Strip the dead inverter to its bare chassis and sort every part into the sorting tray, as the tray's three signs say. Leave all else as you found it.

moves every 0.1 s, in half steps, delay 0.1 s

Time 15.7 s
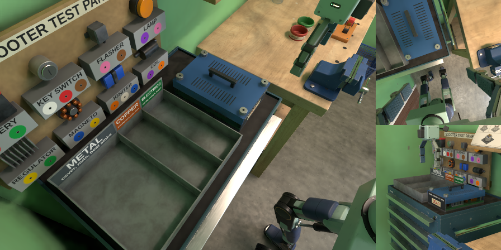C557 R579593358500600499565500576138e617518279

hold
B505499500
B518497500
B533495500
B540495500
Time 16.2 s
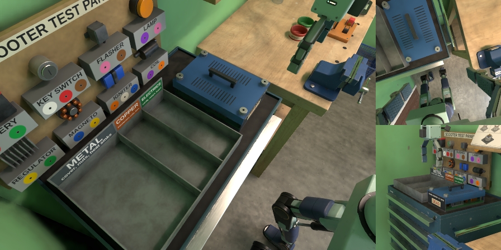C557 R576592361500600500565500576138e615518282

B537495501
B524497501
hold
hold
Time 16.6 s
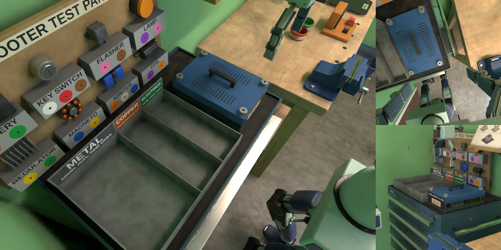C557 R566593372500600499564500576138e605518293

hold
hold
hold
hold
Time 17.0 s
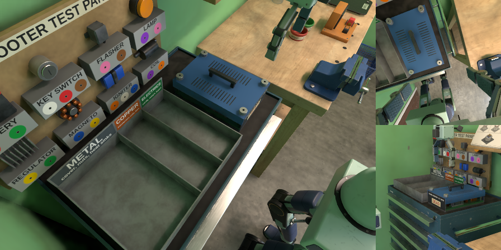C557 R567593371500600499565500576138e605518293

R491506484501496502460
R481514465505490504460
R468524438507484508460
R460532417508480511460
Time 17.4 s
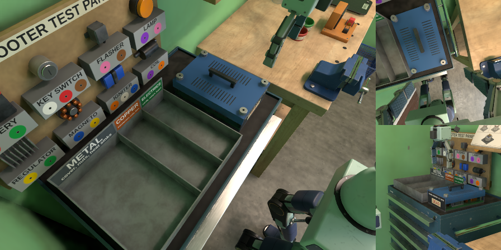C557 R564595366498600501561500579123e610517291

R453536409510476510460
R455534413510476510460
R465526430507482508460
R477518453503488505463
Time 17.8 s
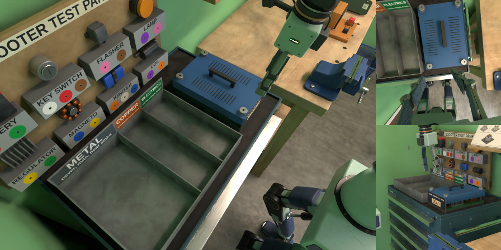C557 R554603348490599508546497589066e628517289

R489508479502494504500
hold
R500500500
hold
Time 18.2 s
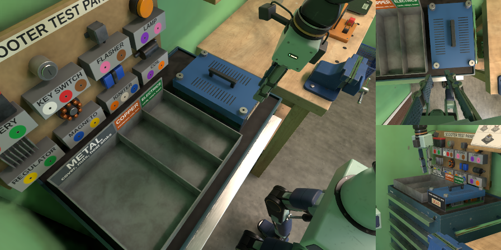C557 R552604344488599510543496590036e632518288

R500502500498502501500
R496510502496518500500
R493524504492540498500
R485540506487566498500
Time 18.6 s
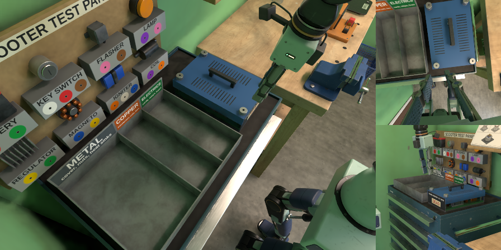C557 R552606344489599508551499586036e630518288

R479552507485588497500
R479558507485600494500
R481558508487596493500
R485544506493576495500
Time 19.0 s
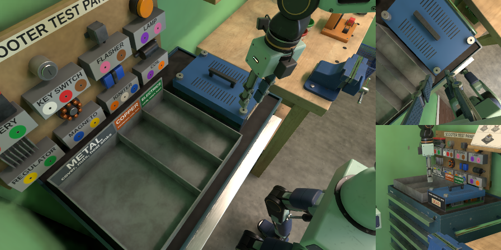C557 R548615345496600503590502544036e614517289

R491530505495554496500
R496514500497526499500
hold
R502500499500500500500
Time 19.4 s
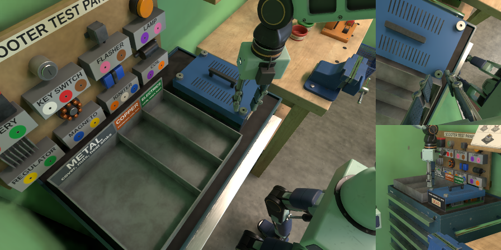C557 R546623346500600500600500503036e604518290

hold
R498502501
R499510503
R501520502
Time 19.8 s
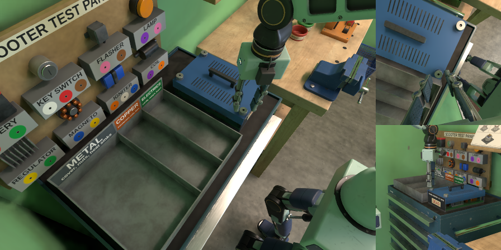C557 R546623346500600500600500503036e604518290

R500526500
R498526501
R498516501
R500508500
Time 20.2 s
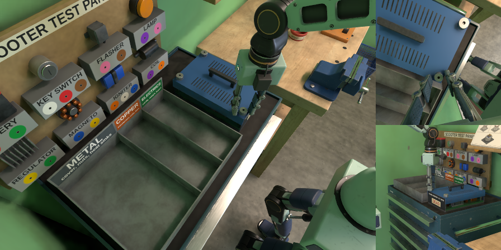C557 R545628346500600500600500503036e601518291

hold
hold
R500502500500500500490
R502502499500500500490
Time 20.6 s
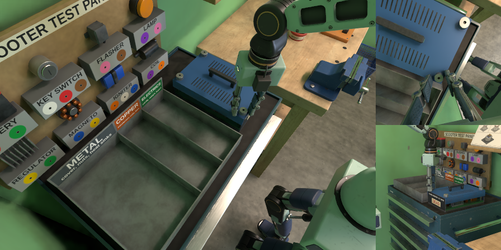C557 R545628346500600500600500503036e600518291

R500502500500500500466
hold
hold
hold
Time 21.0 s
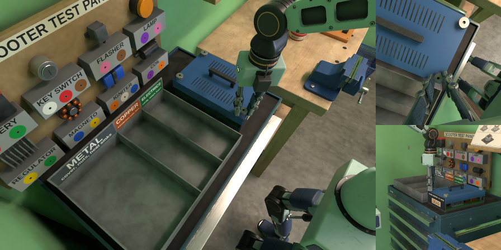C557 R546629346500600500600500503023e600518291

hold
hold
hold
hold
R498500501500484500500
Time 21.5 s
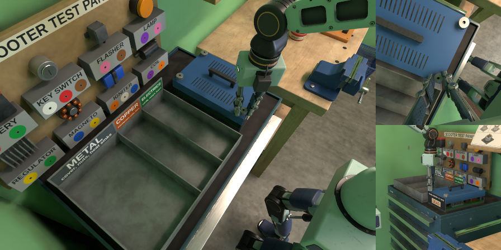C557 R546629346500600500600500503022e600518291

R498500501500464500500
R498500501500442500500
R498500501500428500500
R498500501500420500500
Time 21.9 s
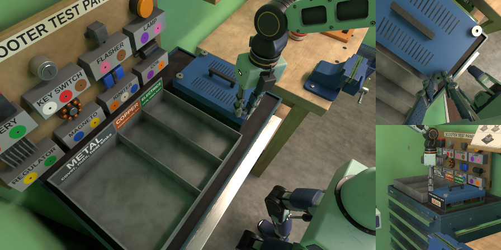C557 R546629346500600500596500527022e601518291

R497500499500422500500
R497500499500436500500
R497500499500452500510
R497500499500474500504
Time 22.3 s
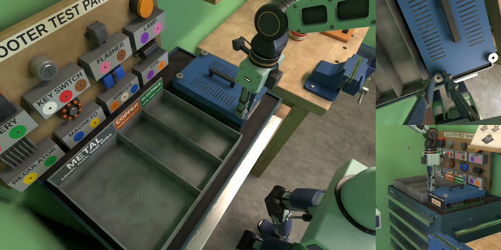C557 R546629346500600500568500573022e601518292

hold
hold
R498500501
R483500502
R472502506
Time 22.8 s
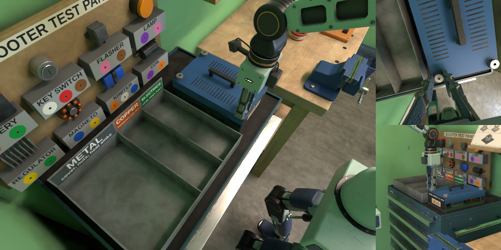C557 R545628346500600500560500580027e601518292

R480502513e475506500
R491500516e484504500
R500500513e493502499
R504500507501500502500e500498500
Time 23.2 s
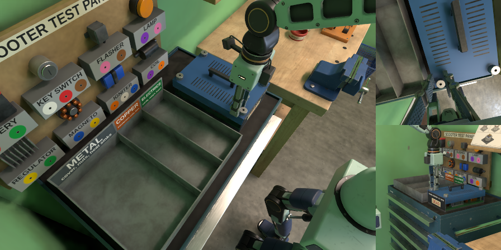C557 R542628349501600500560500580027e596519292

Re502498499
R500500500
R505500497
R532500483
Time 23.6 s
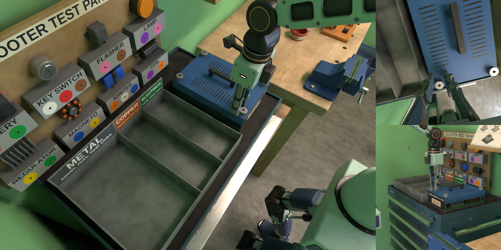C557 R542628350500600500560500580027e596519292

R554500466
R541500462
R502500474
R459502504
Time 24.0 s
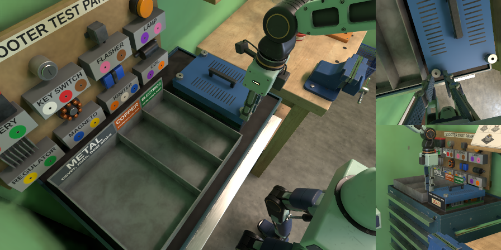C557 R550628344499600500560500580027e605517290

R442502531
R456502536
R495500523
R539500497
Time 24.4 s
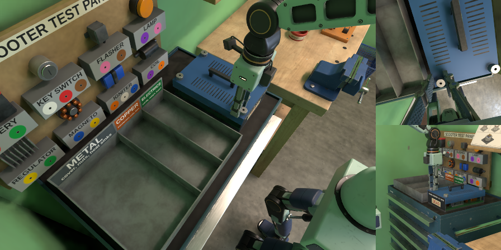C557 R542629348500600500560500580027e596519292

R557500471
R541500462
R502500474
R459500504
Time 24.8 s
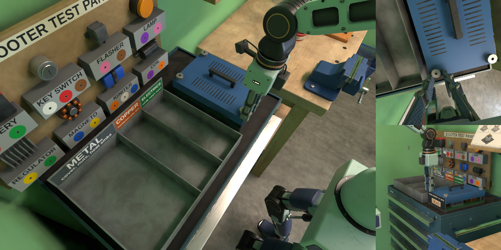C557 R550628344499600500560500580027e606517290

R442502531
R457502537
R495500523
R541498496
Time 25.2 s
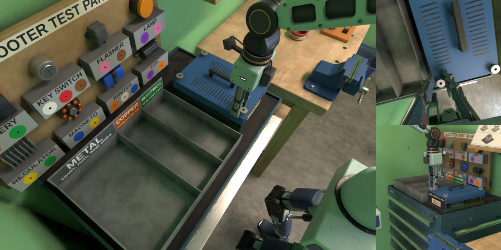C557 R542628348501600500560499580027e596519292

R556500469
R541500462
R502498474
R459500504
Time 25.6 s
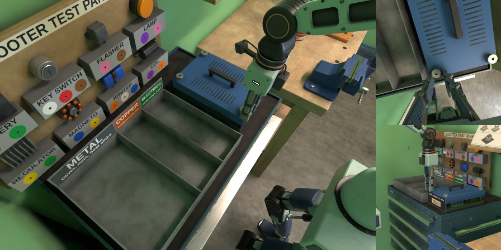C557 R549628345499600500560500580027e606517290

R442502531
R455502538
R495502523
R541500496
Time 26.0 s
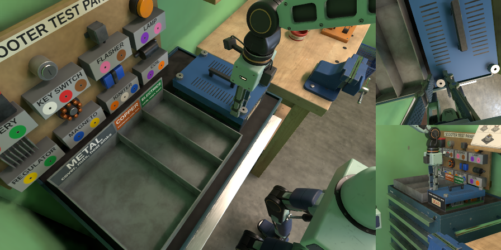C557 R542628349501600500560500580027e597519292

R558498469
R541498462
R502498474
R458502502
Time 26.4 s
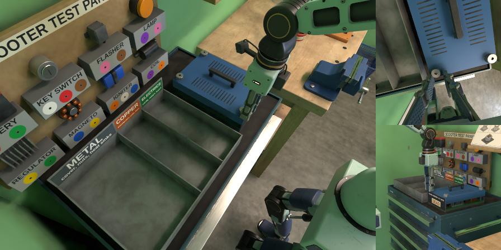C557 R549628345499600500560500580027e606517290

R442502531
R455502538
R493502524
R541500496
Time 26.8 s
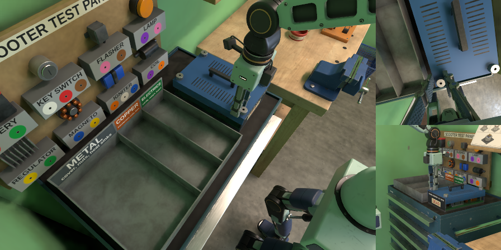C557 R542628349501600500560500580027e597519292

R558498469
R543498461
R504498473
R459500504
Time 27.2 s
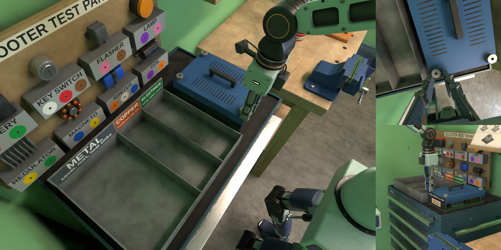C557 R550628344499600500560500580027e606517290

R442500531
R455500538
R495502523
R541500496
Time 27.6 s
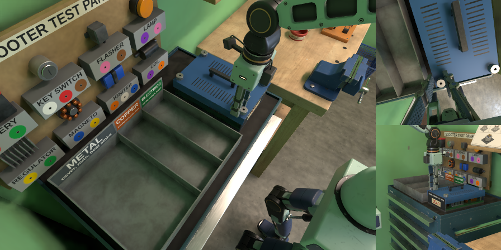C557 R542628349501600500560500580027e597519292

R558498469
R543498461
R500498475
R458502502
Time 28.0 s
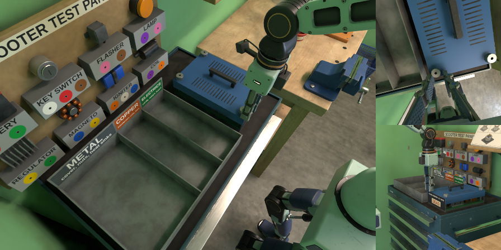C557 R550628344499600500560500580027e606517290

R442500531
R458500536
R499500523
R541498496
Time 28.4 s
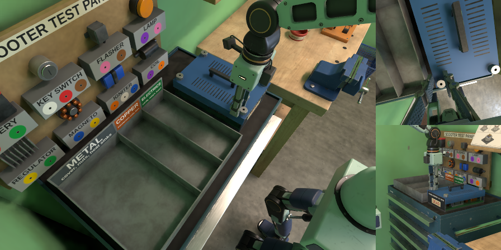C557 R542628349500600500560500580027e597519293

R556498469
R537498464
R504500473
R474502494
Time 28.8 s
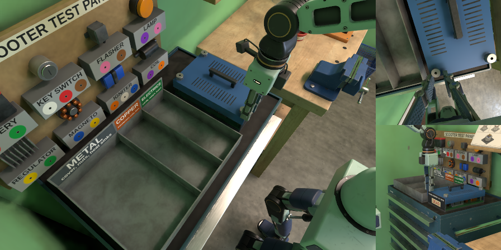C557 R550628344499600500560501580027e606517290

R469502514
R474500519
R491500509
R502500504500500500491
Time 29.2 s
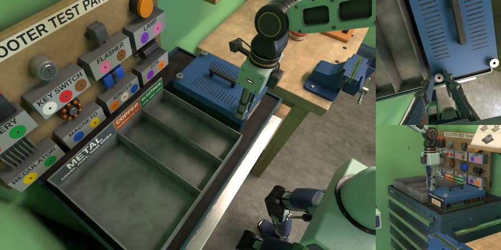C557 R545628346500600500560500580027e601518291

R502500504500500500500
R501500502
hold
hold
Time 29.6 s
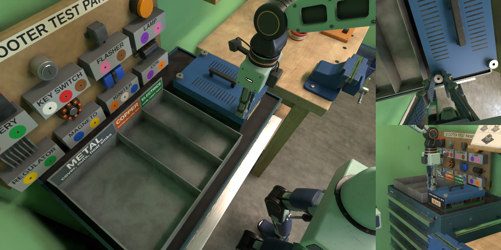C557 R546628346500600500560500580022e601518292

R499500498500500500494
R500498500
R500494500
hold
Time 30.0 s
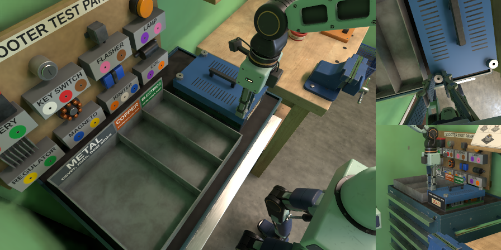C557 R546628346500600500560500580021e601518291

hold
hold
R500492500
R498484496
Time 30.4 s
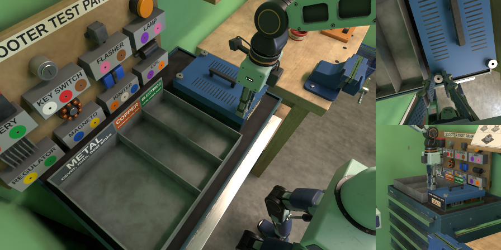C557 R546627346500600500560500580021e602518291

R491482487
R479486473
R457492450
R439496430
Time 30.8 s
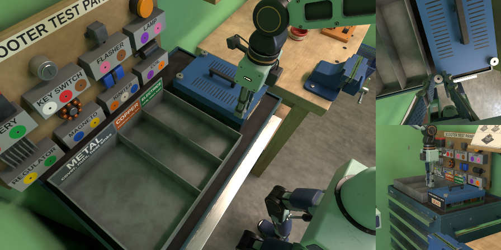C557 R542624342500600500560500580021e603518291

R431500419
R431500415
R430500413e472506481
R431500415
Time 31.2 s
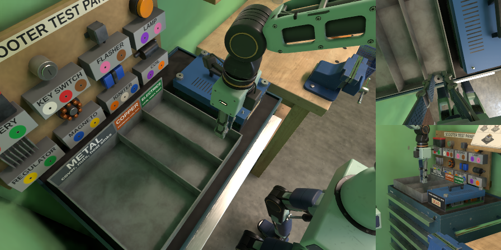C557 R527624325501600501560499580021e599518288

R428500414
R430500417498500501500
R429500416
R431500415
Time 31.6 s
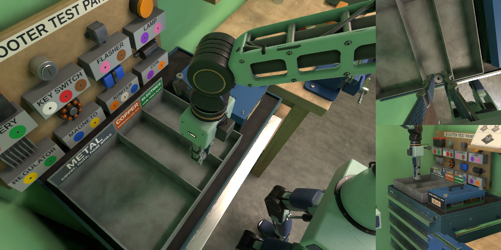C557 R511624307501600501560499580021e590520284

R432502416
R433508418
R448530437
R463556457
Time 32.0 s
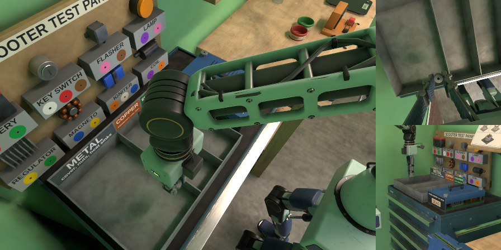C557 R497625289501600501560499580021e579524279

R482580480497500504500e464520483
R494592494
R502578499
R502554504
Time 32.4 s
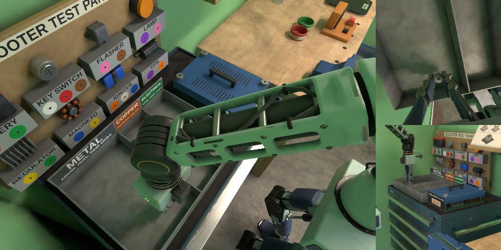C557 R493642285500600500559500580021e570529276

R501528502500500500500
R500514500
hold
hold
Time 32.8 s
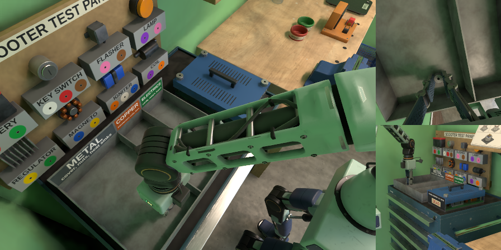C557 R493647286500600500560500580021e567531276

R500504500500500500514
hold
R500502500
R503498501
R503480501
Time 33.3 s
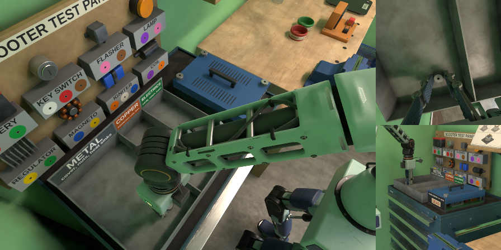C557 R493647286500600500560500580034e567531276

R500454500
R500420500
R503400505
R518406524500506500500
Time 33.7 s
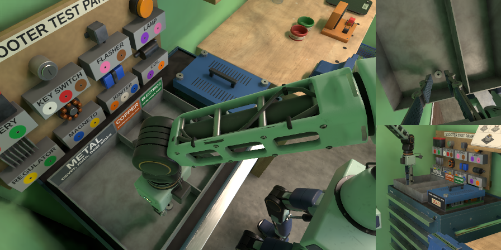C557 R493641286500600500560500580036e571529276

R536430544500514500500
R553462569499520498500
R566486585499524498500
R574498594502526499500
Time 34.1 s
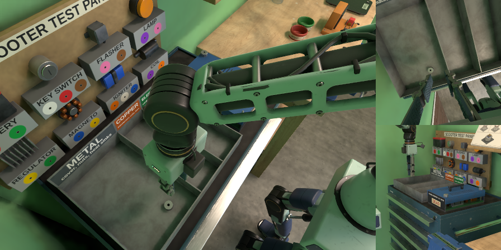C557 R500623294500600500566500575036e582523280

R573500592502526499500
R574500594501528497500
R573500592499526498500
R574500594500526500500
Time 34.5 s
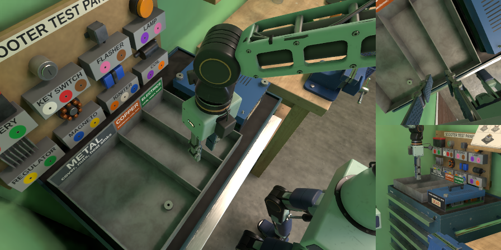C557 R517622314500600500580500560036e593520285

R575500596502526499500
R573500592502526499500
R573500592502526499500
R576500593501528497500
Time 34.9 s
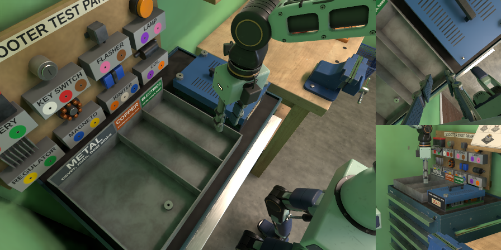C557 R533622334499600499590501543036e600518289

R573500592501526497500
R571500593502526499500
R574500594502526499500
R573500592502526499500e476506518
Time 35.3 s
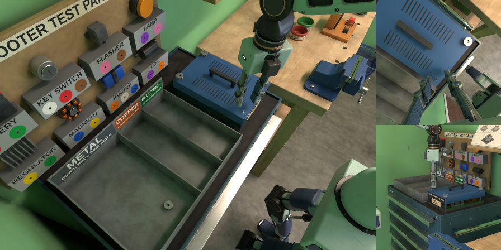C557 R549622354500600499597501524036e602518292

R567500586502524499500
R552500567502520499500
R539500547502514499500
R519500522
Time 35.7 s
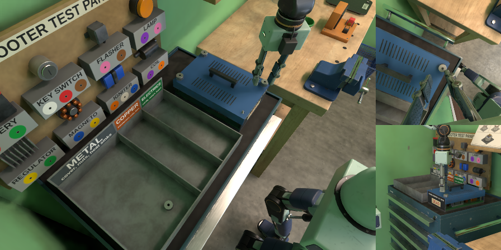C557 R564622372499600499600501506036e596520297

R504500507
hold
hold
R501512497
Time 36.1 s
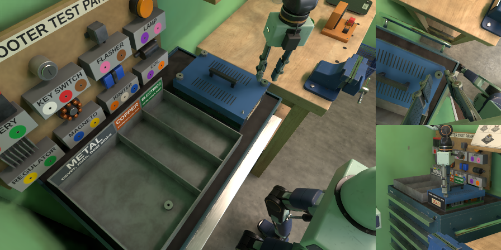C557 R566622374500600500600500504036e595520298

R501522497500502500500
R499526498
R500526500
R500516500
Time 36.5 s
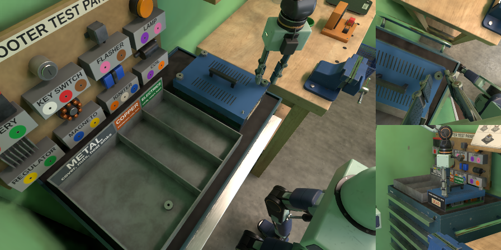C557 R566626374500600500600500503036e594520298

R500508500
hold
hold
R500500500500500500490
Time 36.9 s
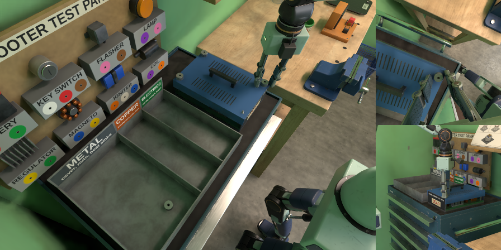C557 R566628374500600500600500503036e593521299

R500500500500500500464
hold
hold
hold
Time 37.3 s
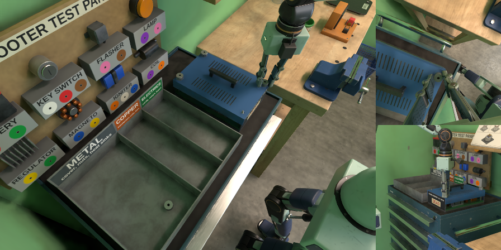C557 R567628374500600500600500503023e593521299

hold
hold
hold
R500500500500482500500
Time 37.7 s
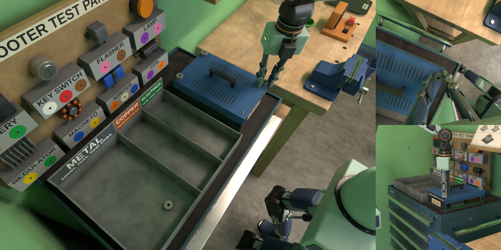C557 R567628374500600500600500503022e593521299

R500500500500464500500
R500500500499444498500
R498500501499428498500
R497500499502420499500
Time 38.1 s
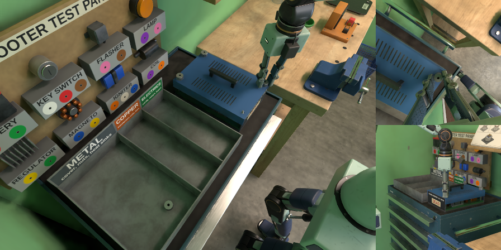C557 R567628374500600500596500527022e594521300

R497500499502424499500
R497500499502436499500
R497500499500454500510
R497500499500476500504
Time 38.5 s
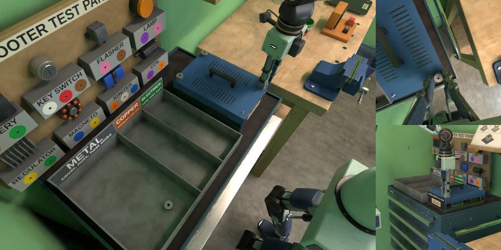C557 R567628374500600500568500573022e596520300

hold
hold
R498500501500500500500
R483500502
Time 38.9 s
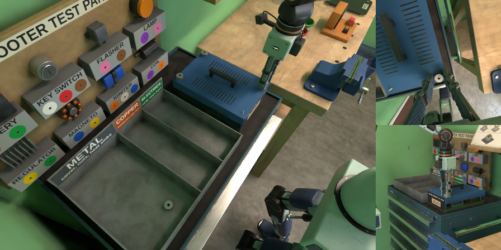C557 R566628374500600500560500580027e596520300

R472500506
R477500512
R491500516
R500500513
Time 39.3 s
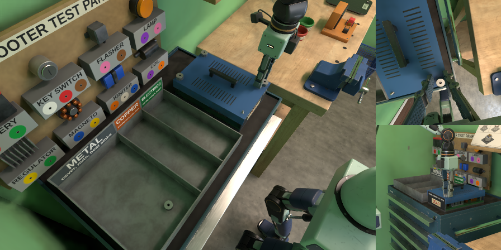C557 R563628376500600500560500580027e593521302

hold
hold
hold
R533500482
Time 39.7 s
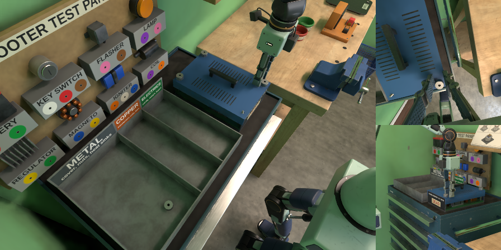C557 R563628378500600500560500580027e592522303

R558500464
R543498461
R501498477
R459502504
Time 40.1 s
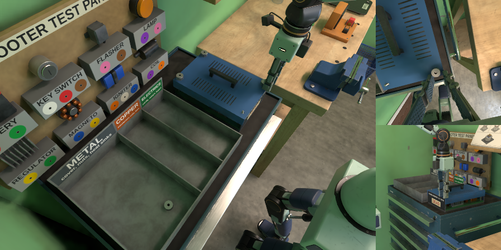C557 R571628372499600500560500580027e600519299

R442502531
R455502538
R493502524
R540498494
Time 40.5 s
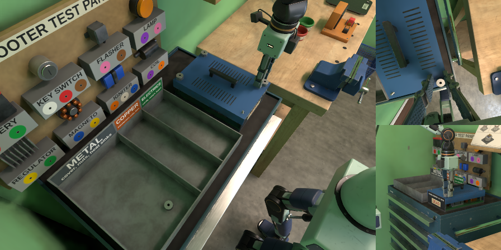C557 R564628376501600500560499580027e593522302

R558498469
R539498463502500499500
R502498474
R458500502
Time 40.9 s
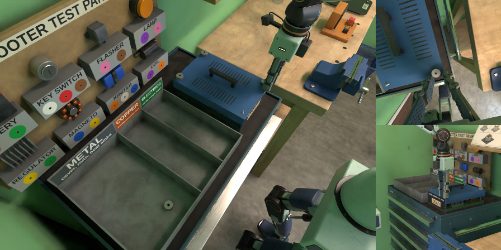C557 R570628372499600500560500580027e600519299

R443502533e441518525
R455502538
R495502523
R541498496
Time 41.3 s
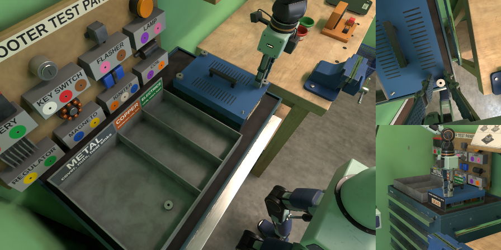C557 R563628376501600500560499580027e592522302

R558498469
R541498462
R502498474
R459502504
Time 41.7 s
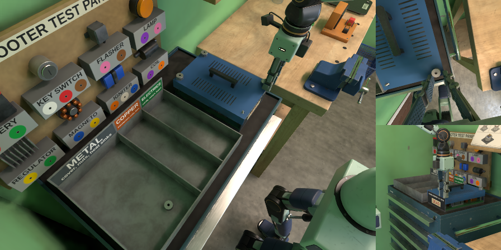C557 R571628372500600500560500580027e599519298

R443502533
R455502538
R493502524
R538498495
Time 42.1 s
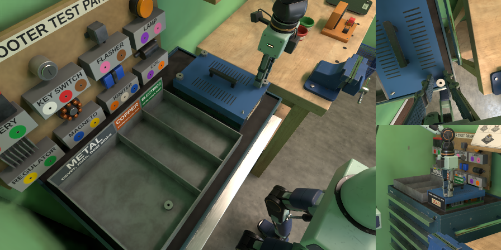C557 R563628376501600500560499580027e593522302

R558498469
R541498462
R502498474
R459502504
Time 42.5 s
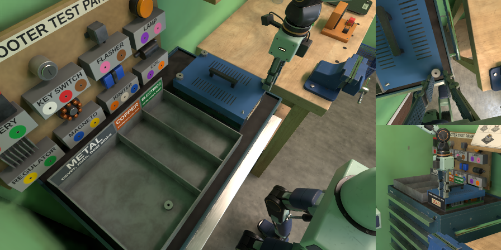C557 R570628372500600500560500580027e600519298

R442502531
R456502536
R495500523
R538500495
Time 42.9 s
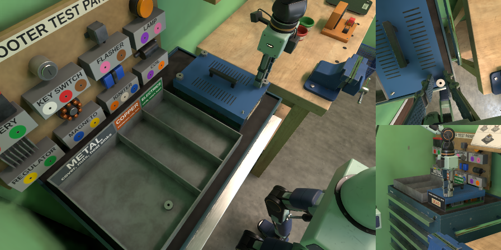C557 R563628376501600500560499580027e593521302

R556500469
R543500461
R504498473
R459500504
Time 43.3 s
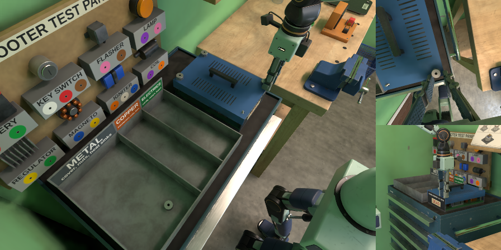C557 R570628372500600500560500580027e600519299

R443500533
R457502537
R499502523
R540498494
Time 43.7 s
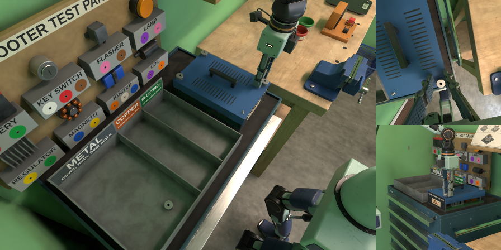C557 R562628376501600500560499580027e593521302

R558498469
R539498463
R500498475
R457502505
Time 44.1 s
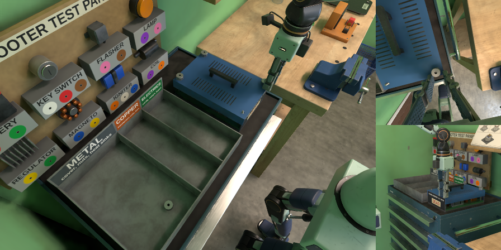C557 R570628372500600500560500580027e600519298

R443502533e441518525
R460502535
R496500522
R541498496
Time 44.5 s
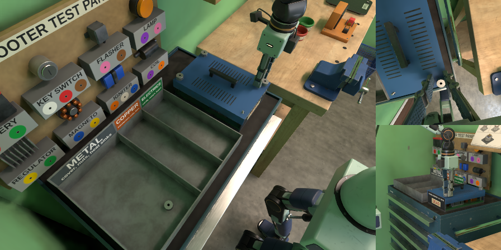C557 R562628376501600500560500580027e592522302

R558500469
R539498463
R502498474
R475502495
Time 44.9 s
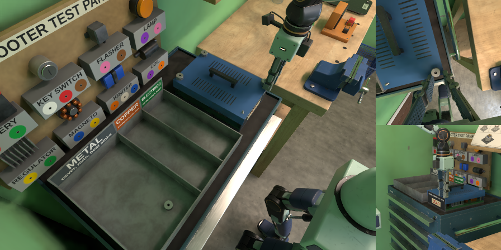C557 R571628372500600500560500580027e600519298

R469502514
R476502518
R491500509498498501491
R502500504
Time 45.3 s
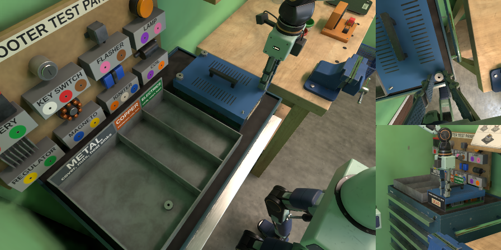C557 R566628374501600500560499580027e596520300

R501500502
R497500499500500500494
hold
R500496500
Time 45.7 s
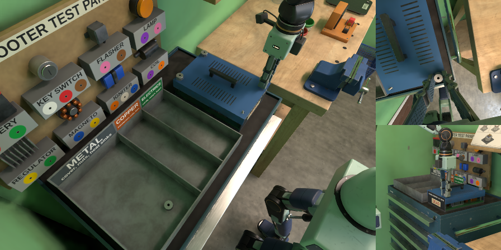C557 R567628374500600500560500580022e596520300

R500494500
hold
hold
hold
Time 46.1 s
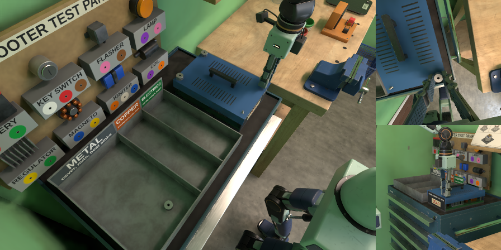C557 R567627374500600500560500580021e596520300

R500492500
R496484497
R486482487
R473486471
R449492448
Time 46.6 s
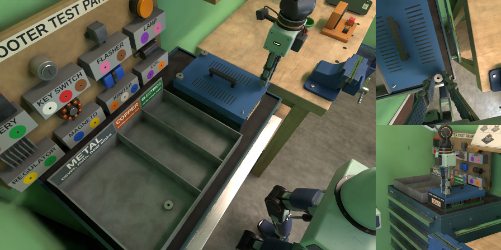C557 R565624373500600500560500580021e597520299

R429496427
R418498417
R419500414
R419500414
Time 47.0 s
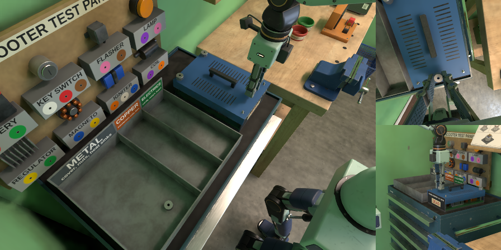C557 R551623359501600501560499580021e599519294

R417500413
R415500414
R418500417
R417500413
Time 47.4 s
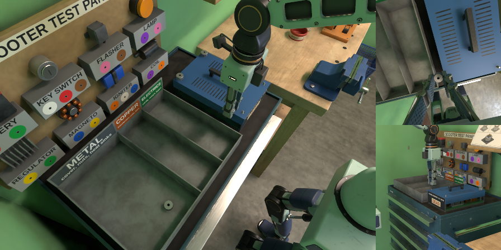C557 R533623341501600501560499580021e596519291

R417500413
R417500413497500504500e459512479
R418500417
R418500417
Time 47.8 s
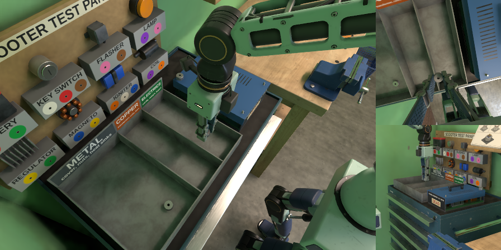C557 R515623323501600500560499580021e588521288

R418500417
R417502415
R420504416
R432522430
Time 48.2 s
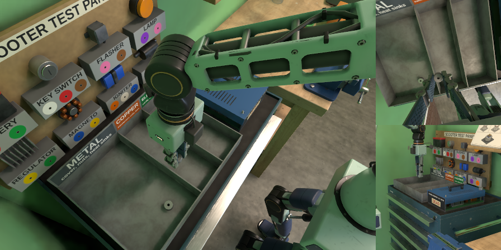C557 R496623305500600500560499580021e577526283

R448546446498500501500
R470578471
R491596491
R500584500
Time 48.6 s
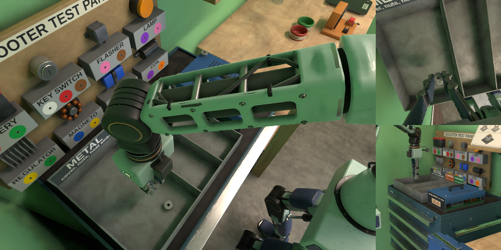C557 R485633293501600500560499580021e565532279

R501558502
R503532501
R501514502
R501504502
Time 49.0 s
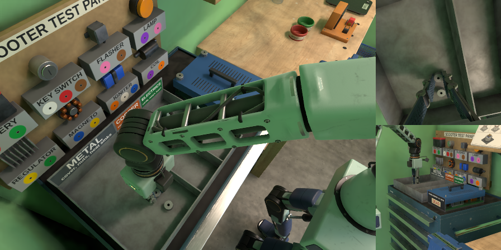C557 R485647293500600500560500580021e561536279

hold
hold
R500500500500500500513
hold
R500498500
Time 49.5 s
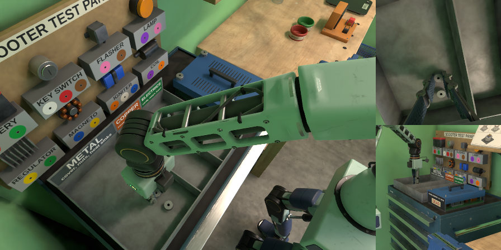C557 R485647293500600500560500580022e561536279

R500494500
R500476500
R500454500
R501426502
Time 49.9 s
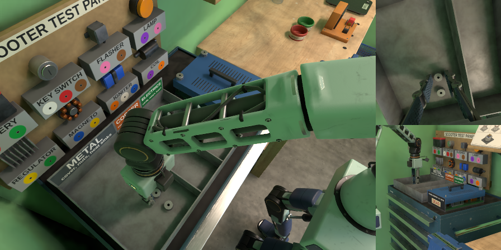C557 R485645293500600500560500580035e562535279

R501406506502502499500
R503408526502508499500
R507430551502514499500
R512460585504524500500e509492513
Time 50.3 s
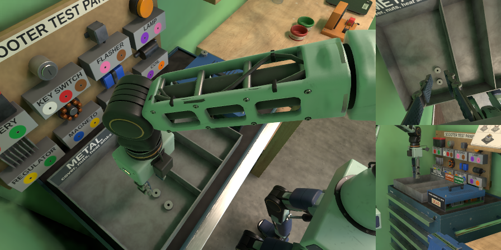C557 R485627295500600501562499579035e568531280

R516486605505532502500e501498515
R516498614505534502500
R517502620505534502500
R517500618505534502500
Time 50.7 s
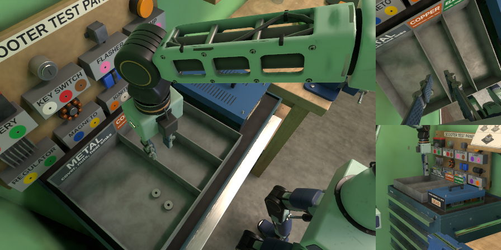C557 R489622316500600504577498564035e569530284

R517500616505536502500
R516500614506534503500
R517502616508534502500
R517500616506534503500
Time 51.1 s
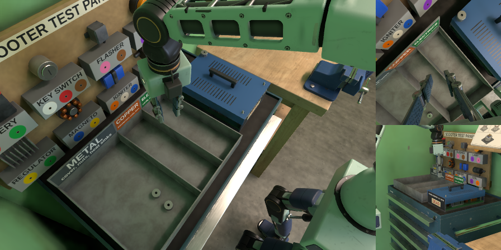C557 R492622338500600507590497544035e566532291

R517500616506534503500
R518500613507534505500
R517500607507532505500
R514500584505524504500
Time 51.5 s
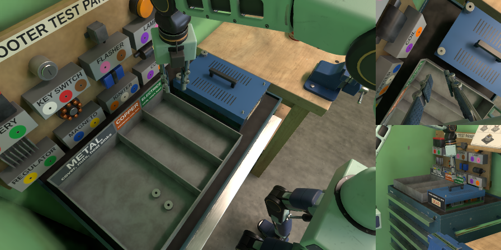C557 R497622366500599512599498517035e562537300

R509502559504516503500
R504500528503508501500
hold
hold
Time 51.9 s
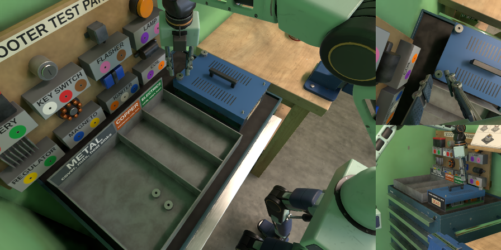C557 R500622379500599514600499504035e559540306

hold
R501512502
R501522502
R501528502
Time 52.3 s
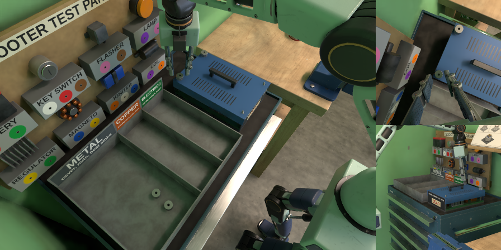C557 R499622380500599515600500503035e559540306

R500524500501500502500
R502516499
R500506500
R500502500
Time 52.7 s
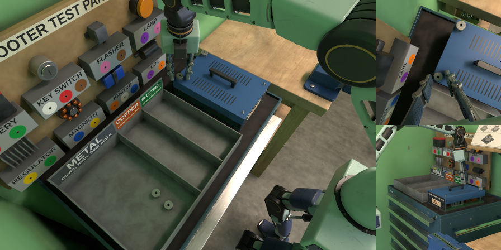C557 R500628380499599515600500503035e559541306

R500502500500500500465
hold
hold
hold
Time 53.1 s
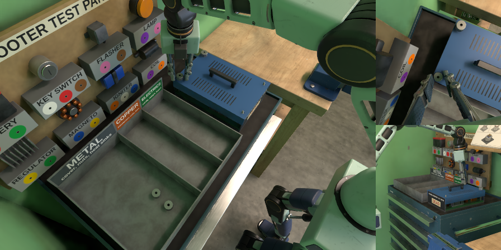C557 R500628380499599515600500503024e559541306

hold
hold
hold
hold
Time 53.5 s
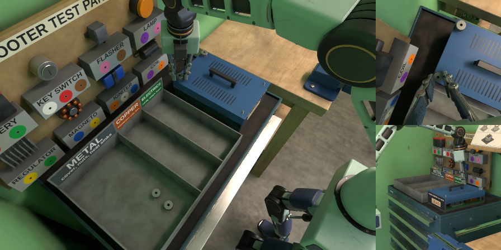C557 R500628380499599515600500503022e559541306

R500500500500484500500
R500500500500464500500
R500500500500442500500
R501500502500428500500
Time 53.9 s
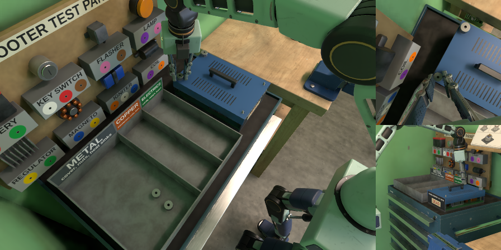C557 R500628380497599515599500516022e560540307

R501500502502422499500e522488515
R501498502502424499500
R498498501502438499500
R498498501502454499510
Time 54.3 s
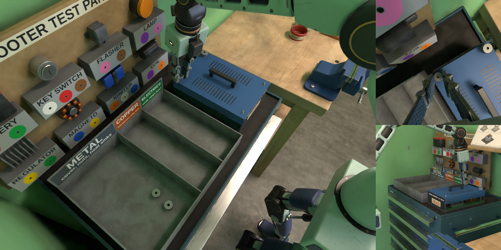C557 R500628380490599511575500566022e566537310

R498498501502476499504
hold
hold
R497502499500500500500
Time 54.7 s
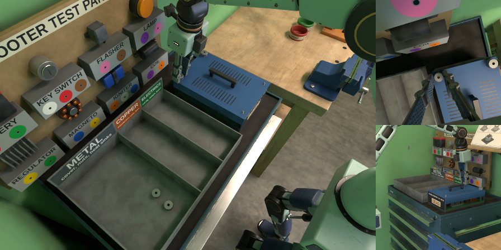C557 R500628380488599509559500580027e567536312

R483502502
R470500507
R476500515
R491500516
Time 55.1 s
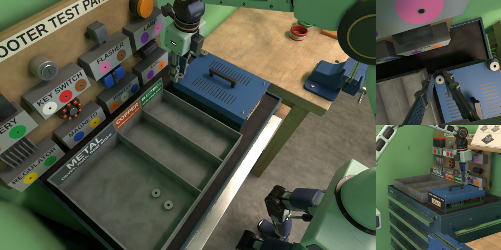C557 R498628382488599509560500580027e565539314

R500500513
hold
R501500502
hold
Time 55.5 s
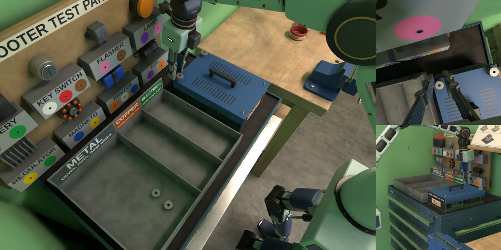C557 R496628384488599509559500580027e564540315

hold
hold
R534500479
R563500461
R550498457
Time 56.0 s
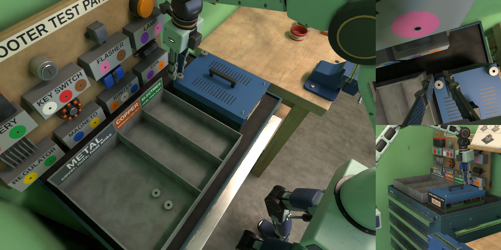C557 R498628383488599509559500580027e566538314

R503498476
R455502506
R438502536
R451502540
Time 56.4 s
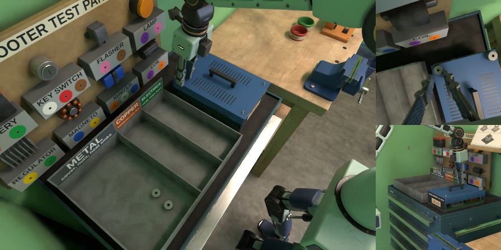C557 R502627378489599510560499580027e569535311

R493502524
R543498495
R562498464
R545498457
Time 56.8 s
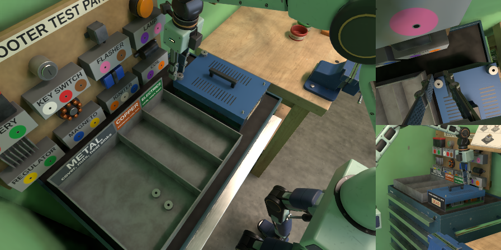C557 R499628382488599509559500581027e566538314

R504498473
R455502506
R438502536
R451502540
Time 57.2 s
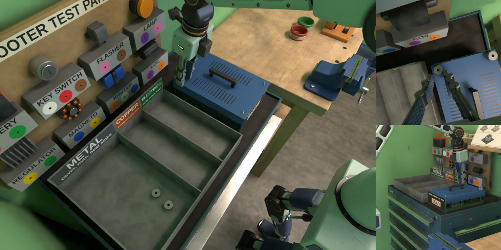C557 R503627377488599509560500580027e569535311

R495502523
R543498495
R563498466
R546498459
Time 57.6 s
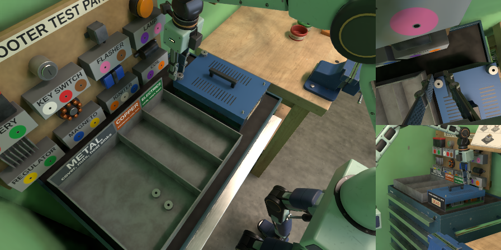C557 R499628382488599509559500581027e567538314

R504498473e502490478
R455502504
R435502535
R451502540
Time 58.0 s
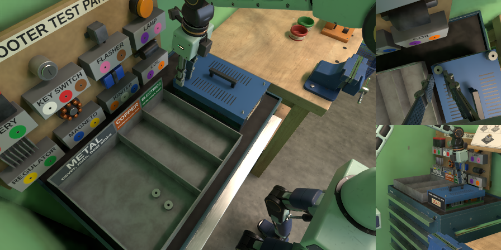C557 R502627378489599510560499580027e568535311

R495502523
R542498493
R563496466
R543498461
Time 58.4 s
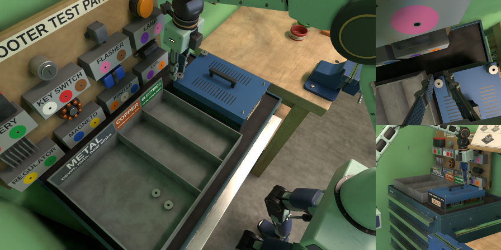C557 R499628382488599509559500581027e566538314

R504498473
R455502506
R438502536
R451502540
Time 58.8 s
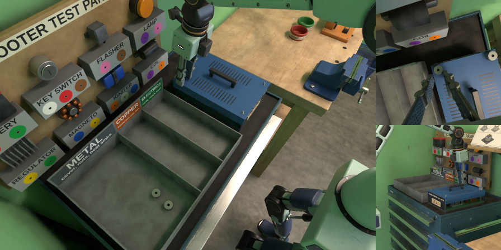C557 R502627378489599509560499580027e569535311

R493502524
R543496495
R562496464
R546498459
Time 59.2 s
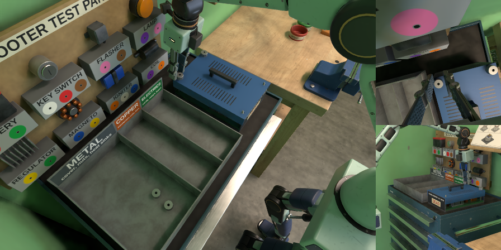C557 R498628384488599509559500580027e566538314

R504498473
R455502506
R436502537
R453502539
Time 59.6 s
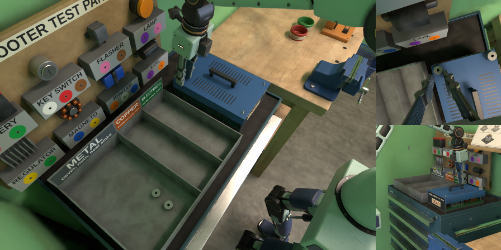C557 R503627377488599509560500580028e569535311

R495502523
R543498495
R562498464
R544498460
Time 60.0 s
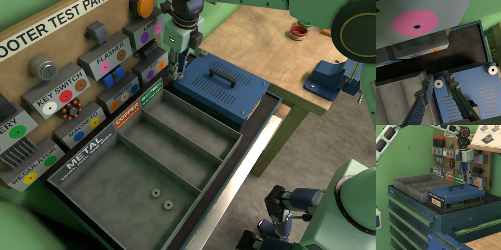C557 R498627384488599509559500580027e567538314

R504498473
R455502506
R437502534
R453502539
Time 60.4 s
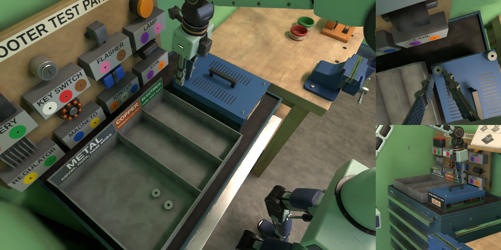C557 R502627378488599510560499580027e569535311

R497502524e489514513
R545498494
R561498462
R543498461
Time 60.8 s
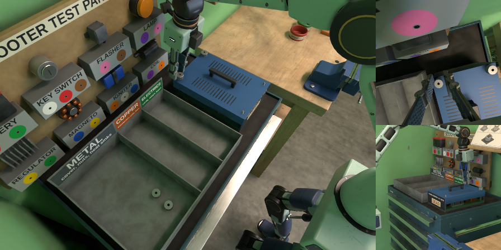C557 R498627384488599509559500580027e566538314

R505498472
R472502495
R466502516
R474502519
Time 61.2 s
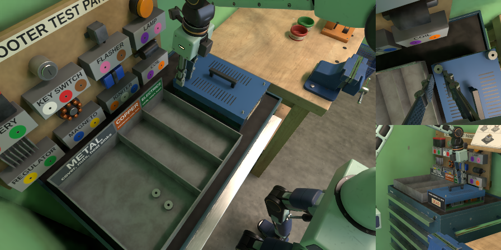C557 R503627376488599509560500580027e570534310

R491502509498498501491
hold
hold
R497500499500500500494
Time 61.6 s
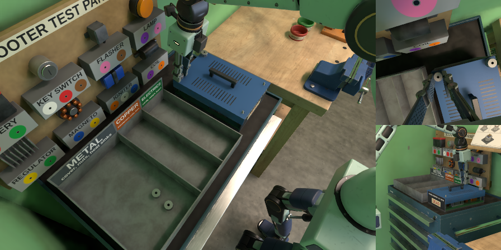C557 R500627380488599509559500580022e567536312

hold
R497496499
R497494499
hold
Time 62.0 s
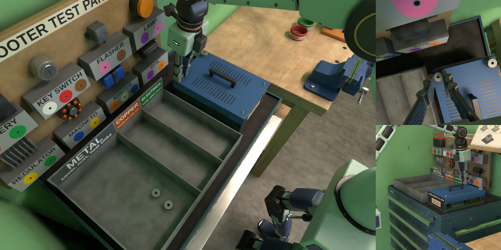C557 R500627380489599509559500580021e567537312

hold
R500492500
R498484496
R496480484
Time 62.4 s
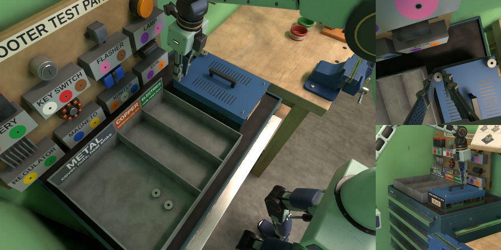C557 R500626380489599509559500580021e567536312

R491484466
R483490434
R476496406
R473498392
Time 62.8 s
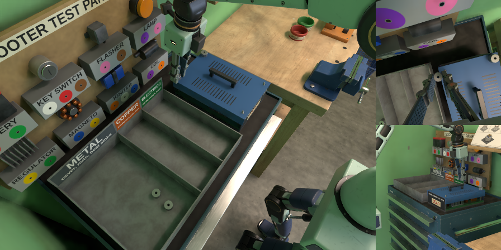C557 R499623375488599509559500580021e569534308

R472500390
R472500390
R470500386
R470500386
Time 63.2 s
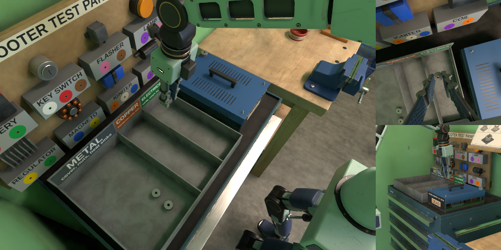C557 R492623349488599509560499580021e571530297

R470500386
R472500390
R472500390
R472500390
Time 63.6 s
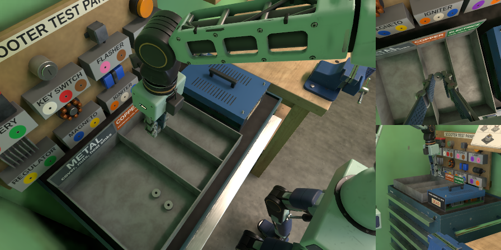C557 R485623325488599509560499580021e572528289

R471506393498500501500
R476528410
R484552436e478514471
R492580468
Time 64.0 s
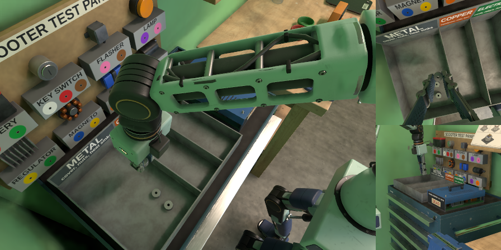C557 R479625303488599510560499580021e569530282

R497594490
R500584500
R501556502
R501530502
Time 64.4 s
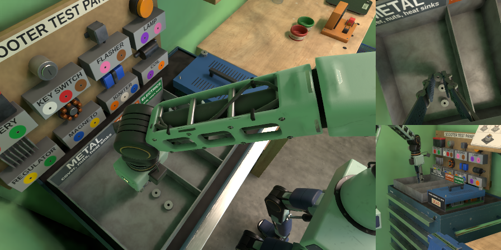C557 R477643299488599509560500580021e563534279

R500514500
hold
R500502500
hold
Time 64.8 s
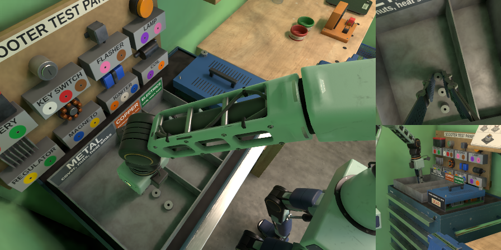C557 R477647299488599509560500580021e561535279

hold
R500500500500500500513
hold
R500498500
R501494502
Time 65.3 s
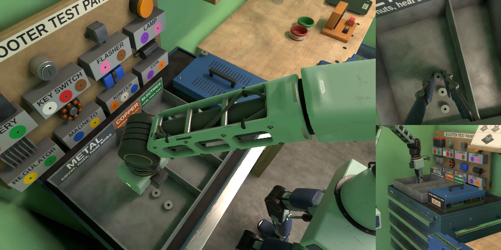C557 R477647298488599509560500580030e561535279

R501476502
R500452500
R500422500
R501402506
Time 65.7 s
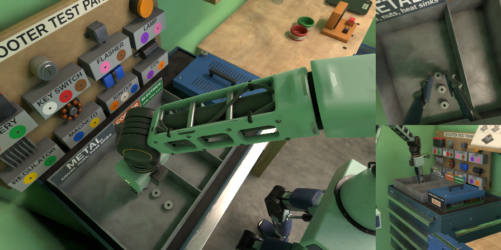C557 R478642299488599509560500580035e564533279

R512408530504502503500
R522428557506504503500
R531462583508506507500
R537488603511508508500
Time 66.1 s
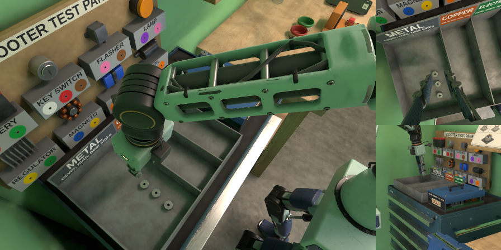C557 R480623305486598512561499579035e572528281

R544498615512510509500
R541500614512510509500
R541500614512508509500
R543500613513508511500
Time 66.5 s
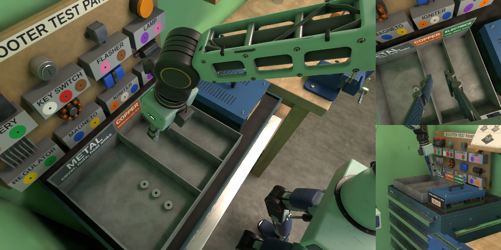C557 R489621328481596520566497575035e580524285

R543498613513508511500
R543498609510508510500
R542500611510510510500
R544500615513510511500
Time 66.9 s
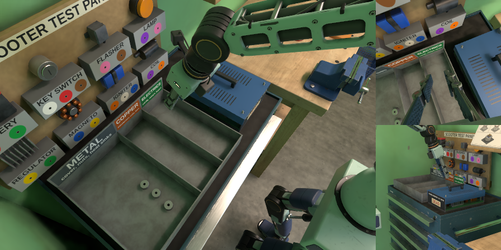C557 R499621352474592530570497571035e586522290

R542498611513508511500
R542498611511508512500
R543500613511508512500
R543500613511508512500
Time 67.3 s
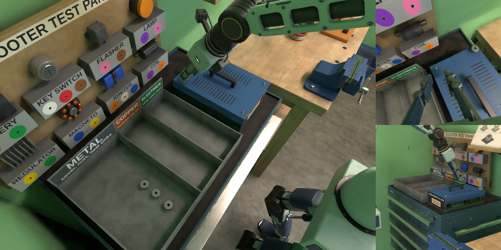C557 R508621374470587538575497567035e588522295

R542500611511508512500
R538498604510508510500
R533498582509506509500
R523498556507504508500
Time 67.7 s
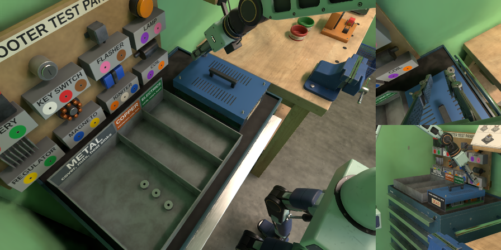C557 R517621398465581546579499562035e588523304

R511498528
hold
hold
hold
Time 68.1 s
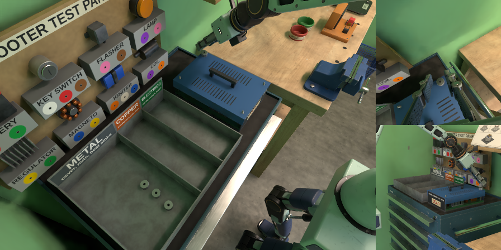C557 R521621408462578550580500560035e590524309

hold
hold
R500514500499500498500
R502526499496500497500
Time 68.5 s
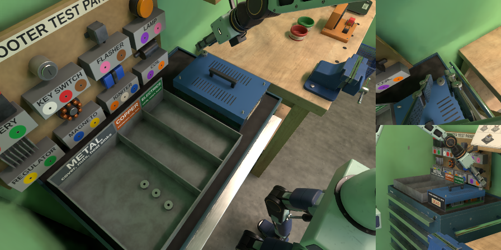C557 R521621408462578550580500560035e590524308

R500532500
R500530500499500498500
R499520498
hold
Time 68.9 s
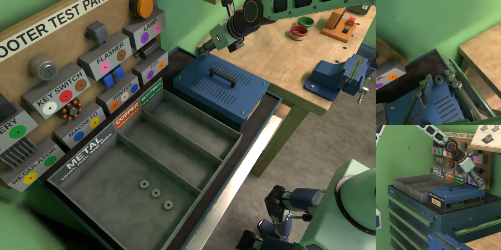C557 R521628408464580549580500560035e588526311

hold
R500500500500500500465
hold
hold
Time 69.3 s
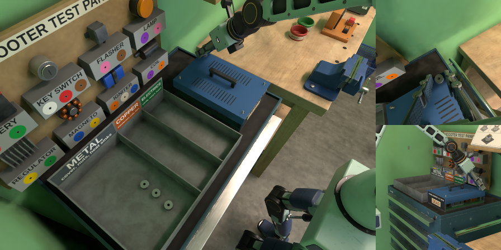C557 R521628408464579549580500560030e587526311

hold
hold
hold
hold
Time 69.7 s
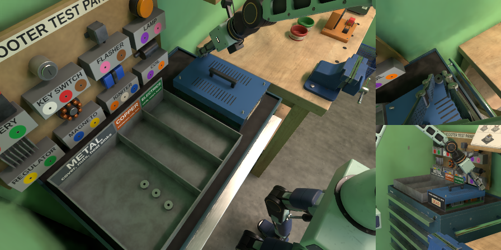C557 R522628408464579549580500560022e587526311

hold
R500502500500482500500e519500519
R500502500500466500500
R503500501499462498500
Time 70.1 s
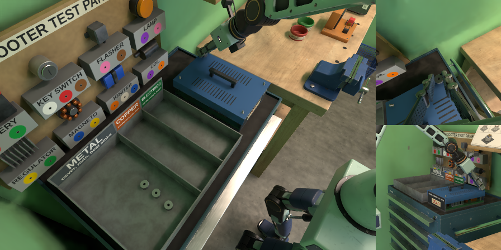C557 R522628408459579545575500567021e589526313

R501500502501462497500
R501500502502462499500
R501500502502462499500
R501500502502462499500
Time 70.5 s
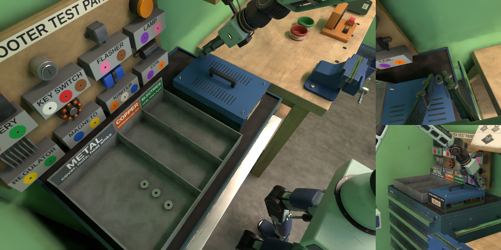C557 R522628408448580531552501585021e599527322

R501500502502466499510
R501500502502480499506
R500500500502494499500
R502500499
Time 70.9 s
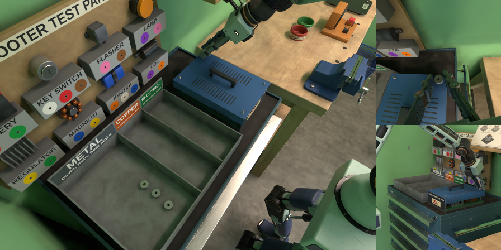C557 R522628408443579520534500594028e603530329

R500500500
R484500500
R468502499
R475502509
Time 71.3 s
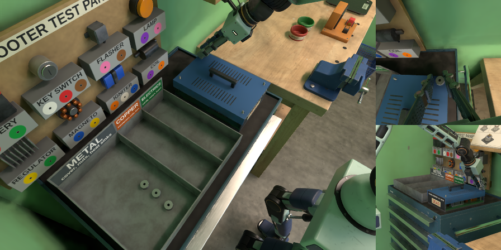C557 R520628408443580521534500594027e602530329

R486500517
R497500515
hold
hold
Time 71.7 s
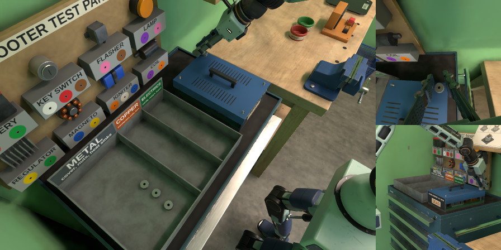C557 R517628411443580521534500594027e600532331

hold
hold
R541500491
R572500481
R559498475
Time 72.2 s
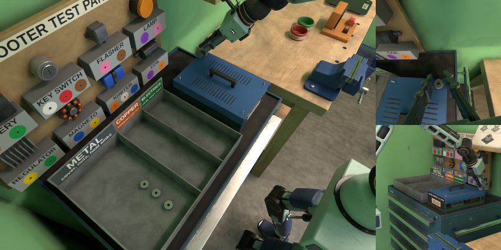C557 R521628409443580520534500594028e602531330

R513500477
R457502492
R430502518
R446502527
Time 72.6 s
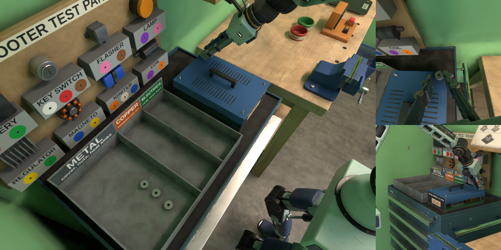C557 R522628408443579522535499594028e604529327

R488502525
R545498507
R571500484
R556500474
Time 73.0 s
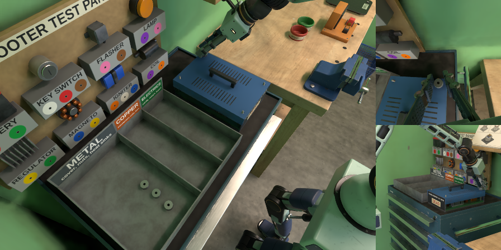C557 R520628410443580520533500594028e602531331

R514498476
R458500493
R427502517
R445504528
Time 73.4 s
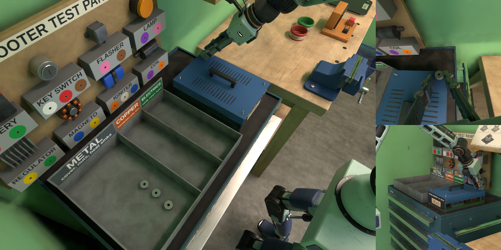C557 R522627408443579522535499594028e605529327

R488502525
R545498507
R571500484
R556500474
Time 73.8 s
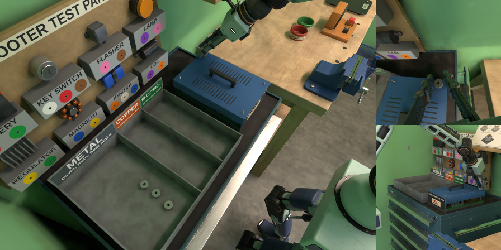C557 R521628409443580520534500594028e602531331

R514498476
R458500493
R429502516
R445504528
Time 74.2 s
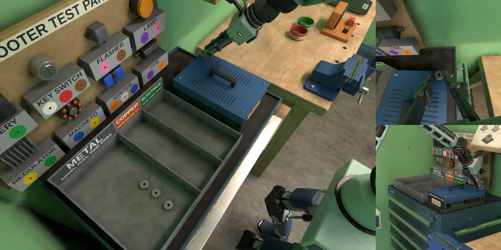C557 R522627408443579522535499594028e605529327

R487502526
R545498507
R573498483
R559500475
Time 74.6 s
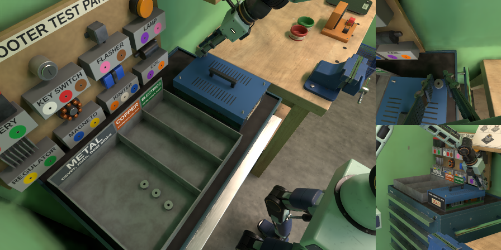C557 R521628409443580520533500594028e602531331

R513500477
R455502493
R428502514
R445502525
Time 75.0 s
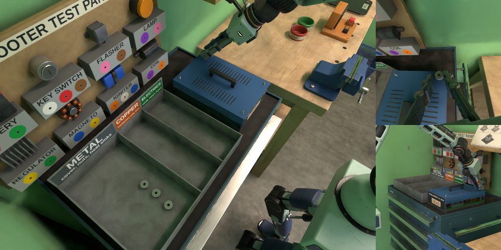C557 R522627408443579522535499594028e605529327

R488502525
R544498510
R573500483
R558500473
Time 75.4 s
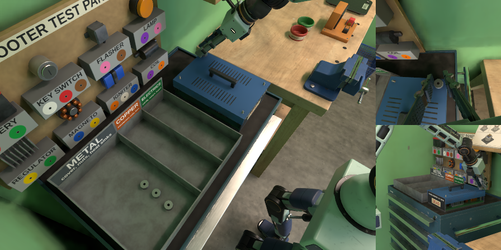C557 R521628409443580520533500594028e602531331

R514498476
R456500494
R427502517
R444504526
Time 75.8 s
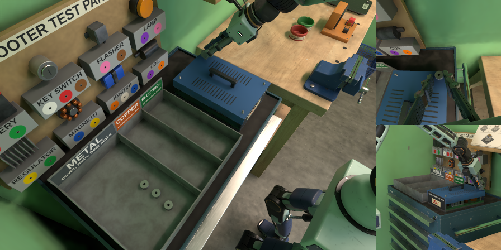C557 R522627408443579522535499594028e605529327

R488502525
R545498507
R573500483
R558500473
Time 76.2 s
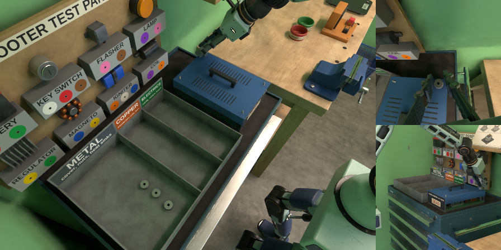C557 R521628409443580520533500594028e602531331

R513498477
R456502494
R429502516
R448504526
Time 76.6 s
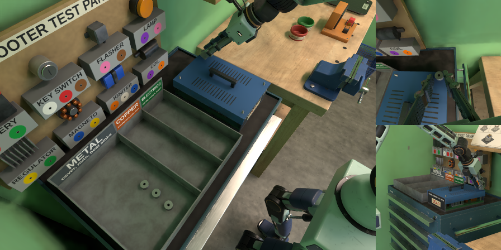C557 R523627407443579522535499594028e605529328

R490502524
R545498507
R571498484
R555500475
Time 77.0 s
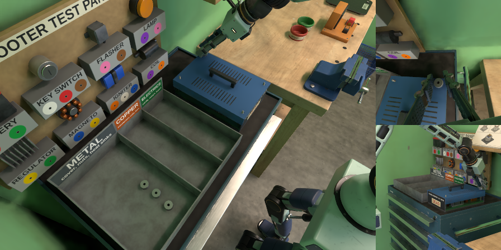C557 R522628409443580520533500594028e603531331

R512500475
R475502488
R464500506
R473502513
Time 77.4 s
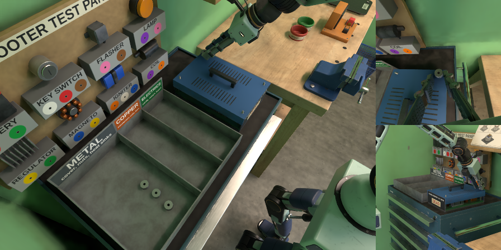C557 R525627406443579522535499594028e606528327

R489502508
R501500506
hold
hold
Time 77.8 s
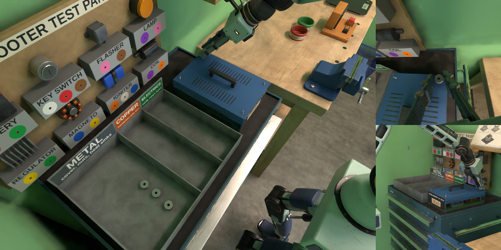C557 R522627408443580521534500594027e604530329

R500500500500500500491
hold
hold
R500500500500500500493
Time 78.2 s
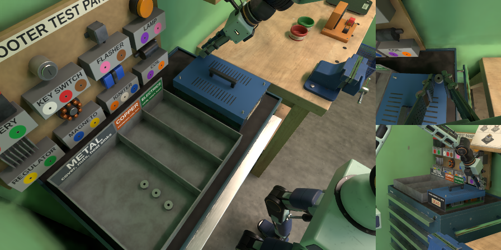C557 R522628408443580521534500594022e604530329

hold
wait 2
R500496500
R500494500
hold
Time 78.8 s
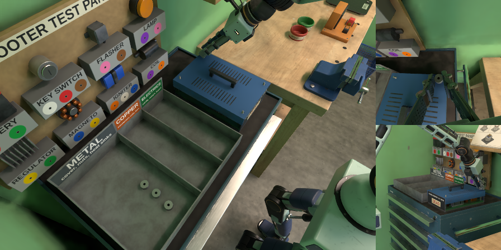C557 R522627408443580521534500594021e604530329

hold
hold
R500492500
R499484498
R491480484
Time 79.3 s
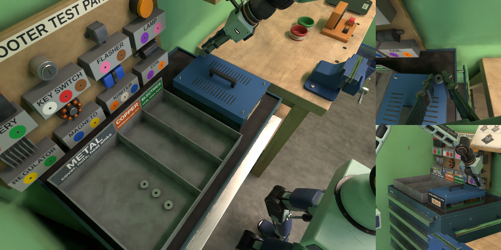C557 R522626408443580521534500594021e604529329

R483484464
R468490433
R455496408
R450500395
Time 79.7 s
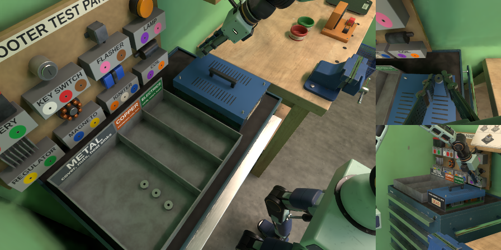C557 R518623401443580521534500594021e603526323

R449500393
R448500392
R449500393
R448500392498498501500
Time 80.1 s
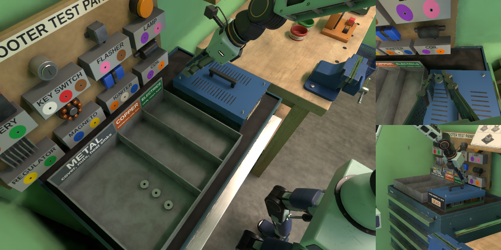C557 R508623381443580521534499594021e601522311

R448500392
R449500389
R449500393
R447500390
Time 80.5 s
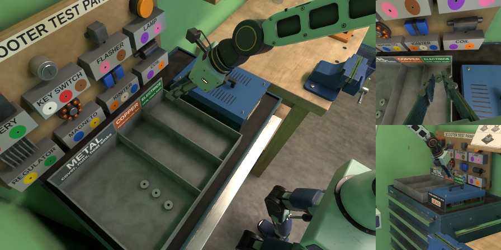C557 R495623355443579521534500594021e598520301

R447498390
R449498389
R447500385
R448502387
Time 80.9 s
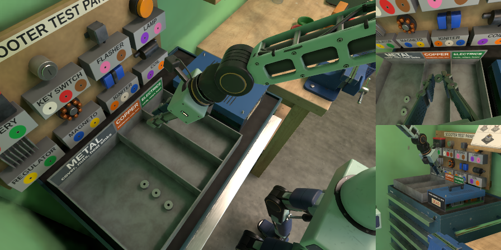C557 R484623332443580521534499594021e593520292

R449504393498498501500
R456520406
R466544425498500501500
R481576456
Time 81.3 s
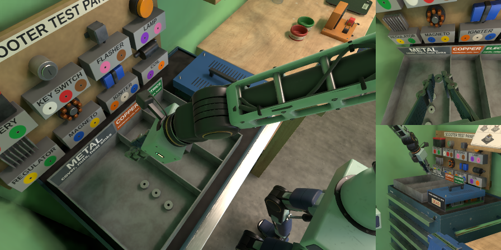C557 R473625310443580521533499594021e586522284

R493596483
R501586497
R502560499
R503532501
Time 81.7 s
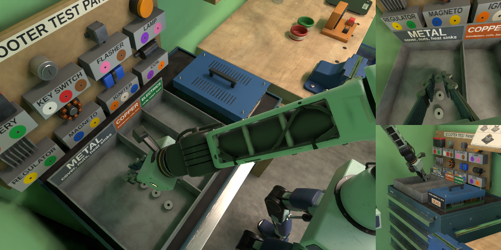C557 R470642304443579521534500594021e574527276

R501516502
hold
hold
R500500500
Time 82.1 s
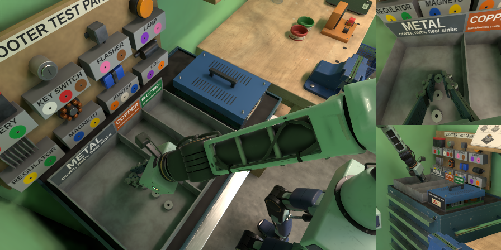C557 R470647305443579521534500594021e571529274

hold
R500500500499500498514
hold
R500498500500500500500
R500496500
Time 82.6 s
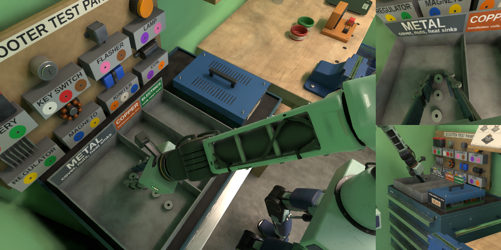C557 R470647305443580520534500594036e571529276

R500492500
R500476500
R500456500
R500426500
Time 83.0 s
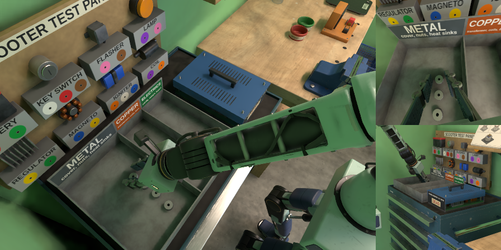C557 R470643304443580520534500594036e572528276

R502402504
R511398512499502498500
R521412527497502495500
R542444552494504489500
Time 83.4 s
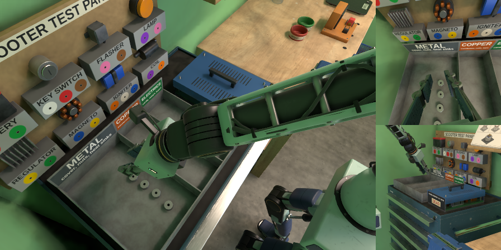C557 R471626305443580520534500594036e584522282

R561476574492508486500
R571492589491510484500
R574500590490508482500
R575502591490510482500
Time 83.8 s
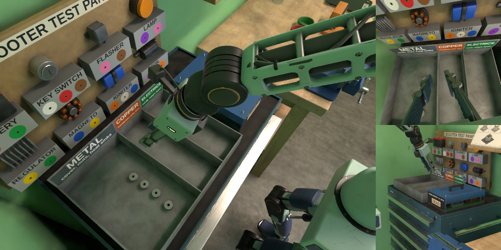C557 R485618322453587518540502592036e594519288

R575502591490510482500
R575502591490510482500
R575502591492510481500
R575502591492510481500
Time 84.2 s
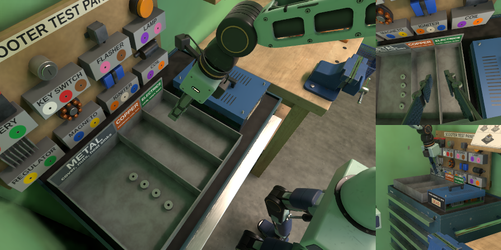C557 R502618341466593513546504588036e597519292

R573502588492510481500
R575502591494510481500
R576502590494510481500
R575502587495510482500
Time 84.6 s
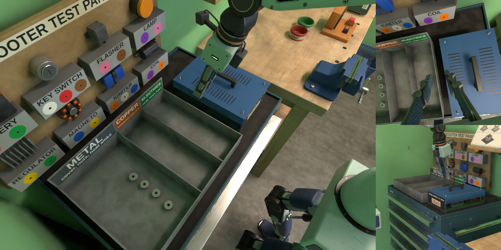C557 R519618360480597509553503585036e595520298

R571500584495510482500
R554500566495508487500
R536502544497506490500
R519502522
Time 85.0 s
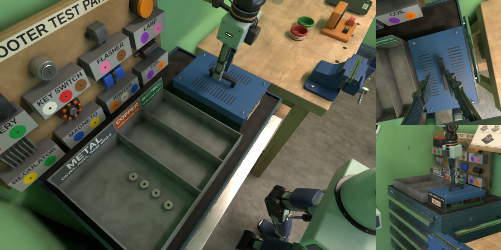C557 R532618376490599505558501581036e591523305

hold
hold
hold
hold
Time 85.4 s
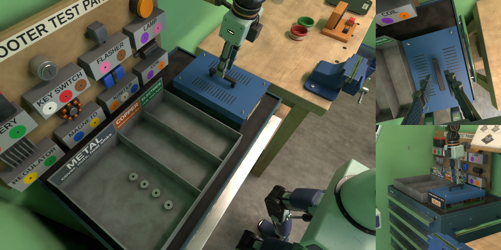C557 R534618377492600506559500581036e590523307

R500514500
R499530498500502500500
R499536498e485504501
R497532499
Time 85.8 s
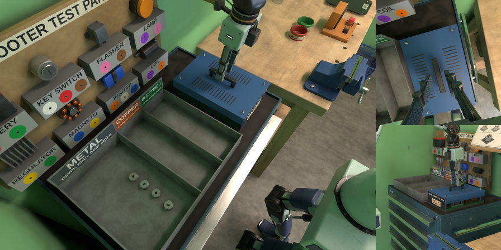C557 R534622377492600506560500580036e590524307

R500522500
R500510500
R500502500
hold
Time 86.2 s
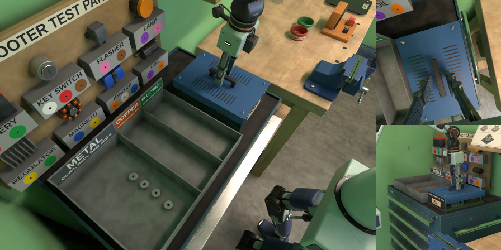C557 R534626377492600506560500580036e588524307

R500500500500500500464
hold
hold
hold
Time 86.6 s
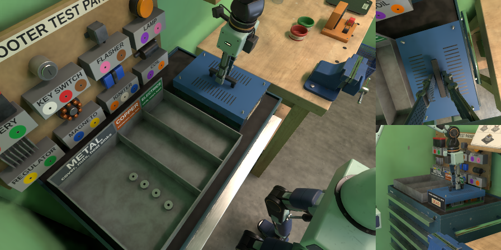C557 R534626377492600506560500580022e588524307

hold
hold
hold
hold
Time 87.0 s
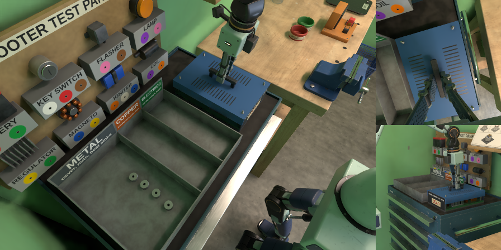C557 R534626377492600506560500580015e588524307

R500482500
R500462500
R500436500
R497426495
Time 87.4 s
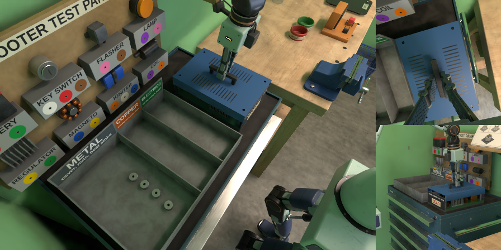C557 R534621377492600506560500580015e589524307

R484442479
R469468460
R451488435
R438496415
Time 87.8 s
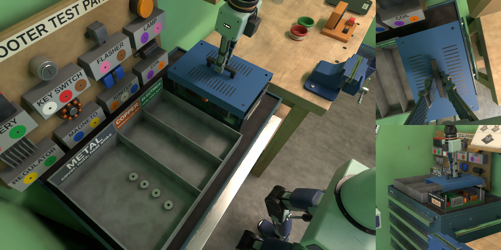C557 R530611373492600506560500580015e591522303

R430500404
R430500404
R429500402
R430498404
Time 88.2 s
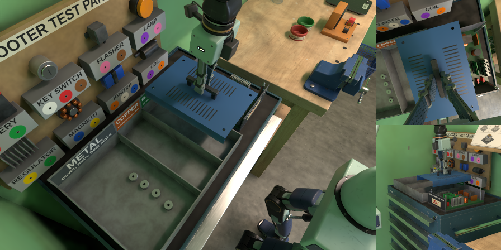C557 R515611354493600506560499580015e589522298

R430498404
R431500403
R431500403
R428500400
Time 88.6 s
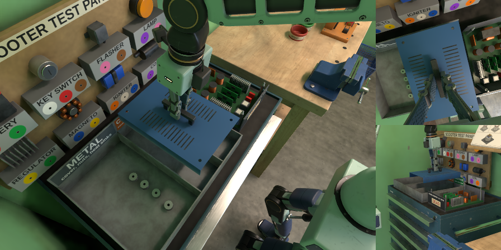C557 R500612333493600507560499580015e583523294

R430500404
R429500402
R429500402
R433504406
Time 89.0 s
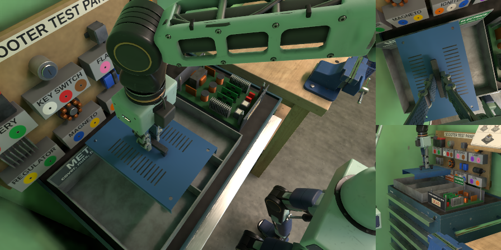C557 R482612309493600507560499580015e573527290

R444518421
R456536440
R475552466497500504500
R489560483
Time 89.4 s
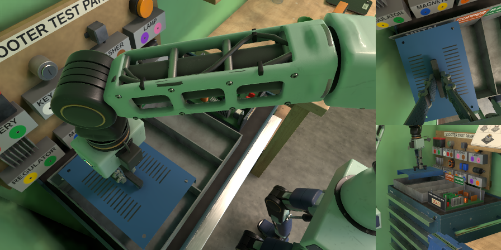C557 R470618294493600507560499580015e563534285

R498564496
R500564500
R500556500
R502540499
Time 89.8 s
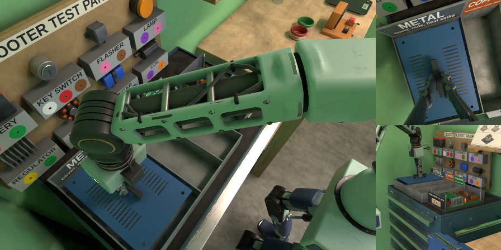C557 R469631293491599506560500580015e559536285

R502524499
R501512502
hold
hold
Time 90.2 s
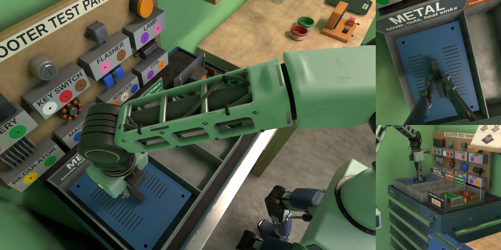C557 R469637293492599506560500580015e557538285

R500500500
hold
R500502500500500500512
hold
R500500500
R500496500
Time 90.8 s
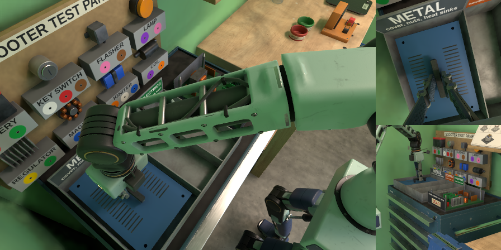C557 R469637293492599507560499580024e557538284

R502492499
R503476501
R507460508
R523450526499500498500
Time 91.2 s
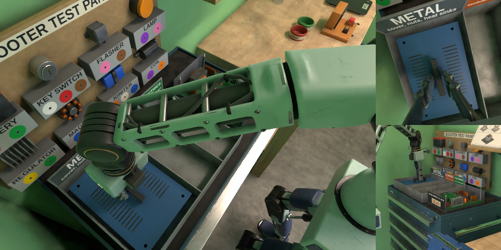C557 R469635293492599507560500580027e558537284

R544450547499500498503
R563468570498500496500
R575488584
R577500588498500496500
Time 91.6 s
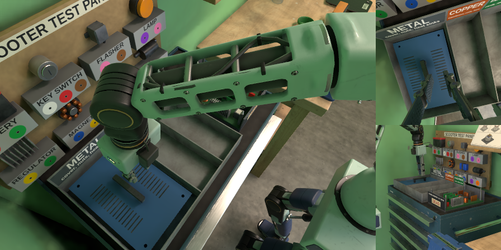C557 R476626300492600506560500580030e567531288

R579500587497500495500
R579500587
R581502590498500496500
R580500589498500496500
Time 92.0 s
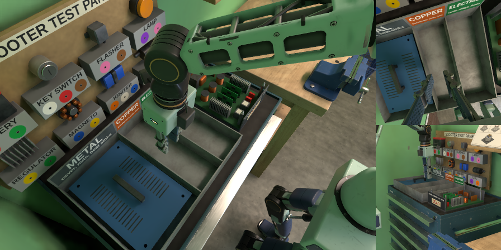C557 R496626321495600504560500580030e578525293

R580500589499500494500
R580500589
R580500589500500496500
R578500585498500496500
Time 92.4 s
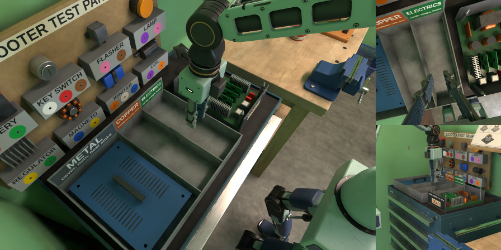C557 R513626340497600502560500580030e586523298

R574500583498500496500
R559500563498500496500
R539500543500500496500
R519500522
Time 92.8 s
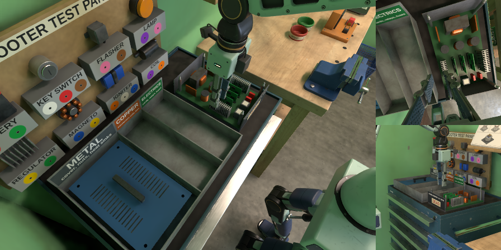C557 R529625356499600500560501580030e590522302

hold
R500500500
hold
R500504500
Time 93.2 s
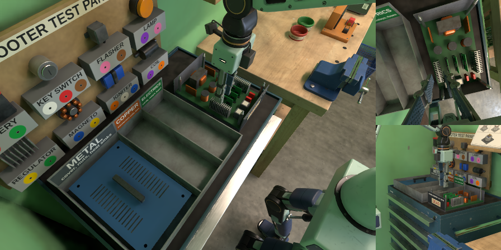C557 R532625359500600500560500580030e590522302

R500524500e487504498
R500546500
R497556499
R498552501
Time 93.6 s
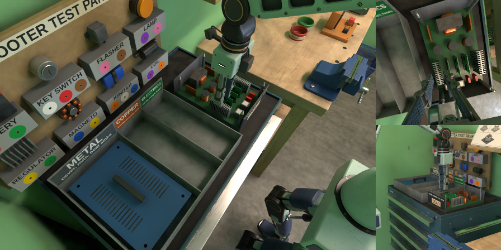C557 R532631359500600500560500580030e588523303

R500534500
R500512500
hold
hold
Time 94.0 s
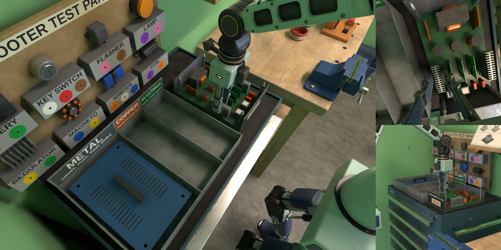C557 R531638359500600500560500580030e585525305

R500500500500500500470
hold
hold
hold
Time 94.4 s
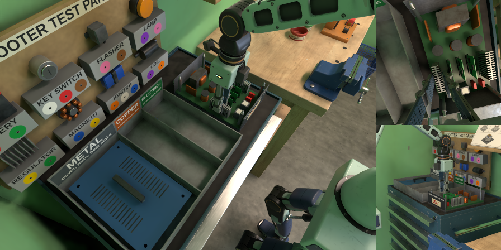C557 R532638359500600500560500580020e585525305

hold
hold
hold
hold
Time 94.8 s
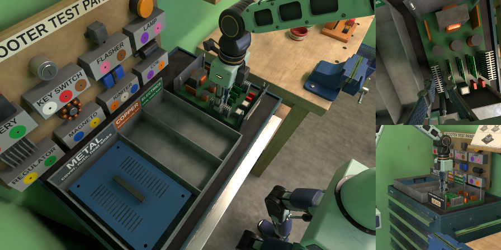C557 R532638359500600500560500580017e585525305

R500482500
R498460496
R492440486496500505500
R481434469490500507500
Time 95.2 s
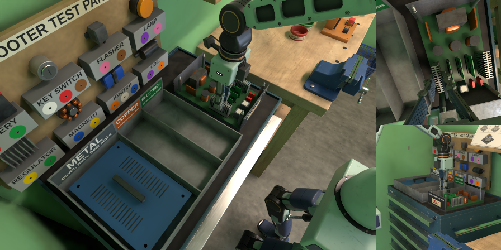C557 R531634359500600500560500580017e586524303

R462454443483500511500
R446478418475500516500
R440496407472500520500
R439498404470500521500
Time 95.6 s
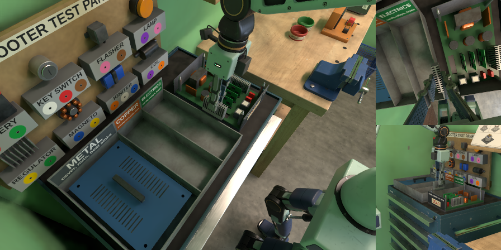C557 R524625347492599489559514579017e590522301

R438498402470500521500
R439500404470500521500
R440500405471500522500
R440500405469500523500
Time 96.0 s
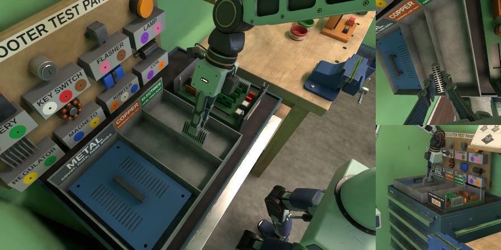C557 R510624326477592468555539574017e590522301

R439500404469500522500
R438502406470502521500
R448518417476502518500
R460534435481500515500
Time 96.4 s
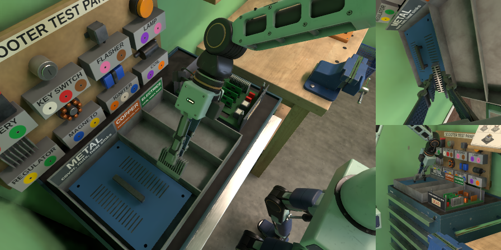C557 R498624308464580452548560564017e586524302

R475544463487500509500
R491544487
R499530498
R500516500
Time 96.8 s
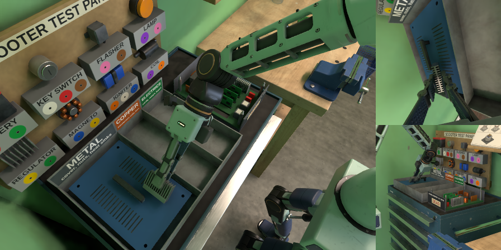C557 R490632297457570443542571556017e580527307

hold
hold
hold
R501500502500500500512
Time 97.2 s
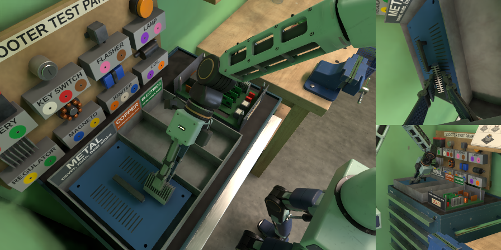C557 R490634296457570443542571556017e579528307

hold
R504498503
R505496504
R508486511
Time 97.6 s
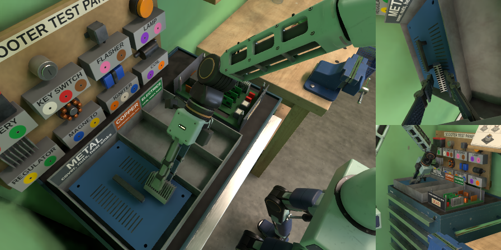C557 R490634297457570443542571556029e579528307

R512476518
R512466518
R513464520502500499500
R526470540508500493500
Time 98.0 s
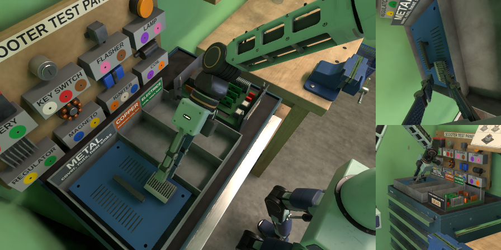C557 R493628300457570443542571556029e583526306

R543484563513500491500
R554494582517500486500
R559500591519500485500
R560502595521500484500
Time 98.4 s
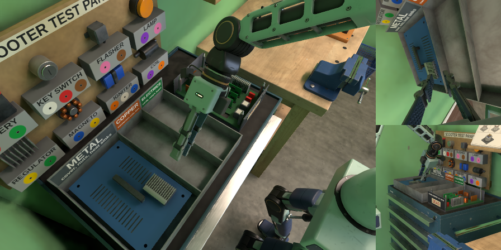C557 R503625315463579451547561563029e588523305

R563504595521500484500
R564502597523500483500
R563502595521498484500
R561500596521498484500
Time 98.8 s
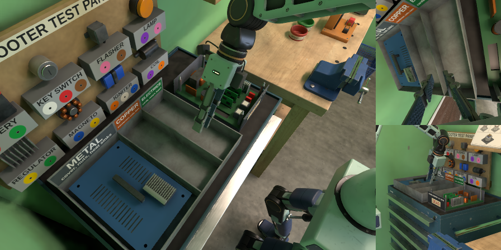C557 R517625335473589464554545571029e591523305

R561502596521500484500
R561502596524500485500
R564502597523500483500
R563500595523500483500
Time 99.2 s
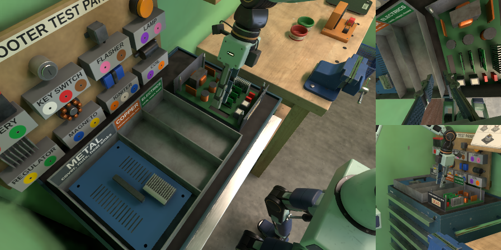C557 R529626353482595476557530577029e592523307

R560502595521500484500e490506507
R562502594522500486500
R557500588522500486500
R545500571517500489500
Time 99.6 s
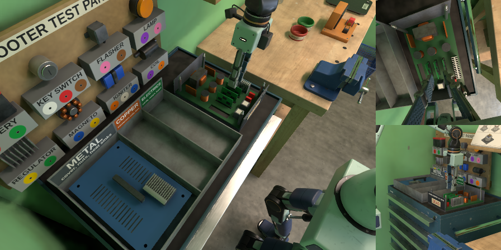C557 R545626376495600493560509580029e590524310

R529500546511500492500
R514500522
hold
hold
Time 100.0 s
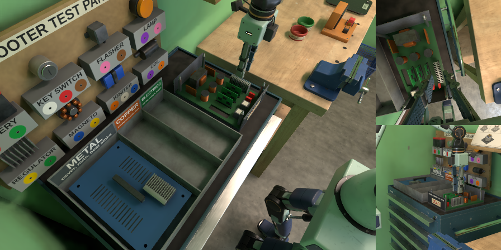C557 R551626385500600500560500580029e590525312

hold
R500500500
R500504500
R500524500
R499546498
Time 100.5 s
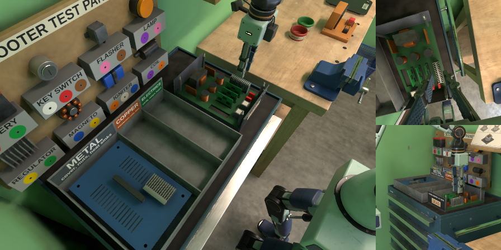C557 R551626385500600500560500580029e590525312

R499556498
R499552498
R499532498
R499512498
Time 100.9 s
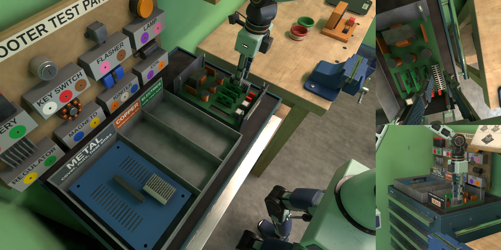C557 R550635384500600500560500580029e587527315

R500502500
hold
R500500500500500500471
hold
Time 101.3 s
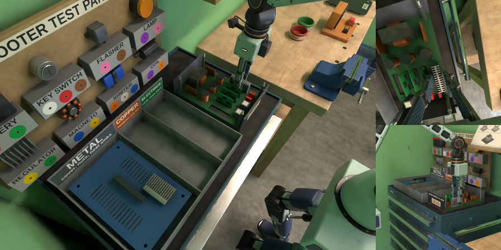C557 R550638384500600500560500580029e586527315

hold
hold
hold
hold
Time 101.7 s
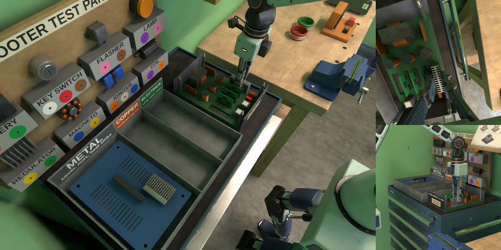C557 R550638384500600500560500580017e586527315

hold
hold
R500480500
R499458498
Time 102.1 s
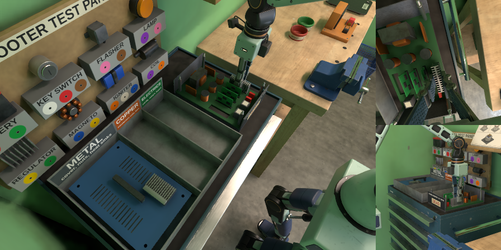C557 R550638384500600500560500580017e586527315

R491438491498500501500
R478430480495500503500
R454448457488500507500
R433476436483500511500
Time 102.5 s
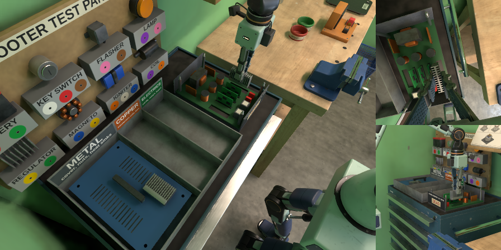C557 R548626382499600499560502580017e589525312

R420494425482500512500
R419498421481498515500
R416500421479500516500
R416500421479500516500
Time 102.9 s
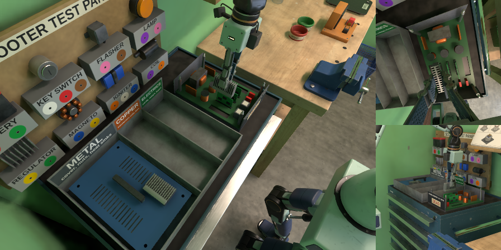C557 R534623369491599488559515579017e588525310

R416500421478500514500
R416500421478500514500
R418500424481500515500
R419498421481500515500
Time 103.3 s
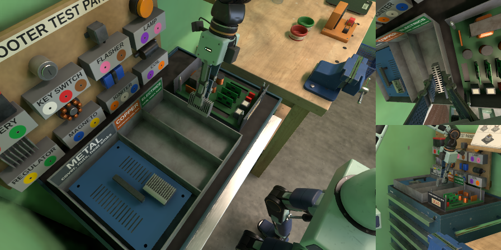C557 R513623350480594471556535575017e584527311

R419498421481500515500
R417498422479500516500
R416498421479500516500
R417498422479500516500e469516501
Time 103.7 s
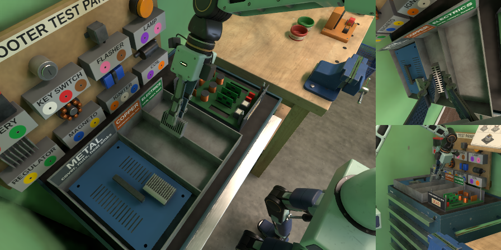C557 R495623333470586458551552569017e579529312

R419500421481500515500
R420504423481502515500
R435522440484502513500
R453542455488500511500
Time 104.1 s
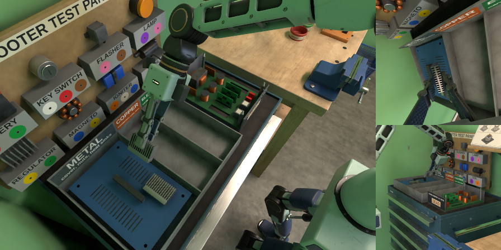C557 R477623317461575447545566560017e572533312

R474548478
R492546493
R500530500
R501516502
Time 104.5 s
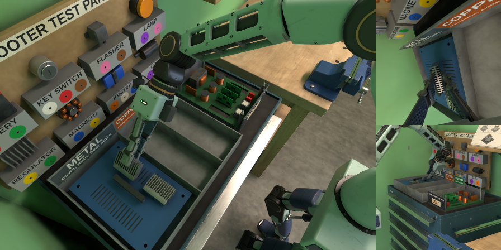C557 R470632310458570443541571557017e566538316

R501504502500500500500
hold
R500500500
hold
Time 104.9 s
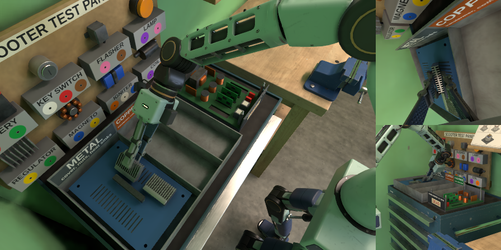C557 R470635310458570442541572556017e566539316

R500500500500500500512
R501500502
R501498502
R502498504
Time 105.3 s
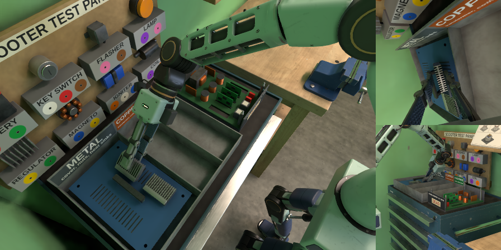C557 R470635311458570442541572556029e566539316

R503494505
R508484511
R514472517
R516460516
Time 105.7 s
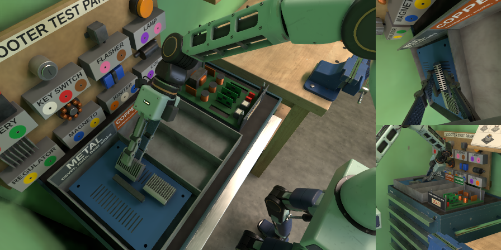C557 R471632312457570443541571556029e567538316

R518454516504500498500
R542464527511500492500
R573482542517500486503
R593494554523500483500
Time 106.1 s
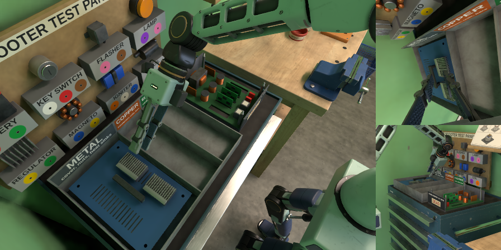C557 R476624316459573445543568559029e572534314

R600502559528500480500
R606506561529500478500
R606506561527500479500
R605506564527500479500
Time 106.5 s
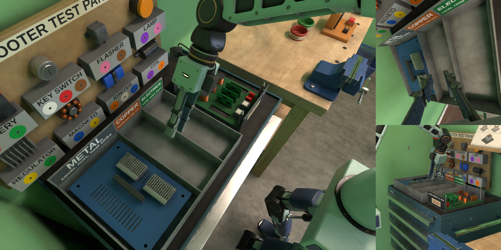C557 R498624328470587460552550570032e582526307

R608506564529498478500
R606504561529498478500
R603504560529500478500
R604504562529500478500
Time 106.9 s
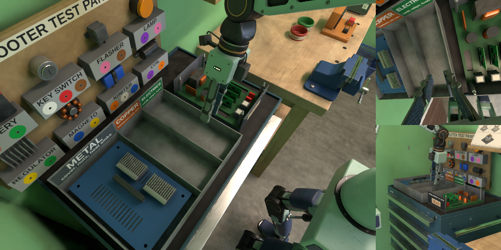C557 R521625341483596479557527577032e592522302

R598504558525500479500
R578504547521500484500
R553504530516500487500
R526502515
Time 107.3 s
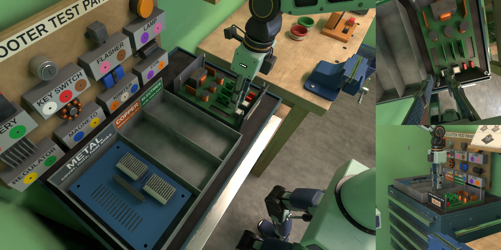C557 R541625353497600496560505580032e599519297

hold
hold
hold
R500514500
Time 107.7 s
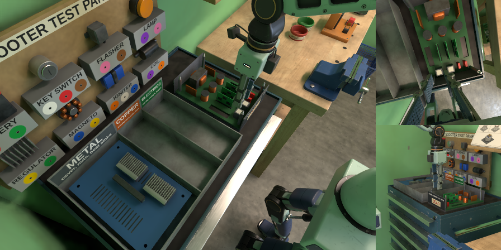C557 R545625355500600500560500580032e600519297

R500532500
R500552500
R498560501
R500552500
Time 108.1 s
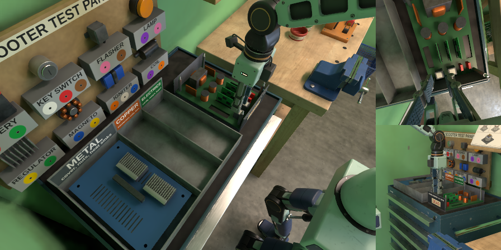C557 R545634355500600500560500580032e597520299

R500540500
R500522500
R500508500
R500504500500500500468
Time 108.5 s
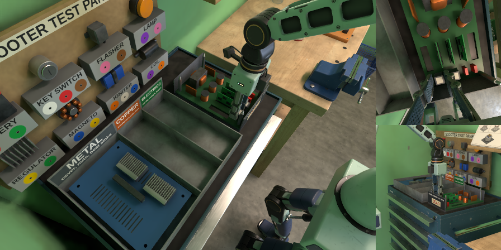C557 R545641355500600500560500580032e594521301

R500504500500500500500
hold
R499500498
hold
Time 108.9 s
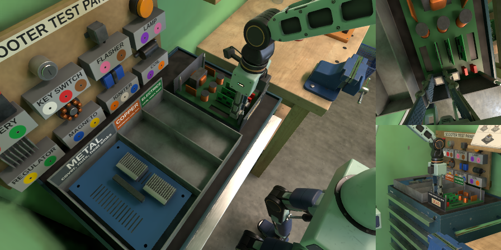C557 R545641355501600500560499580024e593521301

hold
hold
R499496498
R499492498
R499486498
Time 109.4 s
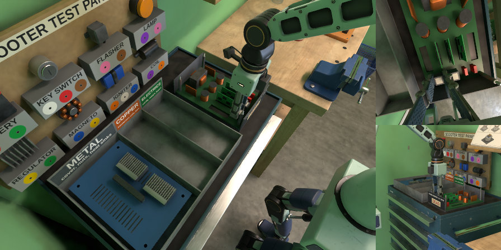C557 R545641355501600500560499580024e594521301

R499480498
R499478498
hold
hold
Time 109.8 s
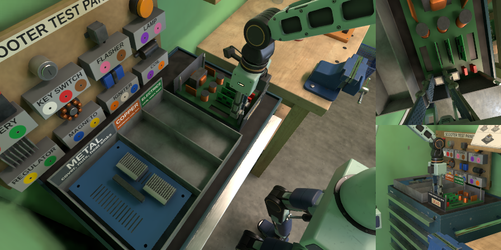C557 R545641355501600500560499580024e594521301

hold
R497488499495500496500
R496500500493500492500
R501504502502500504500
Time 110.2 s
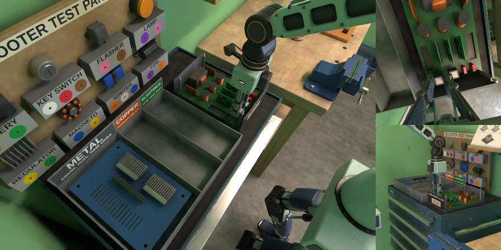C557 R545638355501600499560500580024e594521301

R505498497510500515500
R504496498505500504500
R495498503491500487500
R494500506493500490500
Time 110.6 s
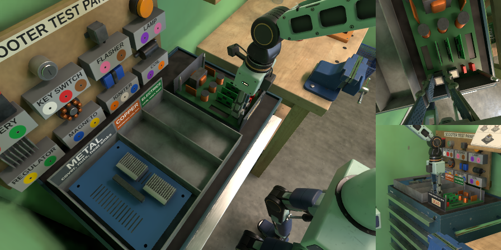C557 R546638354497600502560500580024e596520300

R502498499502500504500
hold
R502498499504500503500
hold
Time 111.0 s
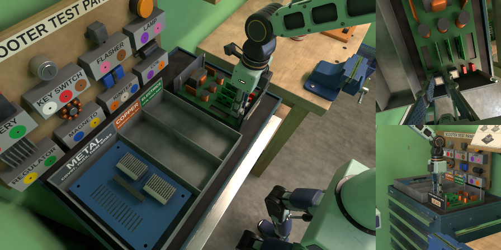C557 R545638354500600500560500580024e595521300

R500500500500500500500
R500496500
R498480501
R500458500
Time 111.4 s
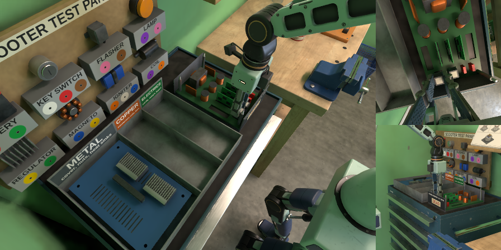C557 R545638355500600500560500580024e595520300

R499428494
R494414485
R477430458
R465460430
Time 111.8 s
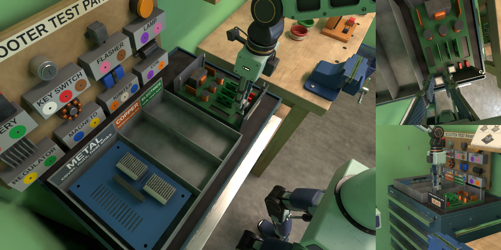C557 R544624353500600501560500580024e601519296

R455484408
R452498399
R456522410498498501500
R465546432
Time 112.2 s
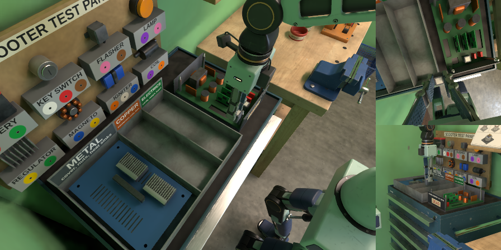C557 R535619336501600501560499580024e604518291

R480578463
R493596488
R499582498
R500558500
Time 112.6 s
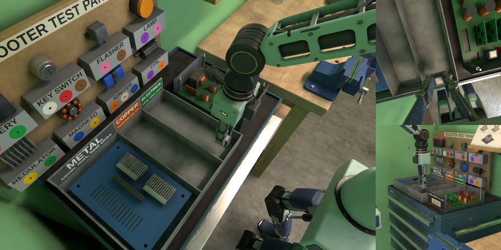C557 R530634326501600500559499581024e597519292

R500532500
R501516502
hold
R500500500
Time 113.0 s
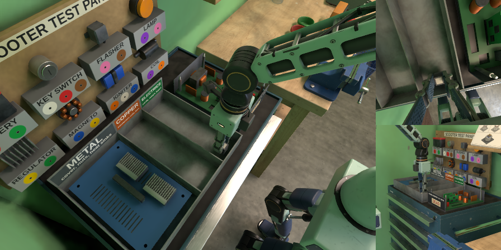C557 R530643326500600500559500581024e593520294

hold
hold
R500498500500500500512
hold
R500496500
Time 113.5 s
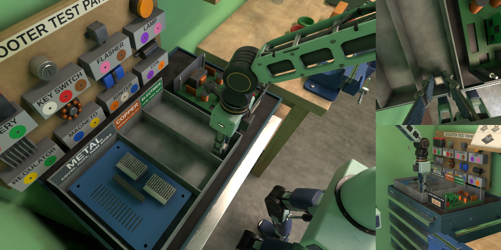C557 R530643326500600500559500581032e593520294

R500492500
R500478500
R501458502
R505434509
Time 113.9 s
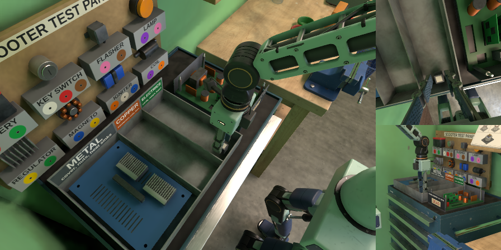C557 R530639326500600500559500581036e594520294

R512420523500500500479
R529440550
R546470575
R554492596
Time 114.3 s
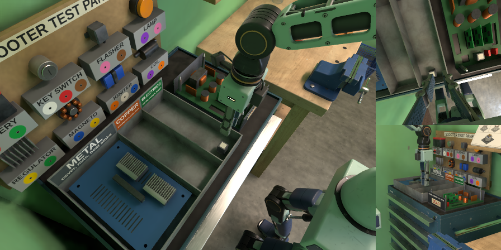C557 R535625334500600500559500581017e602518291

R559502600
R560506602
R561506604502502499500
R558506598
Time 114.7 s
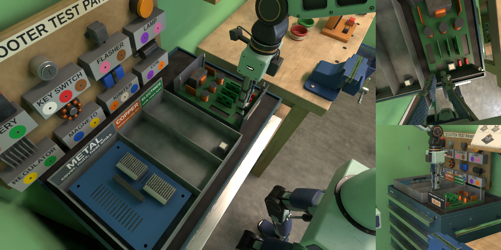C557 R547625355499600500559501581015e602518296

R555504593
R542504573
R529502550
R513500525
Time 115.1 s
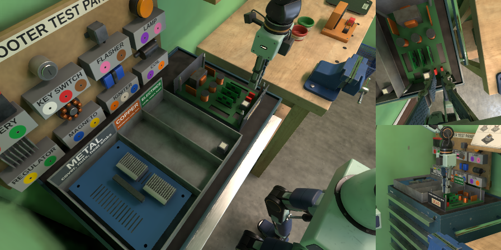C557 R558626373499600499560501580015e599520303

hold
hold
hold
hold
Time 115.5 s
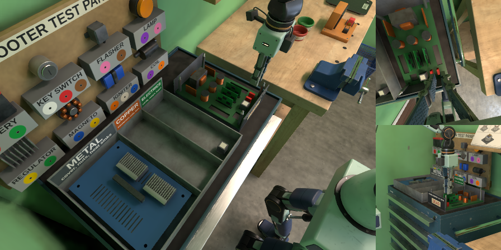C557 R559626375500600500560500580015e598521304

R499516498
R499534498
R499552498499500498500e477508512
R500562500e472512515
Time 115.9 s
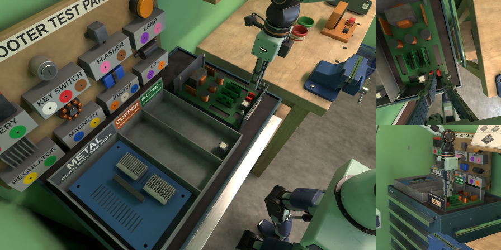C557 R559631374500600500560500580015e597521305

R499556498
R500540500
R500520500
R500510500
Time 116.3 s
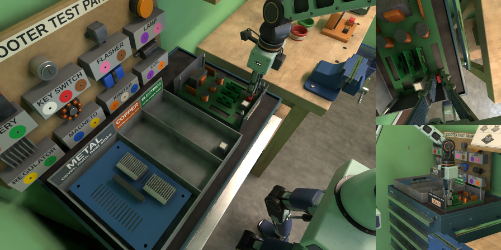C557 R559642374500600500560500580014e592523309

hold
hold
R500506500500500500486
hold
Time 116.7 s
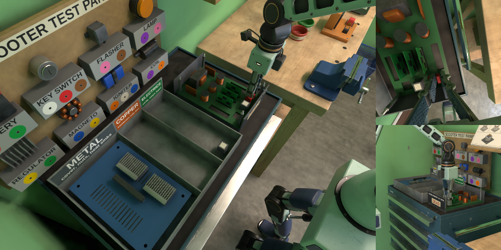C557 R559642374500600500560500580014e592523309

hold
R500502500
hold
hold
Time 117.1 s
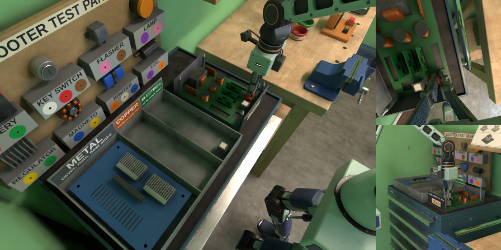C557 R559642374500600500560500580007e592524309

R500500500
R500496500
R500490500
R500484500
R500480500
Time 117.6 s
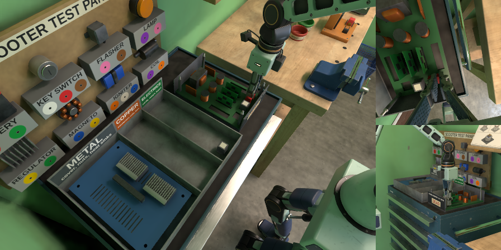C557 R559642374500600500560500580007e593523309

hold
hold
hold
hold
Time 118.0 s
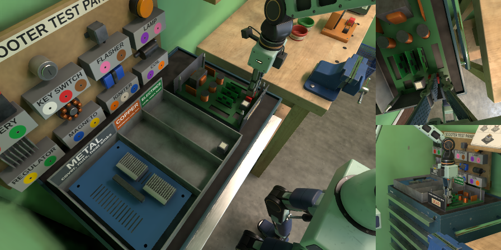C557 R559640374500600500560500580007e593523308

hold
hold
R501502497
hold
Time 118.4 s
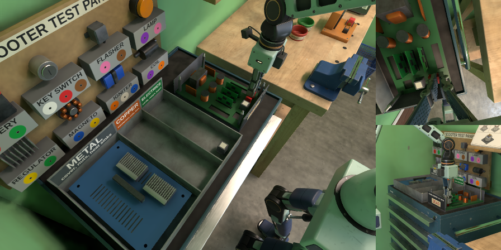C557 R559640374500600500560500580007e593523308

hold
hold
R500478500
R500454500
R497426495
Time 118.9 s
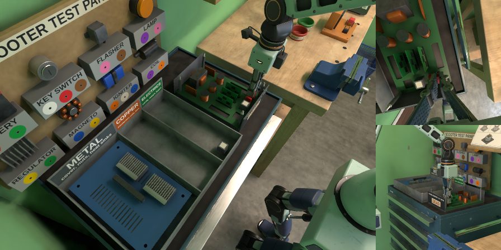C557 R559638374500600500560500580007e594523307

R490414485
R469430460
R449462435
R433486418
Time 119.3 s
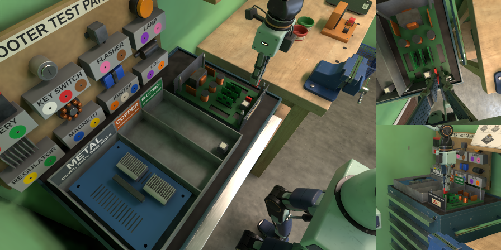C557 R558623372500600500560500580007e600520300

R427496408
R427500403
R428500405
R426500406
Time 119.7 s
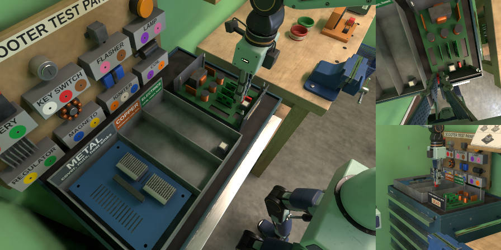C557 R543620354501600501560499580007e601519295

R427504408
R437522418
R450546438
R473576467
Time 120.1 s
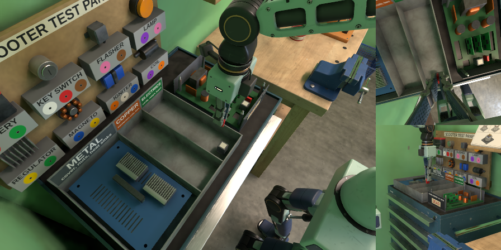C557 R525622332501600501560499580007e596519293

R491596487
R499586498
R501562502
R501532502
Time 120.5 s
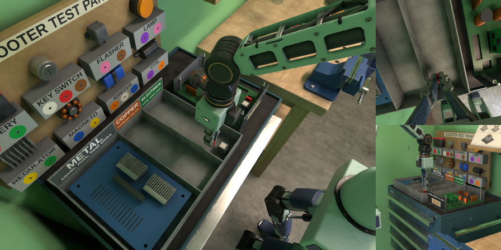C557 R522640327501600500560499580007e588522295

R503516501
R500506500
hold
hold
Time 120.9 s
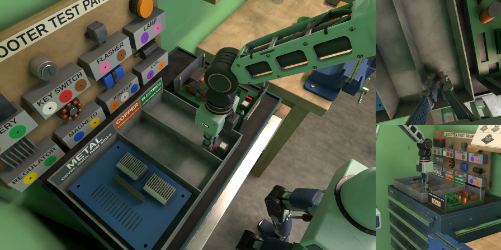C557 R522644327500600500560500580007e586523296

R500502500500500500512
hold
R501498502
R503492501
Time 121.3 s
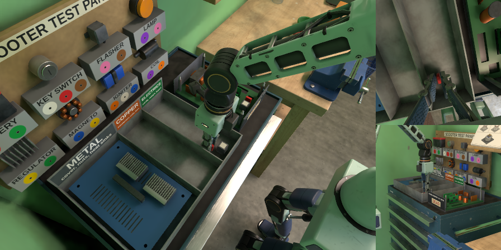C557 R522645327500600500560499580019e585523296

R500474500
R501454502
R507430510
R517418523500500500512
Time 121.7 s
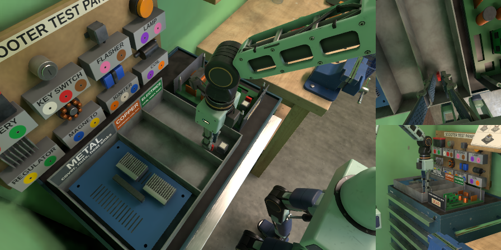C557 R522639328500600500560500580019e588522295

R539438547
R557470571
R570490587
R576498593
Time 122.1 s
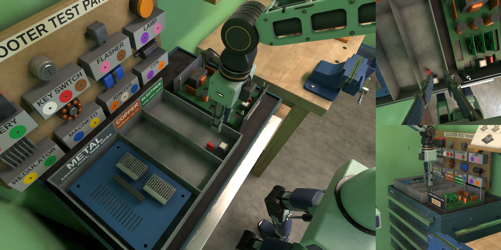C557 R528627335500600500560500580030e597519294

R575500591
R567500586
R553500569
R536502546
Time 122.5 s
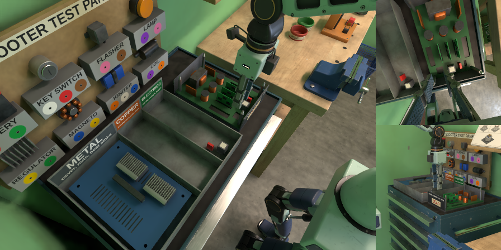C557 R546626356500600499560501580031e600519297

R520502524
R507500508
hold
hold
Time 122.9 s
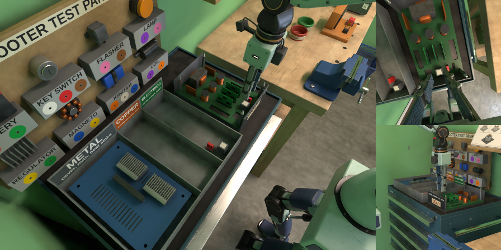C557 R551626363500600500560500580031e600519299

hold
hold
R498498501
hold
hold
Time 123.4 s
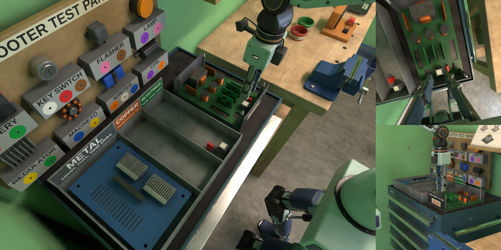C557 R551626363500600500560500580031e600519299

hold
R500512500
R500528500
R500546500
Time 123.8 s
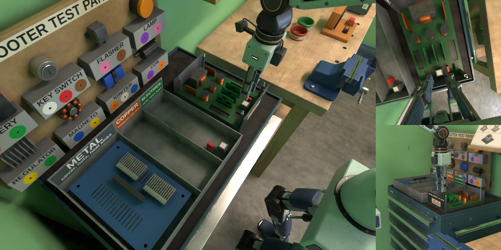C557 R551627363500600500560500580031e599520299

R500556500
R500550500
R500534500
R500518500
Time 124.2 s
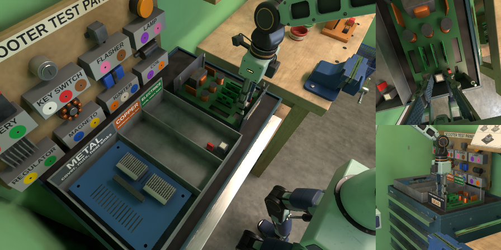C557 R551638363500600500560500580031e595521303

R500508500
hold
hold
R500500500500500500469
hold
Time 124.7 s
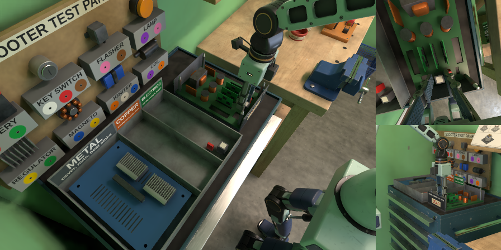C557 R551640363500600500560500580031e594522304

hold
hold
hold
hold
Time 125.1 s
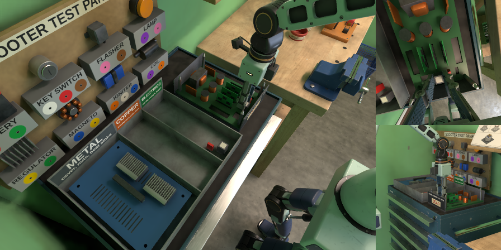C557 R551640363500600500560500580024e594522304

hold
R499496498
R499490498
R498484496
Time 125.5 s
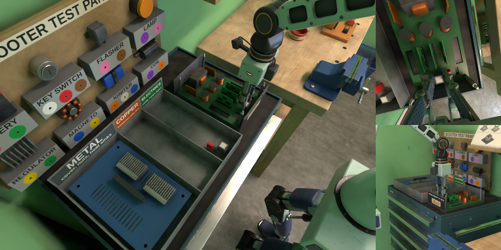C557 R551640363500600500560500580024e595522304

R498478496
hold
hold
R499486498
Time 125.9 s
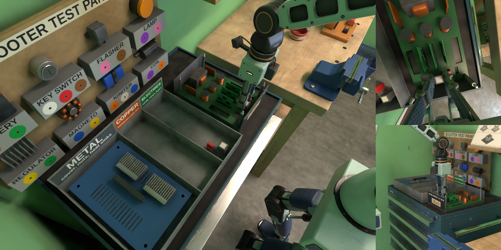C557 R551639363500600500560499580024e595521303

hold
hold
hold
hold
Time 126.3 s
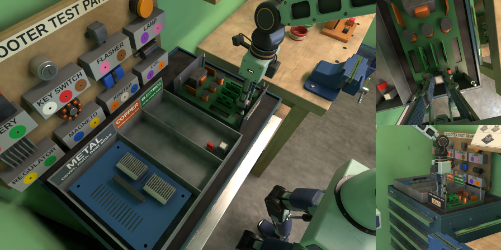C557 R551637363500600500560500580024e596521303

hold
R501498502
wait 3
R500482500
R496460497
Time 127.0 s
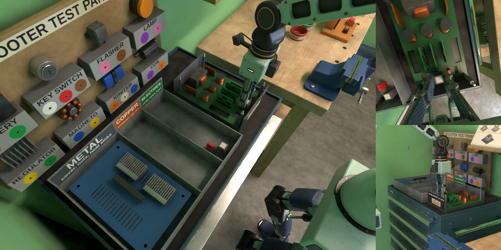C557 R551637363500600500560500580024e596521303

R483444486
R466446471
R440464453
R423486437
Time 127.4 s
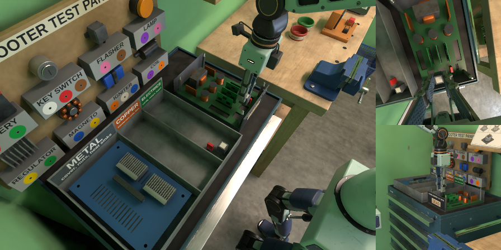C557 R547626360500600500560500580024e599520299

R412498430
R413502427
R416508429
R425518438
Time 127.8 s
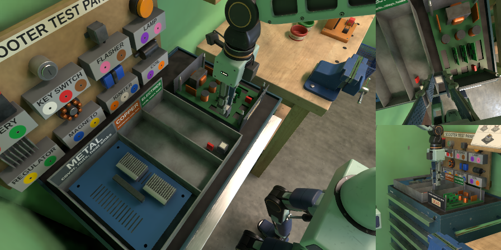C557 R532625348501600500560499580024e594521297

R448544458
R471568477
R489568492
R497550499
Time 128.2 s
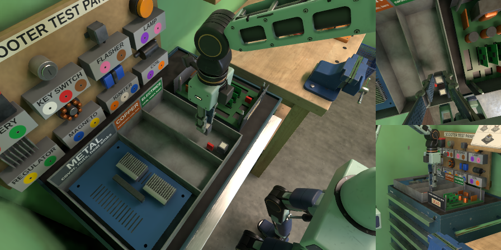C557 R517634336501600500560499580024e585523298

R502530499
R502516499
hold
hold
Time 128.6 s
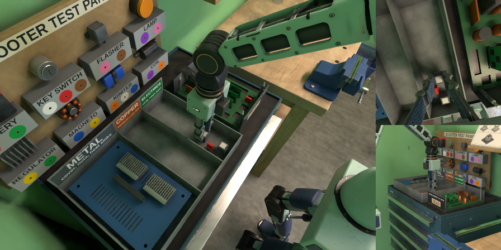C557 R517642336500600500560500580024e582525300

hold
R500498500500500500512
hold
R500496500
R500492500
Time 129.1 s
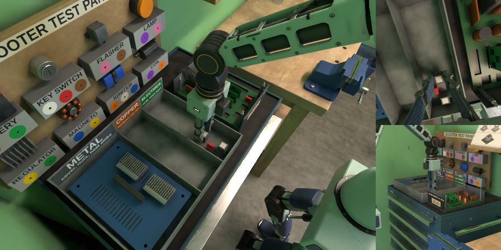C557 R517641336500600500560500580032e582525300

R501476502
R502456504
R518438516
R536432533500500500479
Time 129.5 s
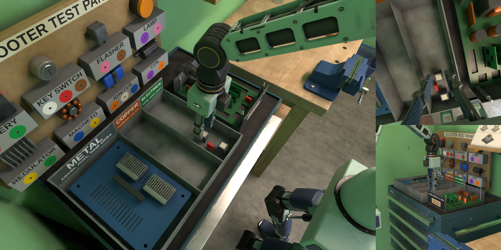C557 R517638336500600500560500580036e584524299

R562454555
R580484572
R591498583
R591498583
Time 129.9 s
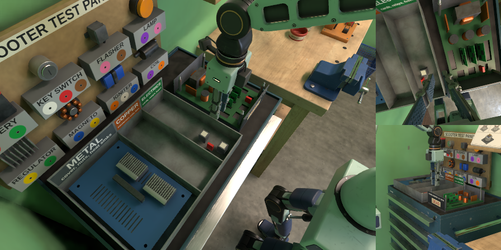C557 R530626347500600500560500580017e593521298

R591500580
R585500577
R567500561
R545502541
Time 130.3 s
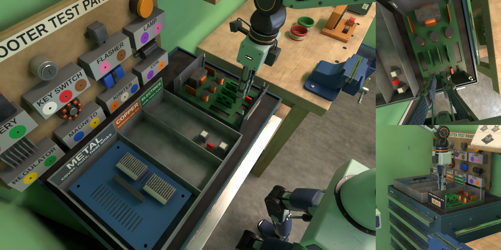C557 R549626364499600500560501580015e598520301

R522500520
R508500507
R500500500
hold
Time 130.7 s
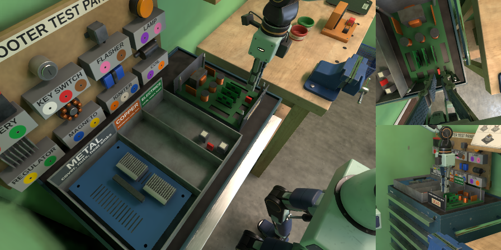C557 R556626369500600500560501580015e599520302

hold
hold
hold
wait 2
R499514498
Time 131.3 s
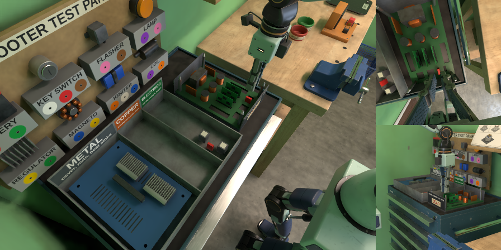C557 R556626369500600500560500580015e599520302

R499532498
R499554498
R500564500e472510515
R500556500e474508514
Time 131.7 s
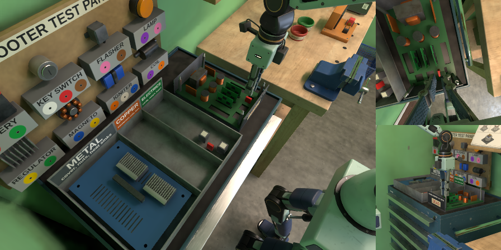C557 R555631369500600500560500580015e597521304

R499540498
R500522500
R500508500
hold
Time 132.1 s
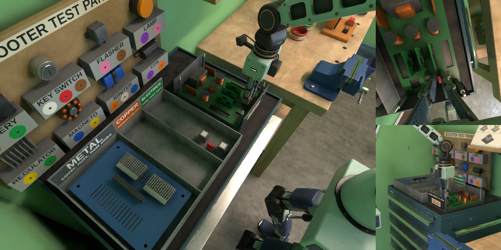C557 R555642369500600500560500580015e593523307

R500500500
R500500500500500500485
hold
hold
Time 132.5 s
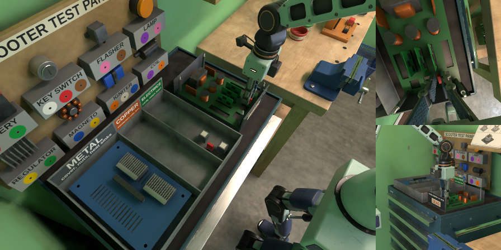C557 R555642369500600500560500580013e593523307

hold
hold
R499500498500500500500
R499498498
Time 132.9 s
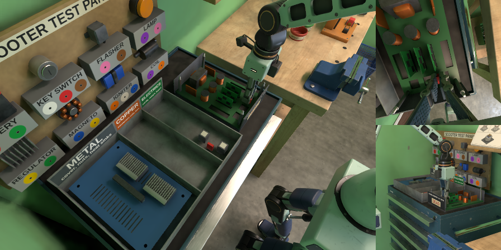C557 R556643369500600500560500580007e593523307

R499496498
R499492498
R499484498
R499478498
hold
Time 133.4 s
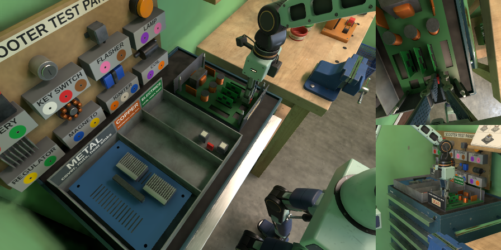C557 R556642369500600500560500580007e593523307

hold
hold
hold
hold
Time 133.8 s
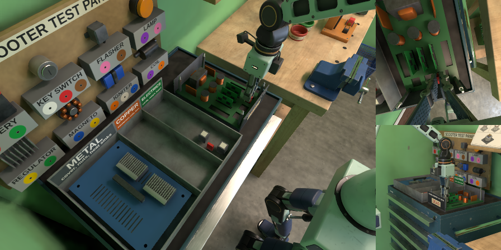C557 R555640369500600500560500580007e594522306

R500500500
R500490500
R500472500
R498448496
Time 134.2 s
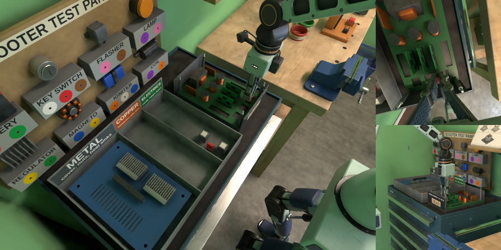C557 R555638369500600500560500580007e594522306

R493428490
R478432471
R457454446
R442480427
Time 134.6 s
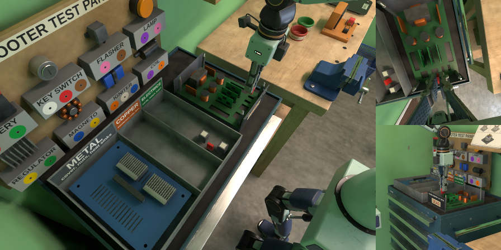C557 R552625365500600500560500580007e599520300

R435494417
R432500412
R429500411
R436510419
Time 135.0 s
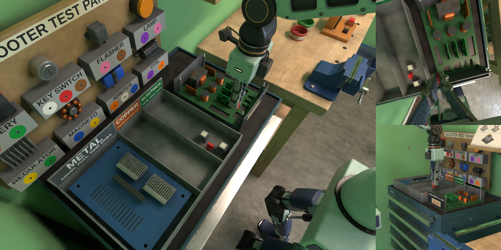C557 R537623347501600501560499580007e599519295

R445526432
R460552451
R480578476
R493584492
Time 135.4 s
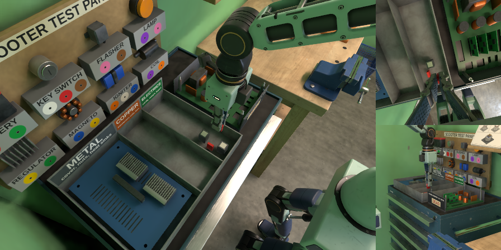C557 R526631334501600501560499580007e594520294

R499566498
R500540500
R503522501
R501510502
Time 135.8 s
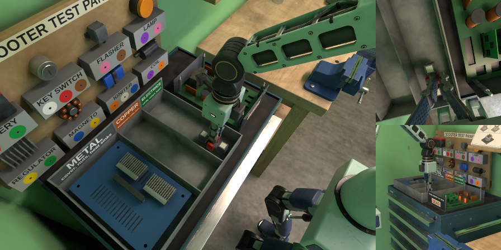C557 R526644334501600500560499580007e587522297

hold
hold
hold
R500498500500500500512
hold
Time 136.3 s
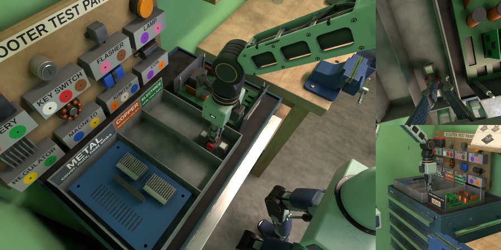C557 R526644334500600500560499580007e587522298

R500496500
R500492500
R500474500
R501454502
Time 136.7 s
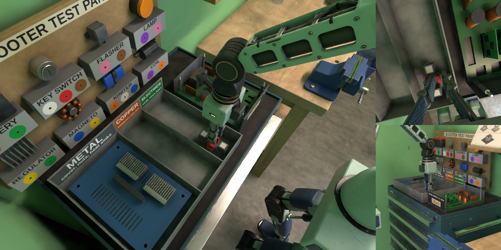C557 R526643334501600500560499580019e587522297

R504432512
R510422531500500500497
R517440566
R524472594
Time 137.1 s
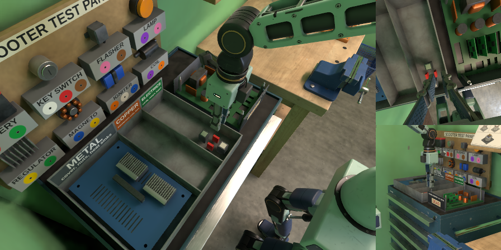C557 R527630337500600501560500580018e594520295

R527492613
R530500609
R524502587
R515502558
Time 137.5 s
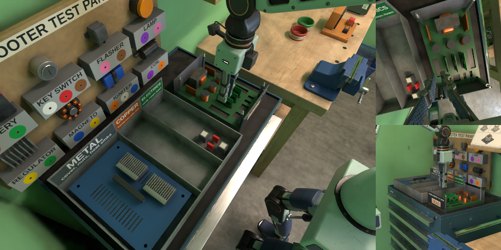C557 R534626361500600500560500580016e591522302

R507500530
hold
hold
hold
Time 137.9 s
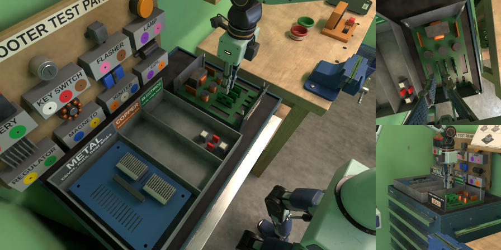C557 R536626367500600500560500580016e589523306

R500522500
R501544502
R500556500
R500548500
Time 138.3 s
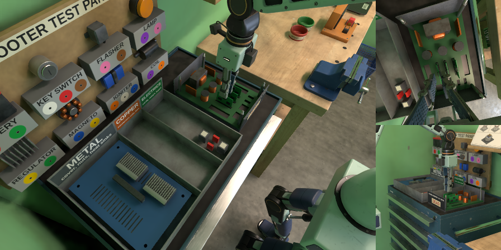C557 R536632367500600500560500580016e588524307

R502530499
R500512500
hold
hold
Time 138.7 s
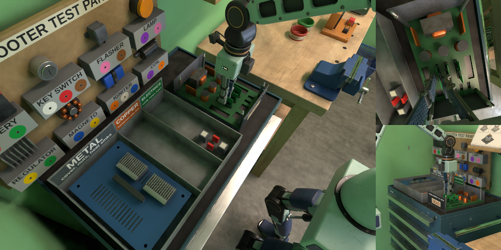C557 R536638366500600500560500580016e586525309

R500498500500500500484
hold
hold
hold
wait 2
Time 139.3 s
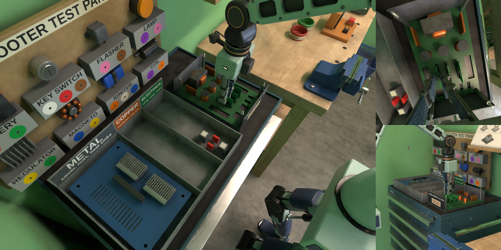C557 R536638366500600500560500580016e586525308

hold
hold
hold
hold
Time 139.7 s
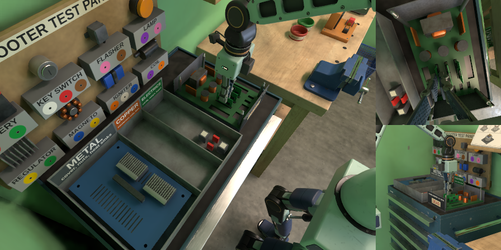C557 R536638367500600500560500580006e586525308

R500500500
R500498500
R500492500
R500486500
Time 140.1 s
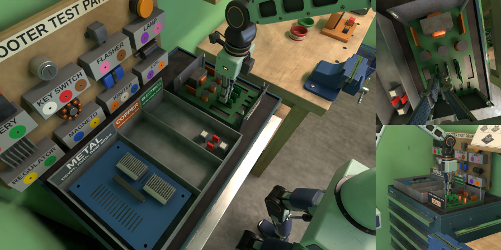C557 R536638367500600500560500580006e586525308

R500480500
hold
hold
hold
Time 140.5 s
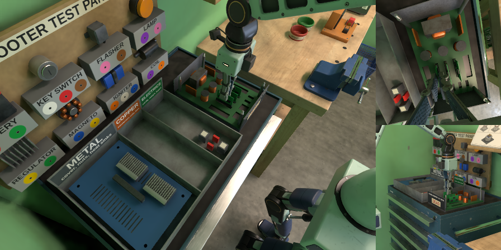C557 R536635367500600500560500580006e587525308

hold
R500500500
hold
R499490498
R499474498
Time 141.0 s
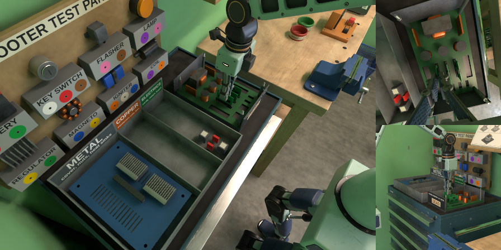C557 R536635367500600500560500580006e587525308

R491460491
R477450478
R456458460
R436478441
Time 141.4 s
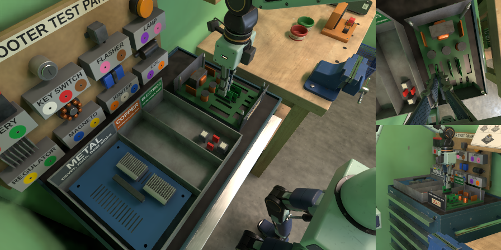C557 R532626364500600500560500580006e589523305

R424496432
R421500429
R422504431
R427512433
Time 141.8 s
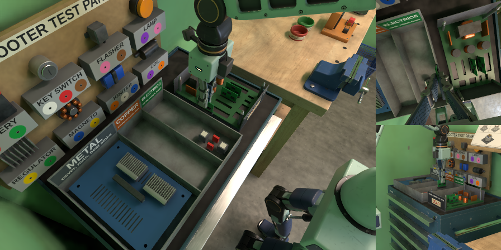C557 R516625349501600501560499580006e584524302

R442530447
R464554467
R482564484
R495554496
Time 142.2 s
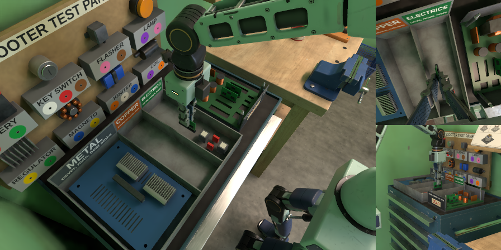C557 R505633340501600501560499580006e576528301

R500536500
R501520502
R500508500
hold
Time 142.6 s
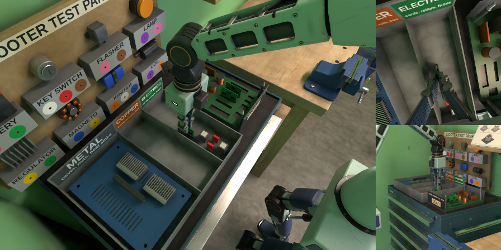C557 R504640340500600500560499580006e573530303

hold
R500500500500500500513
hold
R500498500
R500492500
R500476500
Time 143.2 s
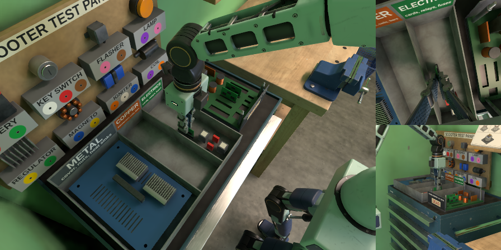C557 R504640340500600501560499580006e573530302

R504460503
R516442516
R534438534500500500497
R558458557
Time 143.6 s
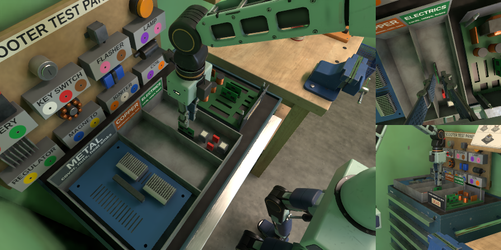C557 R506632341500600501560499580019e577527302

R576482573
R583498578
R582500580
R584500579
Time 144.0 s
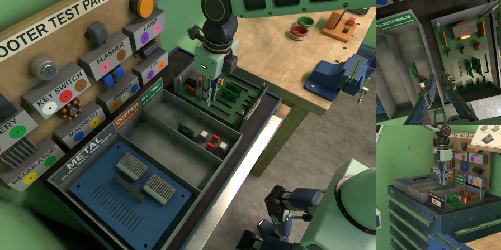C557 R523626357500600500560500580016e585524303

R580500575
R562500560
R540500540
R519500519
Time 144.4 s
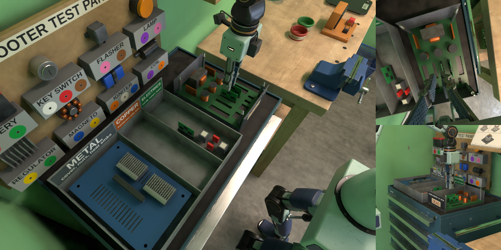C557 R537626370500600500560500580016e590523307

hold
hold
hold
R500522500
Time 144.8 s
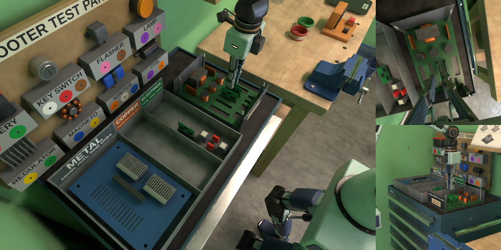C557 R540626372500600500560500580016e590524308

R500546500
R498554501e478510510
R500550500
R499532498
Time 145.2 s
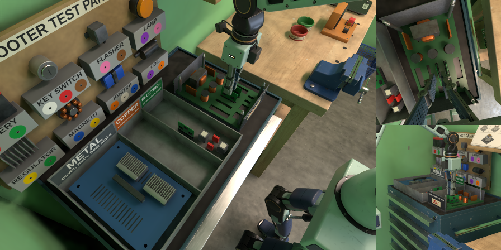C557 R540634372500600500560500580016e588525310

R500514500
hold
hold
R500498500500500500484
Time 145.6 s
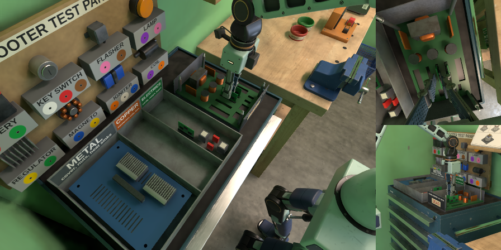C557 R540638372500600500560500580016e586526311

hold
hold
hold
hold
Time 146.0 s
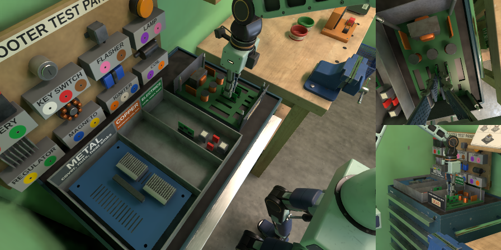C557 R540638372500600500560500580006e586526310

R500500500
hold
R500496500
R500492500
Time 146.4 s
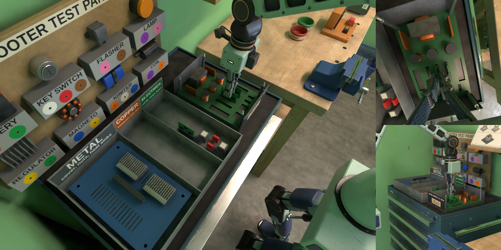C557 R540638372500600500560500580006e586526310

R500486500
R500480500
R500482500
hold
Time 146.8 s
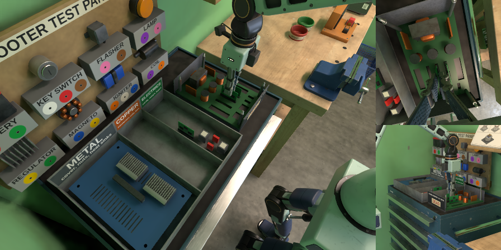C557 R540635372500600500560500580006e587525310

hold
hold
hold
hold
R499480498
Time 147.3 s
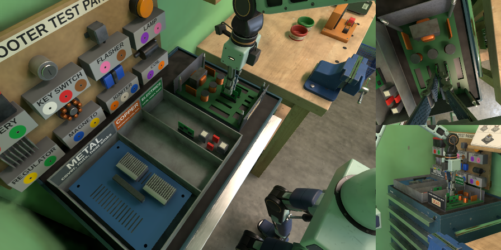C557 R540635372500600500560500580006e587525310

R494458494
R476448477
R451454456
R429472436
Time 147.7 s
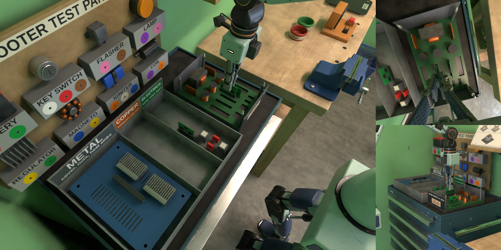C557 R536627369500600500560500580006e589524307

R416490425
R409504420
R414512426
R437536443
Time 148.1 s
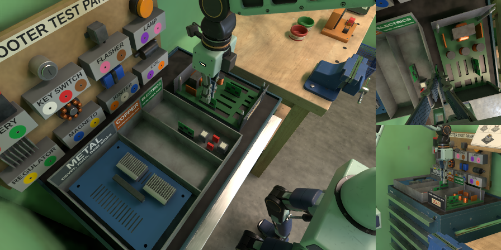C557 R520625355501600501560499580006e584524303

R459560463
R482566483
R495554496
R500532500
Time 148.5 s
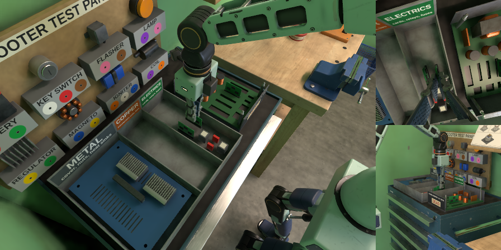C557 R510635347501600500560499580006e576528303

R503518501
hold
hold
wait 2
R500500500500500500513
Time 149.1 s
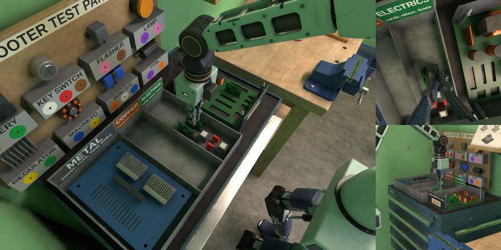C557 R510640347500600500560500580006e575529304

R498498501
R498496501
R500492500
R500478500
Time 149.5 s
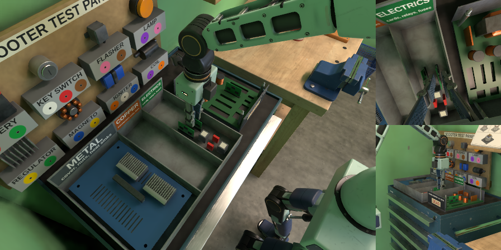C557 R510640347500600500560500580019e575529304

R504460503
R517446514
R532440530500500500497
R553458551
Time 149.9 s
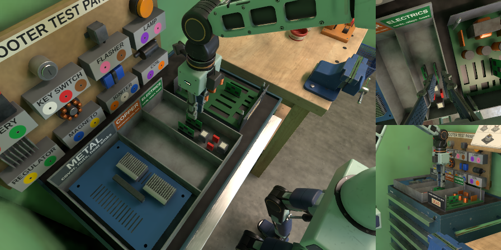C557 R513630349500600501560500580019e579527303

R569482569
R580496577
R580500577
R580500577
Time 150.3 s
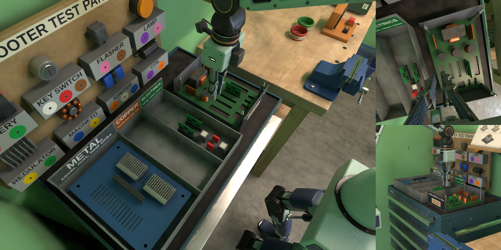C557 R528626363500600500560500580016e586524305

R576500573
R557500555
R538500536
R518500517
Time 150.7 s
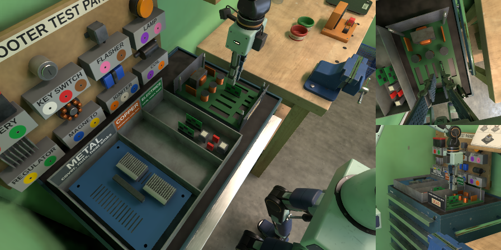C557 R543626376499600500560501580016e590524309

R506500506
hold
hold
R500524500
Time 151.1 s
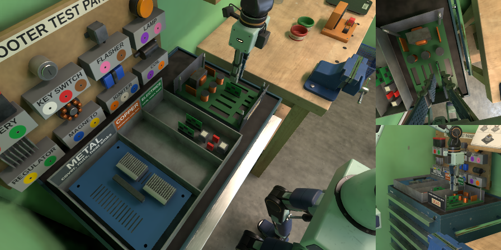C557 R544626378500600500560500580016e590524310

R500546500
R500554500
R500548500
R500532500
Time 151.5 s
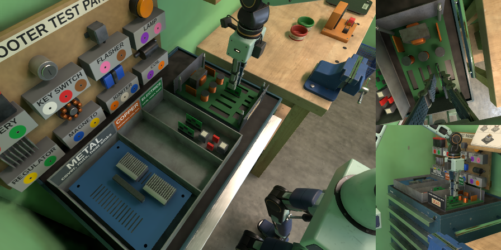C557 R544635378500600500560500580016e588526312

R500514500
hold
hold
R498500501500500500484
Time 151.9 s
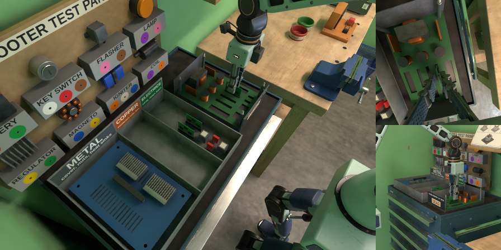C557 R544638378500600500560500580016e587526313

hold
R499500498
hold
hold
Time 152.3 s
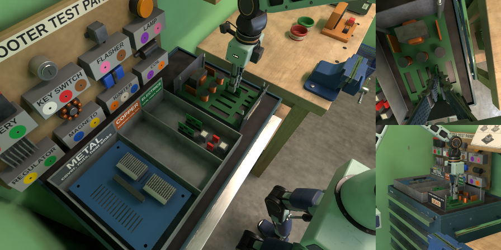C557 R544638378500600500560500580006e587527313

hold
hold
R500494500
R500490500
R499484498
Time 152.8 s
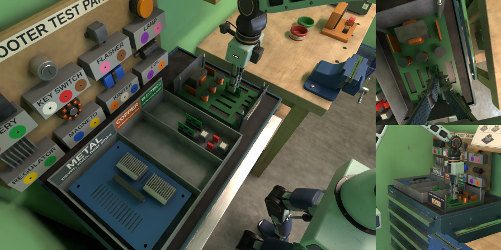C557 R544638378500600500560500580005e587526313

R501480497
R501484497
hold
R501500502
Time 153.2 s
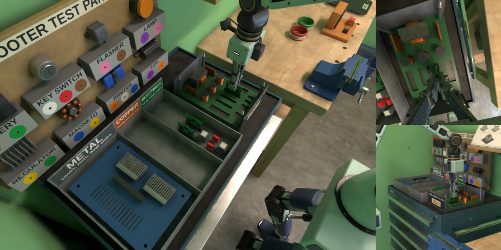C557 R544635377500600500560500580005e588526312

hold
hold
R500502500
hold
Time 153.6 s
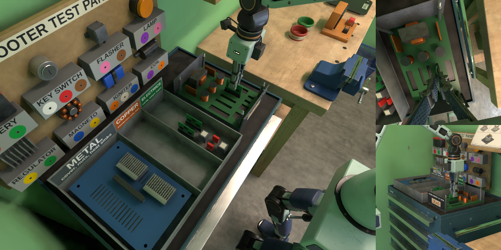C557 R544635378500600500560500580005e588526312

R500502500
hold
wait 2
R500482500
R496462497
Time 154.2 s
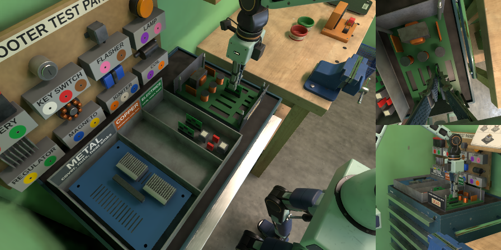C557 R544636378500600500560500580005e588526313

R478450489
R455452476
R428470464
R409488454
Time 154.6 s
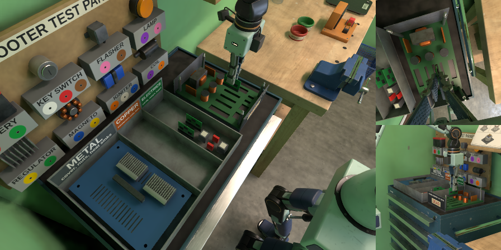C557 R539626375500600500560500580005e589525310

R401500451
R401500451
R403500450
R405502451
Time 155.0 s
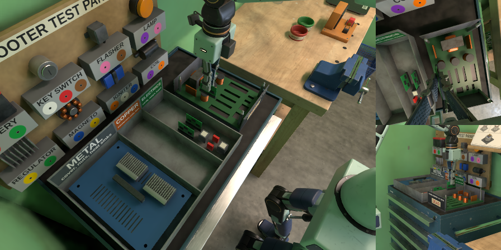C557 R518625366501600500560499580005e580528309

R406506453
R412516455
R437542468
R464564483e465526498
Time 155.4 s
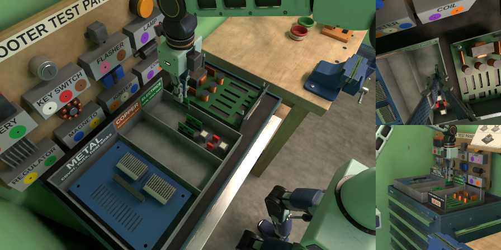C557 R501626357501600500560499580005e569534309

R485562494
R496548497
R502528499
R501514502
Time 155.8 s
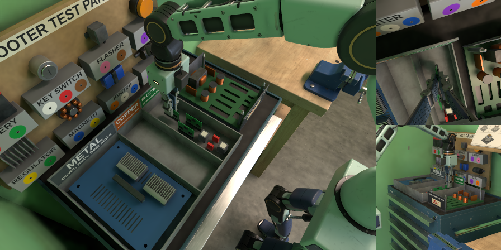C557 R493639353501600500560499580005e563538309

hold
R500502500
hold
hold
R500500500500500500513
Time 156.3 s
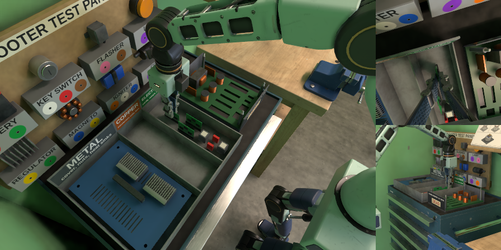C557 R493640354500600501560499580005e562539309

hold
R500496500
R500492500
R500478500
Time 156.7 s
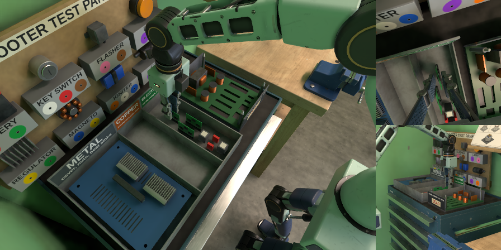C557 R493640354500600501560499580019e563539309

R504462503
R516444512
R531436524500500500516
R556454540
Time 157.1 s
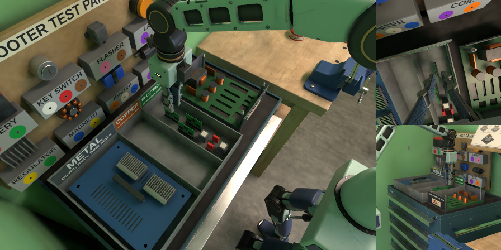C557 R495632355500600501560499580019e565536309

R577478554
R586496562
R583500560
R566500546
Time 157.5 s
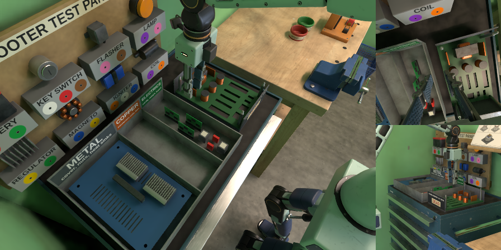C557 R512626366500600500560500580035e574531310

R544500531
R522500515
hold
hold
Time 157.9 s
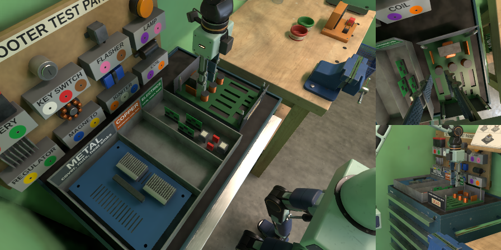C557 R520626372500600500560500580035e579529312

hold
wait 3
R498498501
hold
R500500500
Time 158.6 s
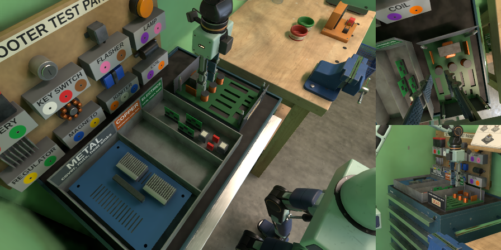C557 R520626372500600500560500580035e579530312

hold
hold
R500512500
R500528500
R502548499
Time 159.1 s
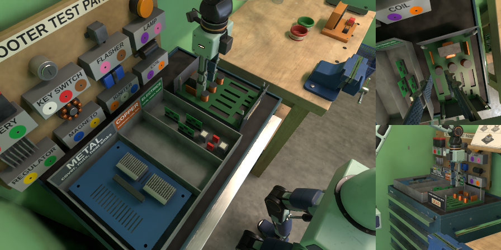C557 R520626372500600500560500580035e579530312

R502558499
R500552500
R500538500
R500520500
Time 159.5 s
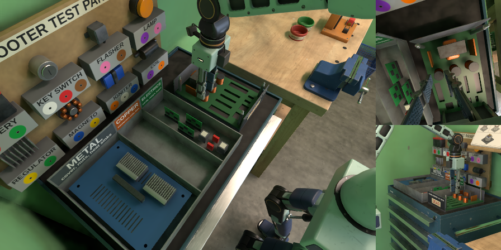C557 R520636372500600500560500580035e576532314

hold
R500500500
R500500500500500500465
hold
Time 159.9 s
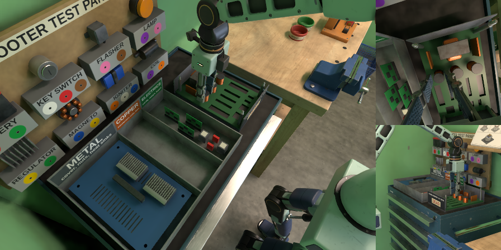C557 R520640372500600500560500580035e575532315

hold
hold
hold
hold
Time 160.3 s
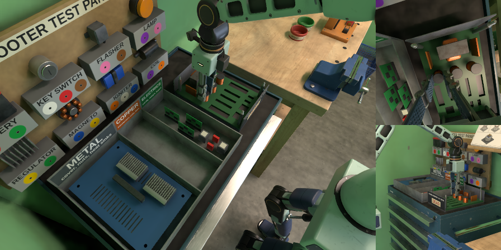C557 R521640372500600500560499580026e575532315

hold
R499496498
R499492498
R499486498
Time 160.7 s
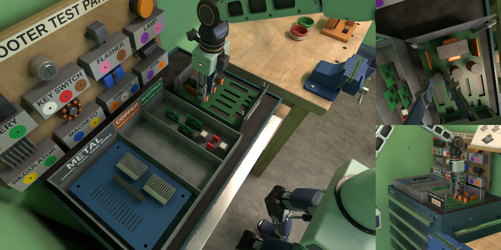C557 R521640372500600500560500580026e575532315

R499480498
R499488498
hold
hold
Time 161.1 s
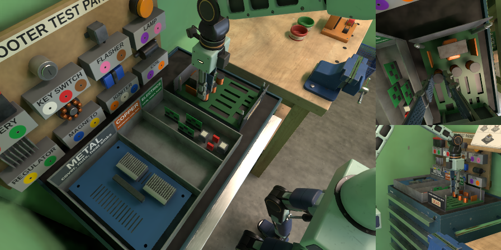C557 R520638372500600500560500580026e576532314

hold
R500480500
R500462496
R500450475
R498452451
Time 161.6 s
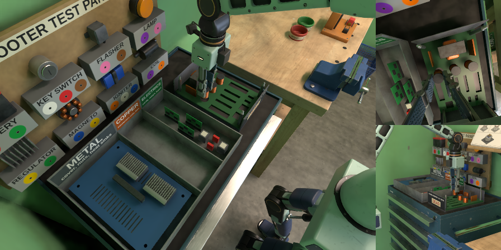C557 R520634371500600500560500580026e577531313

R496466422
R494488401
R493498390
R496498388
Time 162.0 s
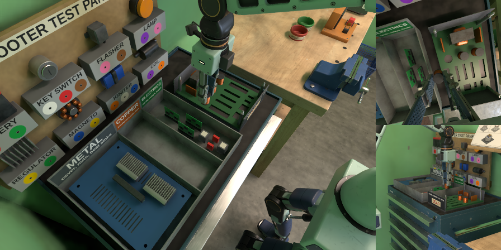C557 R519627356500600501560500580026e583525304

R495498391
R495500391
R495500394
R495500391
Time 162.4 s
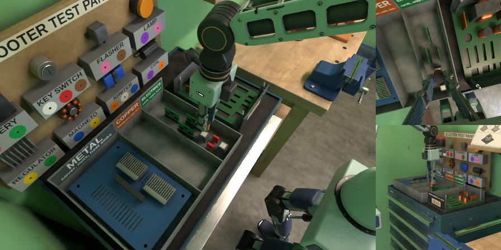C557 R518627332500600501560499580026e589521295

R496506395
R496516404
R496540434
R497562461
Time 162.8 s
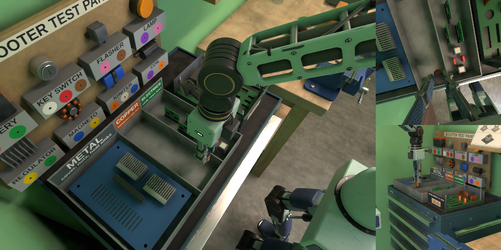C557 R516628310500600501560499580026e593520289

R499562485
R501546497
R500528500
R500514500
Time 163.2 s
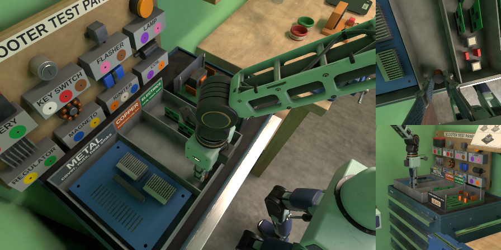C557 R516640305501600501560499580026e587522290

hold
hold
R499498503500500500513
hold
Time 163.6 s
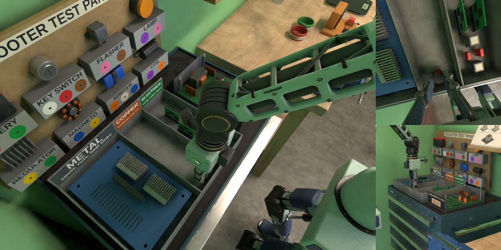C557 R516642305500600501560499580026e586522290

R500496500
R500494500
R500480500
R501462502
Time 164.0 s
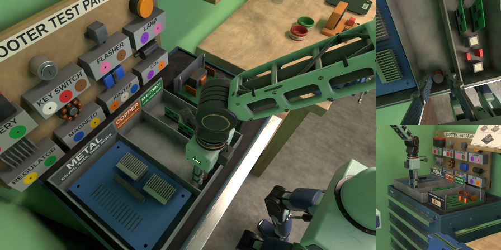C557 R516642305500600500560499580039e587522290

R503440510
R505428527501500502496
R508442557502500504500
R511470583503500505500
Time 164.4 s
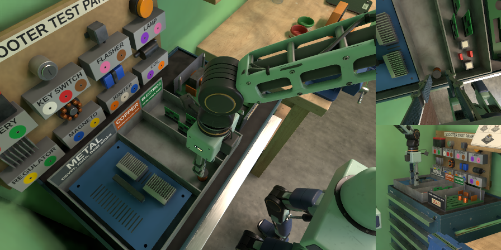C557 R516630308499600501560500580039e593520289

R512490602505500504500
R515498608506500506500
R515500608506500506500
R516500610506500506500
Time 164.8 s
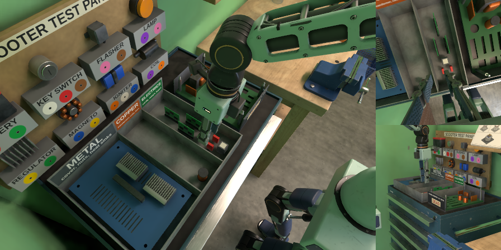C557 R519626325496600503560500580035e595519292

R516500610506500506500
R516500610507500508500
R515500608507500508500
R515500608507500505500
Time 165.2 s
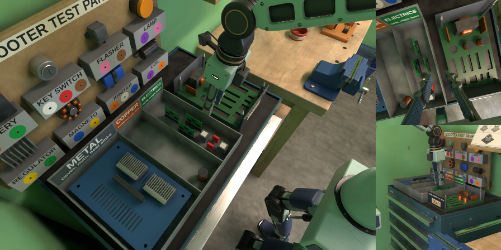C557 R523626351490599507560501580035e594520297

R514500606507500505500
R513500600506500506500
R512500576505500504500
R507500551505500504500
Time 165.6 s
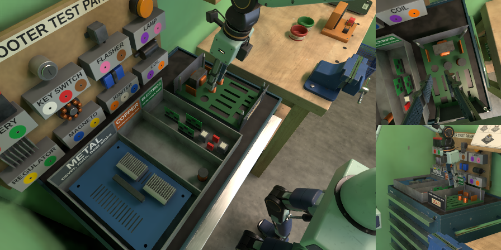C557 R527626374486598510559500581035e590523306

R504500525
hold
hold
hold
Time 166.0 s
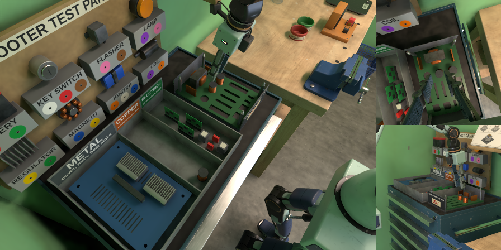C557 R528626381484598512559500581035e589524308

R499514498500502500500
R497530499
R497548499e480510509
R500558500e476512511
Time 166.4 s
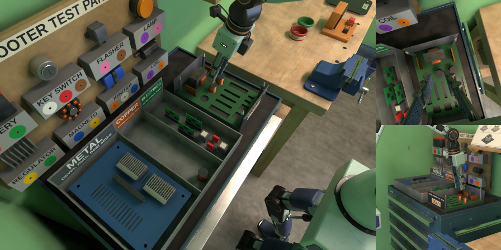C557 R528628381484598512560500580035e589525309

R500552500
R500538500
R500520500
hold
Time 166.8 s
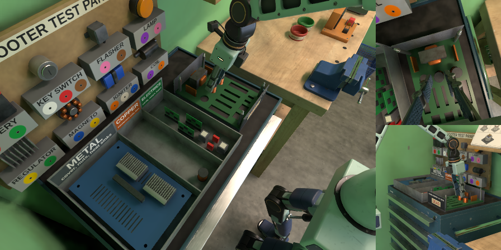C557 R528639381484598512560500580035e585527311

R500502500
R500500500500500500465
hold
hold
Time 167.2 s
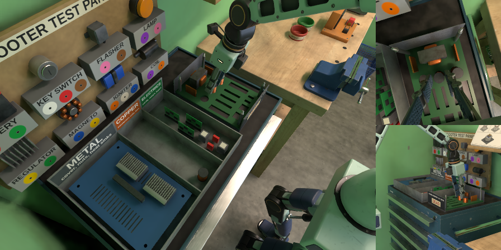C557 R528640381484598512560500580033e584527312

hold
hold
hold
hold
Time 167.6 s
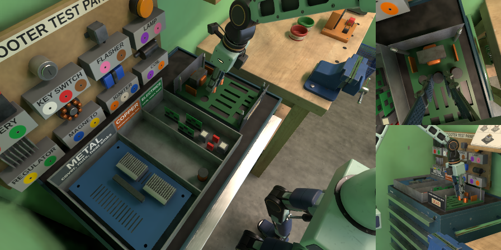C557 R528640381484598512560499580026e584527312

R498496496
R498492496
R498486496
R498480496
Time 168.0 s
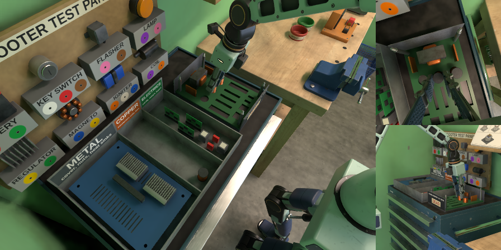C557 R528640381485598512560499580026e584527312

R498478496
hold
hold
hold
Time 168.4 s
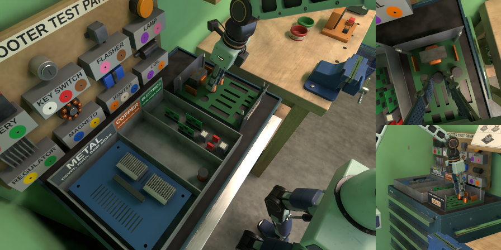C557 R528638381484598512560500580026e585526311

hold
hold
R502480499
R499458494
R494448472
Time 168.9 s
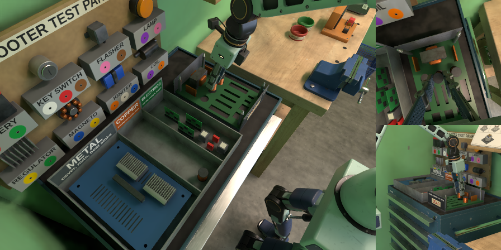C557 R528635381484598512560500580026e586526310

R486452444
R477468415
R472488394
R471500388
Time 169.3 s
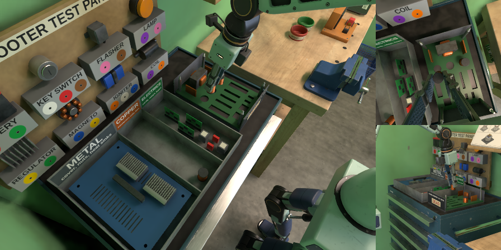C557 R524627367484598513560499580026e591522302

R470500386
R471500388
R472500390
R473500387
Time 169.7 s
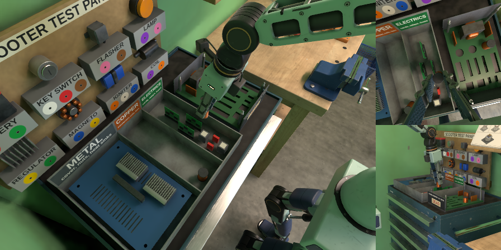C557 R517627343484598513560499580026e595520294

R471500388
R471504388
R475512400
R481538424
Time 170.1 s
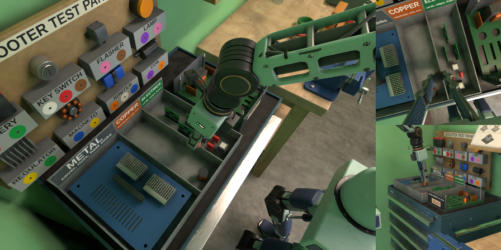C557 R511627319485598513560499580026e597519289

R489562454
R494564481496498502500
R500550496
R501530502498500501500
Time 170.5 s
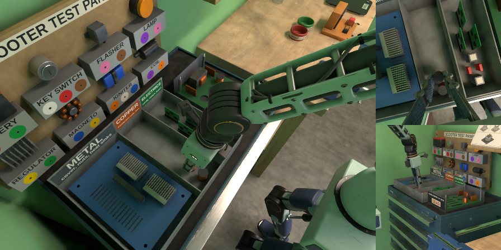C557 R508639310484598512560500580026e591520288

R500516500
hold
hold
hold
R498498501500500500513
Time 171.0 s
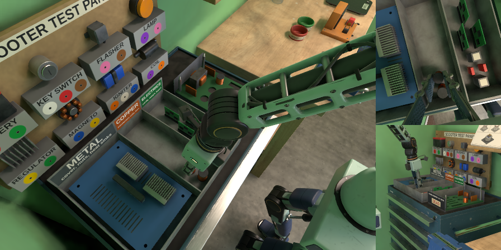C557 R509643310484598512560500580026e589521288

hold
R500496500
R503492501
R500476500
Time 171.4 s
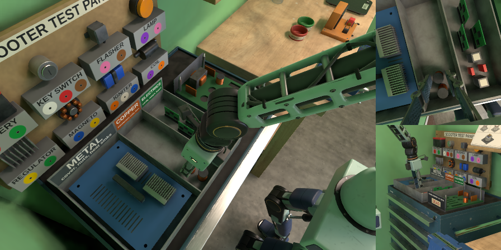C557 R508642310484598512560500580039e589521288

R501458502
R506436515
R511426533500500500496
R519446565
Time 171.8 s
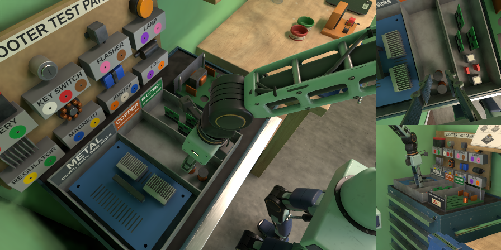C557 R509633311484598512560500580039e594519288

R528476594
R533494612
R535498615502500499500
R536500612
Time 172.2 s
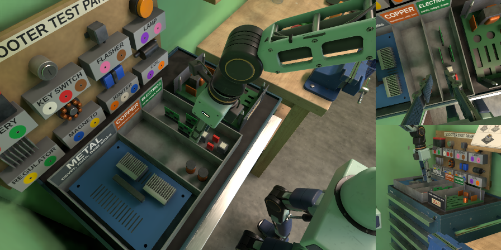C557 R514626326484598511560500580035e599518290

R534500613
R534500613
R536502612
R537502614
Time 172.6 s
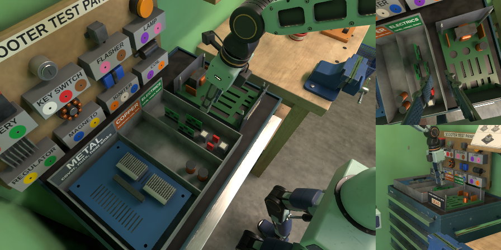C557 R523626353484598511560500580035e596520296

R536500612
R534500609
R531500604
R526500581
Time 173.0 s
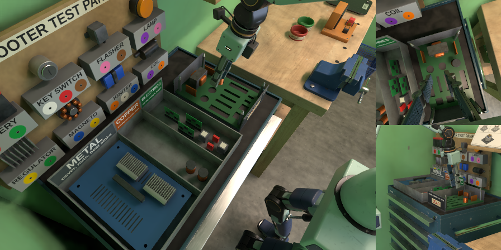C557 R531626378484598511560501580035e591523306

R518500554
R508500527
hold
hold
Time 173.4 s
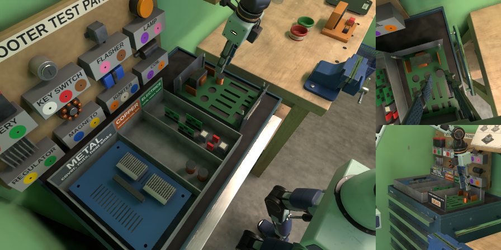C557 R535626391484598511559500580035e589526313

hold
R500514500
R499530498
R501548497
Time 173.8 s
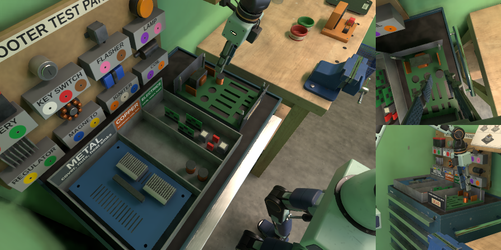C557 R535627391484598512560500580035e589526313

R502558499
R500552500500502500500
R500538500
R499520498
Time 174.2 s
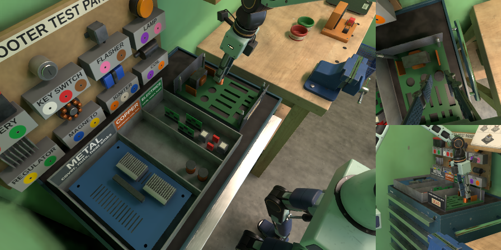C557 R535638391484598512560500580035e586528316

hold
R500502500
R500500500500500500465
hold
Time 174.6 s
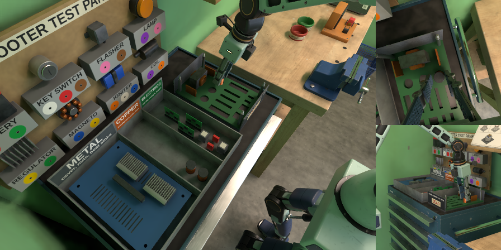C557 R535640390484598512560500580035e585528316

R500500500
hold
hold
hold
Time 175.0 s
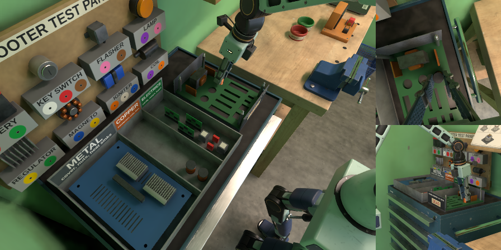C557 R535640391484598512560500580026e585528317

hold
R498496496
R498492496
R498486496
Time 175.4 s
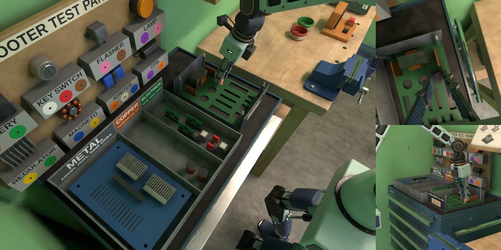C557 R535640391484598512560500580026e586528316

R498480496
R498478496
hold
hold
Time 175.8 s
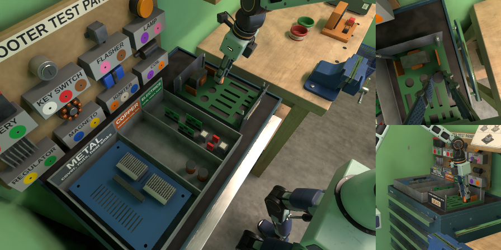C557 R535638390484598512560500580026e586528316

hold
R500478500
R497460495
R489448476
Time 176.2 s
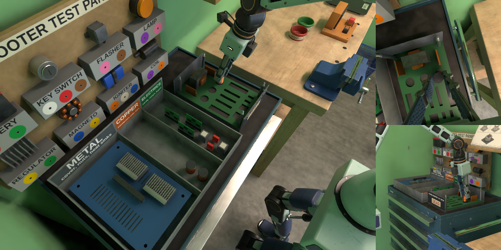C557 R535637390484598512560500580026e587527315

R479452452
R466468425
R458488407
R455500397
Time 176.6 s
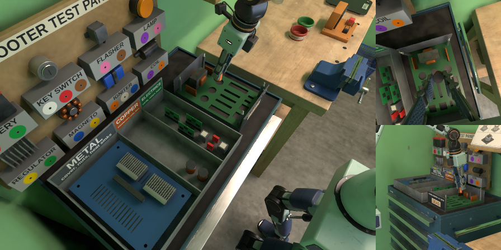C557 R531627381484598512560500580026e590524307

R456500399
R456500399
R455500400
R453500396
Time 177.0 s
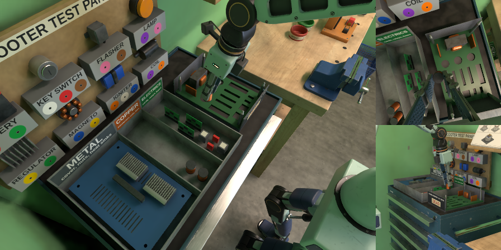C557 R521627359484598513560499580026e592521299

R455498397498498501500
R455500397
R456500399
R455504400
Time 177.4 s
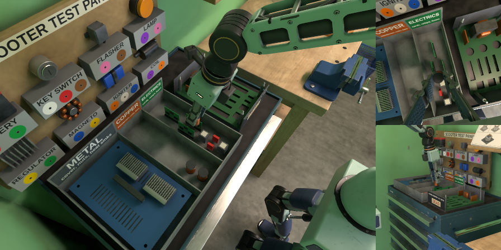C557 R510627337484598512560499580026e592520293

R460514410
R471540434
R483562459
R493564483e465512494
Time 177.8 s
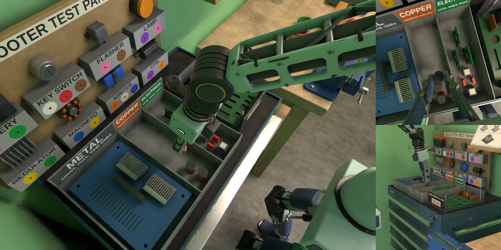C557 R502631318485598513560499580026e588521290

R498550496
R500528500
R501514502
hold
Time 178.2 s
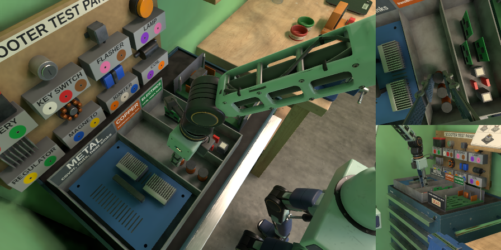C557 R501642316484598512560500580026e582523289

hold
R500500500
hold
R500500500500500500513
R500498500
hold
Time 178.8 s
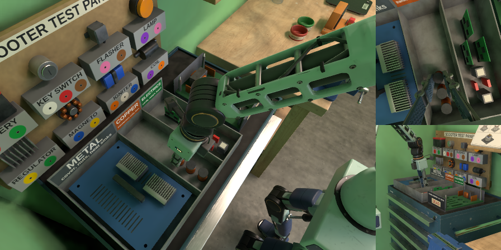C557 R501643316484598512560500580026e581524289

R500496500
R500494500
R500478500
R501460502
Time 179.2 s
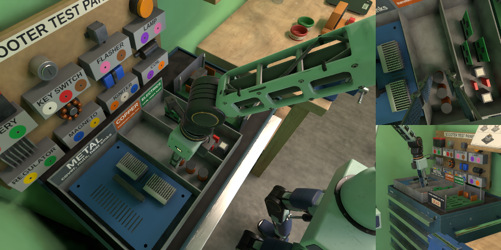C557 R501642316484598512560500580039e582523289

R501434506
R505418518501500502500
R510430547505500504500
R516460576506500506537
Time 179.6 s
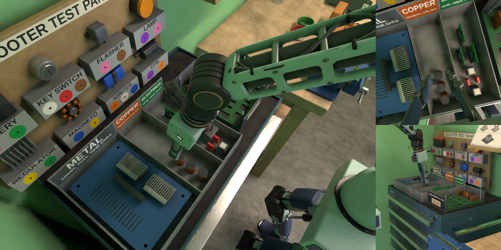C557 R501629318483598512560500580039e589521289

R518482597507500508500
R522494607507500510500
R522500608507502510500
R523502613508502511500
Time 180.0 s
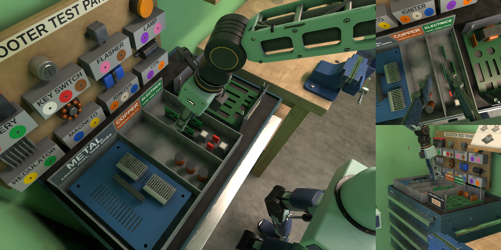C557 R505623337478596517560500580039e594520291

R523500610508500511500
R523500610510500510500
R522498611510500510500
R522500608507500510500
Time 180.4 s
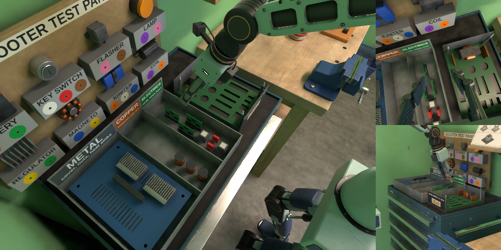C557 R510623358471593521560500580070e594520296

R524502607507502510500
R521504598507502510500
R515514569507500508500
R509520541505500504500
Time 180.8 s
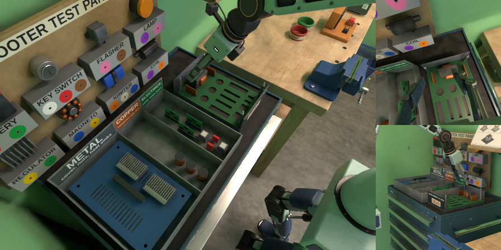C557 R516624384464589527560500580076e592522304

R502516517
hold
R499500498
hold
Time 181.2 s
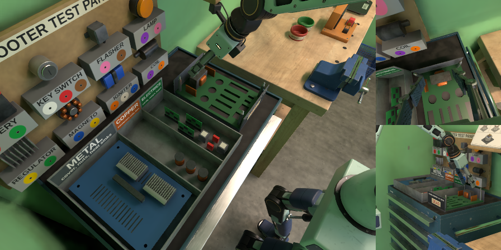C557 R517626389462588529560500580076e591523308

R500504500
R500524500
R500546500
R501556502
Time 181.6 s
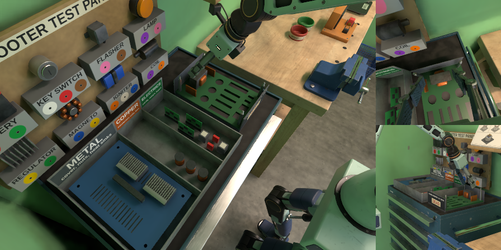C557 R517628389462588529560500580076e591524308

R503552501
R502532499
R500514500
hold
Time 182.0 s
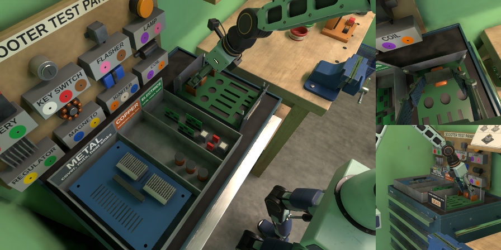C557 R517639389462588529560500580076e588526313

R500500500
R500498500500500500460
R500498500500500500460
R500500500500500500460
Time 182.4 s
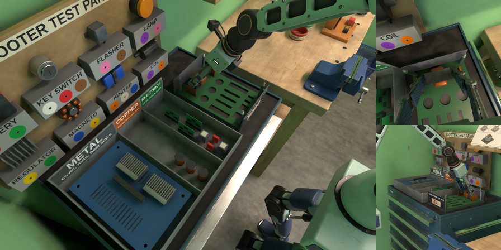C557 R517639389462588529560500580076e588526313

R499500498500498500460
R499500498500500500490
R499502498500500500490
R499502498500500500490
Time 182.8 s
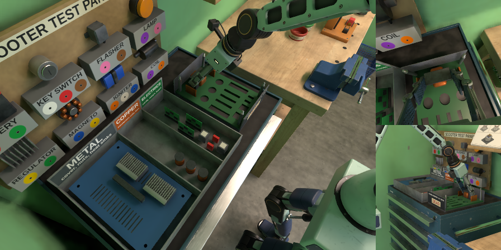C557 R517639389462588529560500580065e588526313

hold
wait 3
R499484498
R499464498
R498430501
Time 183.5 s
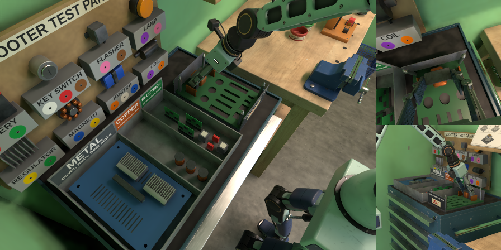C557 R517638389463588529560499580065e588526312

R496406497
R492402489
R481422469
R466450446
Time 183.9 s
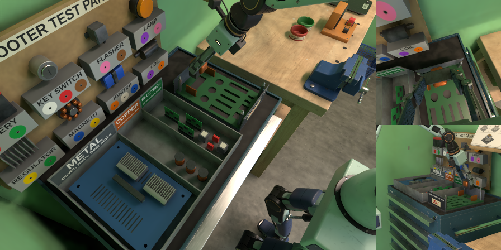C557 R516621387463588528560500580065e592523306

R455476426501496502500
R450492416501486497500
R451494415499472494500
R462494425498458488500
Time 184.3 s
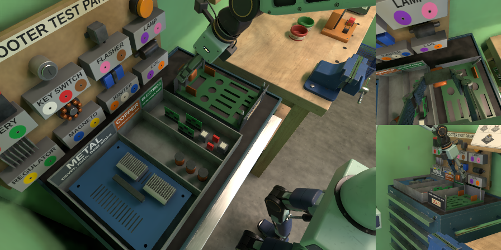C557 R508617374462588527557499582065e593521300

R471496438497446486500
R474496444496438488500
R477496444496438493500
R477496444497438495500
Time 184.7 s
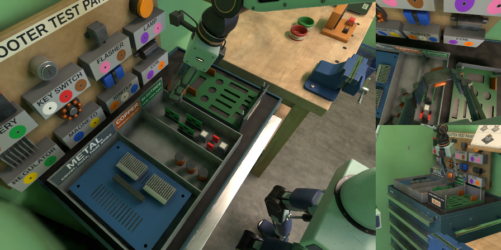C557 R500617359464593510522498598065e591522301

R477496444496438497500
R475496445496438500500
R478496446495438503500
R478496443494436506500
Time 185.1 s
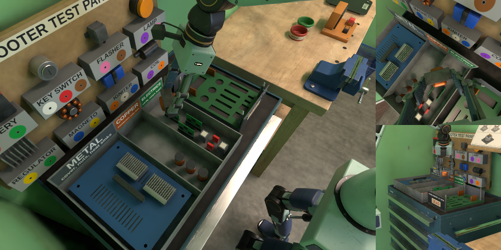C557 R493617346467594488469501595065e587524306

R477496444494438510500
R478500446492442514500e476518522
R481508453492450514500
R485532465495462512500
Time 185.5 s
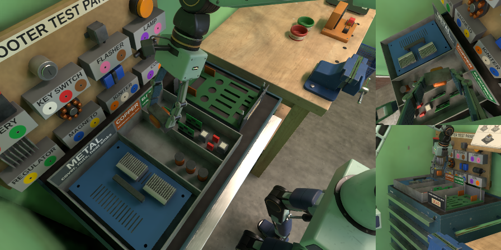C557 R488617334470590468431502572065e582528312

R491558480498476508500
R496578488497488504500
R501582497
R503564501
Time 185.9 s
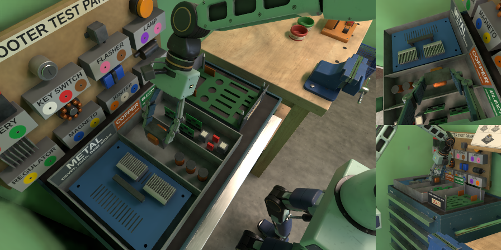C557 R486629330471588462420500560065e577533317

R503544501
R503522501
R503508501
hold
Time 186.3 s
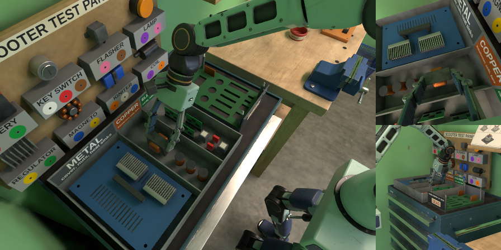C557 R486641330471588462420500560065e574536321

R501500502
hold
hold
R500502500501500502512
R500500500
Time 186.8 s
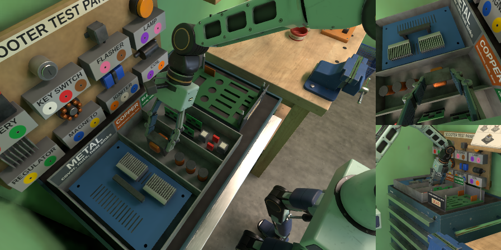C557 R486641330471588462420500560065e574536321

R502498499
R502494499
R500476500
R502456504499502498500
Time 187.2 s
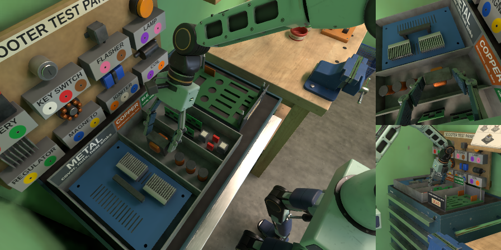C557 R486640330471588462420499560077e574536320

R509438516500514491500
R516436534498530480460
R527454558500550470460
R537482580501568461460
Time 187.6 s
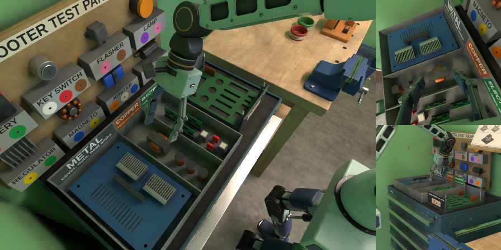C557 R488630332472589464425503566077e577532317

R541498589503578460460
R542502591505582463460
R545502592509586466473
R542502591512586468500
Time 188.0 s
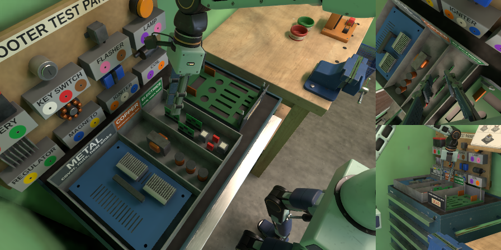C557 R497626352483596479478517596028e575533315

R541502587515584474500
R539502584515580478500
R532500567512564484500
R520502546510544490500
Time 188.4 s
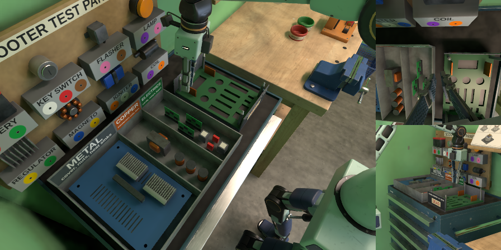C557 R507626371496600495542506591015e571535315

R511500524506522494500
hold
hold
hold
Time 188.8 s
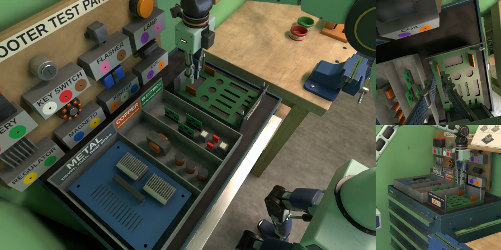C557 R510626377500600500560500580015e568537315

hold
hold
R500514500
R500528500
R499546498
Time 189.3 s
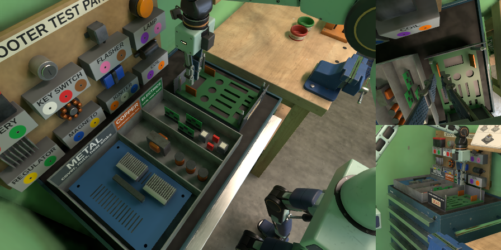C557 R510628377500600500560500580015e568537315

R499554498
R500548500
R500534500
R500518500
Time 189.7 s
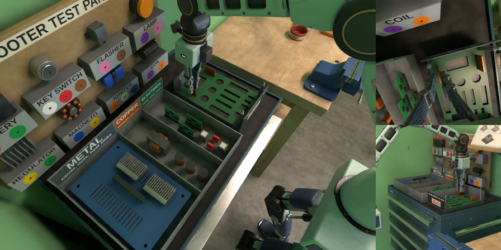C557 R509638377500600500560500580015e566539316

R500508500
hold
hold
R500500500500500500485
hold
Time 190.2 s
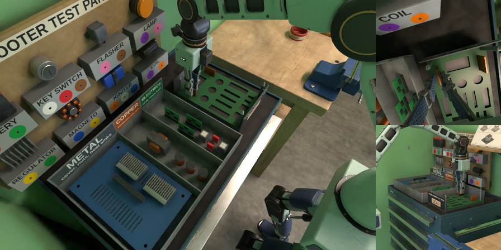C557 R509640377500600500560500580015e566540317

hold
hold
hold
hold
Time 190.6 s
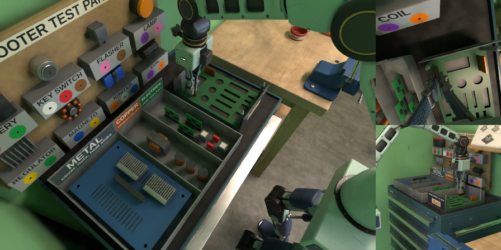C557 R510640377500600500560500580004e566540317

R499498498
R499494498
R499490498
R499488498
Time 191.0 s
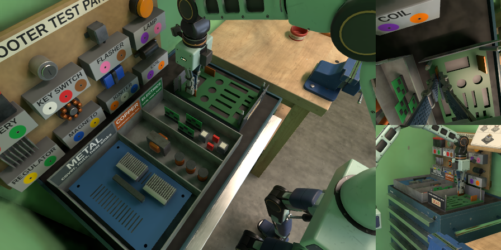C557 R510640377501600500560500580004e566539317

R499486498
R499488498
Re496498493
hold
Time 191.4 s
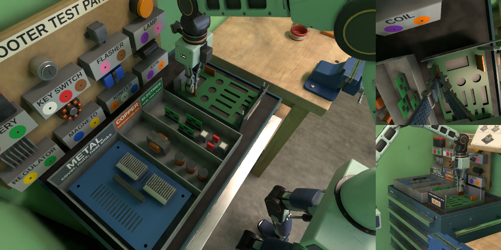C557 R509637376500600500560500580004e566539316

hold
R501480502
R500458500
R494432494
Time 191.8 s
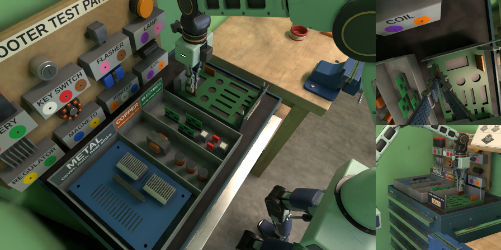C557 R509636377500600500560500580004e566538315

R484422484
R465442460
R444470435
R432492421
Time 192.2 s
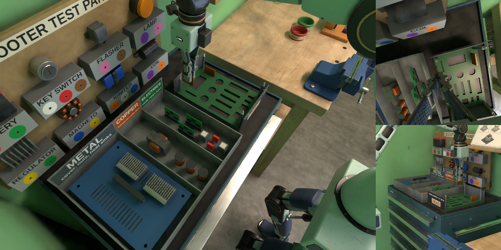C557 R507623374500600500560500580004e567536312

R427498417
R425500413
R424500414
R424500414
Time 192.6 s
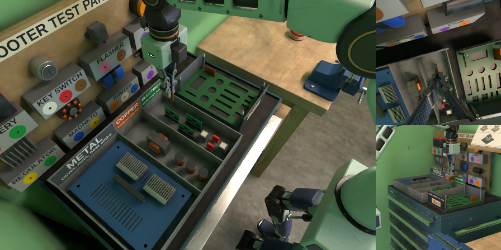C557 R490620355501600500560499580004e561538306

R427502417
R439518429
R451540443
R471570468
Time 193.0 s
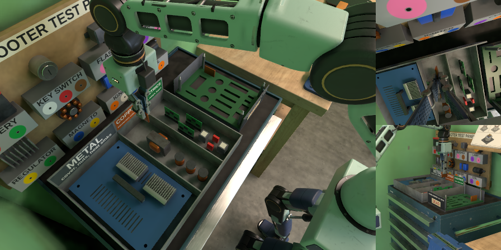C557 R474622337501600500560499580004e553544301

R488590486
R496580497
R500554500
R502530499
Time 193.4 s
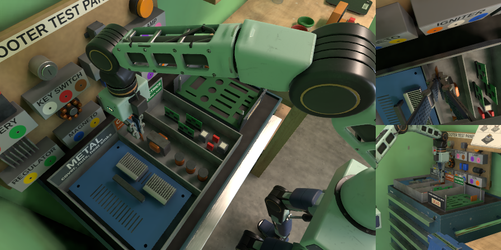C557 R470638333501600500560499580004e548549300

R501514502
R500504500
hold
R500504500
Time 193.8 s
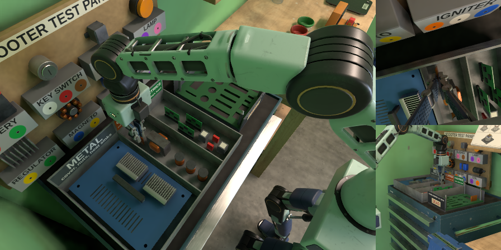C557 R470642333500600500560500580004e548550300

hold
R500504500500500500510
hold
R500502500
R501496502
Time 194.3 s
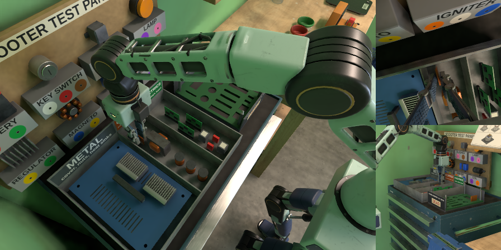C557 R470643333501600500560500580016e548550300

R501492502
R500478500
R500458500
R505430504501500502500
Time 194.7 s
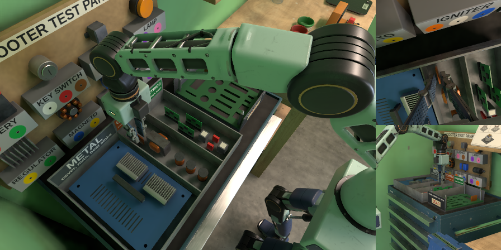C557 R470639333500600500560500580016e548549300

R510414515503500505500
R529428537508500511500
R550456559514500517500e570434487
R566478576517500523500e585430485
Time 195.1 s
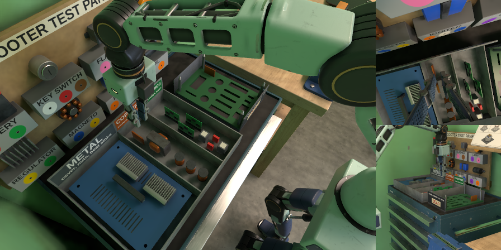C557 R473625337496600503560500580016e555542299

R571492584519500526500
R574498590520500528500
R575498587519500526500
R574498585516500521500
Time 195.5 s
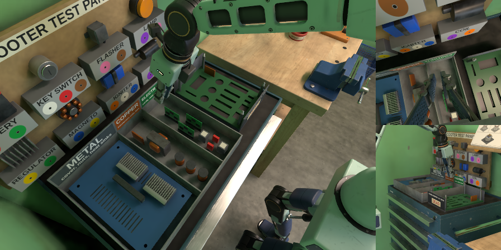C557 R490623356474595518560501580016e574528297

R575500587513500516500
R572500586509500509500
R574500585
R574500585
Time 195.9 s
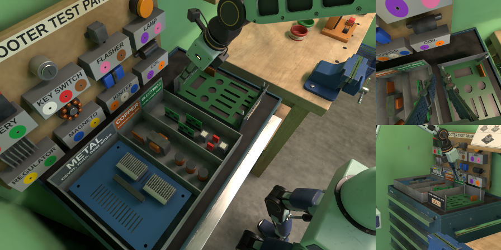C557 R506622375465590526559500581016e587523300

R574500585
R574502585
R570506578
R547516554
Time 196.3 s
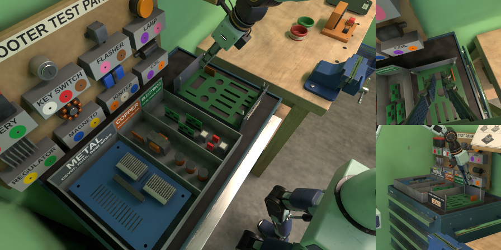C557 R523623393465590526559500581016e591523307

R526524531
R510518515502502499500
hold
R501500497
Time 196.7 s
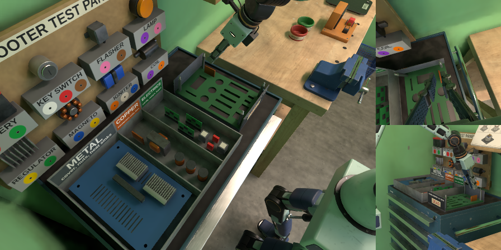C557 R528626399465590526560500580016e591525312

hold
R500502500
R500514500
R500530500
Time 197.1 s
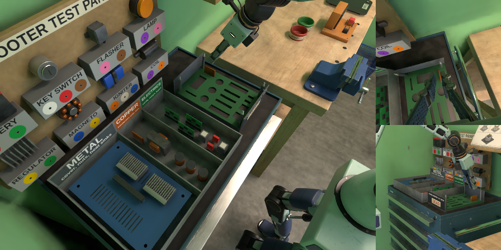C557 R528627399465590527560499580016e591524311

R500548500
R499558498
R499552498
R500536500
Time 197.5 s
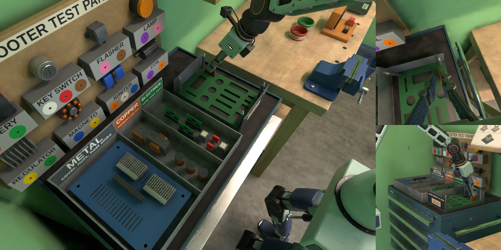C557 R528637398465590526560500580016e589526315

R502520499
R500508500
hold
hold
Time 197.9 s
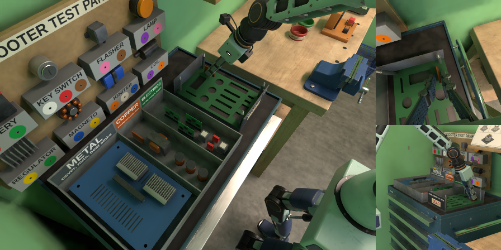C557 R528641399465590527560499580016e588528317

R500500500500500500484
hold
hold
hold
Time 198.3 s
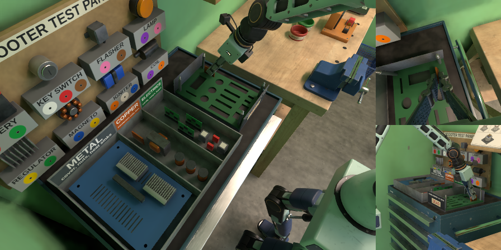C557 R528641399465590527560499580005e588528317

hold
hold
R499498498
R499494498
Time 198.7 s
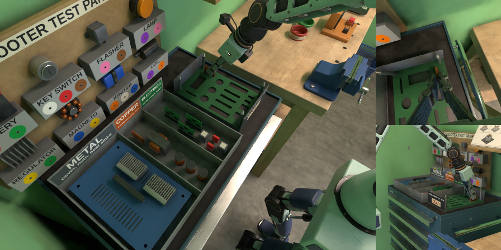C557 R528641399465590527560499580004e588528317

R499490498
R499486498498500501500
R499480498
R498484496
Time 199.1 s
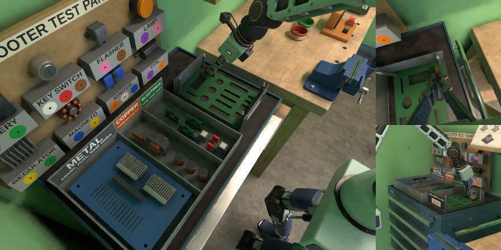C557 R528639399465590526560500580004e588528317

R499496498
hold
hold
R499478498
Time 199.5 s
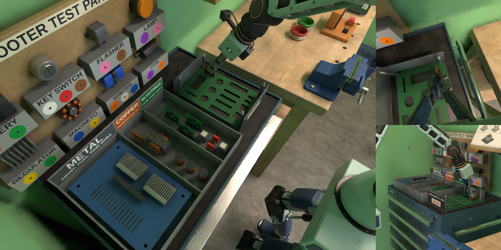C557 R528638398465590526560500580004e589527316

R494456494
R483446473
R465450448
R447470419
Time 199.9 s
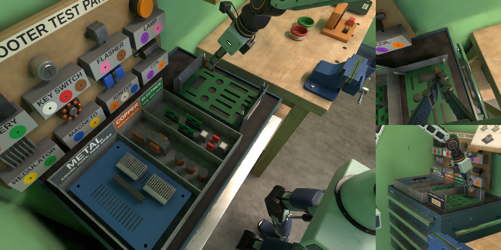C557 R526630395465590526560500580004e590525312

R437490405
R432500400
R429500398
R424500402
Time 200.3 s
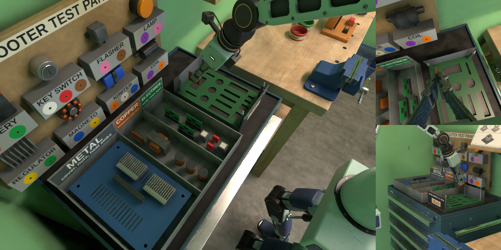C557 R512627375465590527560499580004e590522302

R419500410498498501500e468506465
R413500415e460510467
R411500416e458514473
R411502416
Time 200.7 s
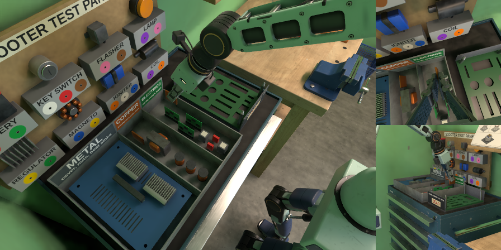C557 R493627356465590526559500580004e583523294

R414508421
R435536440
R458562461
R482566484
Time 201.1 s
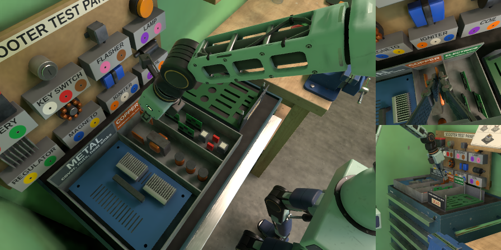C557 R477632341466590526560499580004e573528289

R495554496
R502532499
R502516499
R500504500
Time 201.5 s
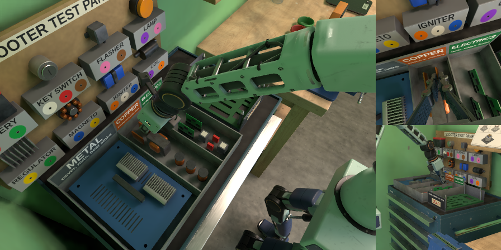C557 R476642340465590526559500580004e567532289

hold
R501500502
hold
hold
hold
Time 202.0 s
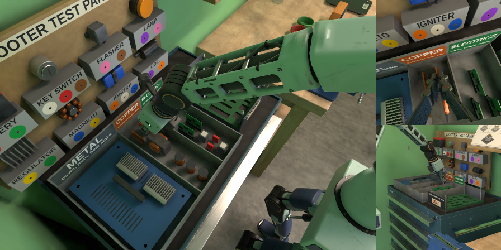C557 R476643340465590526559500580004e566532289

R500498500500500500510
R500496500
R500496500
R500494500
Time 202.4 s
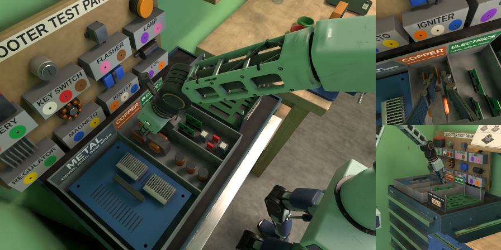C557 R476642340465590526559500580016e566532289

R500476500
R502452499
R514422492498500496500
R530404484496498493540
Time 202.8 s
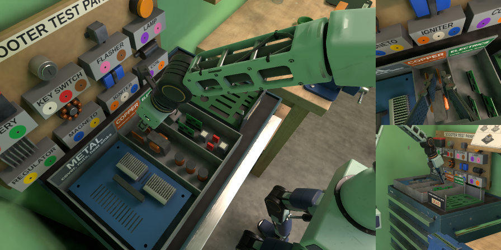C557 R476637340465590526559500580016e569530289

R553406471493496488540
R574420460490496481540
R585432451488496477540
R590438449486496478540
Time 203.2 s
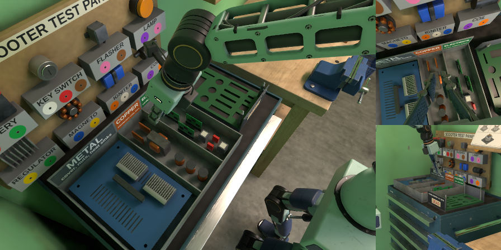C557 R489616332474595519557499582019e583523287

R592442448485494476540
R594442447485494476540
R592442448485494476540
R589444450487496475540
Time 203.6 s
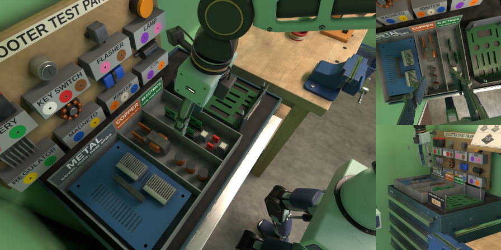C557 R509602321488599508554499584071e597519287

R569456460490496481540
R547472472491496487540
R525486487493498492531
R507496496
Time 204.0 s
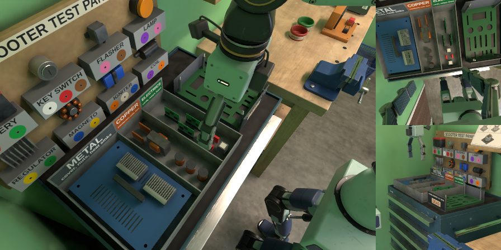C557 R522594313499600501551500586128e606517286

hold
hold
hold
hold
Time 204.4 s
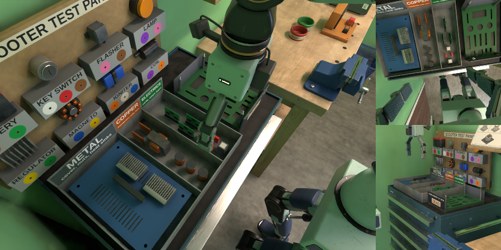C557 R522594313500600500551500586138e606517286

hold
hold
hold
hold
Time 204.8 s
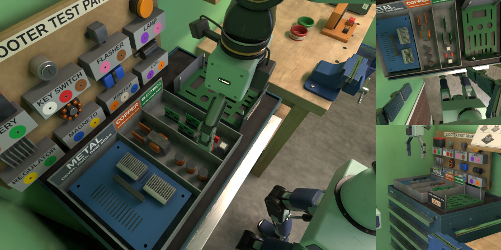C557 R522594313500600500551500586138e606517286

hold
hold
hold
hold
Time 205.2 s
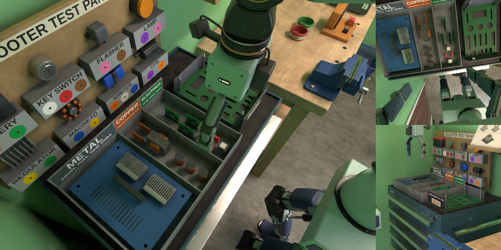C557 R522594313500600500551500586138e606517286

done
